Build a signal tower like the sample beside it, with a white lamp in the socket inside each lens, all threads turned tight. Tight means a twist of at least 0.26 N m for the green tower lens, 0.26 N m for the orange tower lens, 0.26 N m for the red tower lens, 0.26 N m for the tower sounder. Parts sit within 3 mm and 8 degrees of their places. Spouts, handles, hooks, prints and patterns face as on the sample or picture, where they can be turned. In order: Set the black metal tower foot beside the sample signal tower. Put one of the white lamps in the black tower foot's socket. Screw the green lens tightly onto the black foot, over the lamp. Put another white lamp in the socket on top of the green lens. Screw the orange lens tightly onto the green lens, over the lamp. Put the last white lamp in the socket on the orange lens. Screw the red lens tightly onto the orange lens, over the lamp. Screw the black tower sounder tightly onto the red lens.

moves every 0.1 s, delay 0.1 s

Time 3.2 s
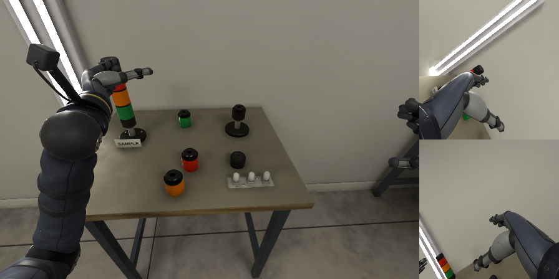C539 R581543311419504558551458575096t515488623i521606624m504606625r487607622l472604602e594627238 L456533358553493585585497447096t515512623i521394624m504394625r487393622l472396602e420608287 E501539

hold
R500499500 L500499500
R500496500e500496500 L500496500e500496500
R500491500e500491500 L500492500e500492500
R500487500e499487500 L500488500e500488499
R500484499e499484499 L500484499e500484499
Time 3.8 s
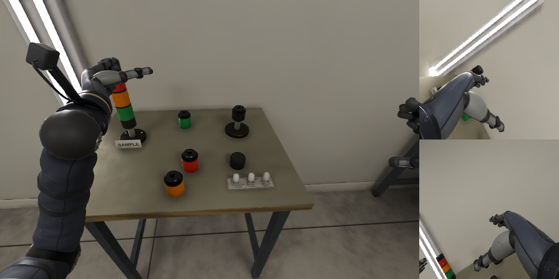C539 R581543311419504558551458575096t515488623i521606624m504606625r487607622l472604602e595627238 L456533358553493585585497447096t515512623i521394624m504394625r487393622l472396602e420608288 E501539

R500481499e499481499 L500481499e500481500
R500478500e502479501 L500477500e500478502
R500474500e506476504 L500474500e501476505
R500475500e505477503 L500475500e501477504
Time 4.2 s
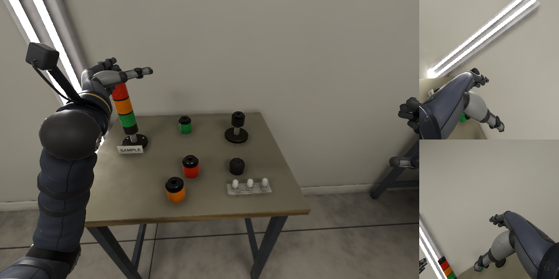C539 R581542311419504558551458575096t515488623i521606624m504606625r487607622l472604602e595627238 L456532358553493585585497447096t515512623i521394624m504394625r487393622l472396602e420608288 E501539

R500479500e501479500 L500479500e500479501
R500480500e499480499 L500480500e500480499
R499480500e498480499 L499480500e500480499
R500479500e499479500 L500479500e500479500
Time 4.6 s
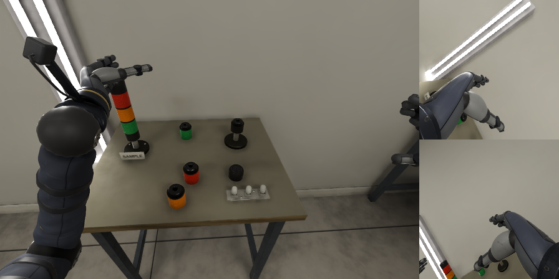C539 R581541311419504558551458575096t515488623i521606624m504606625r487607622l472604602e596626239 L456531358553493585585497447096t515512623i521394624m504394625r487393622l472396602e420607289 E501539

R500479500e500479500 L500479500e500479500
R500480500e499480500 L500480500e500480499
R500479500e500480500 L500479500e500479500
R500479499e500479500 L500479499e500479500
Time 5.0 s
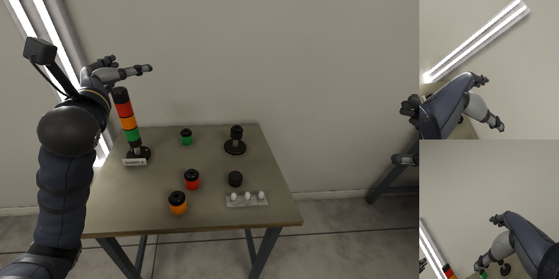C539 R581541311419504558551458575096t515488623i521606624m504606625r487607622l472604602e596626239 L456531358553493585585497447096t515512623i521394624m504394625r487393622l472396602e420607289 E501539

R500479499e501479500 L500478499e500479500
R500480500e500480500 L500480500e500480500
R500480500e500480500 L500480500e500480500
R500480500e499480500 L500481500e500481499
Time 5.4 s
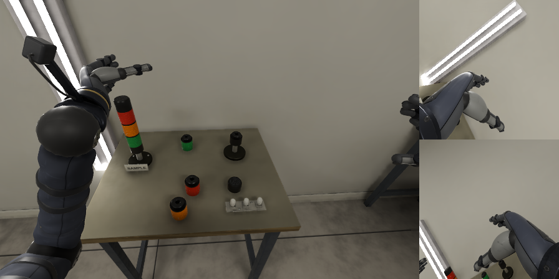C539 R581541311419504558551458575096t515488623i521606624m504606625r487607622l472604602e596626239 L456531358553493585585497447096t515512623i521394624m504394625r487393622l472396602e421607289 E501539

R500479500e500479500 L500479500e500479500
R500480500e499480500 L500479500e500479500
R500481500e498480499 L500480500e500480499
R500480500e499480499 L500480500e500480499
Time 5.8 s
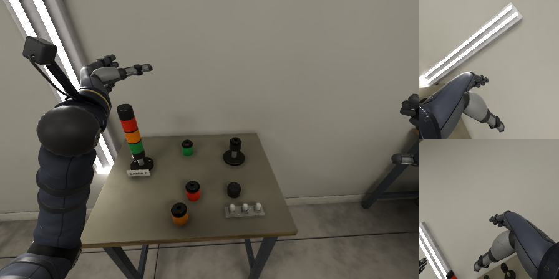C539 R581541311419504558551458575096t515488623i521606624m504606625r487607622l472604602e596626239 L456531358553493585585497447096t515512623i521394624m504394625r487393622l472396602e421607289 E501539

R500478500e501479500 L499479500e500479500
R500478500e501479501 L500479500e500479500
R500479500e500480500 L500479500e500479500
R500480500e499480499 L500480500e500480499
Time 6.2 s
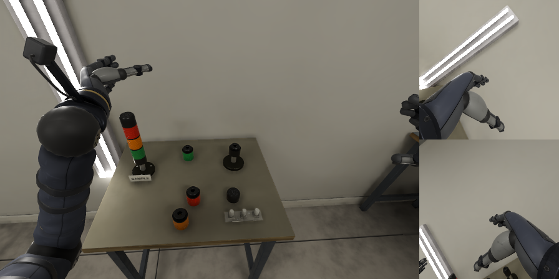C539 R581541311419504558551458575096t515488623i521606624m504606625r487607622l472604602e596626239 L456531358553493585585497447096t515512623i521394624m504394625r487393622l472396602e421607289 E501539

R500480499e499480499 L500480499e500480499
R499480499e499480500 L500480499e500480500
R499479500e500480501 L500479500e500479501
R500479500e500480500 L500479500e500479500
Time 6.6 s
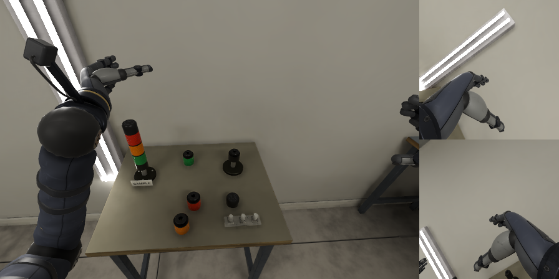C539 R581541311419504558551458575096t515488623i521606624m504606625r487607622l472604602e596626239 L456531358553493585585497447096t515512623i521394624m504394625r487393622l472396602e421607289 E501539

R500479500e500479499 L500479500e500479500
R500481500e498480498 L500481500e499481498
R500484500e494482497 L499484500e498483496
R500488500e494486497 L499488499e498487495
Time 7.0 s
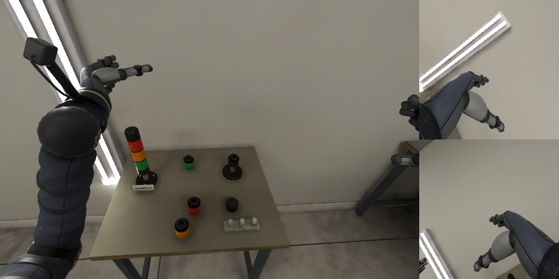C539 R581542311419504558551458575096t515488623i521606624m504606625r487607622l472604602e596626239 L456531358553493585585497447096t515512623i521394624m504394625r487393622l472396602e420607289 E501539

R500492500e497491499 L500492499e500491498
R500496500e500496500 L500496500
hold
hold
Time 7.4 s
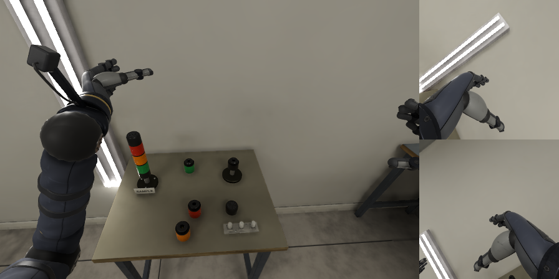C539 R581543311419504558551458575096t515488623i521606624m504606625r487607622l472604602e594627238 L456533358553493585585497447096t515512623i521394624m504394625r487393622l472396602e420608287 E501539

hold
hold
B501500501
B508500503
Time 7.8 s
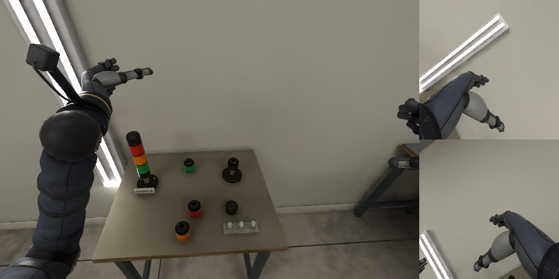C539 R581543311419504558551458575096t515488623i521606624m504606625r487607622l472604602e594627238 L455533358553493585585497447096t515512623i521394624m504394625r487393622l472396602e420608287 E501539

B520500508
B533500514
B544501519
B553501523
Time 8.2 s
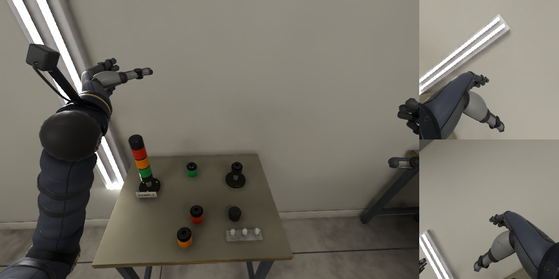C538 R581543311419504558551457574096t515488623i521606624m504606625r487607622l472604602e594627237 L455532358553493585585498447096t515512623i521394624m504394625r487393622l472396602e420608288 E501539

B559501524
B563501526
R499499499 B564502527
B563502527
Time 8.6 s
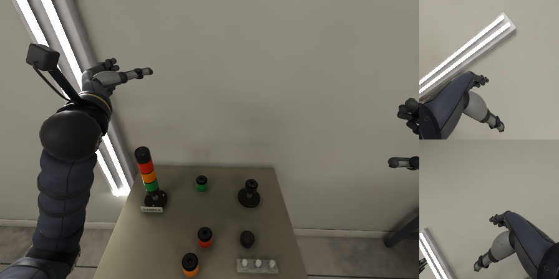C539 R581543311419504558551458575096t515488623i521606624m504606625r487607622l472604602e594627233 L455533358553493585585497447096t515512623i521394624m504394625r487393622l472396602e421608285 E501539

B559501524
B553501520
B544501518
R501498495 B534501515
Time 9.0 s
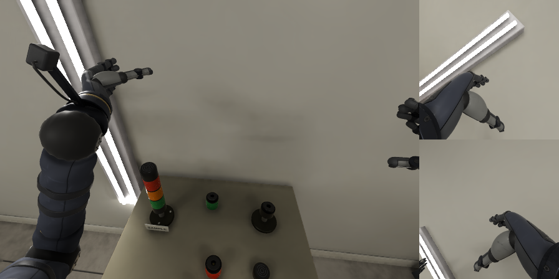C539 R581543311419504558551458575096t515488623i521606624m504606625r487607622l472604602e595627233 L455533358553493585585497447096t515512623i521394624m504394625r487393622l472396602e421608284 E501539

B522501509
B510500503
hold
hold
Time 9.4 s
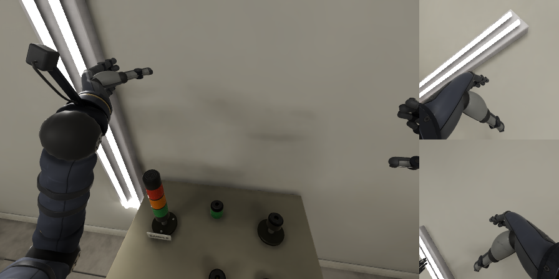C539 R581543311419504558551458575096t515488623i521606624m504606625r487607622l472604602e595627237 L456533358553493585585497447096t515512623i521394624m504394625r487393622l472396602e420608286 E501539

hold
hold
R499501503
hold
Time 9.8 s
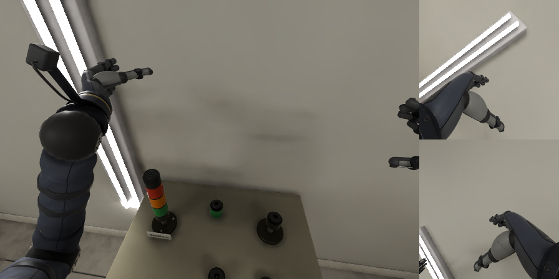C539 R581543311419504558551458575096t515488623i521606624m504606625r487607622l472604602e595627238 L455533358553493585585497447096t515512623i521394624m504394625r487393622l472396602e420608288 E501539

hold
hold
hold
E500501
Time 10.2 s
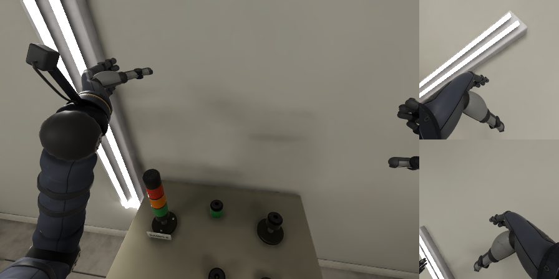C539 R581543311419504558551458575096t515488623i521606624m504606625r487607622l472604602e594627238 L455533358553493585585497447096t515512623i521394624m504394625r487393622l472396602e420608288 E501539

E497516
E492543
E488569
E487579
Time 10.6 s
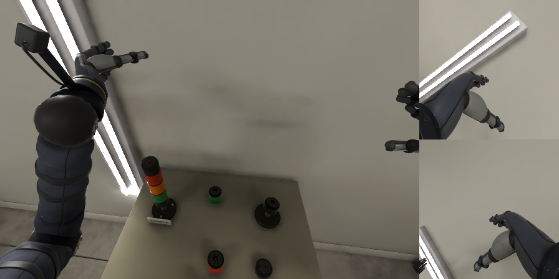C544 R580541314418504557550458576096t515488623i521606624m504606625r487607622l472604602e594625241 L453531359551493586586497449096t515512623i521394624m504394625r487393622l472396602e419606287 E500544

E489565
hold
hold
hold
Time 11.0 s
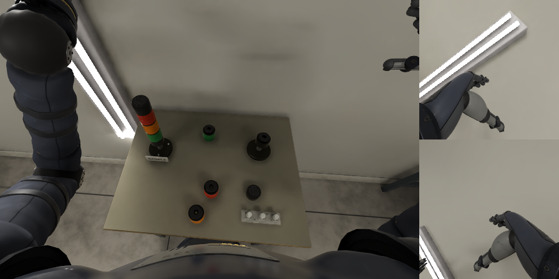C559 R576536322415504553547458578096t515488623i521606624m504606625r487607622l472604602e594620249 L448525361547493588588497452096t515512623i521394624m504394625r487393622l472396602e416601288 E497559

hold
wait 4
Ri501500500r500492501l500499501
Ri502500500m501500500r500462496l502480507
Rm502500500r502437471l505448498
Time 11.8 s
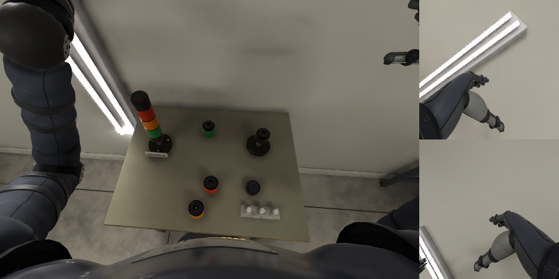C560 R576535322415504553546458578096t515488623i521606624m504606625r487605622l472604602e594619250 L447525361547493588588497453096t515512623i521394624m504394625r487393622l472396602e416601288 E497560

Ri502500500m502500500r502447450l507438471
Rr502474451l505459452
Rr501495473l502486462
Rl500500482
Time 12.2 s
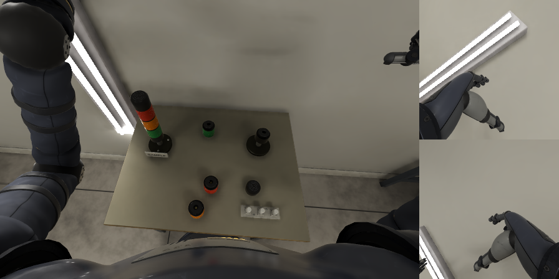C560 R576535322415504553546458578096t515488623i524605624m506606625r489540576l479539578e594619250 L447525361547493588588497453096t515512623i521394624m504394625r487393622l472396602e416601288 E497560

hold
Rr500500498l501500498
Rl501501499 Li501500500r500508501l500501501
Li502500500m501500500r500538496l502520507
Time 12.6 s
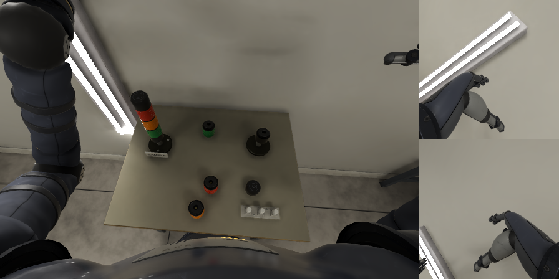C560 R576535322415504553546458578096t515488623i524605624m506606625r490540567l479538560e594619250 L447525361547493588588497453096t515512623i521394624m504394625r487393622l472396602e416601288 E497560

Lm502500500r502563471l505552498
Li502500500r502554450l507562471
Lr502527451l505541452
Lr501505473l502514462
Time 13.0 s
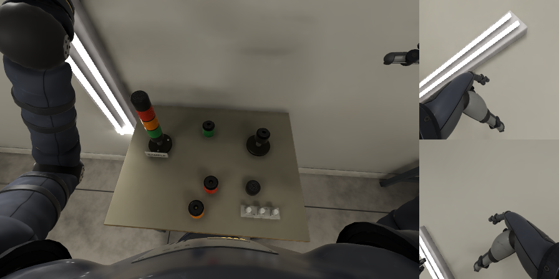C560 R576535322415504553546458578096t515488623i524605624m506606625r490540566l479539560e594619250 L447525361547493588588497453096t515512623i524395624m506394625r489459584l478457589e416601288 E497560

Ll500500482
Lr500499497
R499505502499500500500t500508501i500489501m500492500 L503505500500501500500t500495501i500508501m500505500
R497513506498500500500t500512501i500485501m500488500 L508513500499502501500
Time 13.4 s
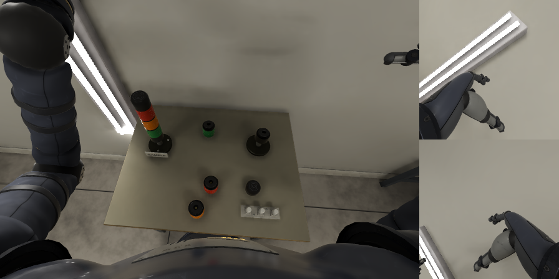C560 R576536322415504553546458578096t515488623i524605624m506606625r490540566l479539560e594619250 L447525361547493588588497452096t515512623i524395624m506394625r490460567l478461560e416601288 E497560

R495524510496499499500t500512501i500487500m500488500 L514524499499504502500i500507500m500505500
R492534515494499498500t500510500i500496500m500489500 L520534499499505503500t500494500i500502500m500505500e499519476
R491541518493499498500i500497500m500495500 L523541499498506504500t500498501m500501500e498520472
R490544519493498498500t500502500i500499500m501500500 L525544499498507505500t500489502i500505501m500504500r500500499l501499498e498519471
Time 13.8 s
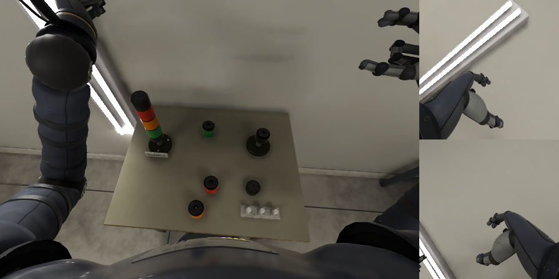C560 R573548327415509551545462581073t515503624i524590625m506591625r490540566l479539560e588622245 L455537361553496585585500447088t515505624i524403625m506401625r490460566l478461560e417606282 E497560

R490546520493498498500t500509500i500494500m500497500r500501499l500500499 L526546499497508505500t500498500i500501500r501500500l501500499e498518471
R490546520492498498500t500501500i500499500m500499500r500501500l500499500 L527546499497509505500t500491501i500504501m500505501r500500499l500500499e498515472
R491547518492498497500t500508500i500497500m500495500r500500499l500500499 L527545500497509505500t500482500i499508501m500509500r500500497l500500498e497511474
R492548515492498496500t500497500i500502500m500499500r500500501l500500501 L526545500497509505500t500503499i500498500m500499500r500500501l500500501e496508477
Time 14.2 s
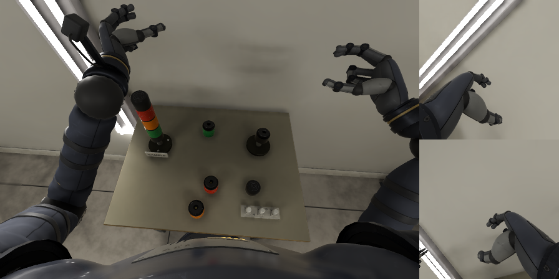C560 R568568336413517547541470586065t515508624i524587625m506589625r490540566l479539559e581625240 L467557360563504578578503437077t515498626i524407626m506405626r490460565l479461559e416614269 E497560

R493549510492497496500e506497479 L526545499497510506500i500495499r500500501e495506480
R494549504492497497500m500501500e510496476 L526545499497511506500r500500502e494504484
R497550497492497497500e503497477 L527545499497511506500e494502489
R499550492492497496500e497498479 L527545499496511506500e494500493
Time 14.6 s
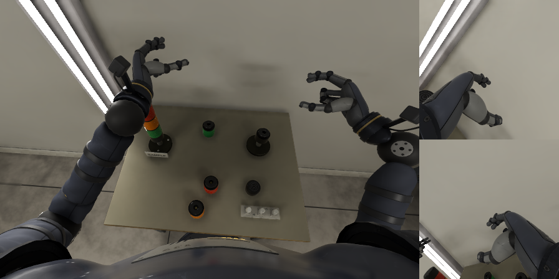C560 R565590339413527541536479591067t515506624i524588625m506588625r490540566l479539560e581624232 L478577360573513567567506426083t515501624i524404626m506403625r490460566l479461560e415617260 E497560

R499549488492496495500e498497479 L526545500496511507500t500501500e495499497
R500547484492495495500e498495479 L526545500496511507500e496498500
R501546480493495496500e499495478 L526545500496512507500
R503544477494495496500e499494477 L527545500496512507500
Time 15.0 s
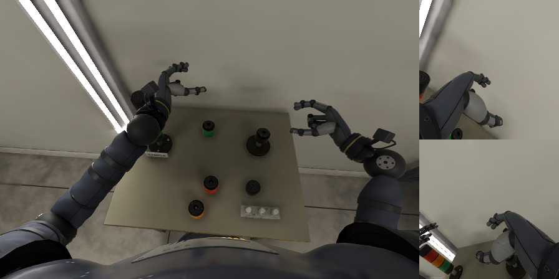C560 R565611333412537531529487595067t515506624i524588625m506588625r490540566l479539560e580623223 L491598359581524553553508416084t515503624i524404625m506403625r490460566l479461560e413617258 E497560

R504543474494495496500 L527544500496512507500
R505541472495495495500 L528543500496511507500
R505541470496494495500e512487475 L529544501497511507500
R506540469496494496500e513486476 L530543501497511506500
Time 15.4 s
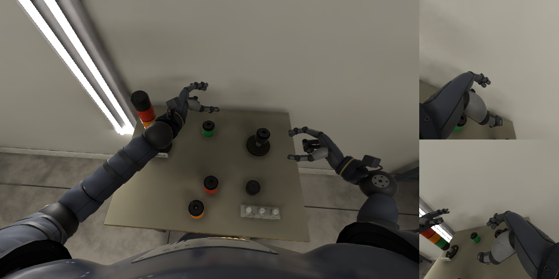C560 R567630321413544522521493598067t515506624i524588625m506588625r490540566l479539560e579620213 L503617359586535537537508407084t515503624i524404625m506403625r490460566l479461560e414616262 E497560

R506539468496494496500 L531542500496510506500
R506538468497494496500 L533541500496510506500
R505539468498495496500 L534539501497510506500
R505539468498495496500 L535538501497509506500
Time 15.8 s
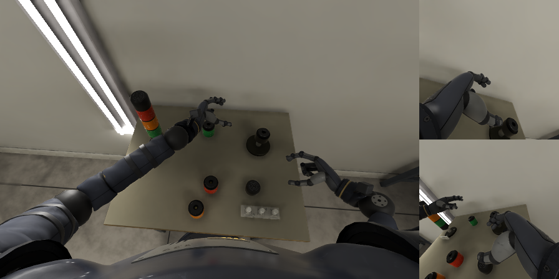C560 R570648306414550512512497599067t515506624i524588625m506588625r490540566l479539560e582615204 L517636359587544521521505402084t515503624i524404625m506403625r490460566l479461560e419615270 E497560

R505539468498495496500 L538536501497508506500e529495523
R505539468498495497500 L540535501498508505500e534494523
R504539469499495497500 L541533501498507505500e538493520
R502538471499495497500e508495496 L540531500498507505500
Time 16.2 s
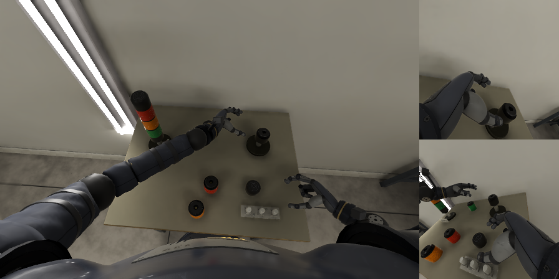C560 R572665292416555505505499600067t515506624i524588625m506588625r490540566l479539560e580613200 L534652359585551509508503400084t515503624i524404625m506403625r490460566l479461560e432613280 E497560

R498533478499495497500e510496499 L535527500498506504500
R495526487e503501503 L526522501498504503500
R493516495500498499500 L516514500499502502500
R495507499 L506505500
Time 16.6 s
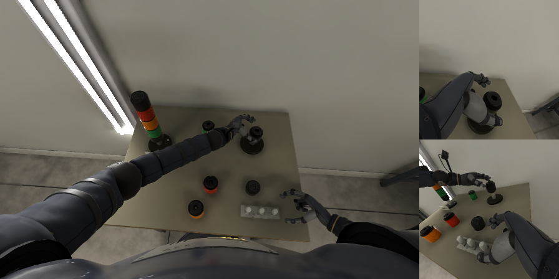C560 R571678284418557500499500600068t515506624i524588625m506588625r490540566l479539560e581613200 L547663359583556500500500400084t515503624i524404625m506403625r490460566l479461560e448610286 E497560

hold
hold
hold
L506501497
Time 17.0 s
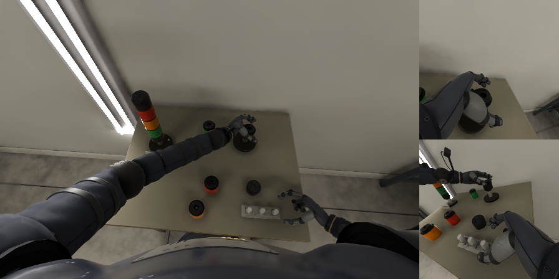C560 R571679284418558499498500600068t515506624i524588625m506588625r490540566l479539560e582613200 L548664360582557501501501400084t515503624i524404625m506403625r490459566l479461560e452609287 E497560

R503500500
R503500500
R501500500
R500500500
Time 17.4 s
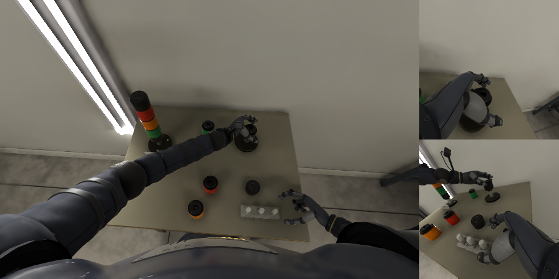C560 R571679284418557499498500600068t515506624i524588625m506588625r490540566l479539560e581613200 L548664359583556500500501400084t515503624i524404625m506403625r490460566l479461560e451609286 E497560

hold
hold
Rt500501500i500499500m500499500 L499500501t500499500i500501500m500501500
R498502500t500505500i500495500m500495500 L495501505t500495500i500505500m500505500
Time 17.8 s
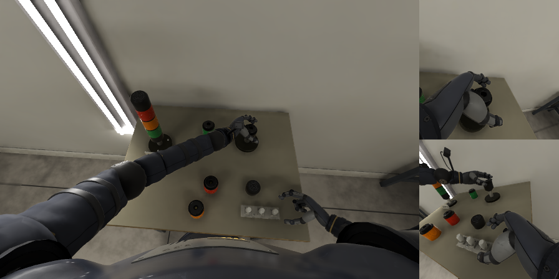C560 R571679284418557499498500600067t515506624i524588625m506588625r490540566l479539560e582613200 L548664359583556500500500400084t515503624i524404625m506403625r490460566l479461560e451609286 E497560

R496504500 L491503509
R494506500t500505500i500495500m500495500 L490509510t500495500i500505500m500505500
R493508499t500504500i500495500m500495500 L492514509t500495500i500505500m500505500
R493508499t500504500i500495500m500495500 L495515506t500495500i500505500m500505500
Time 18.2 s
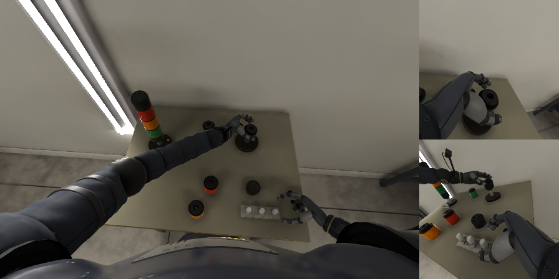C560 R569681284418557499498500600057t515511624i524583625m506583625r490540566l479539560e581614201 L545667362583556500500500400073t515497624i524410625m506409625r490460566l479461560e452608288 E497560

R493508499t500504500i500495500m500495500e501500500 L498513502t500496500i500505500m501505500
R494507499t500504500i500495500m500495500e505498500 L499508500t500496500i500505500m501505500
R495507499500500499500t500504500i500495500m500495500e504498500 Lt500496500i500505500m500505500
R496505500t500504500i500495500m500495500 Lt500496500i500505500m500505500
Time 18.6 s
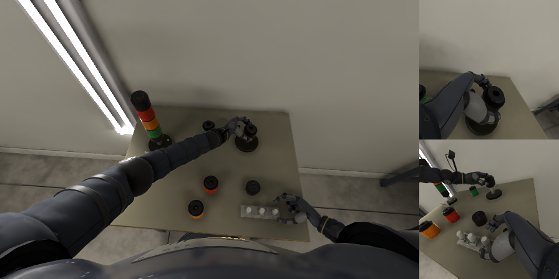C560 R566684283418557499498500600046t515515624i524576625m506576625r490540566l479539560e581614201 L544671363583556500500500400062t515492624i524416625m507415625r490460566l479461560e456607288 E497560

R497504500t500504500i500495500m500495500 Lt500496500i500505500m500505500
R498503500t500504500i500495500m500495500 Lt500496500i500505500m500505500
R498502500t500504500i500495500m500495500 Lt500501500i500505500m500505500
Rt500504500i500495500m500495500 Lt500499500i500501500m500501500
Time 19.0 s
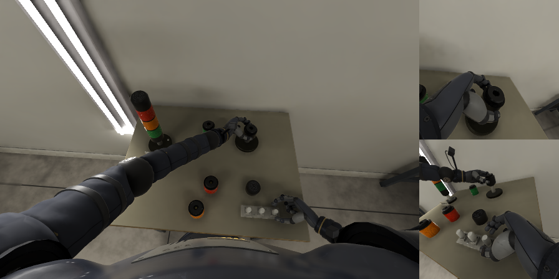C560 R565686283419558499498500600035t515520624i524570625m506570625r490540566l479539560e581614202 L544671363583556500500500400054t515490625i524421625m506421626r490460566l479461560e456607288 E497560

Rt500505500i500495500m500495500 Lt500491500i500503500m500503499r500500499l500500499
Rt500505500i500495500m500495500 Lt501482498i499506499m500506498r500500497l501500497
Rt500505500i500494500m500495500 Lt501478497i499509499m500509498
Rt500505500i500494500m500495500 Lr500500497l501499497
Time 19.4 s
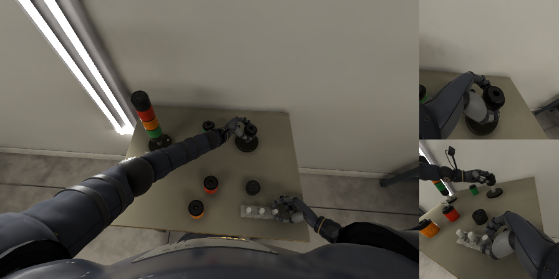C560 R565686283419558499498500600023t515525625i524564626m506564626r490540566l479539560e581614202 L544671363583556500500500400052t515488625i524422625m507421625r490460564l479461558e456607288 E497560

Rt500505500i500494500m500495500 Lt501479496i499512498m499511497r500500497l501500497
Rt500505500i500494500m500494500
Rt499500500i500499500m500497500 Lr500500497l500500498
R499500499t500509498i499496498m500497498r500500499l500500499 Lt501478497m500511498l500500498
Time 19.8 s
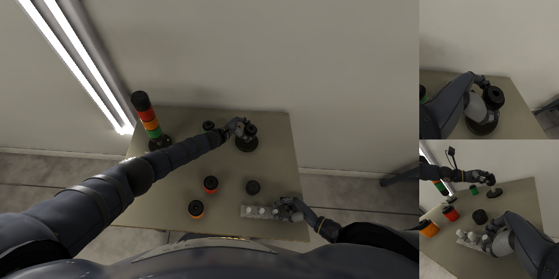C560 R565686283419558499498500600015t515528625i524558626m506559626r490540566l479539560e581614202 L544671363583556500500500400051t515488624i523422625m506422625r490460561l479461555e456607288 E497560

R497499499t501517495i498493497m500494496r500500497l501500497 Lr500499497l500500498
Rt502523492i498490496m499491495
Rt502521493r500500497 Li499511499r500499498l500499498
Rt502521493i498489496m499490496r500500497l501500497
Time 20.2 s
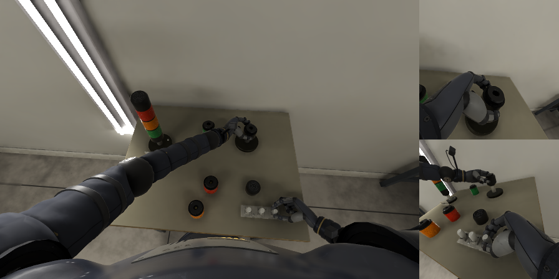C560 R564686283419558499498500600012t515531624i524558625m506558625r490540564l479539557e580614202 L544671363583556500500500400051t515488624i523423625m506422625r490459558l479461553e456607288 E497560

hold
Rr500500497 Lt502472495i499514498m499513497r499499499l500499499
Rr500500497l500500498 Lt504458488i498521495m499520494
Lt504454485i498523494m499522492r499498499l500499500
Rr500501497l500500498 Lt504452484i498524494m499523492l500499500
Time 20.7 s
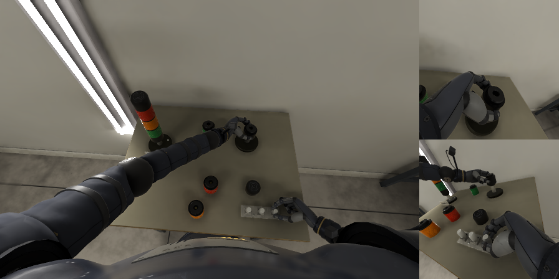C560 R564686283419558499498500600012t515531624i524557625m506558625r490540560l479539554e580614202 L544671363583556500500501400050t515488624i523423626m506423625r490458556l478459551e456607288 E497560

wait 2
Rr499501499l500501499
R499498500 L498499500
R499491500499500500500 L495493498
R498482501r500501499l500501499 L489487495
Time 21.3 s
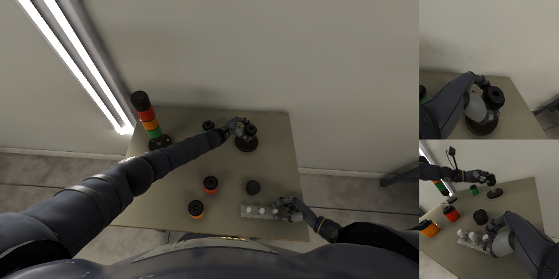C560 R564685283419558499498500600012t515530624i524557625m506558625r490541557l478540552e580614201 L543671363583556500500500400050t515487624i523423626m505423625r490457556l478458551e456607288 E497560

R492474502497499501500 L477484488500501499500
R485469504496497502500 L466483482
R475470507495496502500 L458487477500502499500t511453484m500525491
R466474509495496502500 L455485476
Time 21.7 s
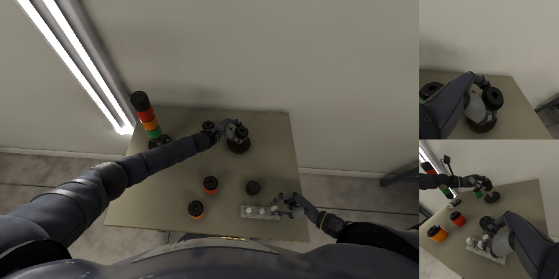C560 R560674284418557493495505600012t515531624i524557625m506558625r490542556l478541551e583611197 L532667357582557500500500400049t509487624i523424626m505422626r490457556l478458551e439610285 E497560

R462478512495496502500 L456486477
R460481513495495503500 L457489476500502499500t512453484
R460482513496495503500 L457492475
R460483512496495502500 L457492474501502499500
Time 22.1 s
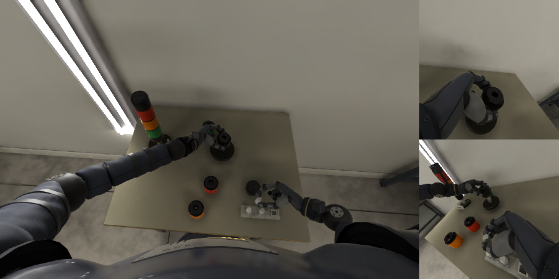C560 R543665289417553483488513598012t515531624i524557625m506558625r490542556l478541551e585611198 L513664347582557498498499400050t512487624i523424626m505422626r490457556l478458551e417609278 E497560

R459484512496494501500 L458493473501502499500
R458484511497494501500 L458493472500502499500
R458485512498494502500 L459495471
R458486512499493502500 L460495470500502499500
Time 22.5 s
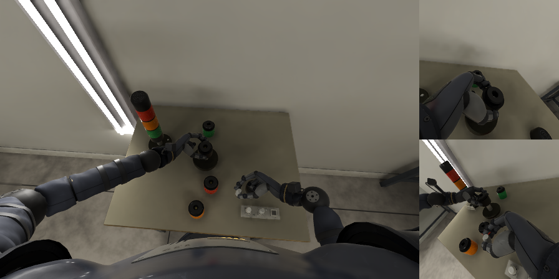C560 R525658295418550473479517596012t515531624i524557625m506558625r490542556l478541551e584615206 L494663335582557497496500400050t513488624i523424626m505423626r490457556l478458551e400605267 E497560

R458487511500493501500e483515524 L461497469
R458487511501493500500e483514525 L461497468
R457488511502493500500e493511529 L461499467500501500500
R457489510503493500500e493509530 L462500467500502500500
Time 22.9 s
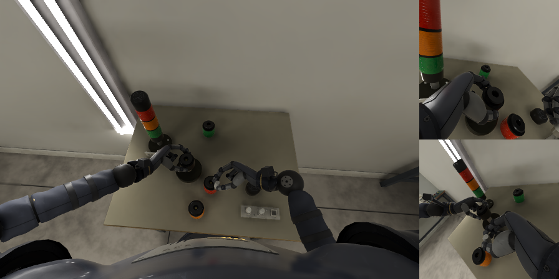C560 R507652300420549464469517593012t515531624i524557625m506558625r490542556l478541551e578622216 L477663322582556496495500400050t513488624i523424626m505423626r490457556l478458551e387599254 E497560

R457490510504493500500e493508531 L465502468t510452484
R456490510505494500500e494507533 L469505472
R457492509505494500500e495506535 L480511482e498500483
R456493508505494500500e494504537 L491514492500501499500
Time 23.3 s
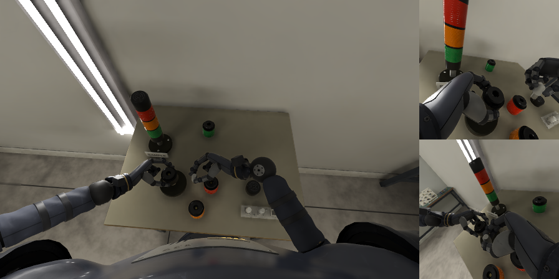C560 R488648304424551460459512591012t515531624i524557625m506558625r490542556l478541551e575625231 L463666309582557494493500400050t515488625i523424626m505423625r490457556l478458551e379593242 E497560

R456495509506495499500e495502542 L499509498t508452483i498524493m501522492
R458498510506495499500e496499544 L501504500
R464505508505496500500e496497540 L500502500
R472512505505496500500e496496532 L499502499
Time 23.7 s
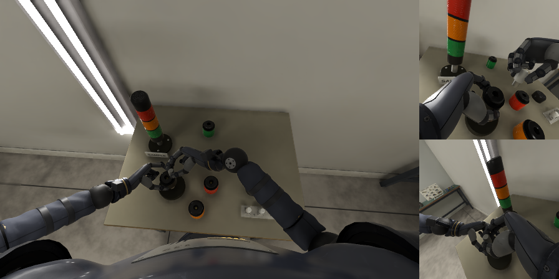C560 R469647308428555457452505587012t515531624i524557625m506558625r490542556l478541551e573626248 L462670308583556494492500400050t515488624i522424625m506423625r490457556l478458551e381595240 E497560

R485517502504497500500e498497519 L500502498
R496517500503498500500e500499507 L500503498
R502511500e501500501
Re501500499
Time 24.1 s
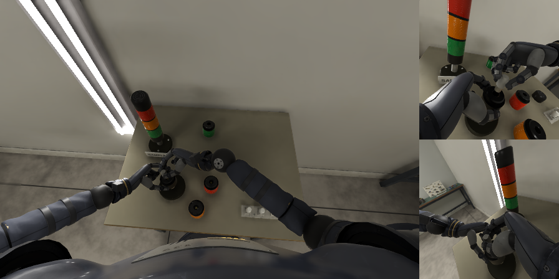C560 R463654309431558457448501585012t515531624i524557625m506558625r490542556l478541551e571625258 L462671309583556494492501400050t516488625i523424625m507423625r490457556l478458551e381596240 E497560

hold
R500500500
R500500500501500500500
R500501499502500499500
R500502499503500498500
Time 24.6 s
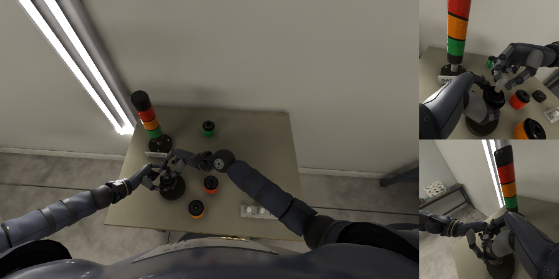C560 R463654309430558458448500585012t515531624i524557625m506558625r490542556l478541551e571625258 L462671309583556494492501400050t517488625i523424625m507424625r490457556l478458551e381596240 E497560

R500502499504500498500
R500502499504500499500 Lt505452484i499523494
R500505500
R500508501
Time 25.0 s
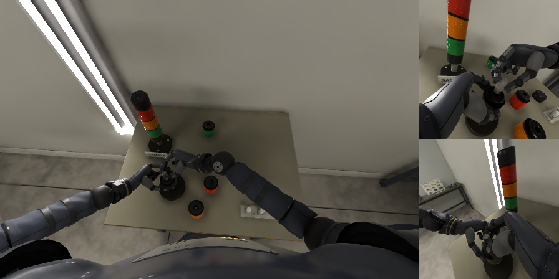C560 R463655309432562461448497585012t515531624i524557625m506558625r490542556l478541551e571625257 L462671309583556494492501400050t517488625i523424625m507424625r490457556l478458551e381596240 E497560

R500509501
R501509500
R500508500
R500507500500500499500
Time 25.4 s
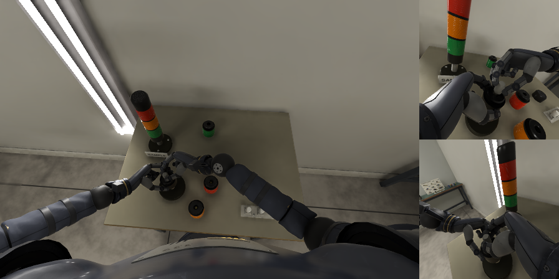C560 R463659309432562461448496585012t516530624i524557625m506557625r490542556l478541551e571625257 L462672309583556494492501400050t517488625i524424625m507424625r490457556l478458551e381596240 E497560

R500507501
R500507501
R500507500t498521493m500492497r500501500l500501500
hold
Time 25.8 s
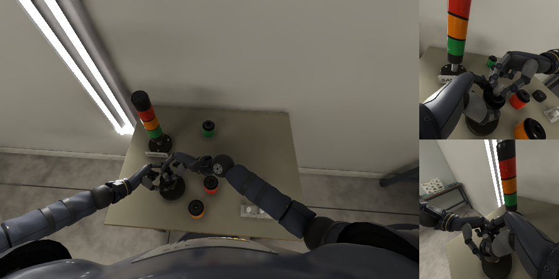C560 R463660309432562461448496585012t518530624i524557625m506557625r490542556l478541551e571625258 L462672309583556494492501400050t517488625i524424625m507424625r490457556l478458551e381596241 E497560

Lt504452484
hold
Rt497515496i498493498m500495498
Rt499504499i499498499m500498499
R500505500t500499500i500501500m500501500
R500504500t500498500i500502500m500502500
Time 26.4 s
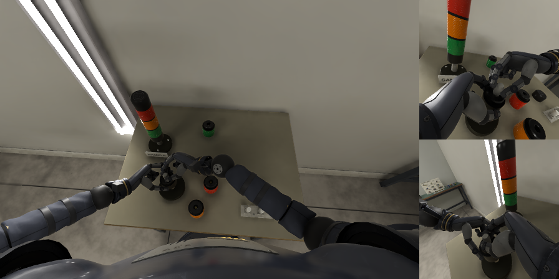C560 R463660309432562461448496585013t518530625i524557626m507557625r490543556l478542551e571625258 L462672309583556494492500400050t517488625i524424625m507424625r490457556l478458551e381596241 E497560

R500503500t500498500i500504500m500504501
R500502501t500497500i500506500m500507501
R501500501t498488499i500515500m500519501r500500503l500500503
R505492503500500499500t498481499i500521500m500530501r500499504l501498505
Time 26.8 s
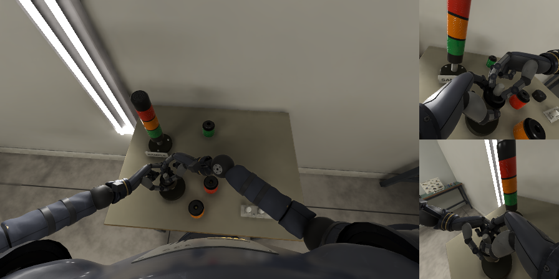C560 R463661309432562461448496585019t518526625i524561625m507559624r490543556l478542551e571625258 L462672309583556494492500400050t517488625i524424625m507424625r490457556l478458551e381596240 E497560

R509485508502499498500t498476500i500526500m499538498r500496505l501497506
R516483521505498495500t499482500i500521500m499522499r500498505l500499503
R522486533507496492500t499490500m500508501r500500504l500500502
R524494543508495489500t499497500m500498502r500501503l500500502
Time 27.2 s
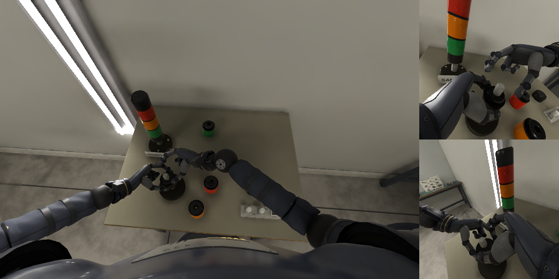C560 R467656313435566463447495584075t516503625i524589626m506597624r490540562l478540557e574624260 L462671309583556494492500400050t517488625i524424625m507424625r490457556l478458551e381596240 E497560

R523503546509494487500m500497501r500500502
R521507545510494487500r500500502
R520508543511494487500r500500501 Lt503452483m498521493
R519508541512493486500r500500501l501500501
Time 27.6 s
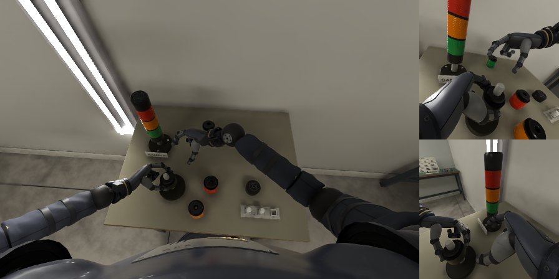C560 R478656332451581468439494579080t515499625i524594626m506594625r490541565l478540559e576618275 L462672308583556494492500400050t517488625i524424625m507424625r490457556l478458551e381596240 E497560

R518507539512493486500
R517508539511494486500
R518508541511494486500
R519509543511494486500
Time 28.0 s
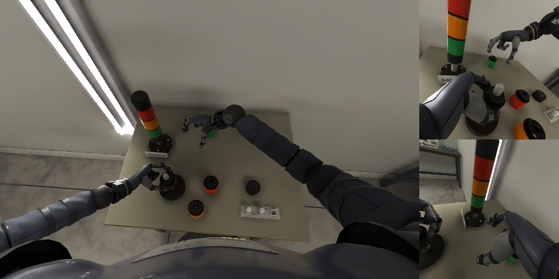C560 R487660350472594479430495571080t515500625i524594626m506594625r490541566l479540560e574612288 L462671309583556494492500400050t516488624i524424625m506424625r490457556l478458551e381596240 E497560

R521510544511494487500
R521512543510495489500
R518515539509496490500
R512519526507497492500
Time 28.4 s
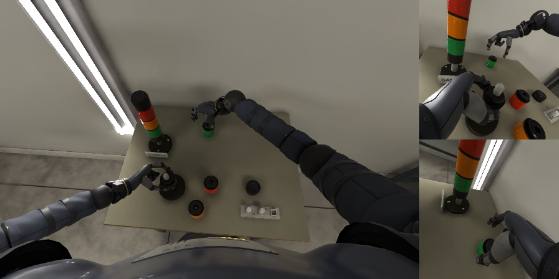C560 R496665369491599493423498564080t515500625i524594626m506594625r490541566l479540560e569604298 L462671308583556494492500400050t516488624i524424625m506424625r490457556l478458551e381596240 E497560

R505519512505498494500
R501512503
hold
hold
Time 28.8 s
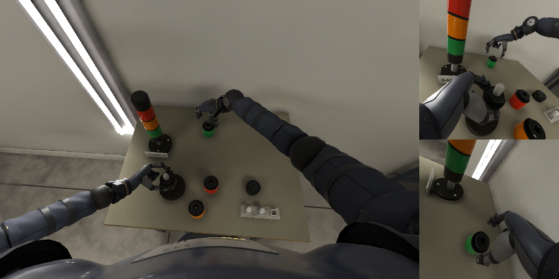C560 R500672376500600500421500561080t515500625i524594626m506594625r490541566l479540560e563602301 L462671308583556494492500400050t516488624i524424625m506424625r490457556l478458551e381596240 E497560

hold
R501509500t500504500i500496500m500495500
R501517501
R501522501500499500500i500496500m500495500
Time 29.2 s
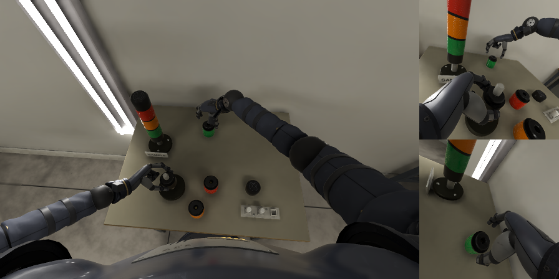C560 R500673376500600500421500561078t515500625i524593626m506593625r490541566l479540560e563602301 L462671308583556494492500400050t516488624i524424625m506424625r490457556l478458551e381596240 E497560

R501522501t500503500i500496500m500495500
R500518500t500503500i500496500m500495500
R500513500t500503500i500496500m500495500
R501507501t500503500i500496500m500495500
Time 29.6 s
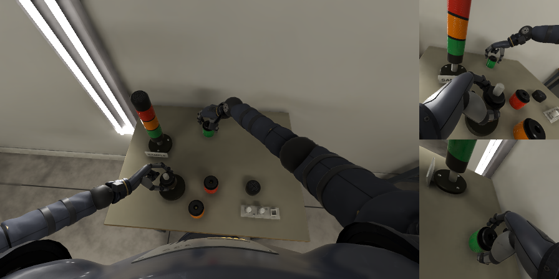C560 R500682376500600500421500561067t515505625i524587626m506586625r490541566l479540560e557603301 L462671308583556494492500400050t516488624i524424625m506424625r490457556l478458551e381596240 E497560

R500502501t500503500i500496500m500495500
Rt500503500i500496500m500495500
Rt500504500i500496500m500495500 Lt503452483
Ri500495500m500495500
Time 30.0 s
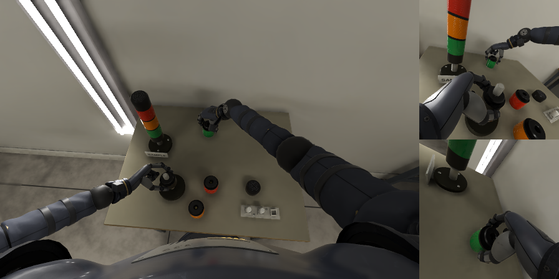C560 R500683377500600500421500561058t515508625i524583626m506580625r490541566l479540560e555602301 L462671308583556494492500400050t516488624i524424625m506424625r490457556l478458551e381596240 E497560

Rt500504500i500495500m500495500
Rt500499500i500495500m501500500
Ri500494500m500501500
Rt500506499i500497499m500497499
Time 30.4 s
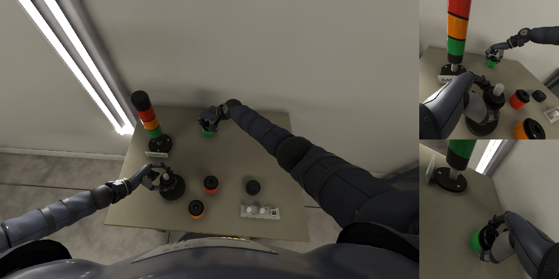C560 R500683377500600500421500561053t515509625i524578626m506577626r490541566l479540560e555602301 L462671308583556494492500400050t516488624i524424625m506424625r490457556l478458551e381596240 E497560

Rt501519498i499494499m500491498r500500497l500500498
Rt502529496i499490498m500487497
Rt502529495i498487497m500487496r500500497l501500497
R500499500t502529495i498485497m499485496r500500497
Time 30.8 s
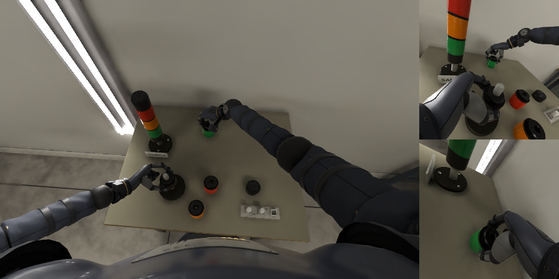C560 R500683377500600500421500561050t515511624i524577625m506576625r490541564l479540558e555602301 L462671308583556494492500400050t516488624i524424625m506424625r490457556l478458551e381596240 E497560

R498492496502498500500i498484497r500500497l501500498
R495483491505494500500r500500497l500500498
R491480482509490500500i499485497r500500497l500500498
R487479475511487499500e532509486
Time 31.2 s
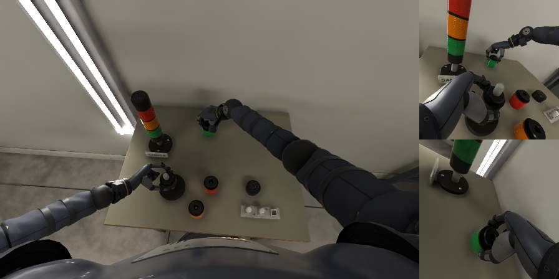C560 R499680375500600504418498558049t515511625i524576625m506575625r490540561l479540555e561604299 L462671308583556494492500400050t516488624i524424625m506424625r490457556l478458551e381596240 E497560

R486481471511486499500t502530494r500501497l500501498
R485481472510485499500
R486483473509484499500
R487484475509484499500r499501498l500501498
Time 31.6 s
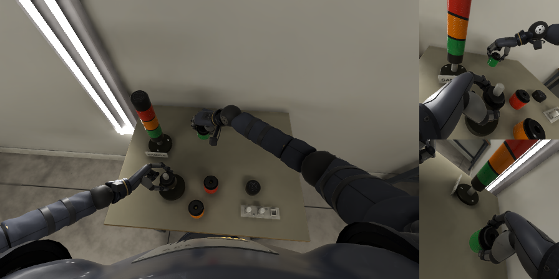C560 R494671364499598520408491539049t515511624i524576625m506575625r490541558l479541553e572608293 L462671309583556494492500400050t516488624i524424625m506424625r490457556l478458551e381596240 E497560

R488486477508484499500
R488487477506483499500
R489486479505482499500
R490487480505482498500
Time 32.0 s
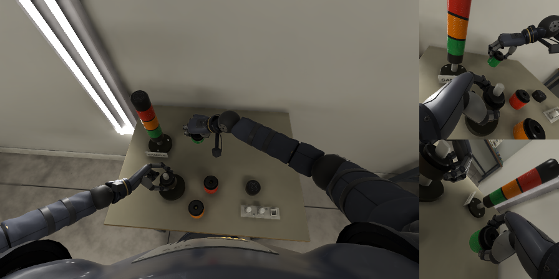C560 R488665354494595532402490514049t515511624i524576625m506575625r490542556l478542551e578608292 L462671308583556494492500400050t516488624i524424625m506424625r490457556l478458551e381596240 E497560

R490487481504482498500
R490488481503482497500
R491487482502482497500
R491488482501482497500
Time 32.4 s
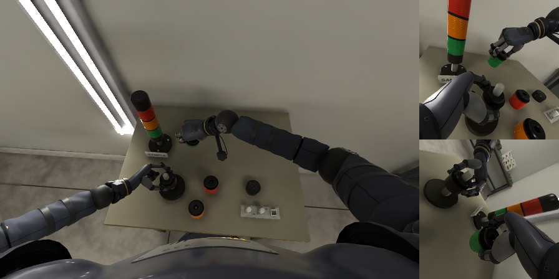C560 R483659345488593536401493486049t515511624i524576625m506575625r490542556l478542551e580604295 L462671308583556494492500400050t516488624i524424625m506424625r490457556l478458551e381596240 E497560

R491488483500482497500
R490488484499482496500
R490488484499482496500
R491488484498482496500
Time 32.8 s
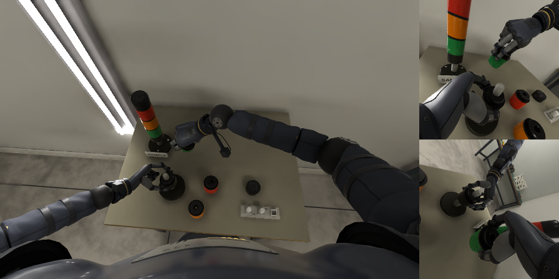C560 R479654337484593533408498460049t515511624i524576625m506575625r490542556l478542551e579600300 L462671308583556494492500400050t516488624i524424625m506424625r490457556l478458551e381596240 E497560

R491489484498482495500
R491489485498483495500
R490488484497483495500
R490488484496483495500
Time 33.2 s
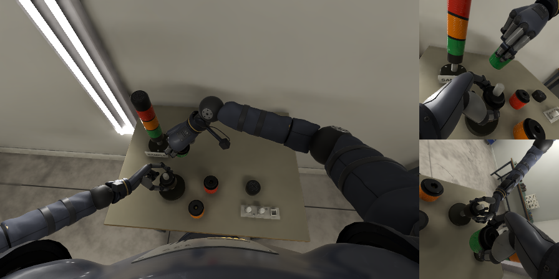C560 R475649330482595526422503437049t515511624i524576625m506575625r490542556l478542551e573596305 L462671308583556494492500400050t516488624i524424625m506424625r490457556l478458551e381596240 E497560

R490488484496483494500
R489487483497483494500
R489487483496483494500
R489488482496483494500
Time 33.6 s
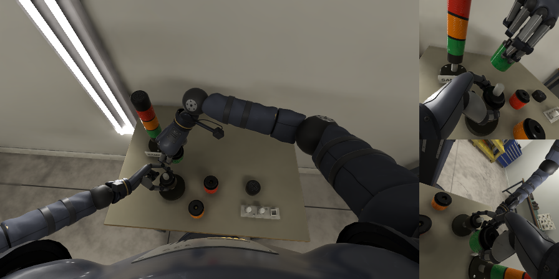C560 R471644322485597517442505419049t515511624i524576625m506575625r490542556l478542551e563592309 L462671308583556494492500400050t516488624i524424625m506424625r490457556l478458551e381596240 E497560

R488489481496483493500
R488490480496483493500e468487506
R487494480495483494500e468484506
R488500482495484494500e467485503
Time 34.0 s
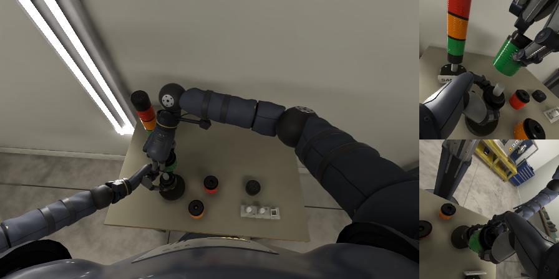C560 R466639313491599508465504406049t515511624i524576625m506575625r490542556l478542551e551587312 L462671308583556494492500400050t516488624i524424625m506424625r490457556l478458551e381596240 E497560

R492510489496485493500e467491498 Lt502452484i497523494m500521494
R497517497497487494500e471498494
R500513501498492497500e483501495
R501505501e494500498
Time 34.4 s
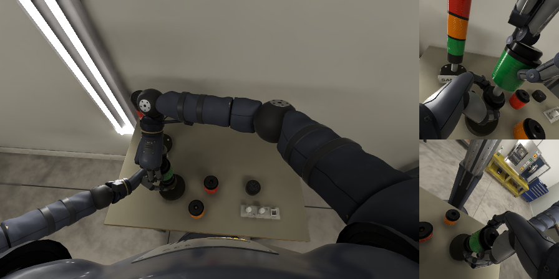C560 R463642308499600501487501401049t515511624i524576625m506575625r490542556l478542551e537583312 L462671308583556494492500400050t515488624i523424625m507423625r490457556l478458551e381596240 E497560

hold
hold
hold
Re499489506
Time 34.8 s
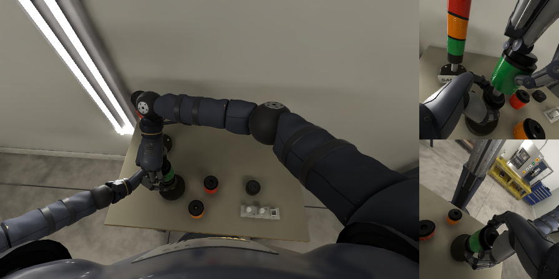C560 R463644308500600500490500401049t515511624i524576625m506575625r490542556l478542551e535583311 L462671309583556494492500400050t515488624i523424625m507423625r490457556l478458551e381596240 E497560

R499499500e498477511
R500499501500500500500e497472512
Re494470511
Re492469509
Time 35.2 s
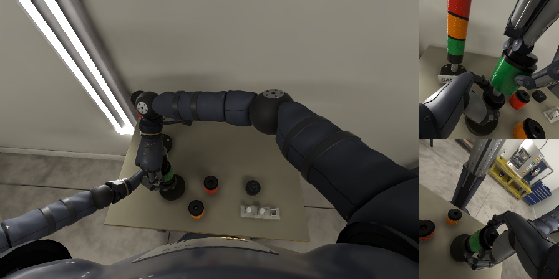C560 R463644307500600500490500401049t515511624i524576625m506575625r490542556l478542551e535575314 L462671309583556494492500400050t515488624i523424625m507423625r490457556l478458551e381596240 E497560

R500499500e491472506
Re489474504
Re487474502
Re486475500
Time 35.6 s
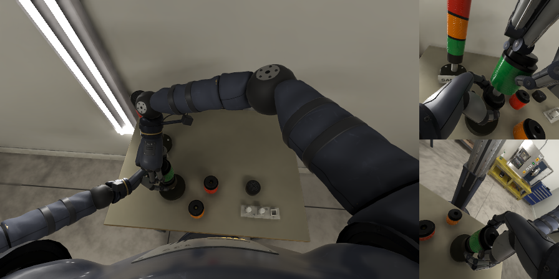C560 R463644307500600500490500401049t515511624i524576625m506575625r490542556l478542551e531563317 L462671309583556494492500400050t515488624i523424625m507423625r490457556l478458551e381596240 E497560

Re484475498
R500500500e484476496
R499503499e488488496
R498509498e494505497 Lt504452484
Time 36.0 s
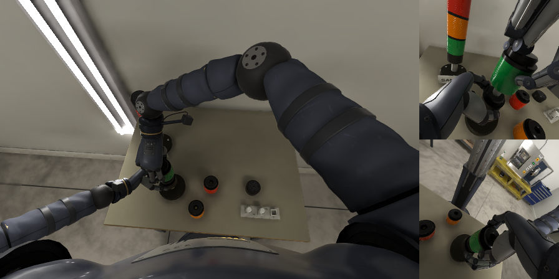C560 R463644308500600500490500401049t515511624i524576625m506575625r490542556l478542551e524552316 L462671309583556494492500400050t515488624i523424625m507423625r490457556l478458551e381596240 E497560

R498515498e500519498
R499519499e502526498
R500518499e502522497
R500514500e501516497
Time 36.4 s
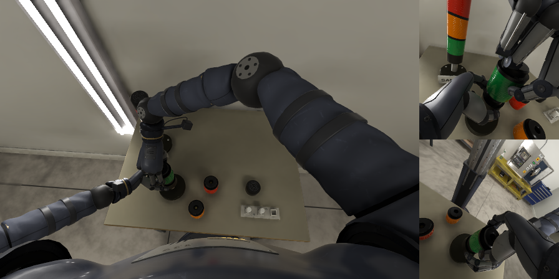C560 R462650307500600500490500401049t515511624i524576625m506575625r490542556l478542551e523558315 L462671309583556494492500400050t515488624i523424625m507423625r490457556l478458551e381596240 E497560

R500510500e501513498
R500509500e501512498
R500507500e501509498
R500504499e501508499
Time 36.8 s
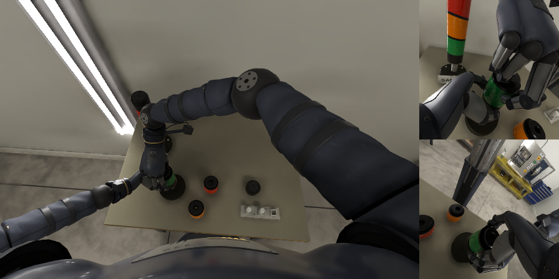C560 R463655307500600500490500401049t515511624i524576625m505575625r490542556l478542551e524565314 L462672309583556494492500400050t515488624i523424625m507423625r490457556l478458551e381596240 E497560

R500504499500510500500e513509504
R499504500500525500500e530512509
R499504501500538500500e543517511
R499504501500546500500e552521508
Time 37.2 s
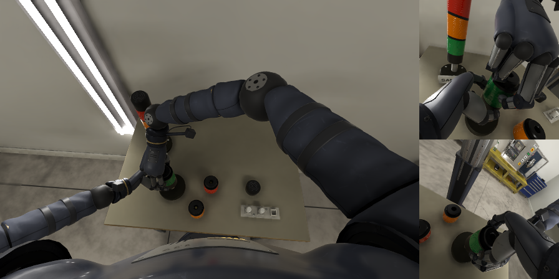C560 R463656307500600501473501404049t515511624i525575625m505574625r490542556l478542551e531567316 L462672309583556494492500400050t515488624i523424625m507423626r490457556l478458551e381596241 E497560

R499503502500547501500e547514506
R499503502500543501500
R499503502500538500500
R499503501499528500500e502477507
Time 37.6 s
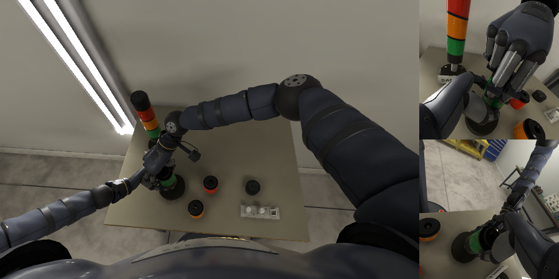C560 R462656308500600501420501440049t515511624i525575625m505574625r490542556l478542551e548570319 L461671309583556494492500400050t515488624i523424625m507423626r490457556l478458551e380596241 E497560

R499503501499517501500t503530495i497486498m501487497r500501500
R499503501500511500500
R500503501500510500500
R500503501500510500500
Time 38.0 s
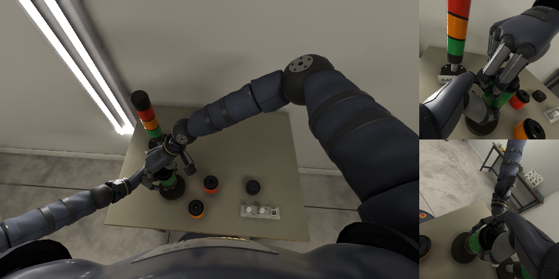C560 R462655308500600500406500467049t515510624i524575625m506574625r490542556l478542551e548561322 L462671309583556494492500400050t515488624i523424625m507423626r490457556l478458551e381596241 E497560

R499504502501510500500e483480500
R499503501500510500500e480480499
R501503498499509500500e495494500
R501503499499509500500
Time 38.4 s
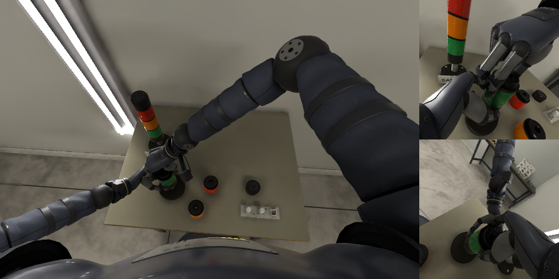C560 R462656308500600501402500481049t516510624i524575625m507574625r490542556l478542551e541553322 L462672309583556494492500400050t515488624i523424625m507423626r490457556l478458551e381596241 E497560

R501503500499509500500
R501504500499514500500
R501504500500524499500
R501503501500533500500
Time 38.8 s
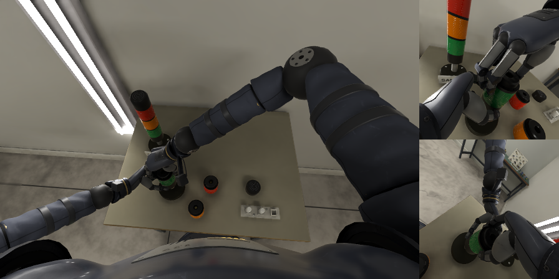C560 R462655308500600500400500496049t514510624i524575626m507574625r490542556l478542551e550561322 L462671309583556494492500400050t515488624i523424625m507423626r490457556l478458551e381596240 E497560

R501503501500540500500t506530494r500501500e520557477
R501503501500546500500
R501503501500550500500e492546473
R501503501500552500500
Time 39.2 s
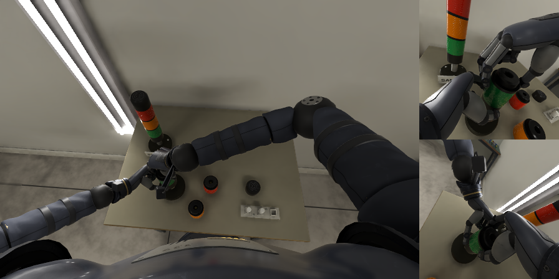C560 R462656309500600500414500550049t515510624i524575626m507574625r490543556l478542551e560586313 L462671309583556494492500400050t515488624i523424625m507423626r490457556l478458551e381596240 E497560

R501503500501552500500e471535473
R500502500501552499500e466534468 Lt505452483
R500502500500552499500e463538457
R501502500500552500500
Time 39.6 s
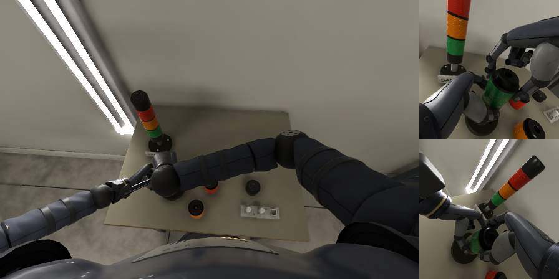C560 R463656309500600500472500596049t515510624i524575626m507574625r490543556l478542551e549601301 L462671309583556494492500400050t515488624i523424625m507423626r490457556l478458551e381596241 E497560

R502502499500546500500 Lt505452484m498522492
R502502499500532499500e472504483
R501502500500517499500
Rt512530495m499486495
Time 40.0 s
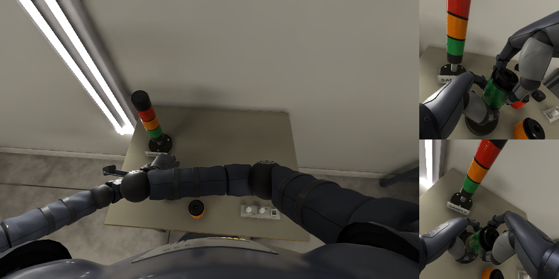C560 R464656309500600500534500594049t509511624i524575626m508575625r490543556l478542551e536610288 L462671309583556493492500400050t514487624i524423625m507423626r490457556l478458551e381596241 E497560

hold
Rt516530495m498486495 L499502501
hold
R500500500500500500500
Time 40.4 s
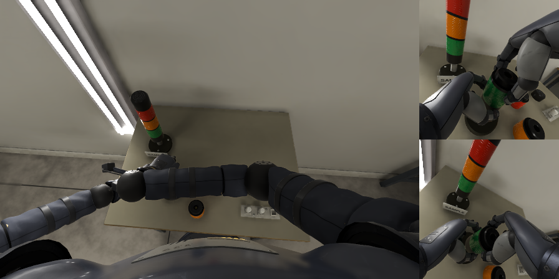C560 R463656309500600500538500593049t509511624i524575626m508575625r490543556l478542551e535610287 L462671308583556492491500400050t514487624i523423625m507423626r490457556l478458551e381596241 E497560

Rt516530495i497486497
hold
Rt517530495
Rt510518498i498491498m499491497 Lt508453484m499524492
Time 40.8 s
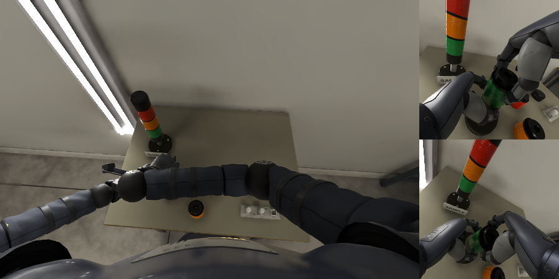C560 R463656309500600500536500593049t510511624i524575626m507575625r490543556l478542551e535609287 L462671308583556492491500400050t514487624i523423625m507422626r490457556l478458551e381595241 E497560

R500501500t501503500i500498500m500498500
R501501500500501500500t499499500i500501500m500501500
Rt500498500i500502500m500502500
R500501500500499499500t501497500i500503500m500504500
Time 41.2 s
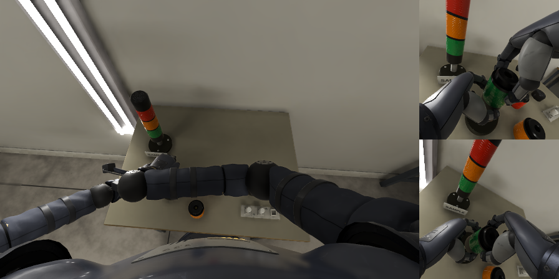C560 R464656309500600500536500593051t509510624i525576626m507576625r490543556l478542551e536610288 L462671309583556493491500400050t515487624i524423625m507423626r490457556l478458551e381596241 E497560

R500500500500498500500t502495500i500508500m500507500r500499501l500499501
R500496501t504492500i499511500m500511500r500500503l501498503
R500487501499503501500t504496500r500499504l501498505
R500478502497504503500t503500500r500499503l500499503e499494507
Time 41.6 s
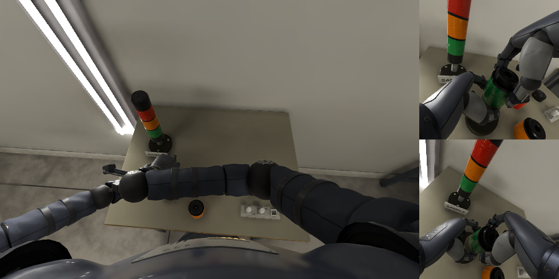C560 R464656309500600500535500594064t511505624i524584626m507583625r490543557l478540552e536610288 L462671309583556494492501400050t516488624i523423625m507423626r490457556l478458551e381596241 E497560

R501472502493500507500r500497504l500500502e509489518
R503468503490496511500r500498504l500500502e520485526
R507468503488494513500t501501501
R513471502488494513500r500500502
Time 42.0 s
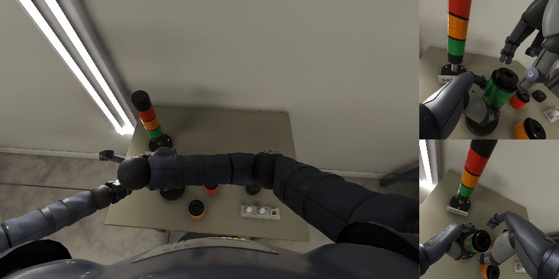C560 R464644309490599491535512593069t514504624i524589626m507588625r490540562l478539556e540605295 L462671309583556494492501400050t516488624i523423625m507423626r490457556l478458551e382596240 E497560

R522479501488494513500r500500502l500500502
R529487500489494513500t500501500r500500502
R533496499489494513500
R535503499489493514500l501500501
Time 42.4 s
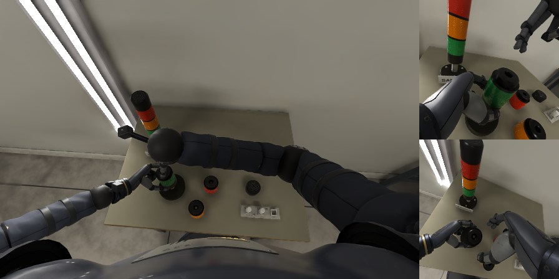C560 R472634308473592473522534592069t515505625i524589626m507588625r490540565l478539558e557607297 L462671309583556494492501400050t516488624i523423625m507423626r490457556l478458551e381596240 E497560

R536508499490493514500
R535511499491494514500
R535512498491493514500e556496476
R536514498492493514500e555491474
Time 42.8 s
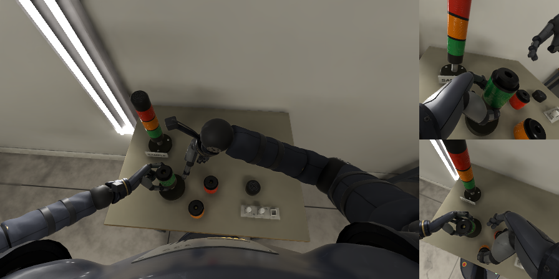C560 R486636307458580456504550587068t515505625i524589626m507588625r490540566l479539559e581609288 L462671308583556494492501400050t516488624i523423625m507423626r490457556l478458551e381596240 E497560

R537515497493493515500
R539517496494493516500
R542519494495492516500
R544522493498492516500 Lt504452484i498524494
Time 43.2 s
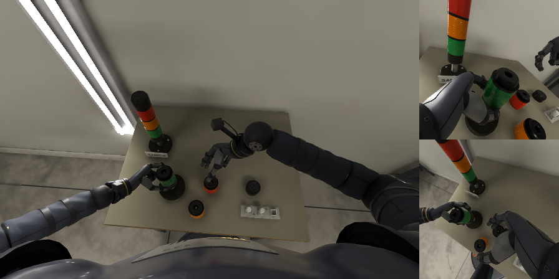C560 R502642305448563443482558580068t515505625i524589626m507588625r490540566l479539559e604605276 L462672309583556494492501400050t516488624i523423625m507423626r490457556l478458551e381596240 E497560

R545523491501493515500
R546524489505495514500
R546525487508496512500
R545525485510497510500
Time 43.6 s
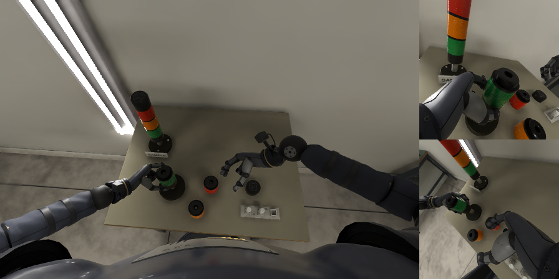C560 R521651301441552438462551578068t515505625i524589626m507588625r490540566l479539559e620596262 L462672308583556494492501400050t516488624i524423625m507423626r490457556l478458551e381596240 E497560

R544525484512498509500
R543526483514500507500
R542527482515501506500
R540528482516501505500
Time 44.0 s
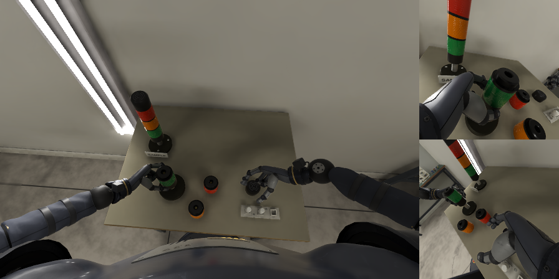C560 R541662295436554446455531584068t515505625i524589626m507588625r490540566l479539559e627590248 L462672308583556494492501400050t516488624i524423625m507423626r490457556l478458551e381596240 E497560

R538528482516501504500
R530527483515502503500
R513524487512502503500
R500518492508501502500
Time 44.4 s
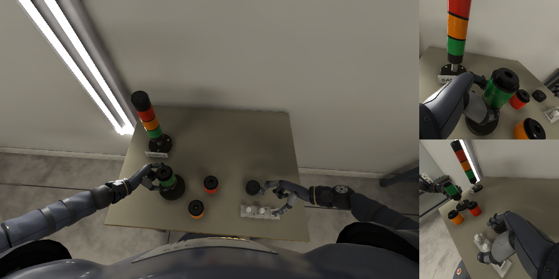C560 R557675288431560461456508590068t515505625i524589626m507588625r490540566l479539559e625593231 L462672309583556494492500400050t516488624i524423625m507423626r490457556l478458551e381596240 E497560

R497509497504500500500
hold
hold
R500500501
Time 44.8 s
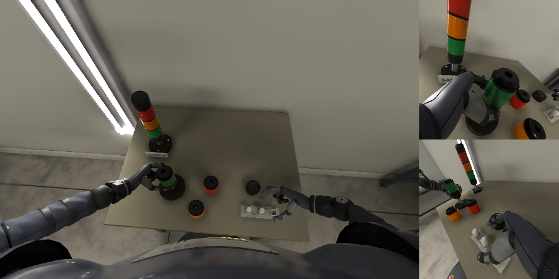C560 R557679285429562466457501590068t515505625i524589626m507588625r490540566l479539559e621597227 L462672308583556494492500400050t516488624i524423625m507423626r490457556l478458551e381596240 E497560

hold
hold
R500500501
R500500502
hold
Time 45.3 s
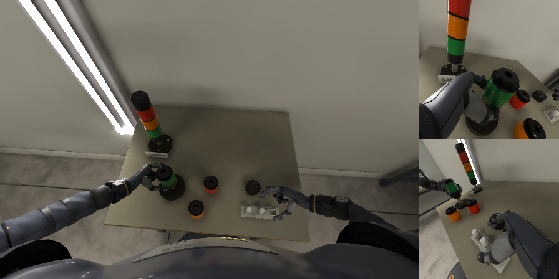C560 R557679286429562466457501590068t515505625i524589626m507588625r490540566l479539559e621597227 L462672309583556494492500400050t516488624i524423625m507423626r490457556l478458551e381596240 E497560

hold
hold
R498502500t500504500i500496500m499495500
R497504500
R496507499t500504500m500495500
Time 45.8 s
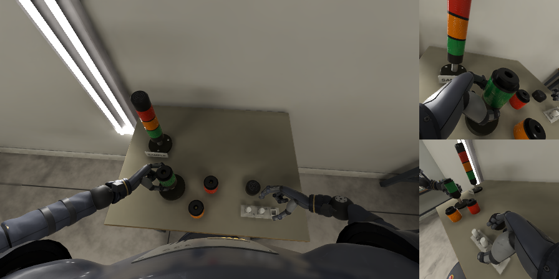C560 R557680286429562466457501590064t515507625i524587626m506586625r490540566l479539559e620598227 L462672309583556494492500400050t516488624i524423625m507423626r490457556l478458551e381596240 E497560

R494508499500499500500t500504500i500496500m500495500
R494508499t500504500i500496500m500495500
R495508500t500504500i500496500m500495500
R495508500t500504500i500496500m500495500
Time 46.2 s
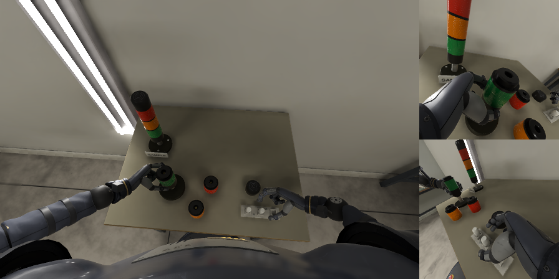C560 R555683285430562465456501590054t515512625i524582626m506580625r490540566l479539559e618600228 L462672308583556494492500400050t516488624i524423625m507423626r490457556l478458551e381596240 E497560

R495507499501499501500t500504500i500495500m500495500
R496505499t500504500i500495500m500495500
R497504500500500500500t500504500i500494500m500495500
Rt500504500i500494500m500495500
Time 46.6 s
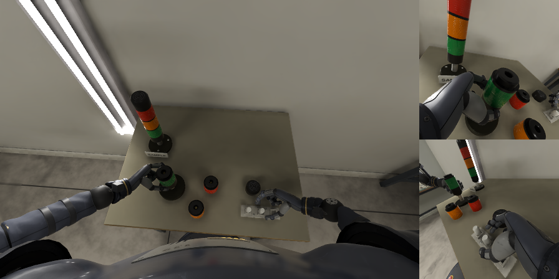C560 R553686285429562465455499589044t515516625i524576626m506574625r490540566l479539559e616603228 L462672309583556494492500400050t516488624i524423625m507423626r490457556l478458551e381596240 E497560

R499502501t500504500i500494500m500495500
Rt500505500i500494500m500495500
Rt500505500i500494500m500495500
Rt500505500i500493500m500495500
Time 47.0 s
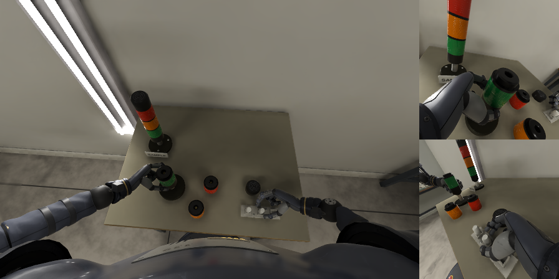C560 R552687285430562465456500590032t515521625i524569626m506567625r490540566l479539559e615604228 L462672308583556494492500400050t516488624i524423625m507423626r490457556l478458551e381596240 E497560

Rt500505500i500493500m500495500
Rt500505500i500493500m500495500
R500500500t500505500i500493500m500495500
Rt500506500i500493500m500495500
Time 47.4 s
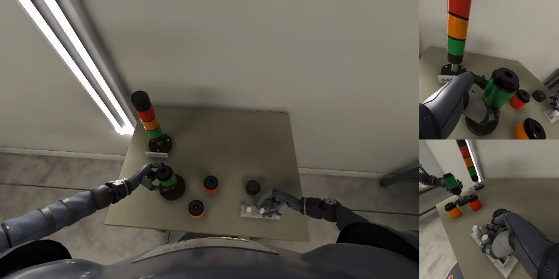C560 R552687285430562465455500590018t515527625i524560626m506561625r490540566l479539559e615604228 L462672309583556494492500400050t516488624i524423625m507423626r490457556l478458551e381596240 E497560

Rt500506500i500493500m500495500
Rt500503499i500497499m500499499
Rt500511497i499494497m500496498r500500499l500500499
Rt501519494i498491496m500493496r500500497l500500497
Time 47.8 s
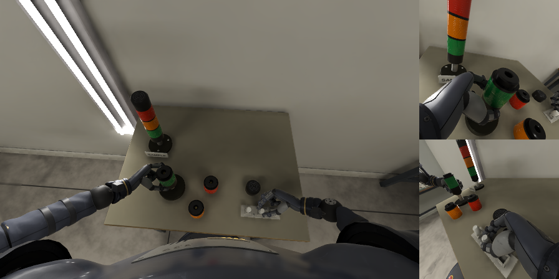C560 R552687285430562465455500590015t515528625i524557627m506558626r490540566l479539559e615604228 L462672309583556494492500400050t516488624i524423625m507423626r490457556l478458551e381596240 E497560

Rt502523492i497489495m499491495
R500498501t503521493r500500497
R499490501500499500500t503522493i497488496m499490496r500500497l501501498
R497480501500498500500t503518495i498489497m500491497l501501498
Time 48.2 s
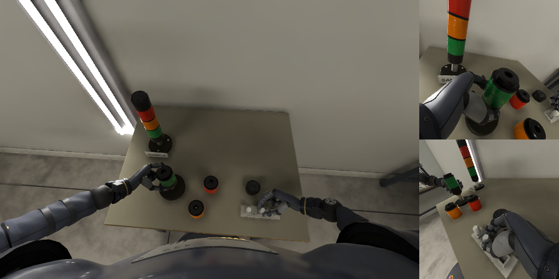C560 R552686285430562465455500589012t515530624i524557626m506558625r490540562l479539556e615603228 L462672308583556494492500400050t516488624i524423625m507423626r490457556l478458551e381596240 E497560

R485473505500496500500t502515496i498491497m500493498r500500497l501501498e515486508
R471471509500494500500m500493497r500500497l500500498e513490518
R461471513500492500500l500500498
R456473514500491500500t502516495r500501498l500500498
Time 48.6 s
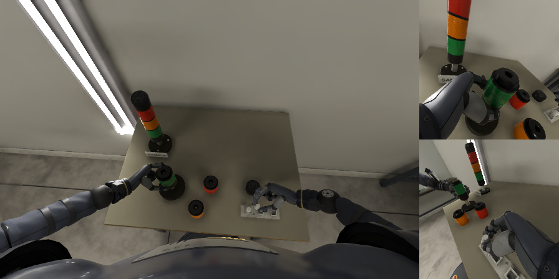C560 R544674287433562460449500586013t515530625i524556626m506558626r490540559l479540553e621598232 L462672309583556494492501400050t516488624i524423625m507423626r490457556l478458551e381596240 E497560

R454475514500490500500l500501498
R454477514500489500500t503517495i498490497m499493497r500501499
R454477515500488500500t503519494i498489496m499492496r499501499
R453477515500488501500t503521493m499491495
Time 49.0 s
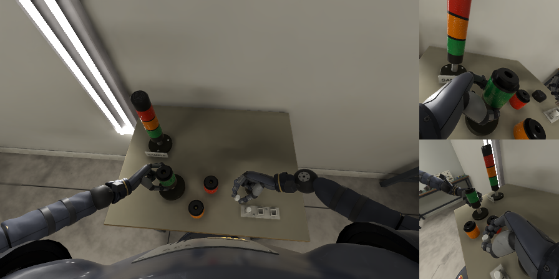C560 R524664292440562450436500577012t515530625i524557626m506558625r490541557l479541551e619601245 L462672309583556494492500400050t516488624i524423625m507423626r490457556l478458551e381596240 E497560

R453477514500488500500t503522493i498488495m500490495r499501499l500501500
R452477514500487500500t503519494i498490496m500492497r500501499
R453476515500487500500t502516495i498491496m500494497
R453477515500487500500i498491497r500501499e465509543
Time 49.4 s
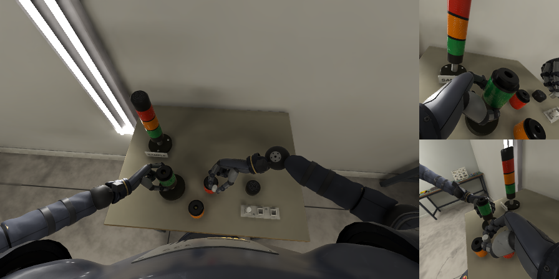C560 R504654298450562439422499563012t515530625i524556626m506558625r490542556l478542551e609607261 L462672309583556494492500400050t516488624i524423625m507423626r490457556l478458551e381596240 E497560

R453477514500488500500m499493497
R453477514500489500500
R453478514500490500500
R453478514500490500500
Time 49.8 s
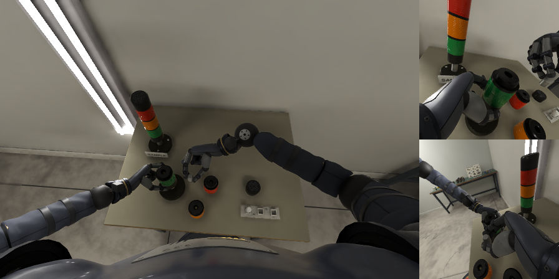C560 R484644303462562431412500548012t515530624i524556626m506558625r490543556l478542551e592610279 L462671308583556494492500400050t516488624i524423625m507423626r490457556l478458551e381596240 E497560

R454480513500491500500
R457485512500492500500
R470498509500495500500
R485509505501497500500t503517495i497490496
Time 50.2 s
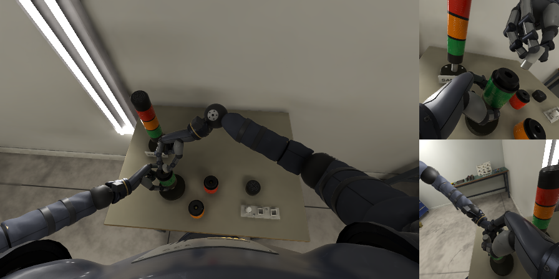C560 R465636308472562427407500536012t515530624i524556626m506558625r490543556l478542551e571609293 L462671308583556494492500400050t516488624i524423625m507423626r490457556l478458551e381596240 E497560

R496509501501498500500t503516496
R499503500
hold
hold
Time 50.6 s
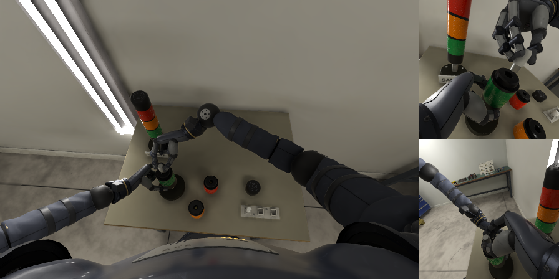C560 R463639309474562426406500534012t516530625i523556626m506557625r490543556l478542551e565608294 L462671309583556494492500400050t516488624i524423625m507423626r490457556l478458551e381596240 E497560

R500502501t502517495i499491497
R499503501502500500500
R499503501503500499500
R499504500503500499500
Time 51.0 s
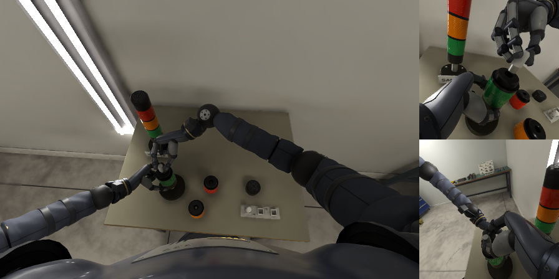C560 R463640309474564428406499534012t516530625i525556626m506558625r490543556l478542551e565608294 L462671308583556494492500400050t516488624i524423625m507423626r490457556l478458551e381596240 E497560

R499506500
R500508500
R500509501
R500509501
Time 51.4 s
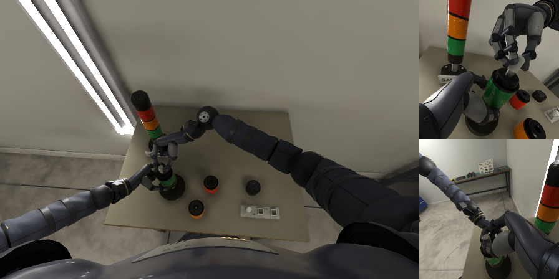C560 R462643309474565429406499534012t516530625i525556626m506558625r490543556l478542551e565609294 L462671308583556494492500400050t516488624i524424625m507423626r490457556l478458551e381596240 E497560

R500509501
R500507500i497490496
R499506500t501519494i497489496m500492497
R500508500t501521493i497488495m500492497
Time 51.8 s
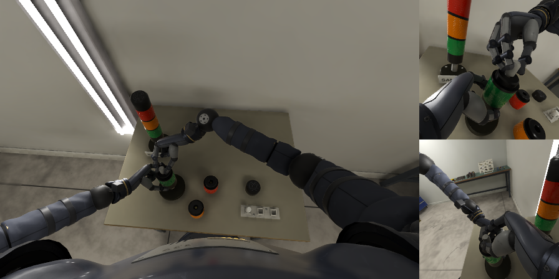C560 R462645309474565429406499534012t517530625i524556626m506557625r490543556l478542551e564609293 L462672309583556494492500400050t516488624i524424625m507423626r490457556l478458551e381596240 E497560

R500508501t501523492i497488495
Rt500522492
hold
hold
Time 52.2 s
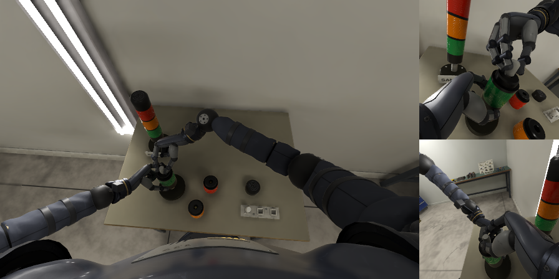C560 R462645309474565429406499534011t517530625i524555626m506556624r490543556l478542551e563610293 L462672309583556494492501400050t516488624i524423625m507423626r490457556l478458551e381596241 E497560

Rt499511497i499494498m500497499
R500506500t500500501i501500500m500500501
Rt500499500i500502500m500502500
R500505500t500498500i500503500m500504501
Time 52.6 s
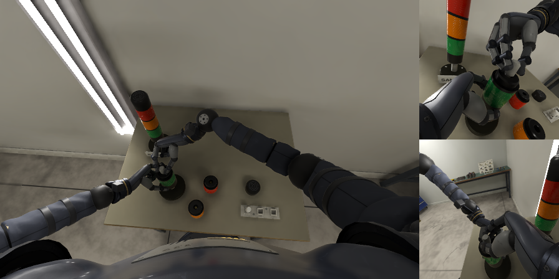C560 R462645309474565429406499534013t518527625i525556626m507555624r490543556l478542551e563610293 L462671309583556494492500400050t516488624i524424625m507423626r490457556l478458551e381596241 E497560

R501504501t500498499i499505500m500506501
R501501502t499494499i500512500m500512502r500499502l500499501
R502494505501499500500t498486499i500519500m500524502r500497503l501498505
R504486506503497500500t498481500i500524500m500532501r500498506l500499503
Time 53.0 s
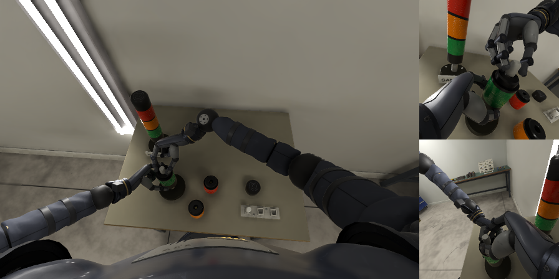C560 R462645309474565429406499533025t517523624i524564626m507562624r490542557l478542552e563610293 L462671309583556494492500400050t516488624i524423625m507423626r490457556l478458551e381596240 E497560

R511480498507492501500t498477500i500526500m499531500r500499504l501498505e512490510
R518479486510487502500t499485500m500517500l500499504
R521485478511485503500t500493500m500505501r500500502
R520494475511485503500t500499500r500500502
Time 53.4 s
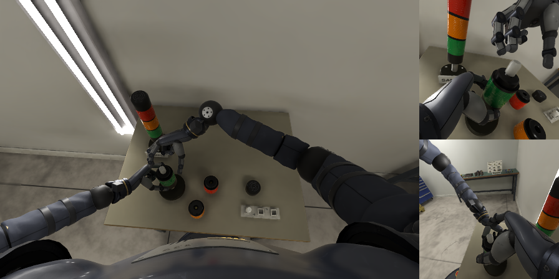C560 R468638306482573434402494520080t515500624i524593626m506596625r490540562l478539558e568606296 L462671308583556494492500400050t516488624i524424625m507423626r490457556l478458551e381596240 E497560

R518501476511485503500r500500502l501500501
R517504479511485503500r500500502l501500501
R516508482512485503500r500500502
R516510483512485503500r500500502
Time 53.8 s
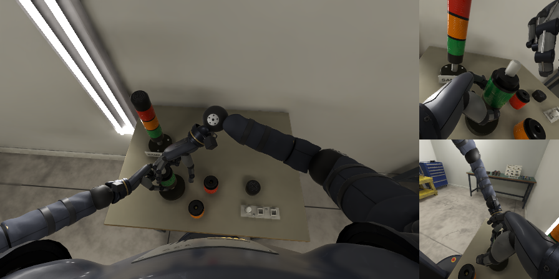C560 R477638297492583445401488496079t515500625i524594626m506594626r490540564l479539559e575606294 L462671309583556494492500400050t516488624i524424625m507423626r490457556l478458551e381596240 E497560

R514511484511485503500
R514513485511485502500
R513515486511485502500
R512517487512485503500
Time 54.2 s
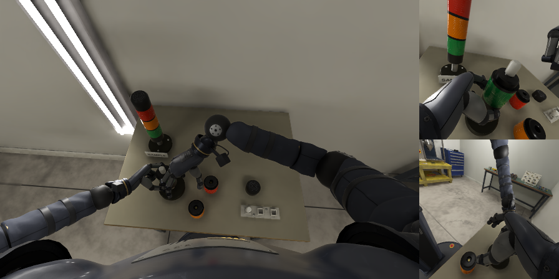C560 R483644291499591460405487471079t515500625i524594626m506594626r490540566l479539559e579606293 L462671308583556494492500400050t516488624i524424625m507423626r490457556l478458551e381596240 E497560

R511519488512485503500
R510521489511485503500
R508524491511485503500
R506527493512485503500
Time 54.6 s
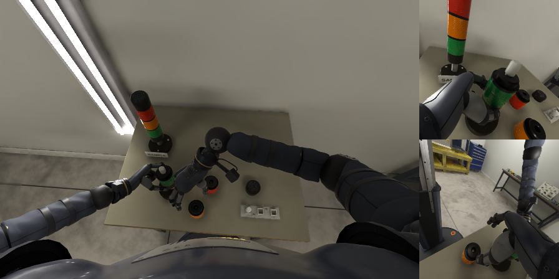C560 R488653286502597476415489449079t515500625i524594626m506594626r490540566l479539559e581607291 L462671309583556494492500400050t516488624i524424625m507423626r490457556l478458551e381596240 E497560

R504531495512486503500
R502534497511486503500
R500532498510487502500
R500526500508490502500
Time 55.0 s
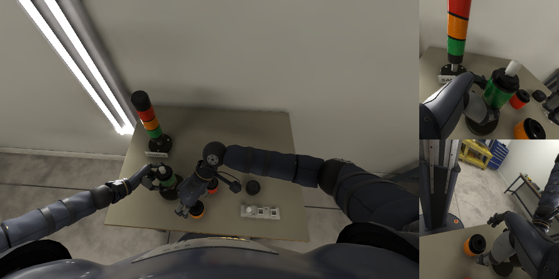C560 R490667285501600494428496430079t515500625i524594626m506594626r490540566l479539559e580609289 L462671309583556494492500400050t516488624i524424625m507423626r490457556l478458551e381596240 E497560

R500515500505494501500
R500505500
hold
hold
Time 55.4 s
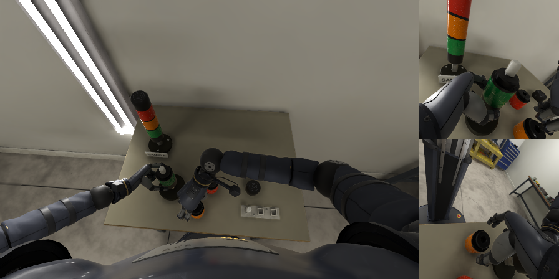C560 R490672284500600500434500425079t515500625i524594626m506594626r490540566l479539559e578610289 L462671308583556494492500400050t516488624i524424625m507423626r490457556l478458551e381596240 E497560

R500508501t500504500i499496500m500495500
R500516501
R500520501t500504500
R501521501t500504500i500497500m500495500
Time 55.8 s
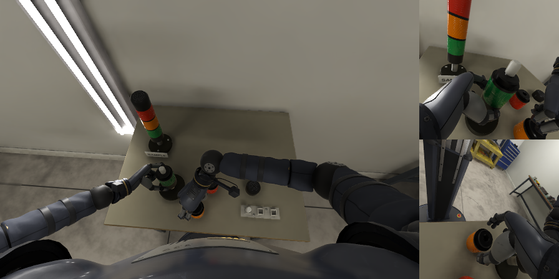C560 R490677285500600500434500425072t515503625i523590626m506590626r490540566l479539559e578611288 L462671308583556494492500400050t516488624i524424625m507423626r490457556l478458551e381596240 E497560

R501518501t500504500i500497500m500495500
R500513500t500504500i500497500m500495500
R500507500t500504500i500496500m500495500
Rt500504500m500495500
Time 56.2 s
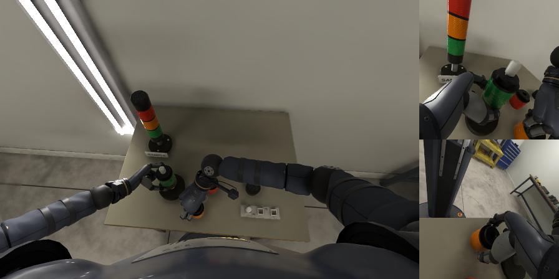C560 R490683285500600500434500425064t515507625i523587626m506584626r490540566l479539559e576613286 L462671308583556494492500400050t516488624i524424625m507423626r490457556l478458551e381596240 E497560

R500500501t500504500i500496500m500495500
Rt500504500i500496500m500494500
Rt500504500i500496500m500494500
Rt500499500i500496500m500499500
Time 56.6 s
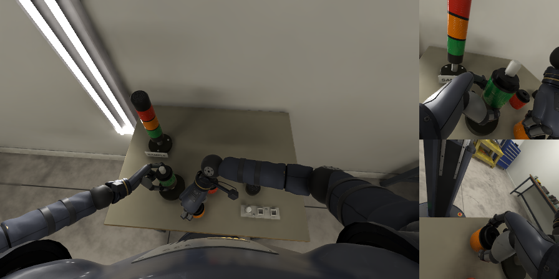C560 R490684285500600500434500425055t515511625i523582626m506579626r490540566l479539559e575613286 L462671308583556494492500400050t516488624i524424625m507423626r490457556l478458551e381596240 E497560

Ri500495500m500500499
Ri500495500 Lt503453484m498523492
Ri500495500
Rt500511499i500496499m500495499r500500499
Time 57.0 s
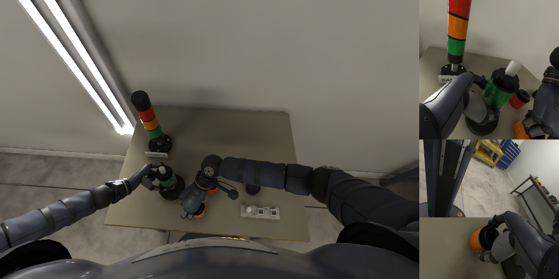C560 R490684285500600500434500425054t515509625i523578626m506578625r490540566l479539559e575613286 L462671308583556494492500400050t516488624i524424625m507423625r490457556l478458551e381596240 E497560

Rt501522498i499492499m500490498r500500497l500500497
Rt502531495i499488498m500487497
Rt502528495i499487498r500500497l501500497
Rt502529494i499485497m499485496r500500497l501501498
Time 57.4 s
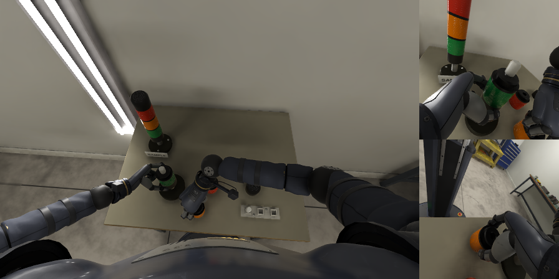C560 R490684285500600500434500425050t515512625i524578626m506577625r490540563l479539556e575613286 L462671309583556494492500400050t516488624i524424625m506423625r490457556l478458551e381596240 E497560

Rl501501498
Rr500500497l500500498
Rm500485496l500500498
Rr500501497l500500498
hold
R500498500r500501498l500501498
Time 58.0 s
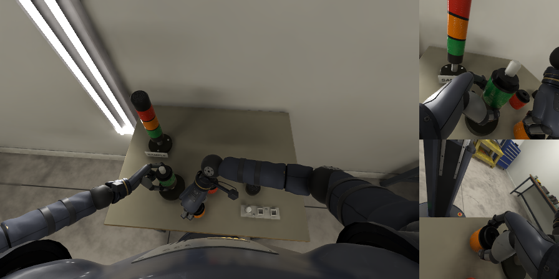C560 R490684285500600500434500425050t516512624i524577625m506576625r490540558l479540553e576613286 L462671309583556494492500400050t515488624i524424625m506423625r490457556l478458551e381596240 E497560

R500490501500499500500
R500480501500496500500
R496468504500492500500r499501499l500501499e498488517
R493459506500489500500
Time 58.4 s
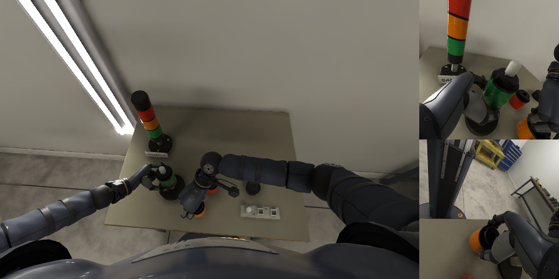C560 R490678285500600500437500422050t516512624i524577625m506576625r490541557l478541551e576612287 L462671309583556494492500400050t515488624i524424625m506423625r490457556l478458551e381596240 E497560

R489454509499486500500
R487454511499484500500r500502499
R487456511500483500500
R488459510500482500500
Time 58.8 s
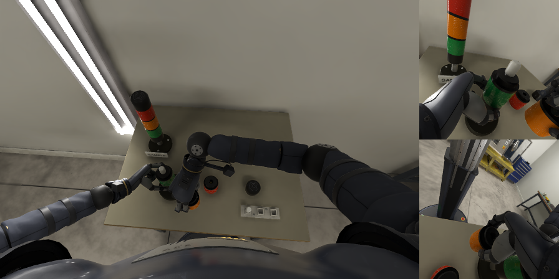C560 R485658289499600500455500411050t516512624i524577625m506576625r490543556l478542551e571605297 L462671308583556494492500400050t515488624i524424625m506423625r490457556l478458551e381596240 E497560

R488461510500482500500
R487462511500483499500
R486463513500483499500
R484463515500483500500
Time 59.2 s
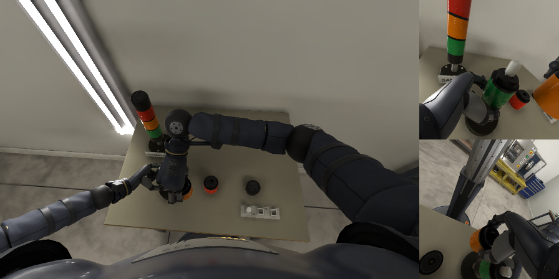C560 R480641293500600500480500402050t516512624i524577625m506576625r490543556l478542551e559597306 L462671309583556494492500400050t515488624i524424625m506423625r490457556l478458551e381596240 E497560

R481464518500483500500e465468518
R477467521499483500500e462454521
R473477526499484500500e457449517
R471489528500487500500e455459507
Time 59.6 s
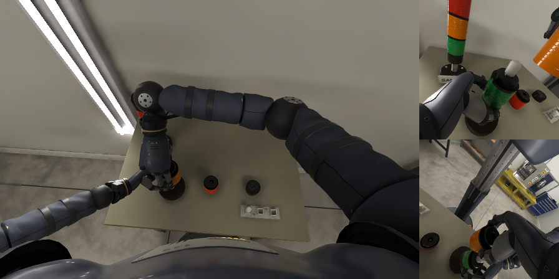C560 R471627301500600499506499400050t516512624i524577625m506576625r490543556l478542551e544582314 L462672309583556494492500400050t515488624i524424625m506423625r490457556l478458551e381596240 E497560

R480503520501490500500e466481498
R491513509501493500500e481498494
R499512503
hold
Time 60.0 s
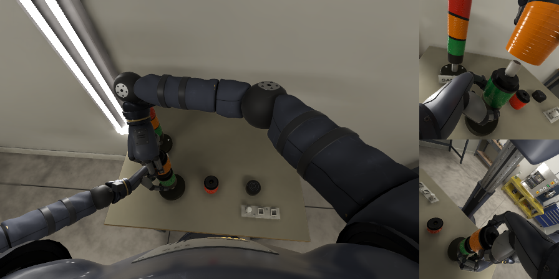C560 R464629308500600500520500402050t516512624i524577625m506576625r490543556l478542551e530572314 L462671309583556494492500400050t515488624i524424625m506423625r490457556l478458551e382596240 E497560

hold
hold
R498505500
R497512498
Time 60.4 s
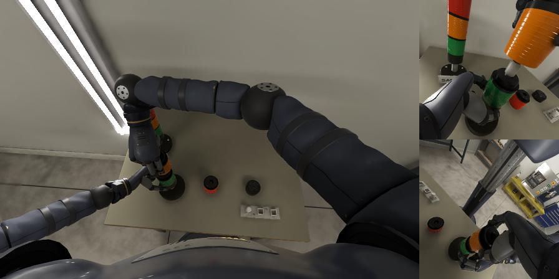C560 R463629308500600500519500402050t516512624i524577625m506576625r490543556l478542551e530573314 L462671309583556494492500400050t515488624i524424625m506423625r490457556l478458551e381596240 E497560

R497518498
R499521500
R500518501
R501513500
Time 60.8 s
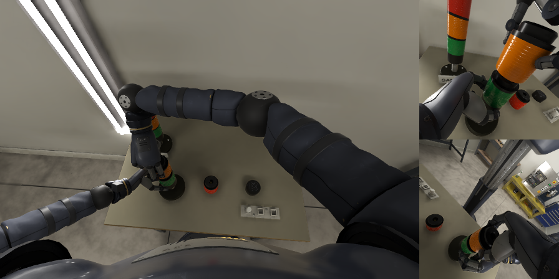C560 R463637308500600500519500402050t516512624i524577625m506576625r490543556l478542551e528576312 L462671309583556494492500400050t515488624i524424625m506423625r490457556l478458551e381596240 E497560

R500509500
R500507501
R500505501
R500504501500502500500
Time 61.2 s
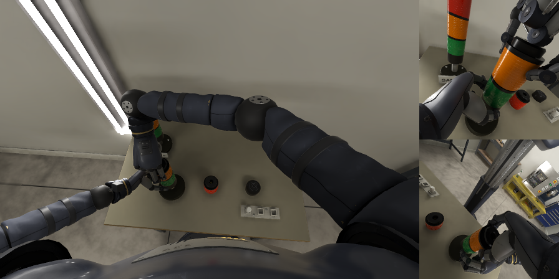C560 R462641307500600500519500402049t516512624i524577625m506576625r490543556l478542551e527578310 L462672309583556494492500400050t515488624i524423625m506423625r490457556l478458551e381596240 E497560

R500504501500515500500
R499504502500530500500e528508507
R499504503500542500500e540511508
R499504503500549500500e548514506
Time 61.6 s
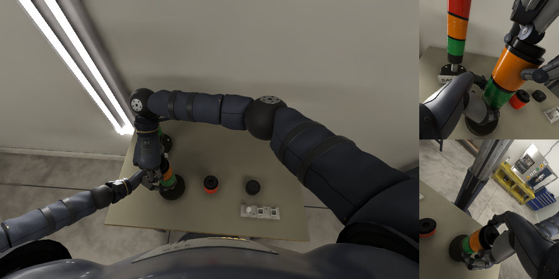C560 R462641308500600500490500401049t516512624i524577625m506576625r490543556l478542551e533580312 L462672309583556494492500400050t515488624i524423625m506423625r490457556l478458551e381596241 E497560

R500504503500552500500e550514503
R500504503499551500500e548512500
R500503503500550501500e542508499
R500503503500548500500e536511494
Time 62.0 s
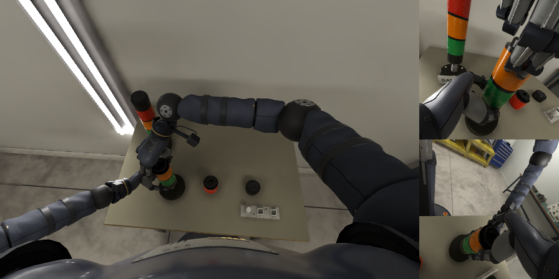C560 R462641308500600500425500434049t516512624i524577625m506576625r490543556l478542551e552584314 L461671309583556494492500400050t515488624i524423625m506423625r490457556l478458551e381596241 E497560

R500503503499546500500
R500503503500546500500
R501503502500546500500e514523484
R501503502500548501500
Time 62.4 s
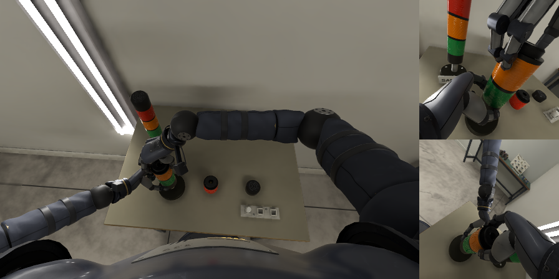C560 R462641309501600500400501496049t516512624i524577625m506576625r490543556l478542551e564589311 L461672309583556494492500400050t515488624i524423625m506423625r490457556l478458551e381596241 E497560

R501503503500550500500
R501503503500551500500
R501503503501552500500
R501503502501552499500t500530494m500487496
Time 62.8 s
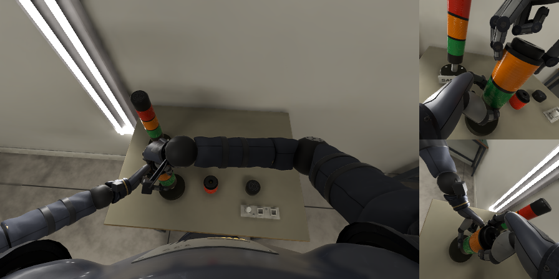C560 R463641309499600499423500563050t516512624i524577625m506575625r490543556l478542551e563602301 L462671309583556494492500400050t515488624i524423625m506423625r490457556l478458551e381596241 E497560

R502502502500552499500e461521473
R502502502500552500500e459506487
R502502502500547499500e462492502
R503502502500537499500t506530495i497487498e470487508
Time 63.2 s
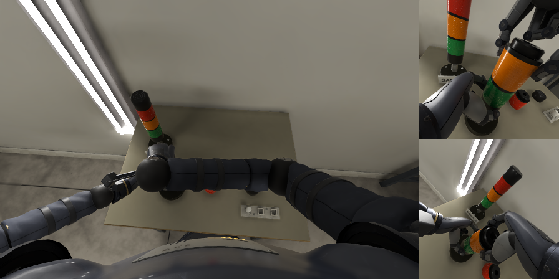C560 R463641309499600499486501599049t510512624i525576625m507577625r490543556l478542551e548611291 L462671309583556494492500400050t515487624i524423625m506423626r490457556l478458551e381596241 E497560

R503502502501524499500t509530495e481489507
R504502502500512499500t512530495
Rt515530495
Rt516530494m498485496
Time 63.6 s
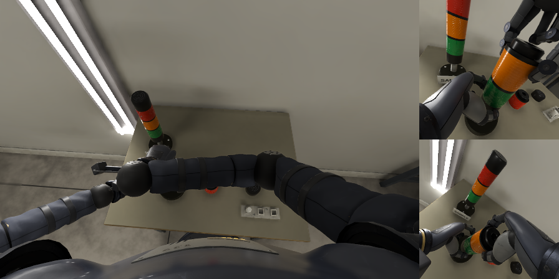C560 R463641309499600500514500599049t507512624i525575625m508577625r490543556l478542551e540607293 L462671309583556492491500400050t514487624i524423626m506422626r490457556l478458551e381596241 E497560

R503502501t517530494i496487497
R500500500500500500500
Rt517531494 Lt507454484i497525493m499525490
hold
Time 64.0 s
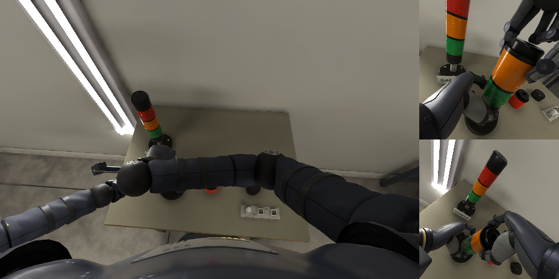C560 R463641309499600500512500599049t513512624i524576625m507577625r490543556l478542551e539607293 L462671308583556492491500400050t513487624i524423626m506422626r490457556l478458551e381595242 E497560

hold
R500499500500500500500t510530494m499484496
hold
hold
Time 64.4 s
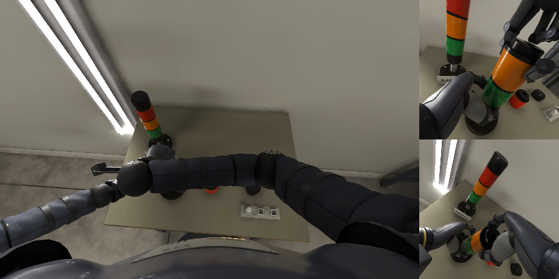C560 R463641309499600500510500599049t515512624i523576625m506577625r490543556l478542551e540606293 L462671309583556492491500400050t514487624i524423626m507422626r490457556l478458551e381595242 E497560

hold
R500499500500500500500 Lt508454484
hold
hold
hold
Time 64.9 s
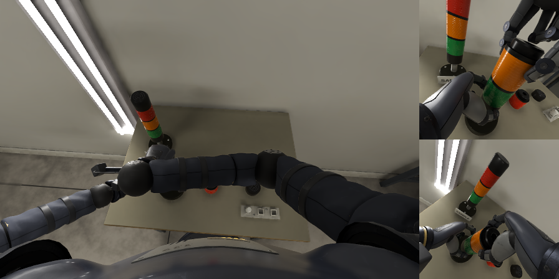C560 R462641309499600500509500600049t515512624i523576625m506577625r490543556l478542551e540606293 L462671309583556492491500400050t514487624i524423626m507422626r490457556l478458551e381595241 E497560

R503500500500504500500t508526496i498489498m500487497
R505502500500505499500t504511499i499495499m500494499
R504501500500503499500t500499500i500501500m500501500
R503501501500501500500t500499500i500502500m499502500
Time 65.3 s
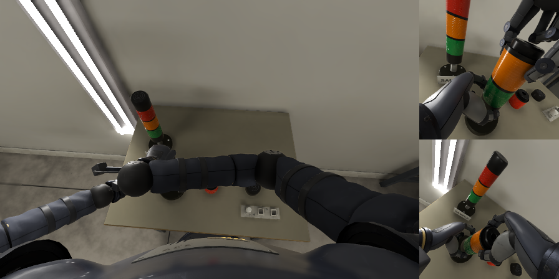C560 R463641309500600500511500599051t515511624i524576625m507577625r490543556l478542551e540607293 L462672308583556492491500400050t515487624i524423626m507422626r490457556l478458551e381596241 E497560

R502501501500500500500t500498500i499503500m499503500
R501499501500499500500t500498500i499504500m500504500
R500490501499501500500t500493500i500510500m500510500r500498504l500499503e498493507
R502481501498502501500t500494500e498491509
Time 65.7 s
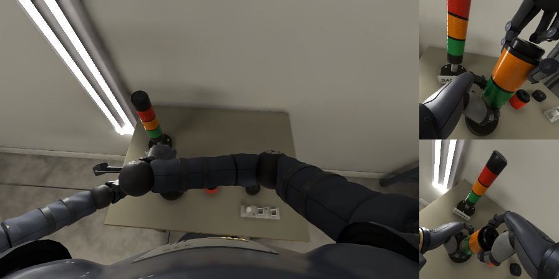C560 R464641309500600500511500599059t515507624i523580625m506581625r490543556l478542551e540607294 L462672309583556494492501400049t516488624i524424625m507424625r490457556l478458551e381596241 E497560

R512482499496496503500t500498500r500498507l501498506e516496509
R524490498494489506500t500502500r500500504l500499503 Lt505452484m499522492
R532500498492485507500r500500504l500500503
R533508498492484507500r500500502l500500502
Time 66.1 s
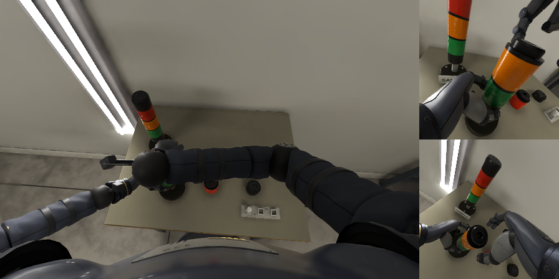C560 R470635308494600493501507600069t515504624i523588625m506588625r490541562l478540556e548605297 L462672309583556494492501400050t516488624i524424625m507424625r490457556l478458551e382596240 E497560

R531513498492484507500r500500502
R528514498492484507500r500500502
R526513498492484507500l501500501e553492495
R525513498493484507500r500499501
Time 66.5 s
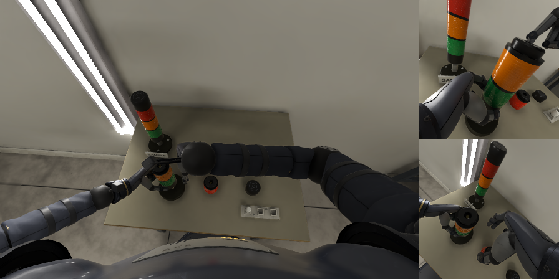C560 R483640306487597479476518595069t515505624i523588625m506589625r490541565l478540558e572606296 L462672309583556494492501400050t516488624i524424625m507424625r490457556l478458551e381596240 E497560

R524513499493484507500r500499501
R523514498492483507500l500499501
R521513498492483507500
R520513499493484507500
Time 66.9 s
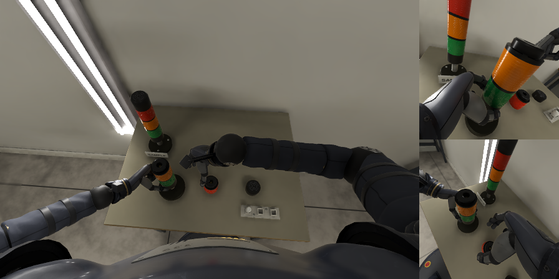C560 R493646305485592464451524584069t515505624i523588625m506589625r490540566l479539559e591601293 L462672309583556494492501400050t516488624i524424625m507424625r490457556l478458551e381596240 E497560

R520513498493484507500
R520513498493484506500
R519512498493484506500
R519513498493483507500
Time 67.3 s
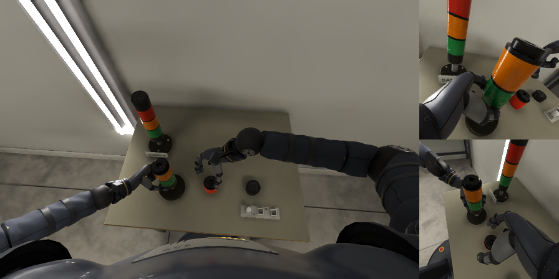C560 R502651303487587452430527567069t515505624i523588625m506589625r490540566l478539559e602595291 L462672309583556494492501400050t516488624i524424625m507424625r490457556l478458551e381596240 E497560

R519513497493483507500 Lt504452484i498523494
R519513496493484507500
R519514497493484507500
R519514496493483507500
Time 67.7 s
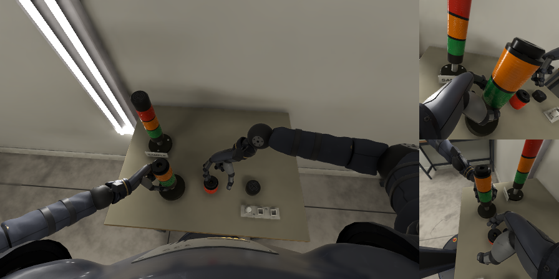C560 R510656301491580440414524545069t515505624i523588625m506589625r490540566l478539559e606592290 L462672308583556494492501400050t516488624i524424625m507424625r490457556l478458551e381596240 E497560

R519514495493482507500
R520515495493483507500
R521516495494483507500
R522517494494483507500
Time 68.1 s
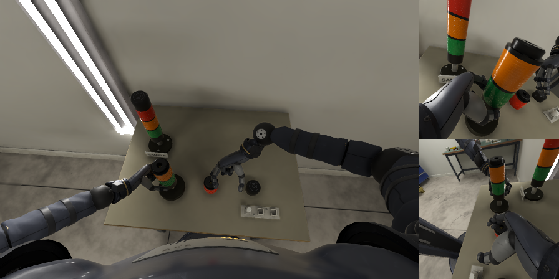C560 R519662299500572431404518520069t515505624i523588625m506589625r490540566l478539559e604594289 L462672308583556494492501400050t516488624i524424625m507424625r490457556l478458551e381596240 E497560

R523518493494483506500
R524520493494483506500
R525522492494483507500
R525523490494483507500
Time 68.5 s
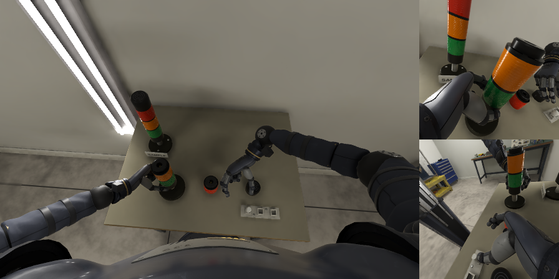C560 R530670296511566426401509493069t515505624i523588625m506589625r490540566l478539559e599599289 L462672308583556494492501400050t516488624i524424625m507424625r490457556l478458551e381596240 E497560

R519523489495485505500
R511520489497488504500
R504512493498493502500
hold
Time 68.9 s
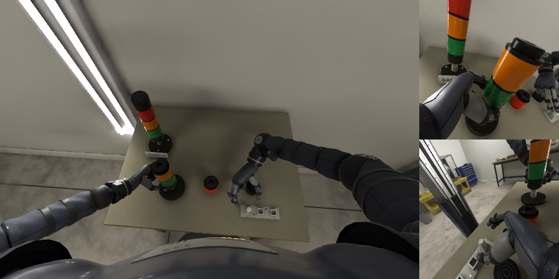C560 R537679291521562425404500474069t515505624i523588625m506589625r490540566l478539559e591603290 L462672308583556494492501400050t516488624i524424625m507424625r490457556l478458551e381596240 E497560

Lt503452484m499522493
hold
Rt500504500i500495500m500496500
R501503499t500505500m500495500
R501505498t500505500i500495500m500495500
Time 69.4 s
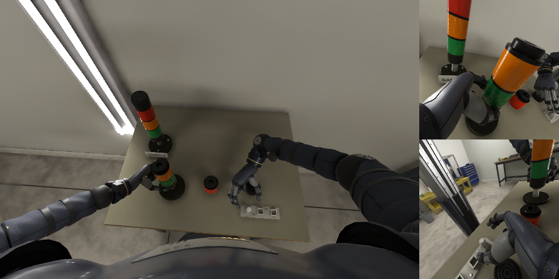C560 R537679291521562425404500473067t515505624i523587625m506588625r490540566l478539559e590604290 L462672308583556494492500400050t516488624i524424625m507424625r490457556l478458551e381596240 E497560

R501507496t500505500i500495500m500495500
R501508495t499505500i500495500m500495500
R502508495i500495500m500495500
R502508495t500504500i500495500m500495500e499501500
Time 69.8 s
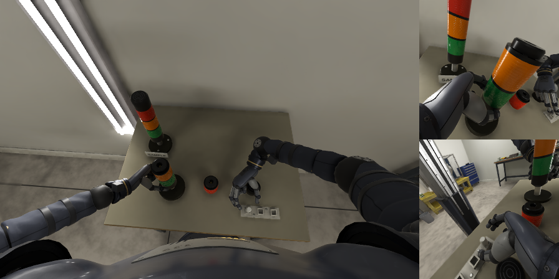C560 R538682289521562425404500473054t515512624i523580625m506581625r490540566l478539559e589605289 L462672308583556494492500400050t516488624i524424625m507424625r490457556l478458551e381596240 E497560

R501508495t500504500i500495500m500495500
R501507496501500500500t500504500i500495500m500495500
R501506496t500504500i500495500m500495500
R501504497t500504500i500495500m500495500
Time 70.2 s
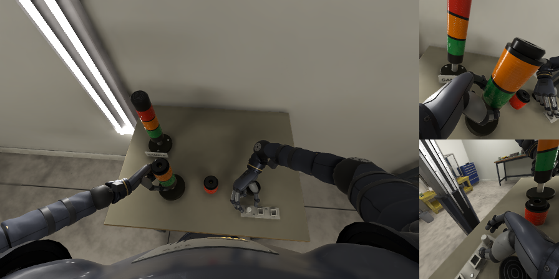C560 R538685287521562425404500473043t515516624i523574625m506575625r490540566l478539559e589606288 L462672308583556494492500400050t516488624i524424625m507424625r490457556l478458551e381596240 E497560

R500503499t500504500i500495500m500495500
R500502500t500504500i500495500m500495500
Rt500505500i500495500m500495500
Rt500505500i500495500m500495500
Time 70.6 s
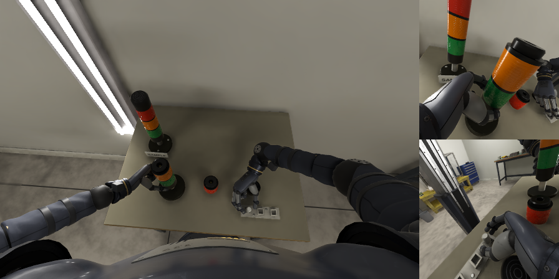C560 R539687286522563425404500473032t515521624i523568625m506569625r490540566l478539559e589606288 L462672308583556494492500400050t516488624i524424625m507424625r490457556l478458551e381596240 E497560

Rt500505500i500495500m500495500
Rt500505500i500495500m500495500
Rt500505500i500495500m500495500
Rt500505500i500495500m500495500
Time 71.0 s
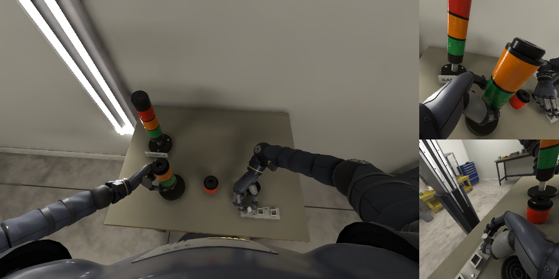C560 R539687286522563425404500473020t515527625i523561625m506562625r490540566l478539559e589606288 L462672308583556494492500400050t516488624i524424625m507424625r490457556l478458551e381596240 E497560

Rt500505500i500495500m500495500
Rt500504499i500498499m500498499
Rt501511497i499495498m500496498r500501498l501500498
Rt502519494i498492497m500492496r500500497
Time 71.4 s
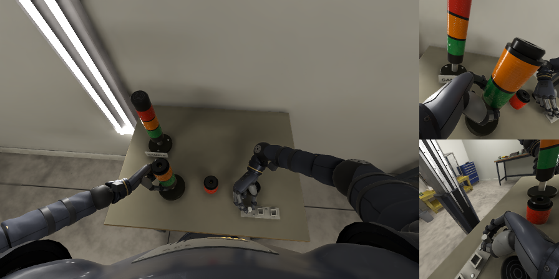C560 R539687286522563425404500473015t515529625i524558626m506559626r490540566l478539559e589606288 L462672308583556494492500400050t516488624i524424625m507424625r490457556l478458551e381596240 E497560

Rt502520493i498490496m499491495r500500497l501500497
Rt502520493i498489496m499490495r500500497
Ri498488496r500500497l501500497
Rr500500497
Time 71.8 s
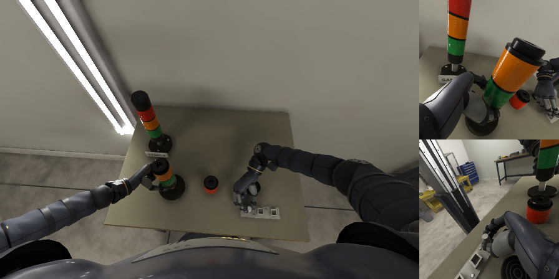C560 R539687286522563425404500473012t515531624i524558625m506558625r490540563l479539557e589606288 L462672308583556494492500400050t516488624i524424625m507424625r490457556l478458551e381596240 E497560

R500498500r500500497l500500498
R500490500m500491496r500500497l500500498
R498480501500502500500
R490470505500505500500
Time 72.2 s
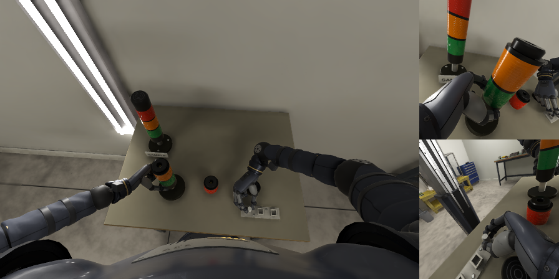C560 R539685286522563425404500473012t515531624i524558626m506558625r490540559l479539554e590606288 L462672308583556494492500400050t516488624i524424625m507424625r490457556l478458551e381596240 E497560

R480464508500507501500r500501498l500501499
R473461510499509501500e511488505
R469461511499510500500
R468462512500511500500r499501499l500501499
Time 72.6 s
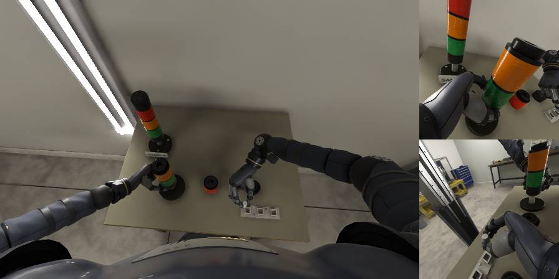C560 R531670289514563423402500482012t515531624i524558626m506558625r490541557l479540552e597601288 L462672309583556494492500400050t516488624i524424625m507423625r490457556l478458551e381596240 E497560

R467463511500512500500
R467463511499513500500
R466464512499514500500r500502499l500501499
R465466513500515500500
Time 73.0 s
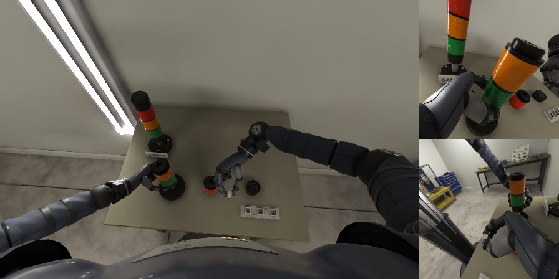C560 R516654293500563422400500500012t515531624i524558626m506558625r490541556l478541551e599598290 L462672309583556494492500400050t516488624i524424625m507423625r490457556l478458551e381596240 E497560

R463468513500515500500e498494508
R462469512500514501500e495494510
R461470512500514501500e492495511
R460472512500514500500
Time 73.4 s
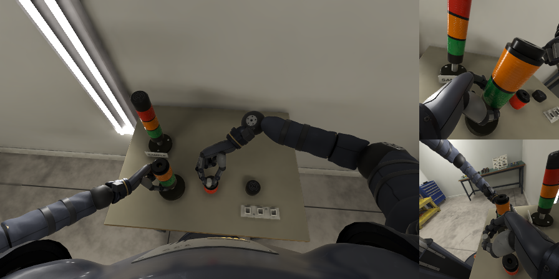C560 R499640299484563424402500521012t515531624i524558626m506558625r490543556l478542550e598595294 L462672309583556494492500400050t516488624i524424625m507423625r490457556l478458551e381596240 E497560

R458474513499513500500
R457476513499512500500
R457477513500512500500
R458480513500511500500
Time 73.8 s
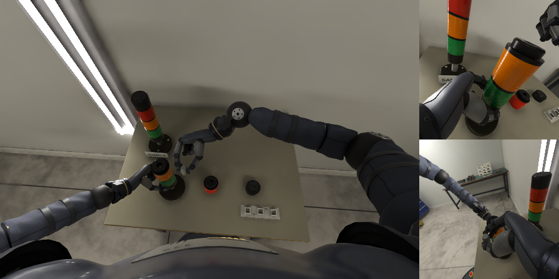C560 R481628304470562428408500539012t515531624i524558626m506558625r490543556l478542550e591594300 L462672309583556494492500400050t516488624i524424625m507423625r490457556l478458551e381596240 E497560

R461485512500509501500e475494516
R473498508500507501500
R487509505500505500500
R496510502
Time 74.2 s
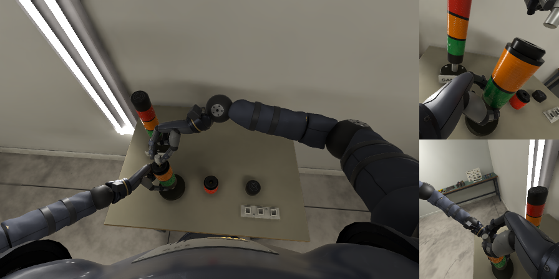C560 R464622309460562433414500551012t515531624i524558626m506558625r490543556l478542550e581592306 L462672308583556494492500400050t516488624i524424625m507423625r490457556l478458551e381596240 E497560

hold
hold
Ri497487495m499492497
R500500500501500500500
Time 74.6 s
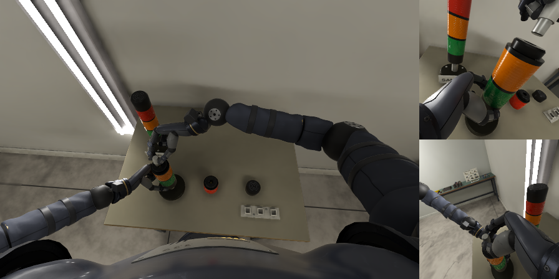C560 R463625309459562434415500553012t515531624i524558626m506558625r490543556l478542550e580593305 L462672309583556494492500400050t516488624i524424625m507423625r490457556l478458551e381596240 E497560

R500501500502500498500
R500502500504501496500
R500502500505500495500
R500503500504500495500
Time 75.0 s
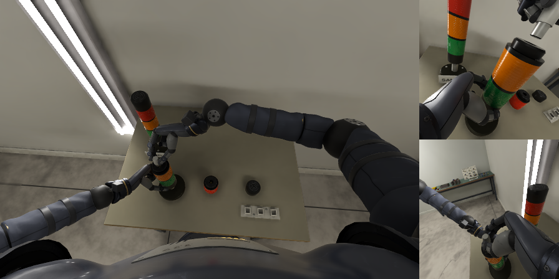C560 R463625309461567437416501554012t515531624i524558626m506558625r490543556l478542550e580591306 L462672309583556494492500400050t516488624i524424625m507423625r490457556l478458551e381596240 E497560

R499505500503500496500
R500508501
R500509501
R500509500
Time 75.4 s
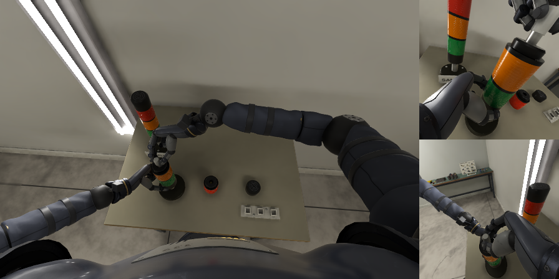C560 R463628309464571439416503553011t515531624i524558626m506558625r490543556l478542550e579590308 L462672309583556494492500400050t516488624i524424625m507423625r490457556l478458551e381596240 E497560

R501509500
R501508500
R500507501
R501508500
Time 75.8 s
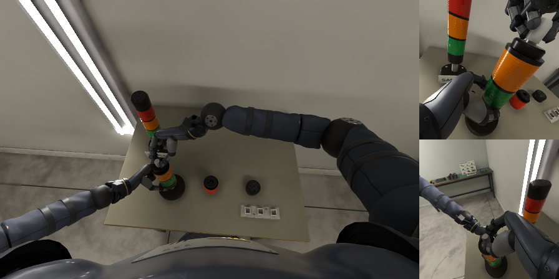C560 R463630309463570439416502554011t515531624i524558626m506557625r490543556l478542550e579591307 L462672309583556494492500400050t516488624i524424625m507423625r490457556l478458551e381596240 E497560

R501508500
R501508501
hold
Rm500494498
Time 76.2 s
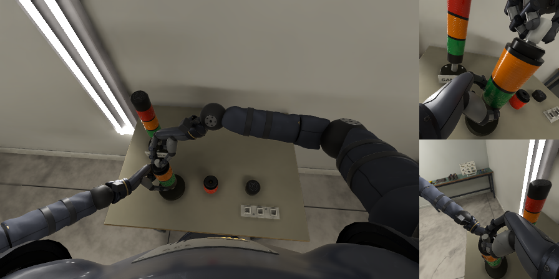C560 R463630309463570439416502553012t516530624i523557625m506557624r490543556l478542550e579592307 L462672309583556494492500400050t516488624i524424625m507423625r490457556l478458551e381596241 E497560

Rt501516496i498491497m500496499
Rt500506499i499497499m500499500
R500507501t500499500i500501500m500501500
R500506501t500498500i500502500m500503500
R501505501t500498500i500504500m500504501
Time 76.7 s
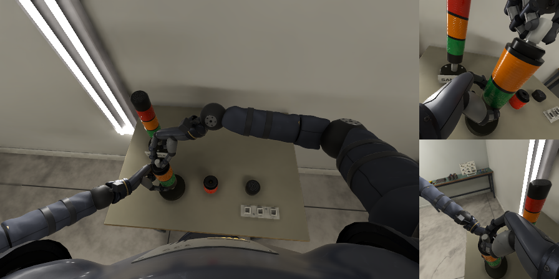C560 R463631309463570439416502553013t516528625i523557626m507556624r490543556l478542550e579592307 L462672309583556494492500400050t516488624i524424625m507423625r490457556l478458551e381596241 E497560

R501504501t500497499i500505500m500506501
R502501502t499489499i500515500m500518502r500498504l500499503
R504494505501499499500t499482500i500521500m500527503r500499504
R508487509502497499500t499477500i500526500m499537502r500498507l501498506
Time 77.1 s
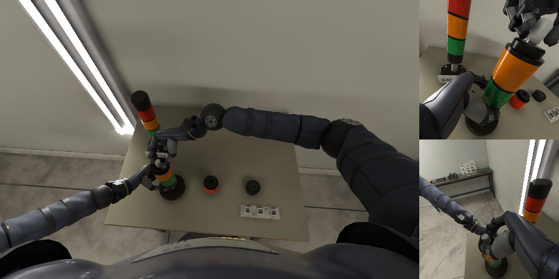C560 R463631309464570439415502553024t516524624i523564626m507560622r490542556l478541551e579592307 L462672309583556494492500400050t516488624i524424625m507423625r490457556l478458551e381596241 E497560

R521490509507493499500t500481500i500521500m499529499l501499503
R536499507511490499500t500490500m500512500r500500504e525488498
R541509504513488498500m500500501r500500502l500500502
R539516501514487498500m500496501r500500502l500500503
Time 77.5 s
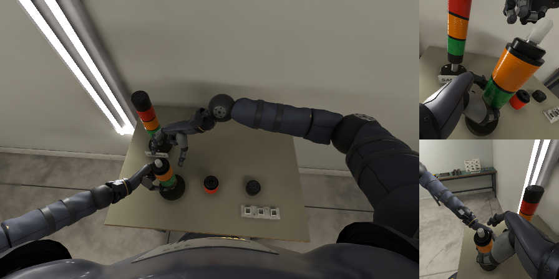C560 R473628312470577443411499546080t515500624i523592626m506598624r490541563l479540556e586587307 L462672308583556494492500400050t516488624i524424625m507423625r490457556l478458551e382596240 E497560

R533520498514487498500l500500502
R529521496513487498500r500500502l500500502
R525522495514487497500
R524523494514487497500
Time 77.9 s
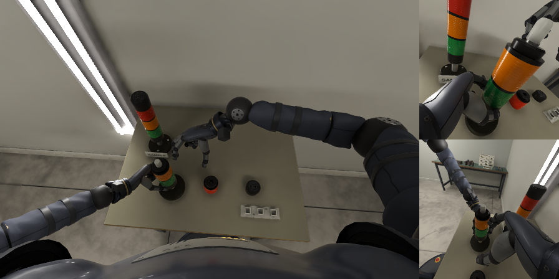C560 R488636312482588456404494527079t515500625i523593626m506594625r490541565l478540559e595586303 L462672309583556494492500400050t516488624i524424625m507423625r490457556l478458551e381596240 E497560

R523525493514487498500
R521527493514487498500
R519531494514487497500
R515535494514487497500e502504495
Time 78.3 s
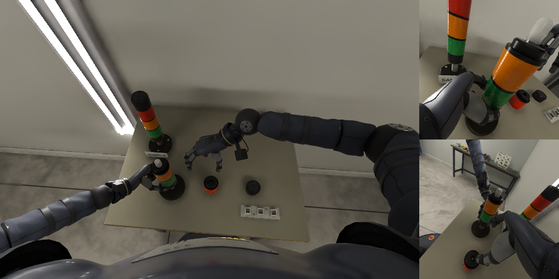C560 R498647310492596474400494506079t515500625i523593626m506594625r490541566l478539559e600587299 L462672309583556494492500400050t516488624i524424625m507423625r490457556l478458551e381596240 E497560

R509541496513487498500e497508497
R504543498513488498500
R501538498511490498500
R500529499508493499500
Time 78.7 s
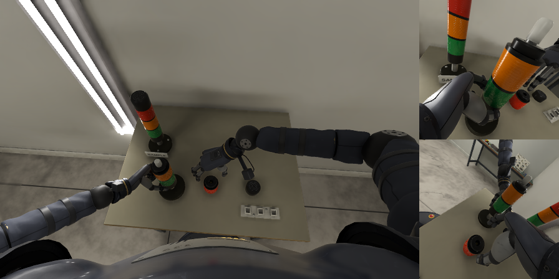C560 R503664309499600493401498486079t515500625i523593626m506594625r490541566l478539559e599591297 L462671309583556494492500400050t516488624i524424625m507423625r490457556l478458551e381596240 E497560

R500516499504496500500
R500505500
hold
hold
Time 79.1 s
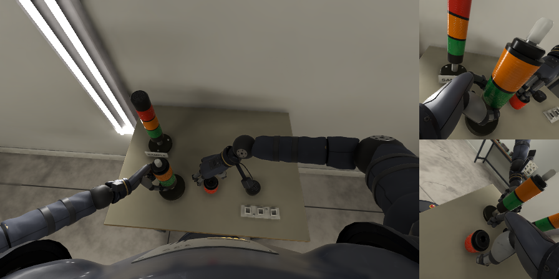C560 R503672309500600500402500479079t515500625i523593626m506594625r490541566l478539559e596594296 L462671309583556494492500400050t516488624i524424625m507423625r490457556l478458551e381596240 E497560

R500508500t500503500i500497500m500496500
R500515501t500504500m500495500
R500520500t500504500i500496500m500495500
R500521500t500504500i500497500m500495500
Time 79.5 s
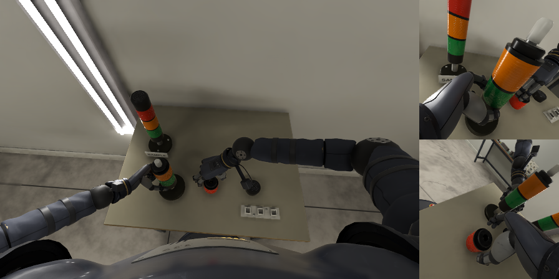C560 R503676309500600500402500479073t515503625i523591626m506590625r490541566l478539559e595595296 L462671309583556494492500400050t516488624i524424625m507423625r490457556l478458551e381596240 E497560

R500518500t500504500i500496500m500495500
R500513500t500504500m500495500
Rt500504500i500496500m500495500
R500502500t500504500i500496500m500495500
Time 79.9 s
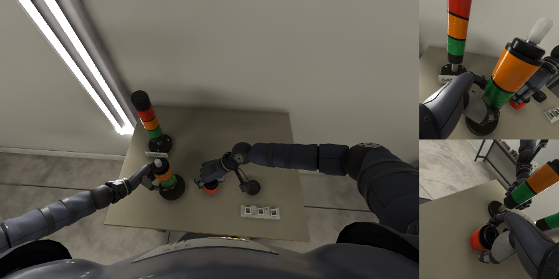C560 R503683309500600500402500479063t515507625i523587626m506584625r490541566l478539559e593598294 L462671309583556494492500400050t516488624i524424625m507423625r490457556l478458551e381596240 E497560

Rt500504500i500496500m500495500
Rt500504500i500496500m500495500
Rt500504500i500496500m500495500
Rt500499500i500496500m501500500
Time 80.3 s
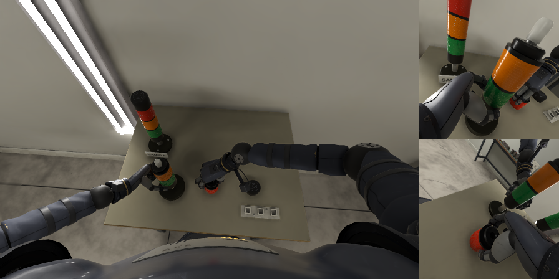C560 R503684309500600500402500479054t515511625i523581626m506579626r490541566l478539559e593599294 L462671309583556494492500400050t516488624i524424625m507423625r490457556l478458551e381596240 E497560

Ri500495500
Ri500495500
Rt500506499i500498499m500496499r500500499
Rt501518498i500495499m499491498r500500497l501500498
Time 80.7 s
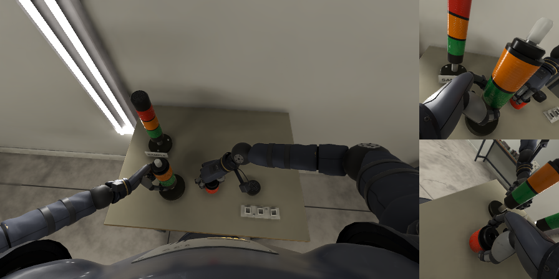C560 R503683309500600500402500479054t515509625i523577626m507579626r490541566l478539559e593599294 L462671309583556494492500400050t516488624i524424625m507423625r490457556l478458551e381596240 E497560

Rt502528495i499490498m499487496
Rt502528495i499487498m499487497r500500497l501501497
Rt502529494i499485497m500485496r500500497
Rt502528495r500500497l501500498
R500498501r500500497l500500498
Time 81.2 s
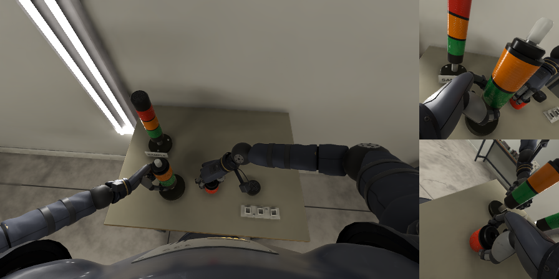C560 R503684309500600500402500479049t515513624i524578625m506577625r490541562l479540556e593599294 L462671309583556494492500400050t516488624i524424625m507423625r490457556l478458551e381596240 E497560

R500489501500497500500i498486498r500500497l500500498
R500478500500494499500
R500467500500489499500t502529494r500501497l500501498
R500461500500484500500e503479516
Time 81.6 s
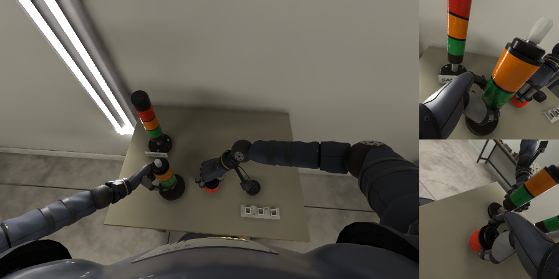C560 R503679309500600500403500475049t515512624i524577625m507576625r490541559l479540554e594596296 L462671309583556494492500400050t516488624i524424625m507423625r490457556l478458551e381596240 E497560

R500459501499482500500
R499461501499482500500r499501498l500501498
R497464500500482500500
R496466500500482500500
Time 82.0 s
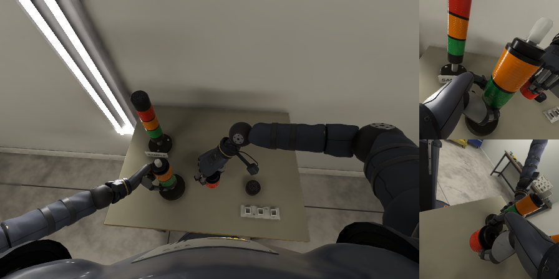C560 R503662309500600500413500452049t515513624i523577625m506576625r490542557l478541552e594588302 L462672309583556494492500400050t516488624i524424625m507423625r490457556l478458551e381596240 E497560

R495468501499482500500
R494470500499482500500
R492472499500482499500e483485516
R491473500500482499500e481485516
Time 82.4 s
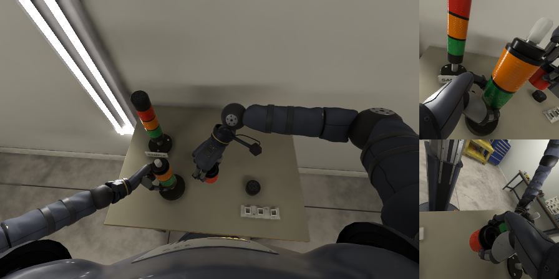C560 R501648309500600500429500430049t515513624i523578625m506576625r490542556l478542551e590583308 L462672309583556494492500400050t516488624i524424625m507423625r490457556l478458551e381596240 E497560

R490474500499482500500e479487515
R488475500499482500500
R487475500500482500500
R486476499500482500500
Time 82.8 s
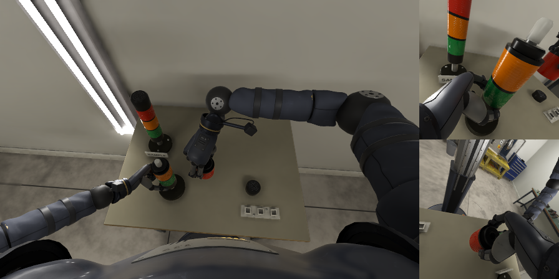C560 R497637308500600500451500413049t515513624i523578625m506576625r490542556l478542551e581577314 L462671309583556494492500400050t516488624i524424625m507423625r490457556l478458551e381596240 E497560

R485477499500482500500
R484477499500482500500
R482478500500482499500
R480478500500482499500
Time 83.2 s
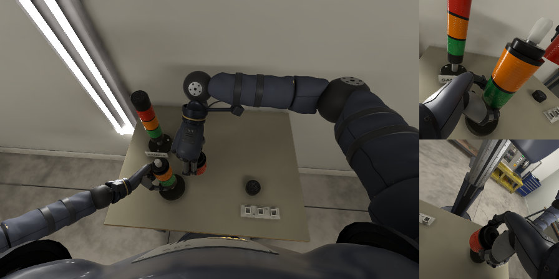C560 R491626308500600500476500403049t515513624i523578625m506576625r490542556l478542551e569572319 L462671309583556494492500400050t516488624i524424625m507423625r490457556l478458551e381596240 E497560

R478477500500482500500
R477478499500482500500
R473479500500482500500e458483501
R469481501500482500500e454482498
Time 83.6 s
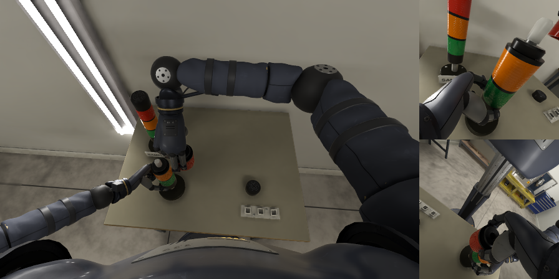C560 R481617307500600500503500400049t515513624i523578625m506576625r490542556l478542551e553567321 L462671309583556494492500400050t516488624i524424625m507423625r490457556l478458551e381596240 E497560

R464485502500482500500e447475495
R463491502500483500500e447479490
R474503502501486500500e460491489
R488513501501489500500e477502491
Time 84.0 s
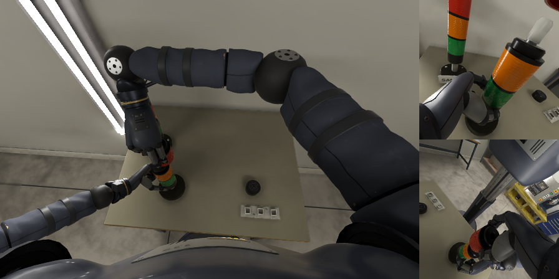C560 R467610308500600500530500405049t515513624i523577625m506576625r490542556l478542551e532558318 L462672309583556494492500400050t516488624i524424625m507423625r490457556l478458551e381596240 E497560

R497511501500494500500e490504495
hold
hold
hold
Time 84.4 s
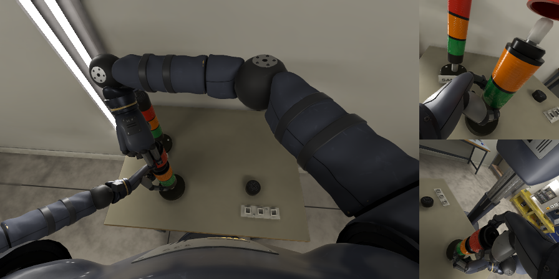C560 R463614308501600500540500408049t515513624i523578625m506576625r490542556l478542551e525558316 L462671309583556494492500400050t516488624i524424625m507423625r490457556l478458551e381596240 E497560

R498506499
R497512497
R498518497
R500521499
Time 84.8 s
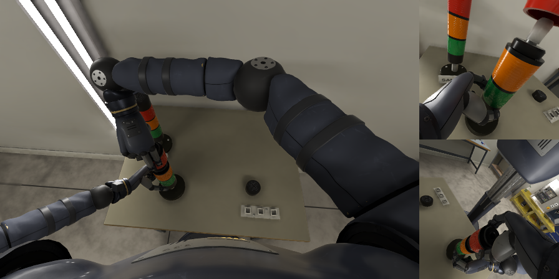C560 R463617307500600500539500408049t515513624i523577625m506576625r490542556l478542551e524560315 L462671309583556494492500400050t516488624i524424625m507423625r490457556l478458551e381596240 E497560

R500518501
R500512501
R500509500
R500508500
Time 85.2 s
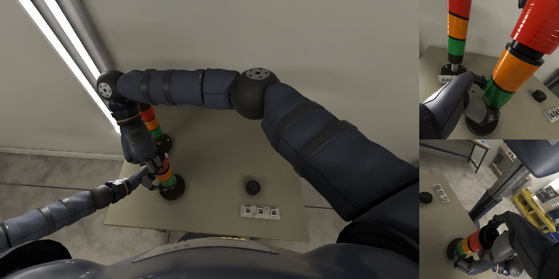C560 R462624307500600500539500408049t515513624i523578625m506576625r490542556l478542551e524564314 L462671309583556494492500400050t516488624i524424625m507423625r490457556l478458551e381596240 E497560

R500506500
R500504500500502501500
R499504501500515500500e513502504
R499504501500531500500e526505509
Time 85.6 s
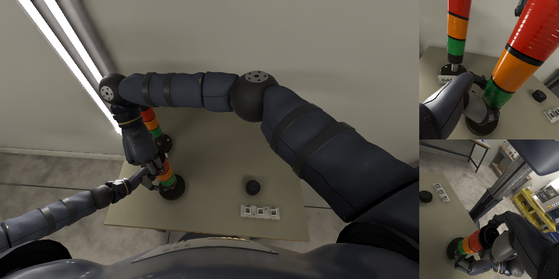C560 R462626307500600500538500408049t515513624i524577625m507576625r490542556l478542551e524565314 L462672309583556494492500400050t516488624i524424625m507423625r490457556l478458551e381596241 E497560

R499504502500543500500e538508512
R499504502500549500500e545511511
R499504502500551500500e549509509
R498504503500552501500e549505507
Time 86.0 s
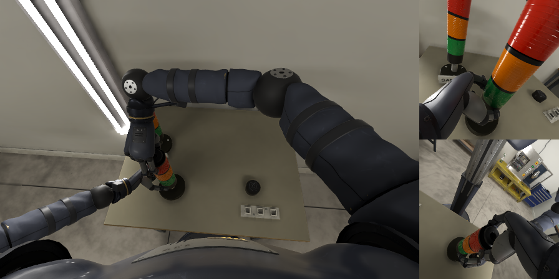C560 R462626308501600501483501401049t515513624i524577625m507576625r490542556l478542551e538568318 L462672309583556494492500400050t516488624i524424625m507423625r490457556l478458551e381596241 E497560

R499503503500551501500e546501505
R499503503500550501500
R499503503500546501500e531488504
R500503503500540500500
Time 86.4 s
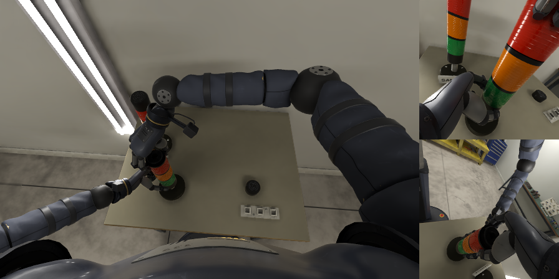C560 R462626308501600501420501439049t516513624i524577625m507576625r490542556l478542551e556568321 L461672309583556494492500400050t516488624i524424625m507423625r490457556l478458551e381596241 E497560

R500503502500537500500e515497500
R500503502500537500500
R501503502500538500500
R501503502500540500500
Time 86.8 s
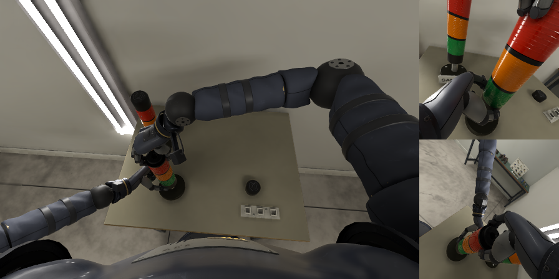C560 R462626309501600500400501492049t515513624i524577625m507576625r490542556l478542551e564565322 L462672309583556494492500400050t516488624i524424625m507423625r490457556l478458551e381596241 E497560

R501503503500545500500
R501503503500550500500
R501503503501553500500
R501503502501553500500
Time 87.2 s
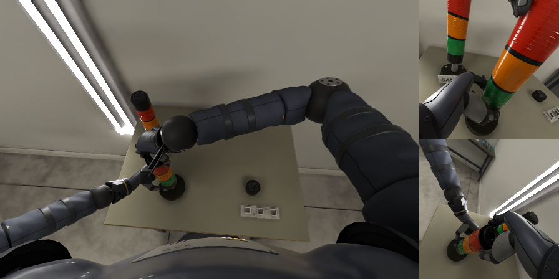C560 R463626309500600499416501554049t515512624i524577625m507576625r490542556l478542551e561575318 L462672309583556494492500400050t516488624i524424625m507423625r490457556l478458551e381596241 E497560

R501502502501553500500e460526485
R502502502500548500500
R502502502501538499500t508529495m499487497r500501500
R502502502501526499500
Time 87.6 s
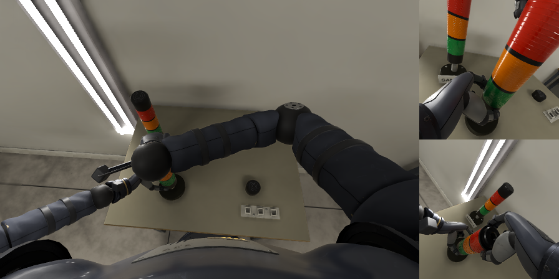C560 R463626309499600500474500596048t509513624i524576625m507576625r490542556l478542551e546587312 L462672309583556493492500400050t515488624i524424625m507423625r490457556l478458551e381596241 E497560

R502501502t512529495
R502501502500505500500t514529495i497487498 Lt506453484
Rt515529494
Rt516529494i497486497
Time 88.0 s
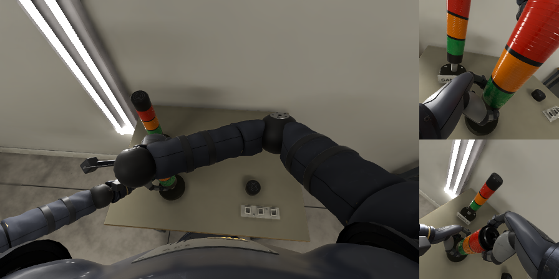C560 R463626309500600500495500600048t508513624i525576625m507576625r490543556l478542551e541590309 L462671309583556493491500400050t514487624i524424625m507423626r490457556l478458551e381596241 E497560

R500500501500500500500
Rt517529494
hold
hold
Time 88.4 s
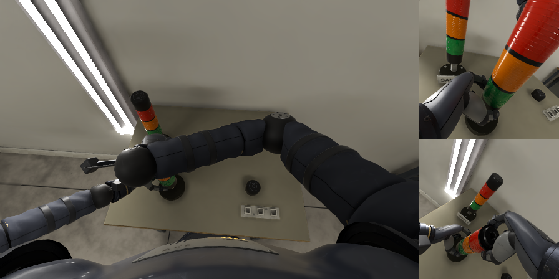C560 R463626308500600500494500600048t509513624i524577625m507576625r490543556l478542551e541590309 L462671308583556492491500400050t514487624i524424625m507423626r490457556l478458551e381595242 E497560

Rt517530494i496485497m499487496 Lt507453485i497524494m498524492
Rt514524496i497488498m499489497
R499501501t506509499i499495499m500496499
R500501501t500499500i501500500m500501500
R500501501500501500500t500498500i500502500m500502500
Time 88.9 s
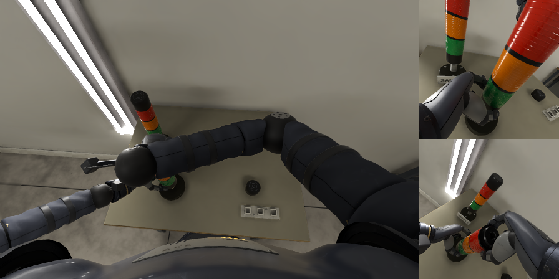C560 R463626309500600500493500600049t509513624i524577625m506576625r490543556l478542551e541590309 L462671308583556492491500400050t514487624i524423626m507422626r490457556l478458551e381595242 E497560

R500501500500500499500t501497500i500503500m500503500
R500500500500499499500t501497500i500504500m500504500
R499498501500499500500t504491500i500511500m500511500r500499502l500500502
R500490501500501501500t504489500i500514500m500515500r500498506l501498505
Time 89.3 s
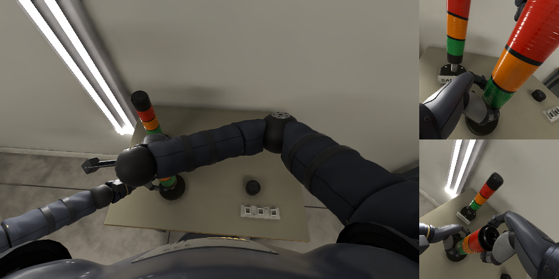C560 R464627309501600500493500600056t509509624i525580625m507579625r490543556l478542551e541589309 L462672309583556493492500400050t516488624i524423625m507423626r490457556l478458551e381596241 E497560

R500480500500503501500t504492501i499511500r500499505l501497505e495487507
R500469501497497502500t503497501r500499503l501498505e500468518
R502461502495489503500r500498503l500500503e511455525
R512460504494484503500t501501500r500498503l500500502e527462522
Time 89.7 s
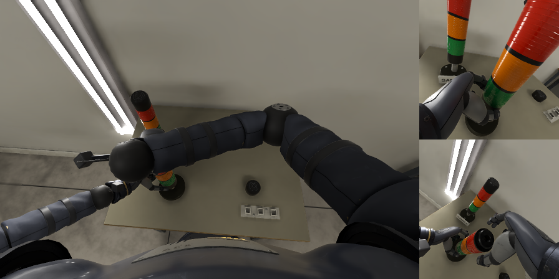C560 R463618309499600498492501600080t514499624i524594625m507593625r490541561l479539556e541583313 L462671309583556494492501400050t516488624i524424625m506423626r490457556l478458551e381596240 E497560

R522466506494483504500r500499503l500500502e540477514
R532482509494482504500
R538499510494482504500
R539510510495483504500r500501501
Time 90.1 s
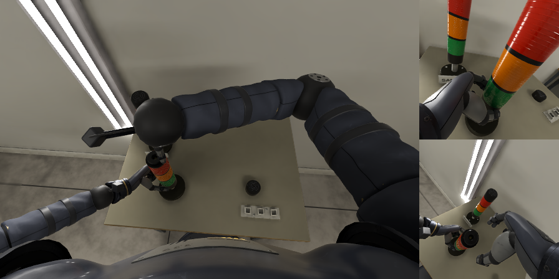C560 R472605311495599489467508594079t515500624i524594625m507594625r490539565l478539559e557572320 L462672309583556494492501400050t516488624i524424625m506424626r490457556l478458551e381596240 E497560

R537515509496483503500r500501501
R535518508496482503500
R533519507496482503500
R531519506497482503500
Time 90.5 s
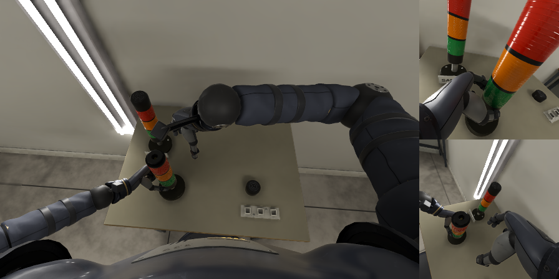C560 R488611314494598481443512582079t515500624i524594625m507594625r490540566l478539559e584574314 L462672308583556494492501400050t516488624i524424625m506424626r490457556l478458551e381596240 E497560

R530520504498482503500
R529522503498482503500
R528523502499482502500e531495481
R527523501500482502500
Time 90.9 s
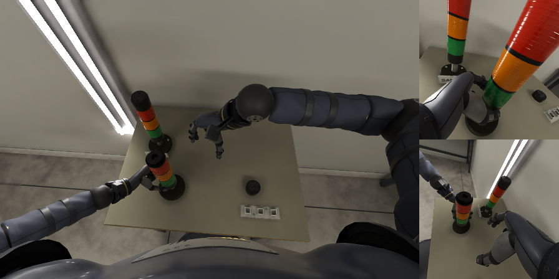C560 R501619316495597476423512563079t515500624i524594625m507594625r490540566l478539559e603574305 L462672308583556494492501400050t516488624i524424625m506424626r490457556l478458551e381596240 E497560

R527524500500481502500
R527526498500481502500
R527527497501482502500
R527528496503482502500
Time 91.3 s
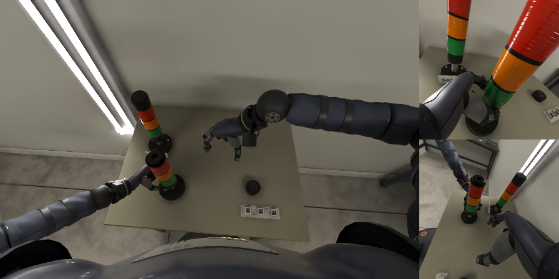C560 R513629315499597475409509539079t515500624i524594625m507594625r490540566l478539559e612573297 L462671308583556494492501400050t516488624i524424625m506424626r490457556l478458551e381596240 E497560

R526529494503481502500
R527530493504481502500
R527532493505482502500
R529535492505482503500
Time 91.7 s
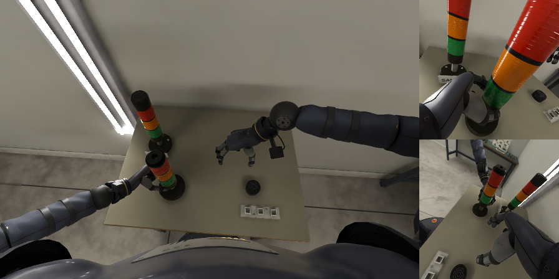C560 R525642313502598480401505513079t515500624i524594625m507594625r490540566l478539559e618574291 L462671308583556494492501400050t516488624i524424625m506424626r490457556l478458551e381596240 E497560

R530538491505482503500
R530540491506483502500
R529542491507484502500e504507488
R525544492507484502500
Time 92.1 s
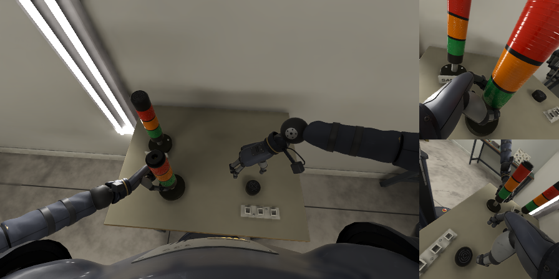C560 R538658309503599488401501488079t515500624i524594625m507594625r490540566l478539559e621578284 L462671308583556494492501400050t516488624i524424625m506424626r490457556l478458551e381596240 E497560

R520544495507486502500
R511538497506489502500
R503528499505492502500
R500516500
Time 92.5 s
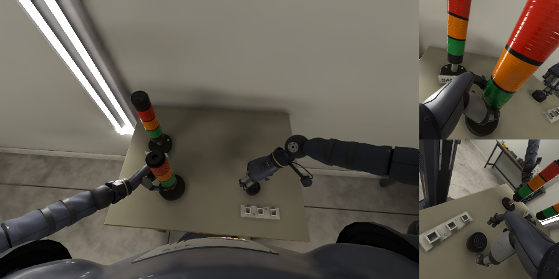C560 R546676307501600498405500468079t515500624i524594625m507594625r490540566l478539559e620584281 L462672309583556494492501400050t516488624i524424625m506424626r490457556l478458551e381596240 E497560

hold
Lt504452484m499522492
hold
R500501501t500503500i500497500m500497500
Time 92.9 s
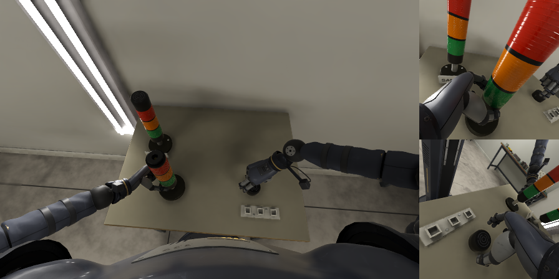C560 R546681307500600500406500465079t515500624i524594625m507594625r490540566l478539559e618586281 L462672308583556494492501400050t516488624i524424625m506424625r490457556l478458551e381596240 E497560

R500505501500499500500t500505500i500495500m500495500
R499511501t500505500m500495500
R499515501t500505500i500495500m500495500
R500517501t500505500i500495500m500495500
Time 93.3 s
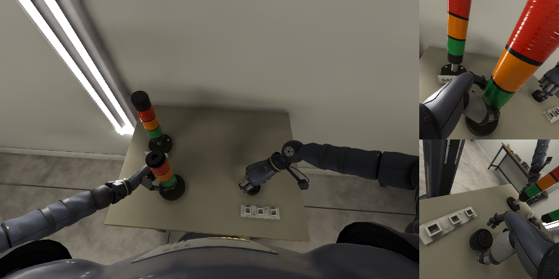C560 R546684307500600500407500464070t515504624i524589625m507589625r490540566l478539559e617587281 L462672308583556494492501400050t516488624i524424625m506424625r490457556l478458551e381596240 E497560

R500515500t500505500i500495500m500495500
R500511500t500504500i500495500m500495500
Rt500504500i500495500m500495500
Rt500504500i500495500m500495500
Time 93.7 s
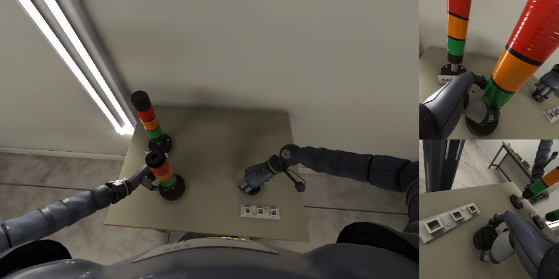C560 R546689307500600500407500464058t515510624i524583625m507583625r490540566l478539559e615591281 L462672308583556494492501400050t516488624i524424625m506424625r490457556l478458551e381596240 E497560

R500500501t500504500i500495500m500495500
Rt500499500i500500499m500495500
Rt500505500i500498500m500498500
Rt501516498i499494499m500495498r500500498l501500498
Rt502527496i499488499m499490497r500500497
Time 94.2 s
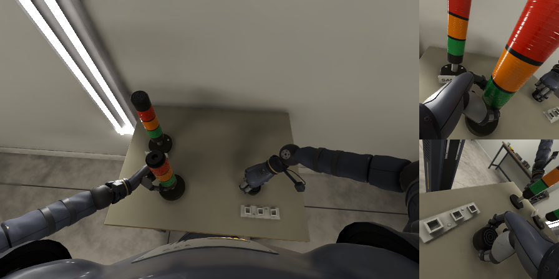C560 R546689307500600500407500464054t515510624i524580625m507578626r490540566l478539559e615591281 L462672308583556494492501400050t516488624i524424625m506424625r490457556l478458551e381596240 E497560

Rt502528494i499487498m499488496l501500497
Rt502528494i499485498m500486497r500500497
Rm500485497r500500497l500500498
Ri499484498l500500498
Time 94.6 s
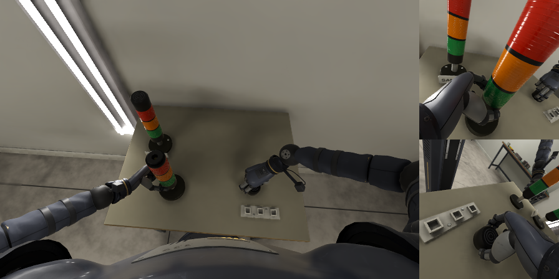C560 R546689307500600500407500464050t516514624i524579625m506579625r490540563l479540556e614591281 L462672308583556494492501400050t516488624i524424625m506424625r490457556l478458551e381596240 E497560

Rt501528494r500500497l500500498
hold
Ri498486498r500501497l500501498
hold
R498492501500498500500e502494504 Lt503452484
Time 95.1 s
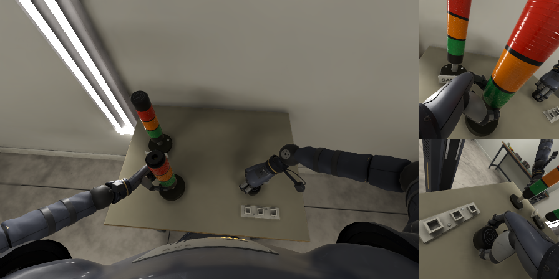C560 R546689307500600500407500464050t515513624i524578625m506578625r490540559l479540554e615591281 L462672308583556494492501400050t516488624i524424625m506424625r490457556l478458551e381596240 E497560

R495481502501496501500m500486496r500501499l500501498e505489505
R488470504502492503500e505488507
R480463506502489505500e502489509
R474458509502486506500r499501499e497490513
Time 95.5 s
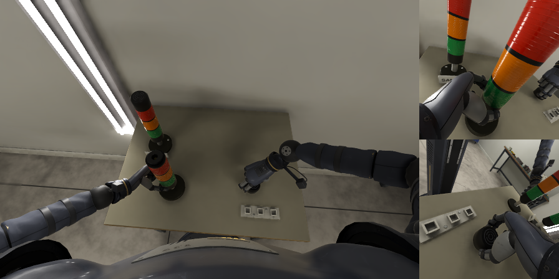C560 R543682308497600502409498458050t515513624i524579625m506578625r490541557l478541551e616587283 L462672308583556494492500400050t516488624i524424625m506424625r490457556l478458551e381596240 E497560

R472457510503484506500e494491516
R472458509503484505500e491491519
R472460508502483505500
R472462508502482505500
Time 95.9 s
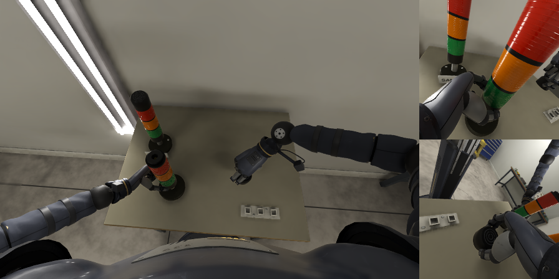C560 R532664311488599505421494439050t515513624i524579625m506578625r490542556l478542551e614583289 L462671308583556494492500400050t515488624i524424625m506424625r490457556l478458551e381596240 E497560

R473464507502483504500
R473466505502483503500
R473468504502482502500
R472469503502482501500e473490526
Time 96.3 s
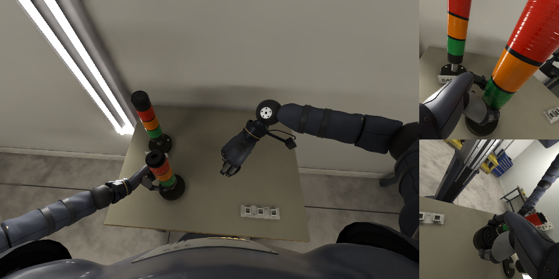C560 R520648314481598504441492420050t515513624i524579625m506578625r490542556l478542551e606581298 L462672308583556494492500400050t515488624i524424625m506424625r490457556l478458551e381596240 E497560

R472469502502482501500
R472470501502482500500
R471471500501482499500
R469472500501482498500
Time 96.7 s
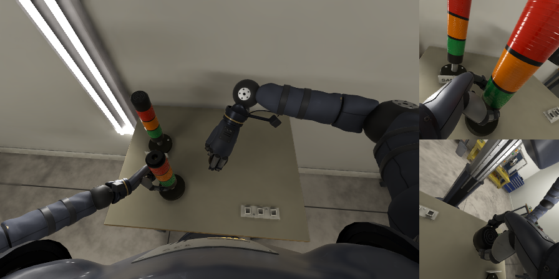C560 R507634314479598501465494407050t515513624i524579625m506578625r490542556l478542551e594577309 L462672308583556494492500400050t515488624i524424625m506424625r490457556l478458551e381596240 E497560

R468472499502483498500
R467472497502483497500e455482520
R466472496502482496500
R464471495502482496500
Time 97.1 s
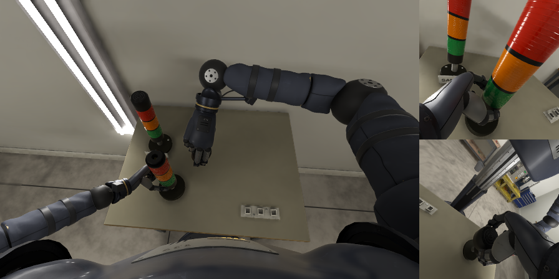C560 R494622313483598499490497401050t515513624i524579625m506578625r490542556l478542551e575571318 L462672308583556494492500400050t515488624i524424625m506424625r490457556l478458551e381596240 E497560

R461471494502483495500
R458471493502484495500e438475505
R456472492502484495500e436466500
R459483493502485494500e438470493
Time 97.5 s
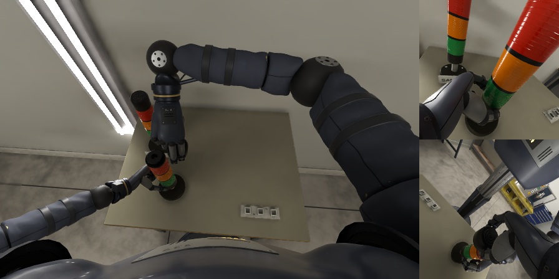C560 R477609310490599498516500401050t515513624i524579625m506578625r490542556l478542551e550562322 L462671308583556494492500400050t515488624i524424625m506424625r490457556l478458551e381596240 E497560

R465497494502486494500
R478511496502489496500
R492519499502492497500
R501515501
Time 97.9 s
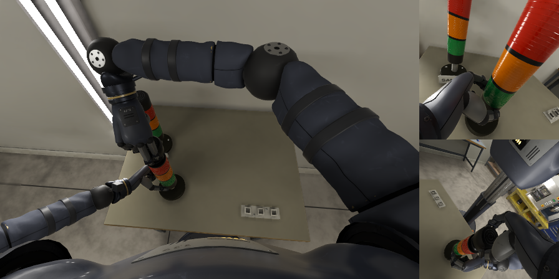C560 R463607308499600499536500407050t515514624i524579625m506578625r490542556l478542551e528555317 L462671309583556494492500400050t516488624i524424625m506424625r490457556l478458551e382596240 E497560

R502505501500499500500
hold
hold
R499503500
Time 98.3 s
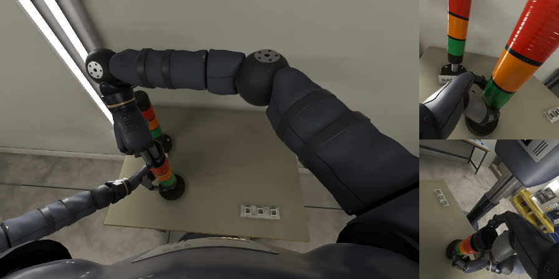C560 R463611308500600500540500408050t515514624i524579625m506578625r490542556l478542551e525556316 L462671308583556494492500400050t515488624i524424625m506424625r490457556l478458551e381596240 E497560

R499506500
R499508500
R500509500
R501509500
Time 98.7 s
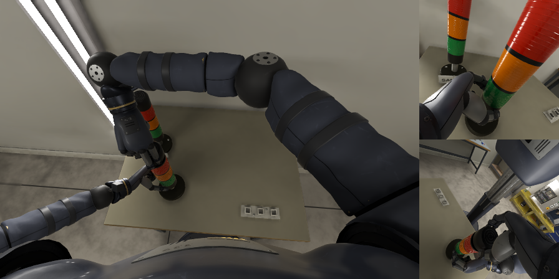C560 R463613308500600500540500408050t515514624i524579625m506578625r490542556l478542551e525558316 L462671309583556494492500400050t515488624i524424625m506424625r490457556l478458551e381596240 E497560

R501508501
R500506501
R500504501500502500500
R500504501500515500500e510501505
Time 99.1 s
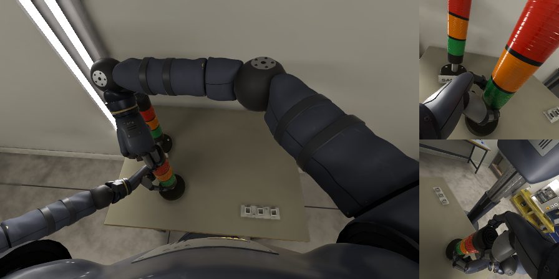C560 R463616308500600500540500408050t515514624i524579625m506578625r490542556l478542551e525559316 L462672309583556494492500400050t515488624i524424625m506424625r490457556l478458551e381596240 E497560

R500504502500530500500
R500504502500542500500
R499504502500550500500e547509511
R499504503500553500500e550504510
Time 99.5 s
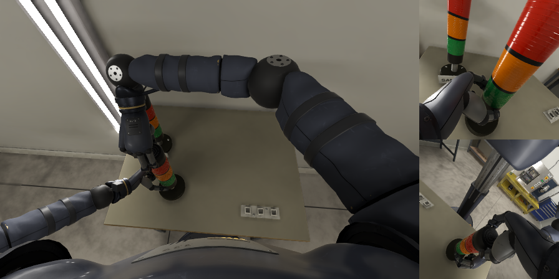C560 R463616308500600500502500400050t515514624i524579625m507578625r490542556l478542551e534561319 L462671309583556494492500400050t515488624i524424625m506424625r490457556l478458551e381596241 E497560

R499503503500553500500e550502507
R499503503500552500500
R499503503500550501500e539489504
R500503503500545501500
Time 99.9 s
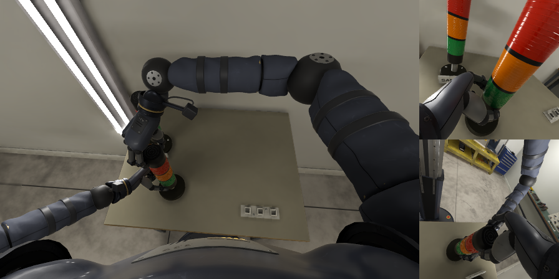C560 R462617308501600500432501427050t515513624i524579625m507578625r490542556l478542551e554562322 L462672309583556494492500400050t515488624i524424625m506424625r490457556l478458551e381596241 E497560

R500503503500540500500
R500503502500537500500e513491500
R500503502500537500500e511509498
R501503502500538500500e506518497
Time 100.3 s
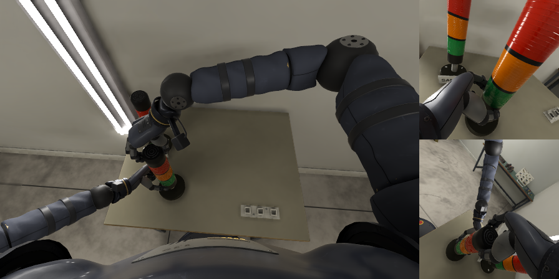C560 R462617308500600500402500479050t516513624i524579625m507578625r490542556l478542551e563555324 L462672309583556494492500400050t515488624i524424625m506424625r490457556l478458551e381596241 E497560

R501503502500541499500
R501503503500545500500
R501503503501549500500
R501503503501552500500
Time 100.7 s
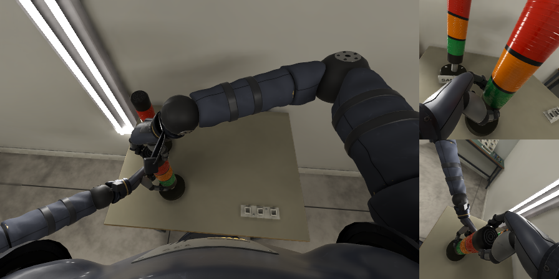C560 R463616308500600499408500538050t516513624i524578625m507578625r490542556l478542551e563563322 L462671309583556494492500400050t515488624i524424625m506424625r490457556l478458551e381596241 E497560

R501503502500553499500
R501502502500553499500e455520490
R502502502501550499500
R502502502501539499500
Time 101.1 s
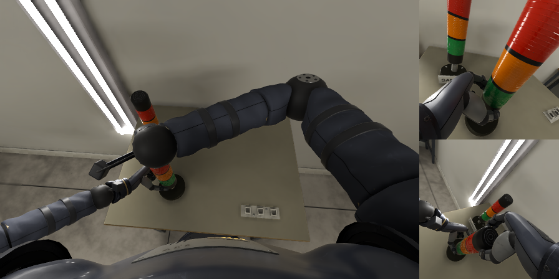C560 R463617308499600499459500591050t513513624i525578625m507578625r490542556l478542551e548572319 L462671309583556494492500400050t515488624i524424625m506423625r490457556l478458551e381596241 E497560

R503502502500527499500t507529494m499487497r500501499
R502501502500514500500t511529494i497486497
hold
R500501502t514529494
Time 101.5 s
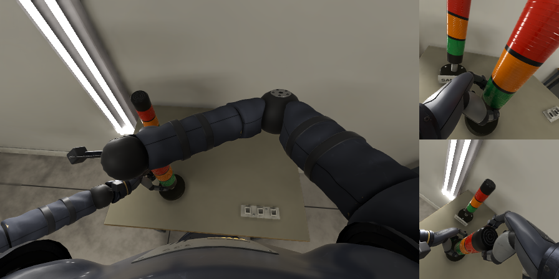C560 R463617308500600500499500600048t508514624i525577625m507576625r490543556l478542551e538578315 L462671309583556493492500400050t514488624i524424625m506423625r490457556l478458551e381596241 E497560

hold
R500501502501503500500t515529494
R500501502501509500500e492497499
R500501502500512499500t516529494e489491501
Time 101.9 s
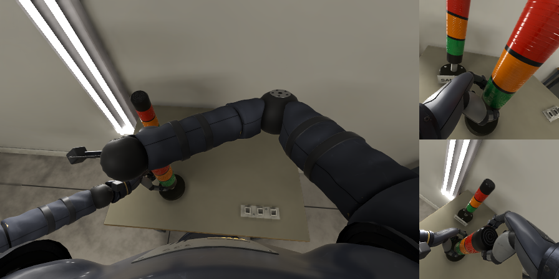C560 R463617308500600500499500600048t508514624i524577625m507576625r490543556l478542551e537578315 L462671309583556493491500400050t514488624i524424625m507423626r490457556l478458551e381596241 E497560

R499501502500509500500
Rt518529494
Lt507453485i498525493
Rt520529494i497485497
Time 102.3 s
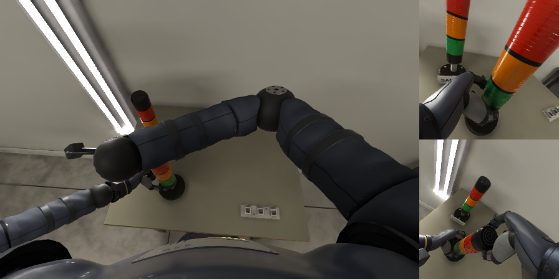C560 R464617308500600500509500600047t508514624i525577625m507576625r490543556l478542551e535575315 L462671309583556492491500400050t513487624i524423626m507422626r490457556l478458551e381595242 E497560

R499500500500500500500 L498497500500500500500
hold
R499500501
R500500501 L501498501
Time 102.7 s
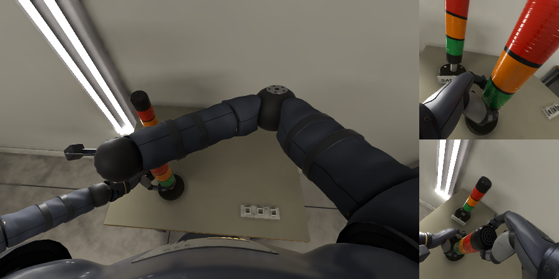C560 R464617308500600500507500600048t512514624i525578625m507575625r490543556l478542551e535575315 L461671308582556490489499401050t512487624i525424626m507422626r490457556l478458551e380594243 E497560

Lt510453485m499525491
R501499499500500500500 L499496500500500500500
Rt517530493i496484497m499491498
hold
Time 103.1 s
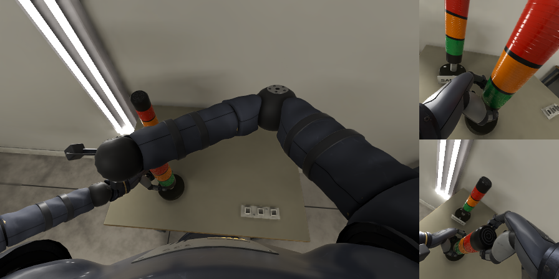C560 R464616308500600499506501600048t514513624i525578625m507575625r490543556l478542551e536575315 L461671308582556489488498401049t512487624i525424626m507422626r490457556l478458551e379593244 E497560

R499500500t509528493m499497499 Lt511453485i496525493
Rt504526494i498482496m500499500
hold
Rt503525494
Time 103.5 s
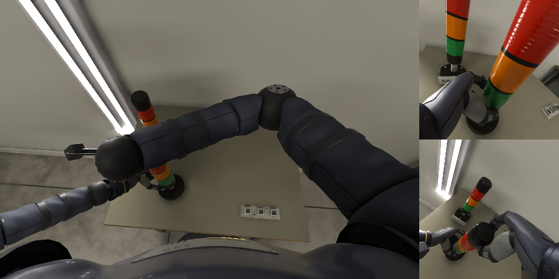C560 R464616308500600500506500600042t522517624i522579625m505569624r490543556l478542551e536575315 L461670308582556489488498401050t513487624i523423626m507422626r490457556l478458551e379593244 E497560

hold
Rt503518497i499486498m500499500 L502502500t509463491i499519495m499519493
R499502500501502500500t502506500i500495500 L503505500501497500500t503487499i500507499m500507498
R498503501t502499500i500501500m500501500 L503507500501496500500t499500500i500499500m500499500
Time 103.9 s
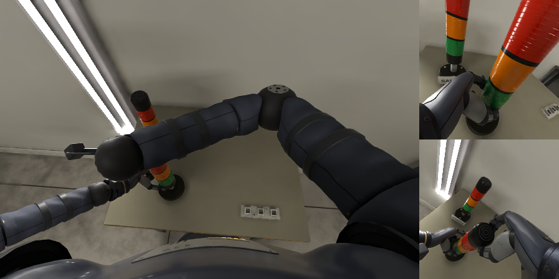C560 R464616308500600500507500600042t519517624i522579625m505570624r490543556l478542551e536575315 L461671308582556490489499401050t514488624i523424625m506423626r490457556l478458551e380594243 E497560

Rt503498500i500502500m500502500 L502507499t498501500i499497501m500497501
R498502501500499500500t503498500i500504500m500503500 Lt498502499i499496500m500496500
Rt503498500i500505500m500504500 L498503501500499501500t499503499i500496500m500496500
R498498501500498500500t500490500i501512500m501517500r500498504l500499504 L497500501t501509499i500489499m500490499r500502503l501502502
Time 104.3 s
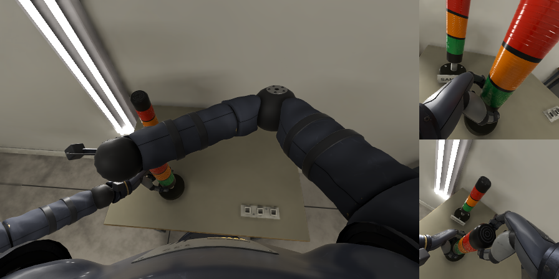C560 R464617308500600500507500600050t518513624i522581625m505573624r490543556l478542551e535575315 L462672309583556493492500400056t513491624i523421626m506420626r490457556l478458551e381596241 E497560

R499492500t498482499i501517500m501524500r500499503l500499503 L495497499t501514500i500482500m500483499r500501503l500501503
R501486500t496483499i501512500m501519501r500498507l501498506 L492493499t502510501i500487500m500487499r500502507l501502506
R503480500t497493500i501503500r500499504l500500503e500482507 L487487501r500500504
R505475503l500500503e501470510 L481482502m500499500r500500503l500500503
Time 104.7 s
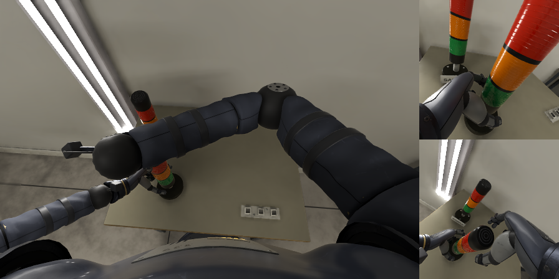C560 R464614309500600500506500600085t517497624i523598625m506595625r490541560l478540554e536574315 L460671309582556494493500400084t514503624i523404626m507405625r490459560l478460555e380595240 E497560

R509472506r500500502l500500502e507464512 L478478502t500499500r500500502l500500502
R514473509t499502500r500500502e513461512 L478476502r500500502
R519478511r500500502e521460512 L480474501i501500500r500500502
R522484513r500500502l501500501e523461509 L482474501l501500501
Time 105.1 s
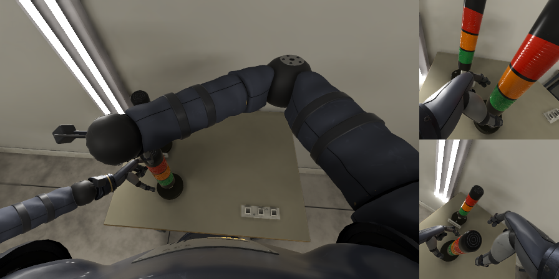C560 R468602311500600500506500600085t516497624i524596626m506597625r490540564l478540558e539559320 L451662309582556494493500400085t515503624i523404626m507403625r490459564l478461558e374585240 E497560

R524491514r500500502e527467507 L485476502r500501501
R523495515e527475505 L488478501
R520498514l500499501e524479502 L491482501r500501501
R516500510e519481501 L494487501
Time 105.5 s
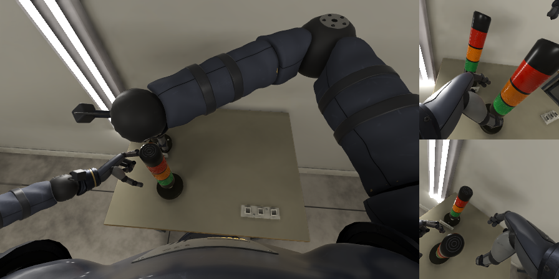C560 R477598317500600500506500600084t515498624i524596626m506597625r490540566l479540559e550545323 L444652310582557494493500400085t515503624i524404626m507403625r490459565l479461559e369575239 E497560

R509500506e510488500 L498493500
R503499502e504493500
L500501499
hold
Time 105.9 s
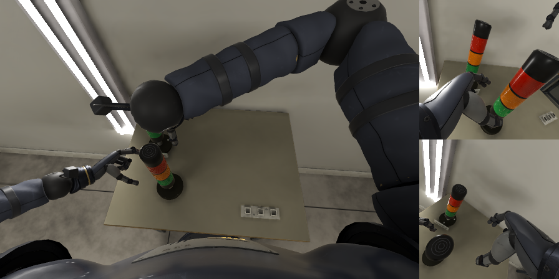C560 R481598320500600500505500600084t515498624i524596626m506597625r490540566l478539560e555539324 L443648310582556494493500400085t515503624i524404626m507403625r490460566l479461559e368572238 E497560

hold
R500500500
hold
R500500499
hold
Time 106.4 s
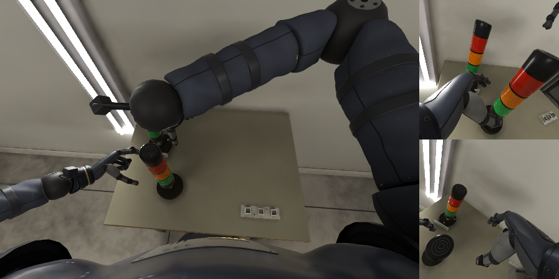C560 R481598320500600500505500600084t515498624i524596626m506597625r490540566l478539560e555539323 L442648310582556494493500400085t515503624i524404626m507403625r490460566l479461559e368571238 E497560

hold
hold
hold
hold
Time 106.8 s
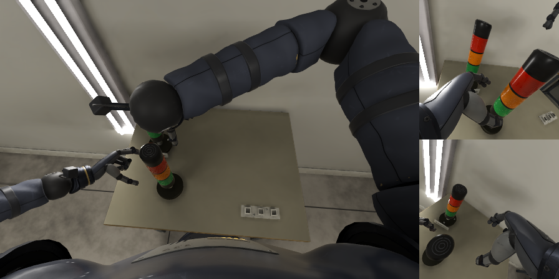C560 R481598320500600500505500600084t515498624i524596626m506597625r490540566l478539560e555539323 L442648310582556494493500400085t515503624i524404626m507403625r490460566l479461559e368571238 E497560

hold
hold
hold
hold
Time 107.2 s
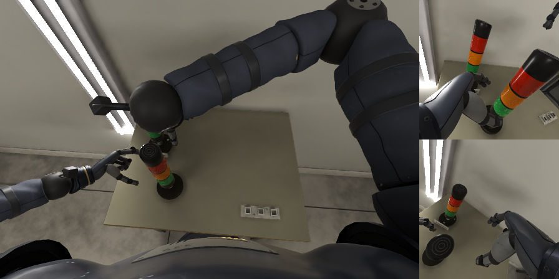C560 R481598320500600500505500600084t515498624i524596626m506597625r490540566l478539560e555539323 L442648310582556494493500400085t515503624i524404626m507403625r490460566l479461559e368571238 E497560

done
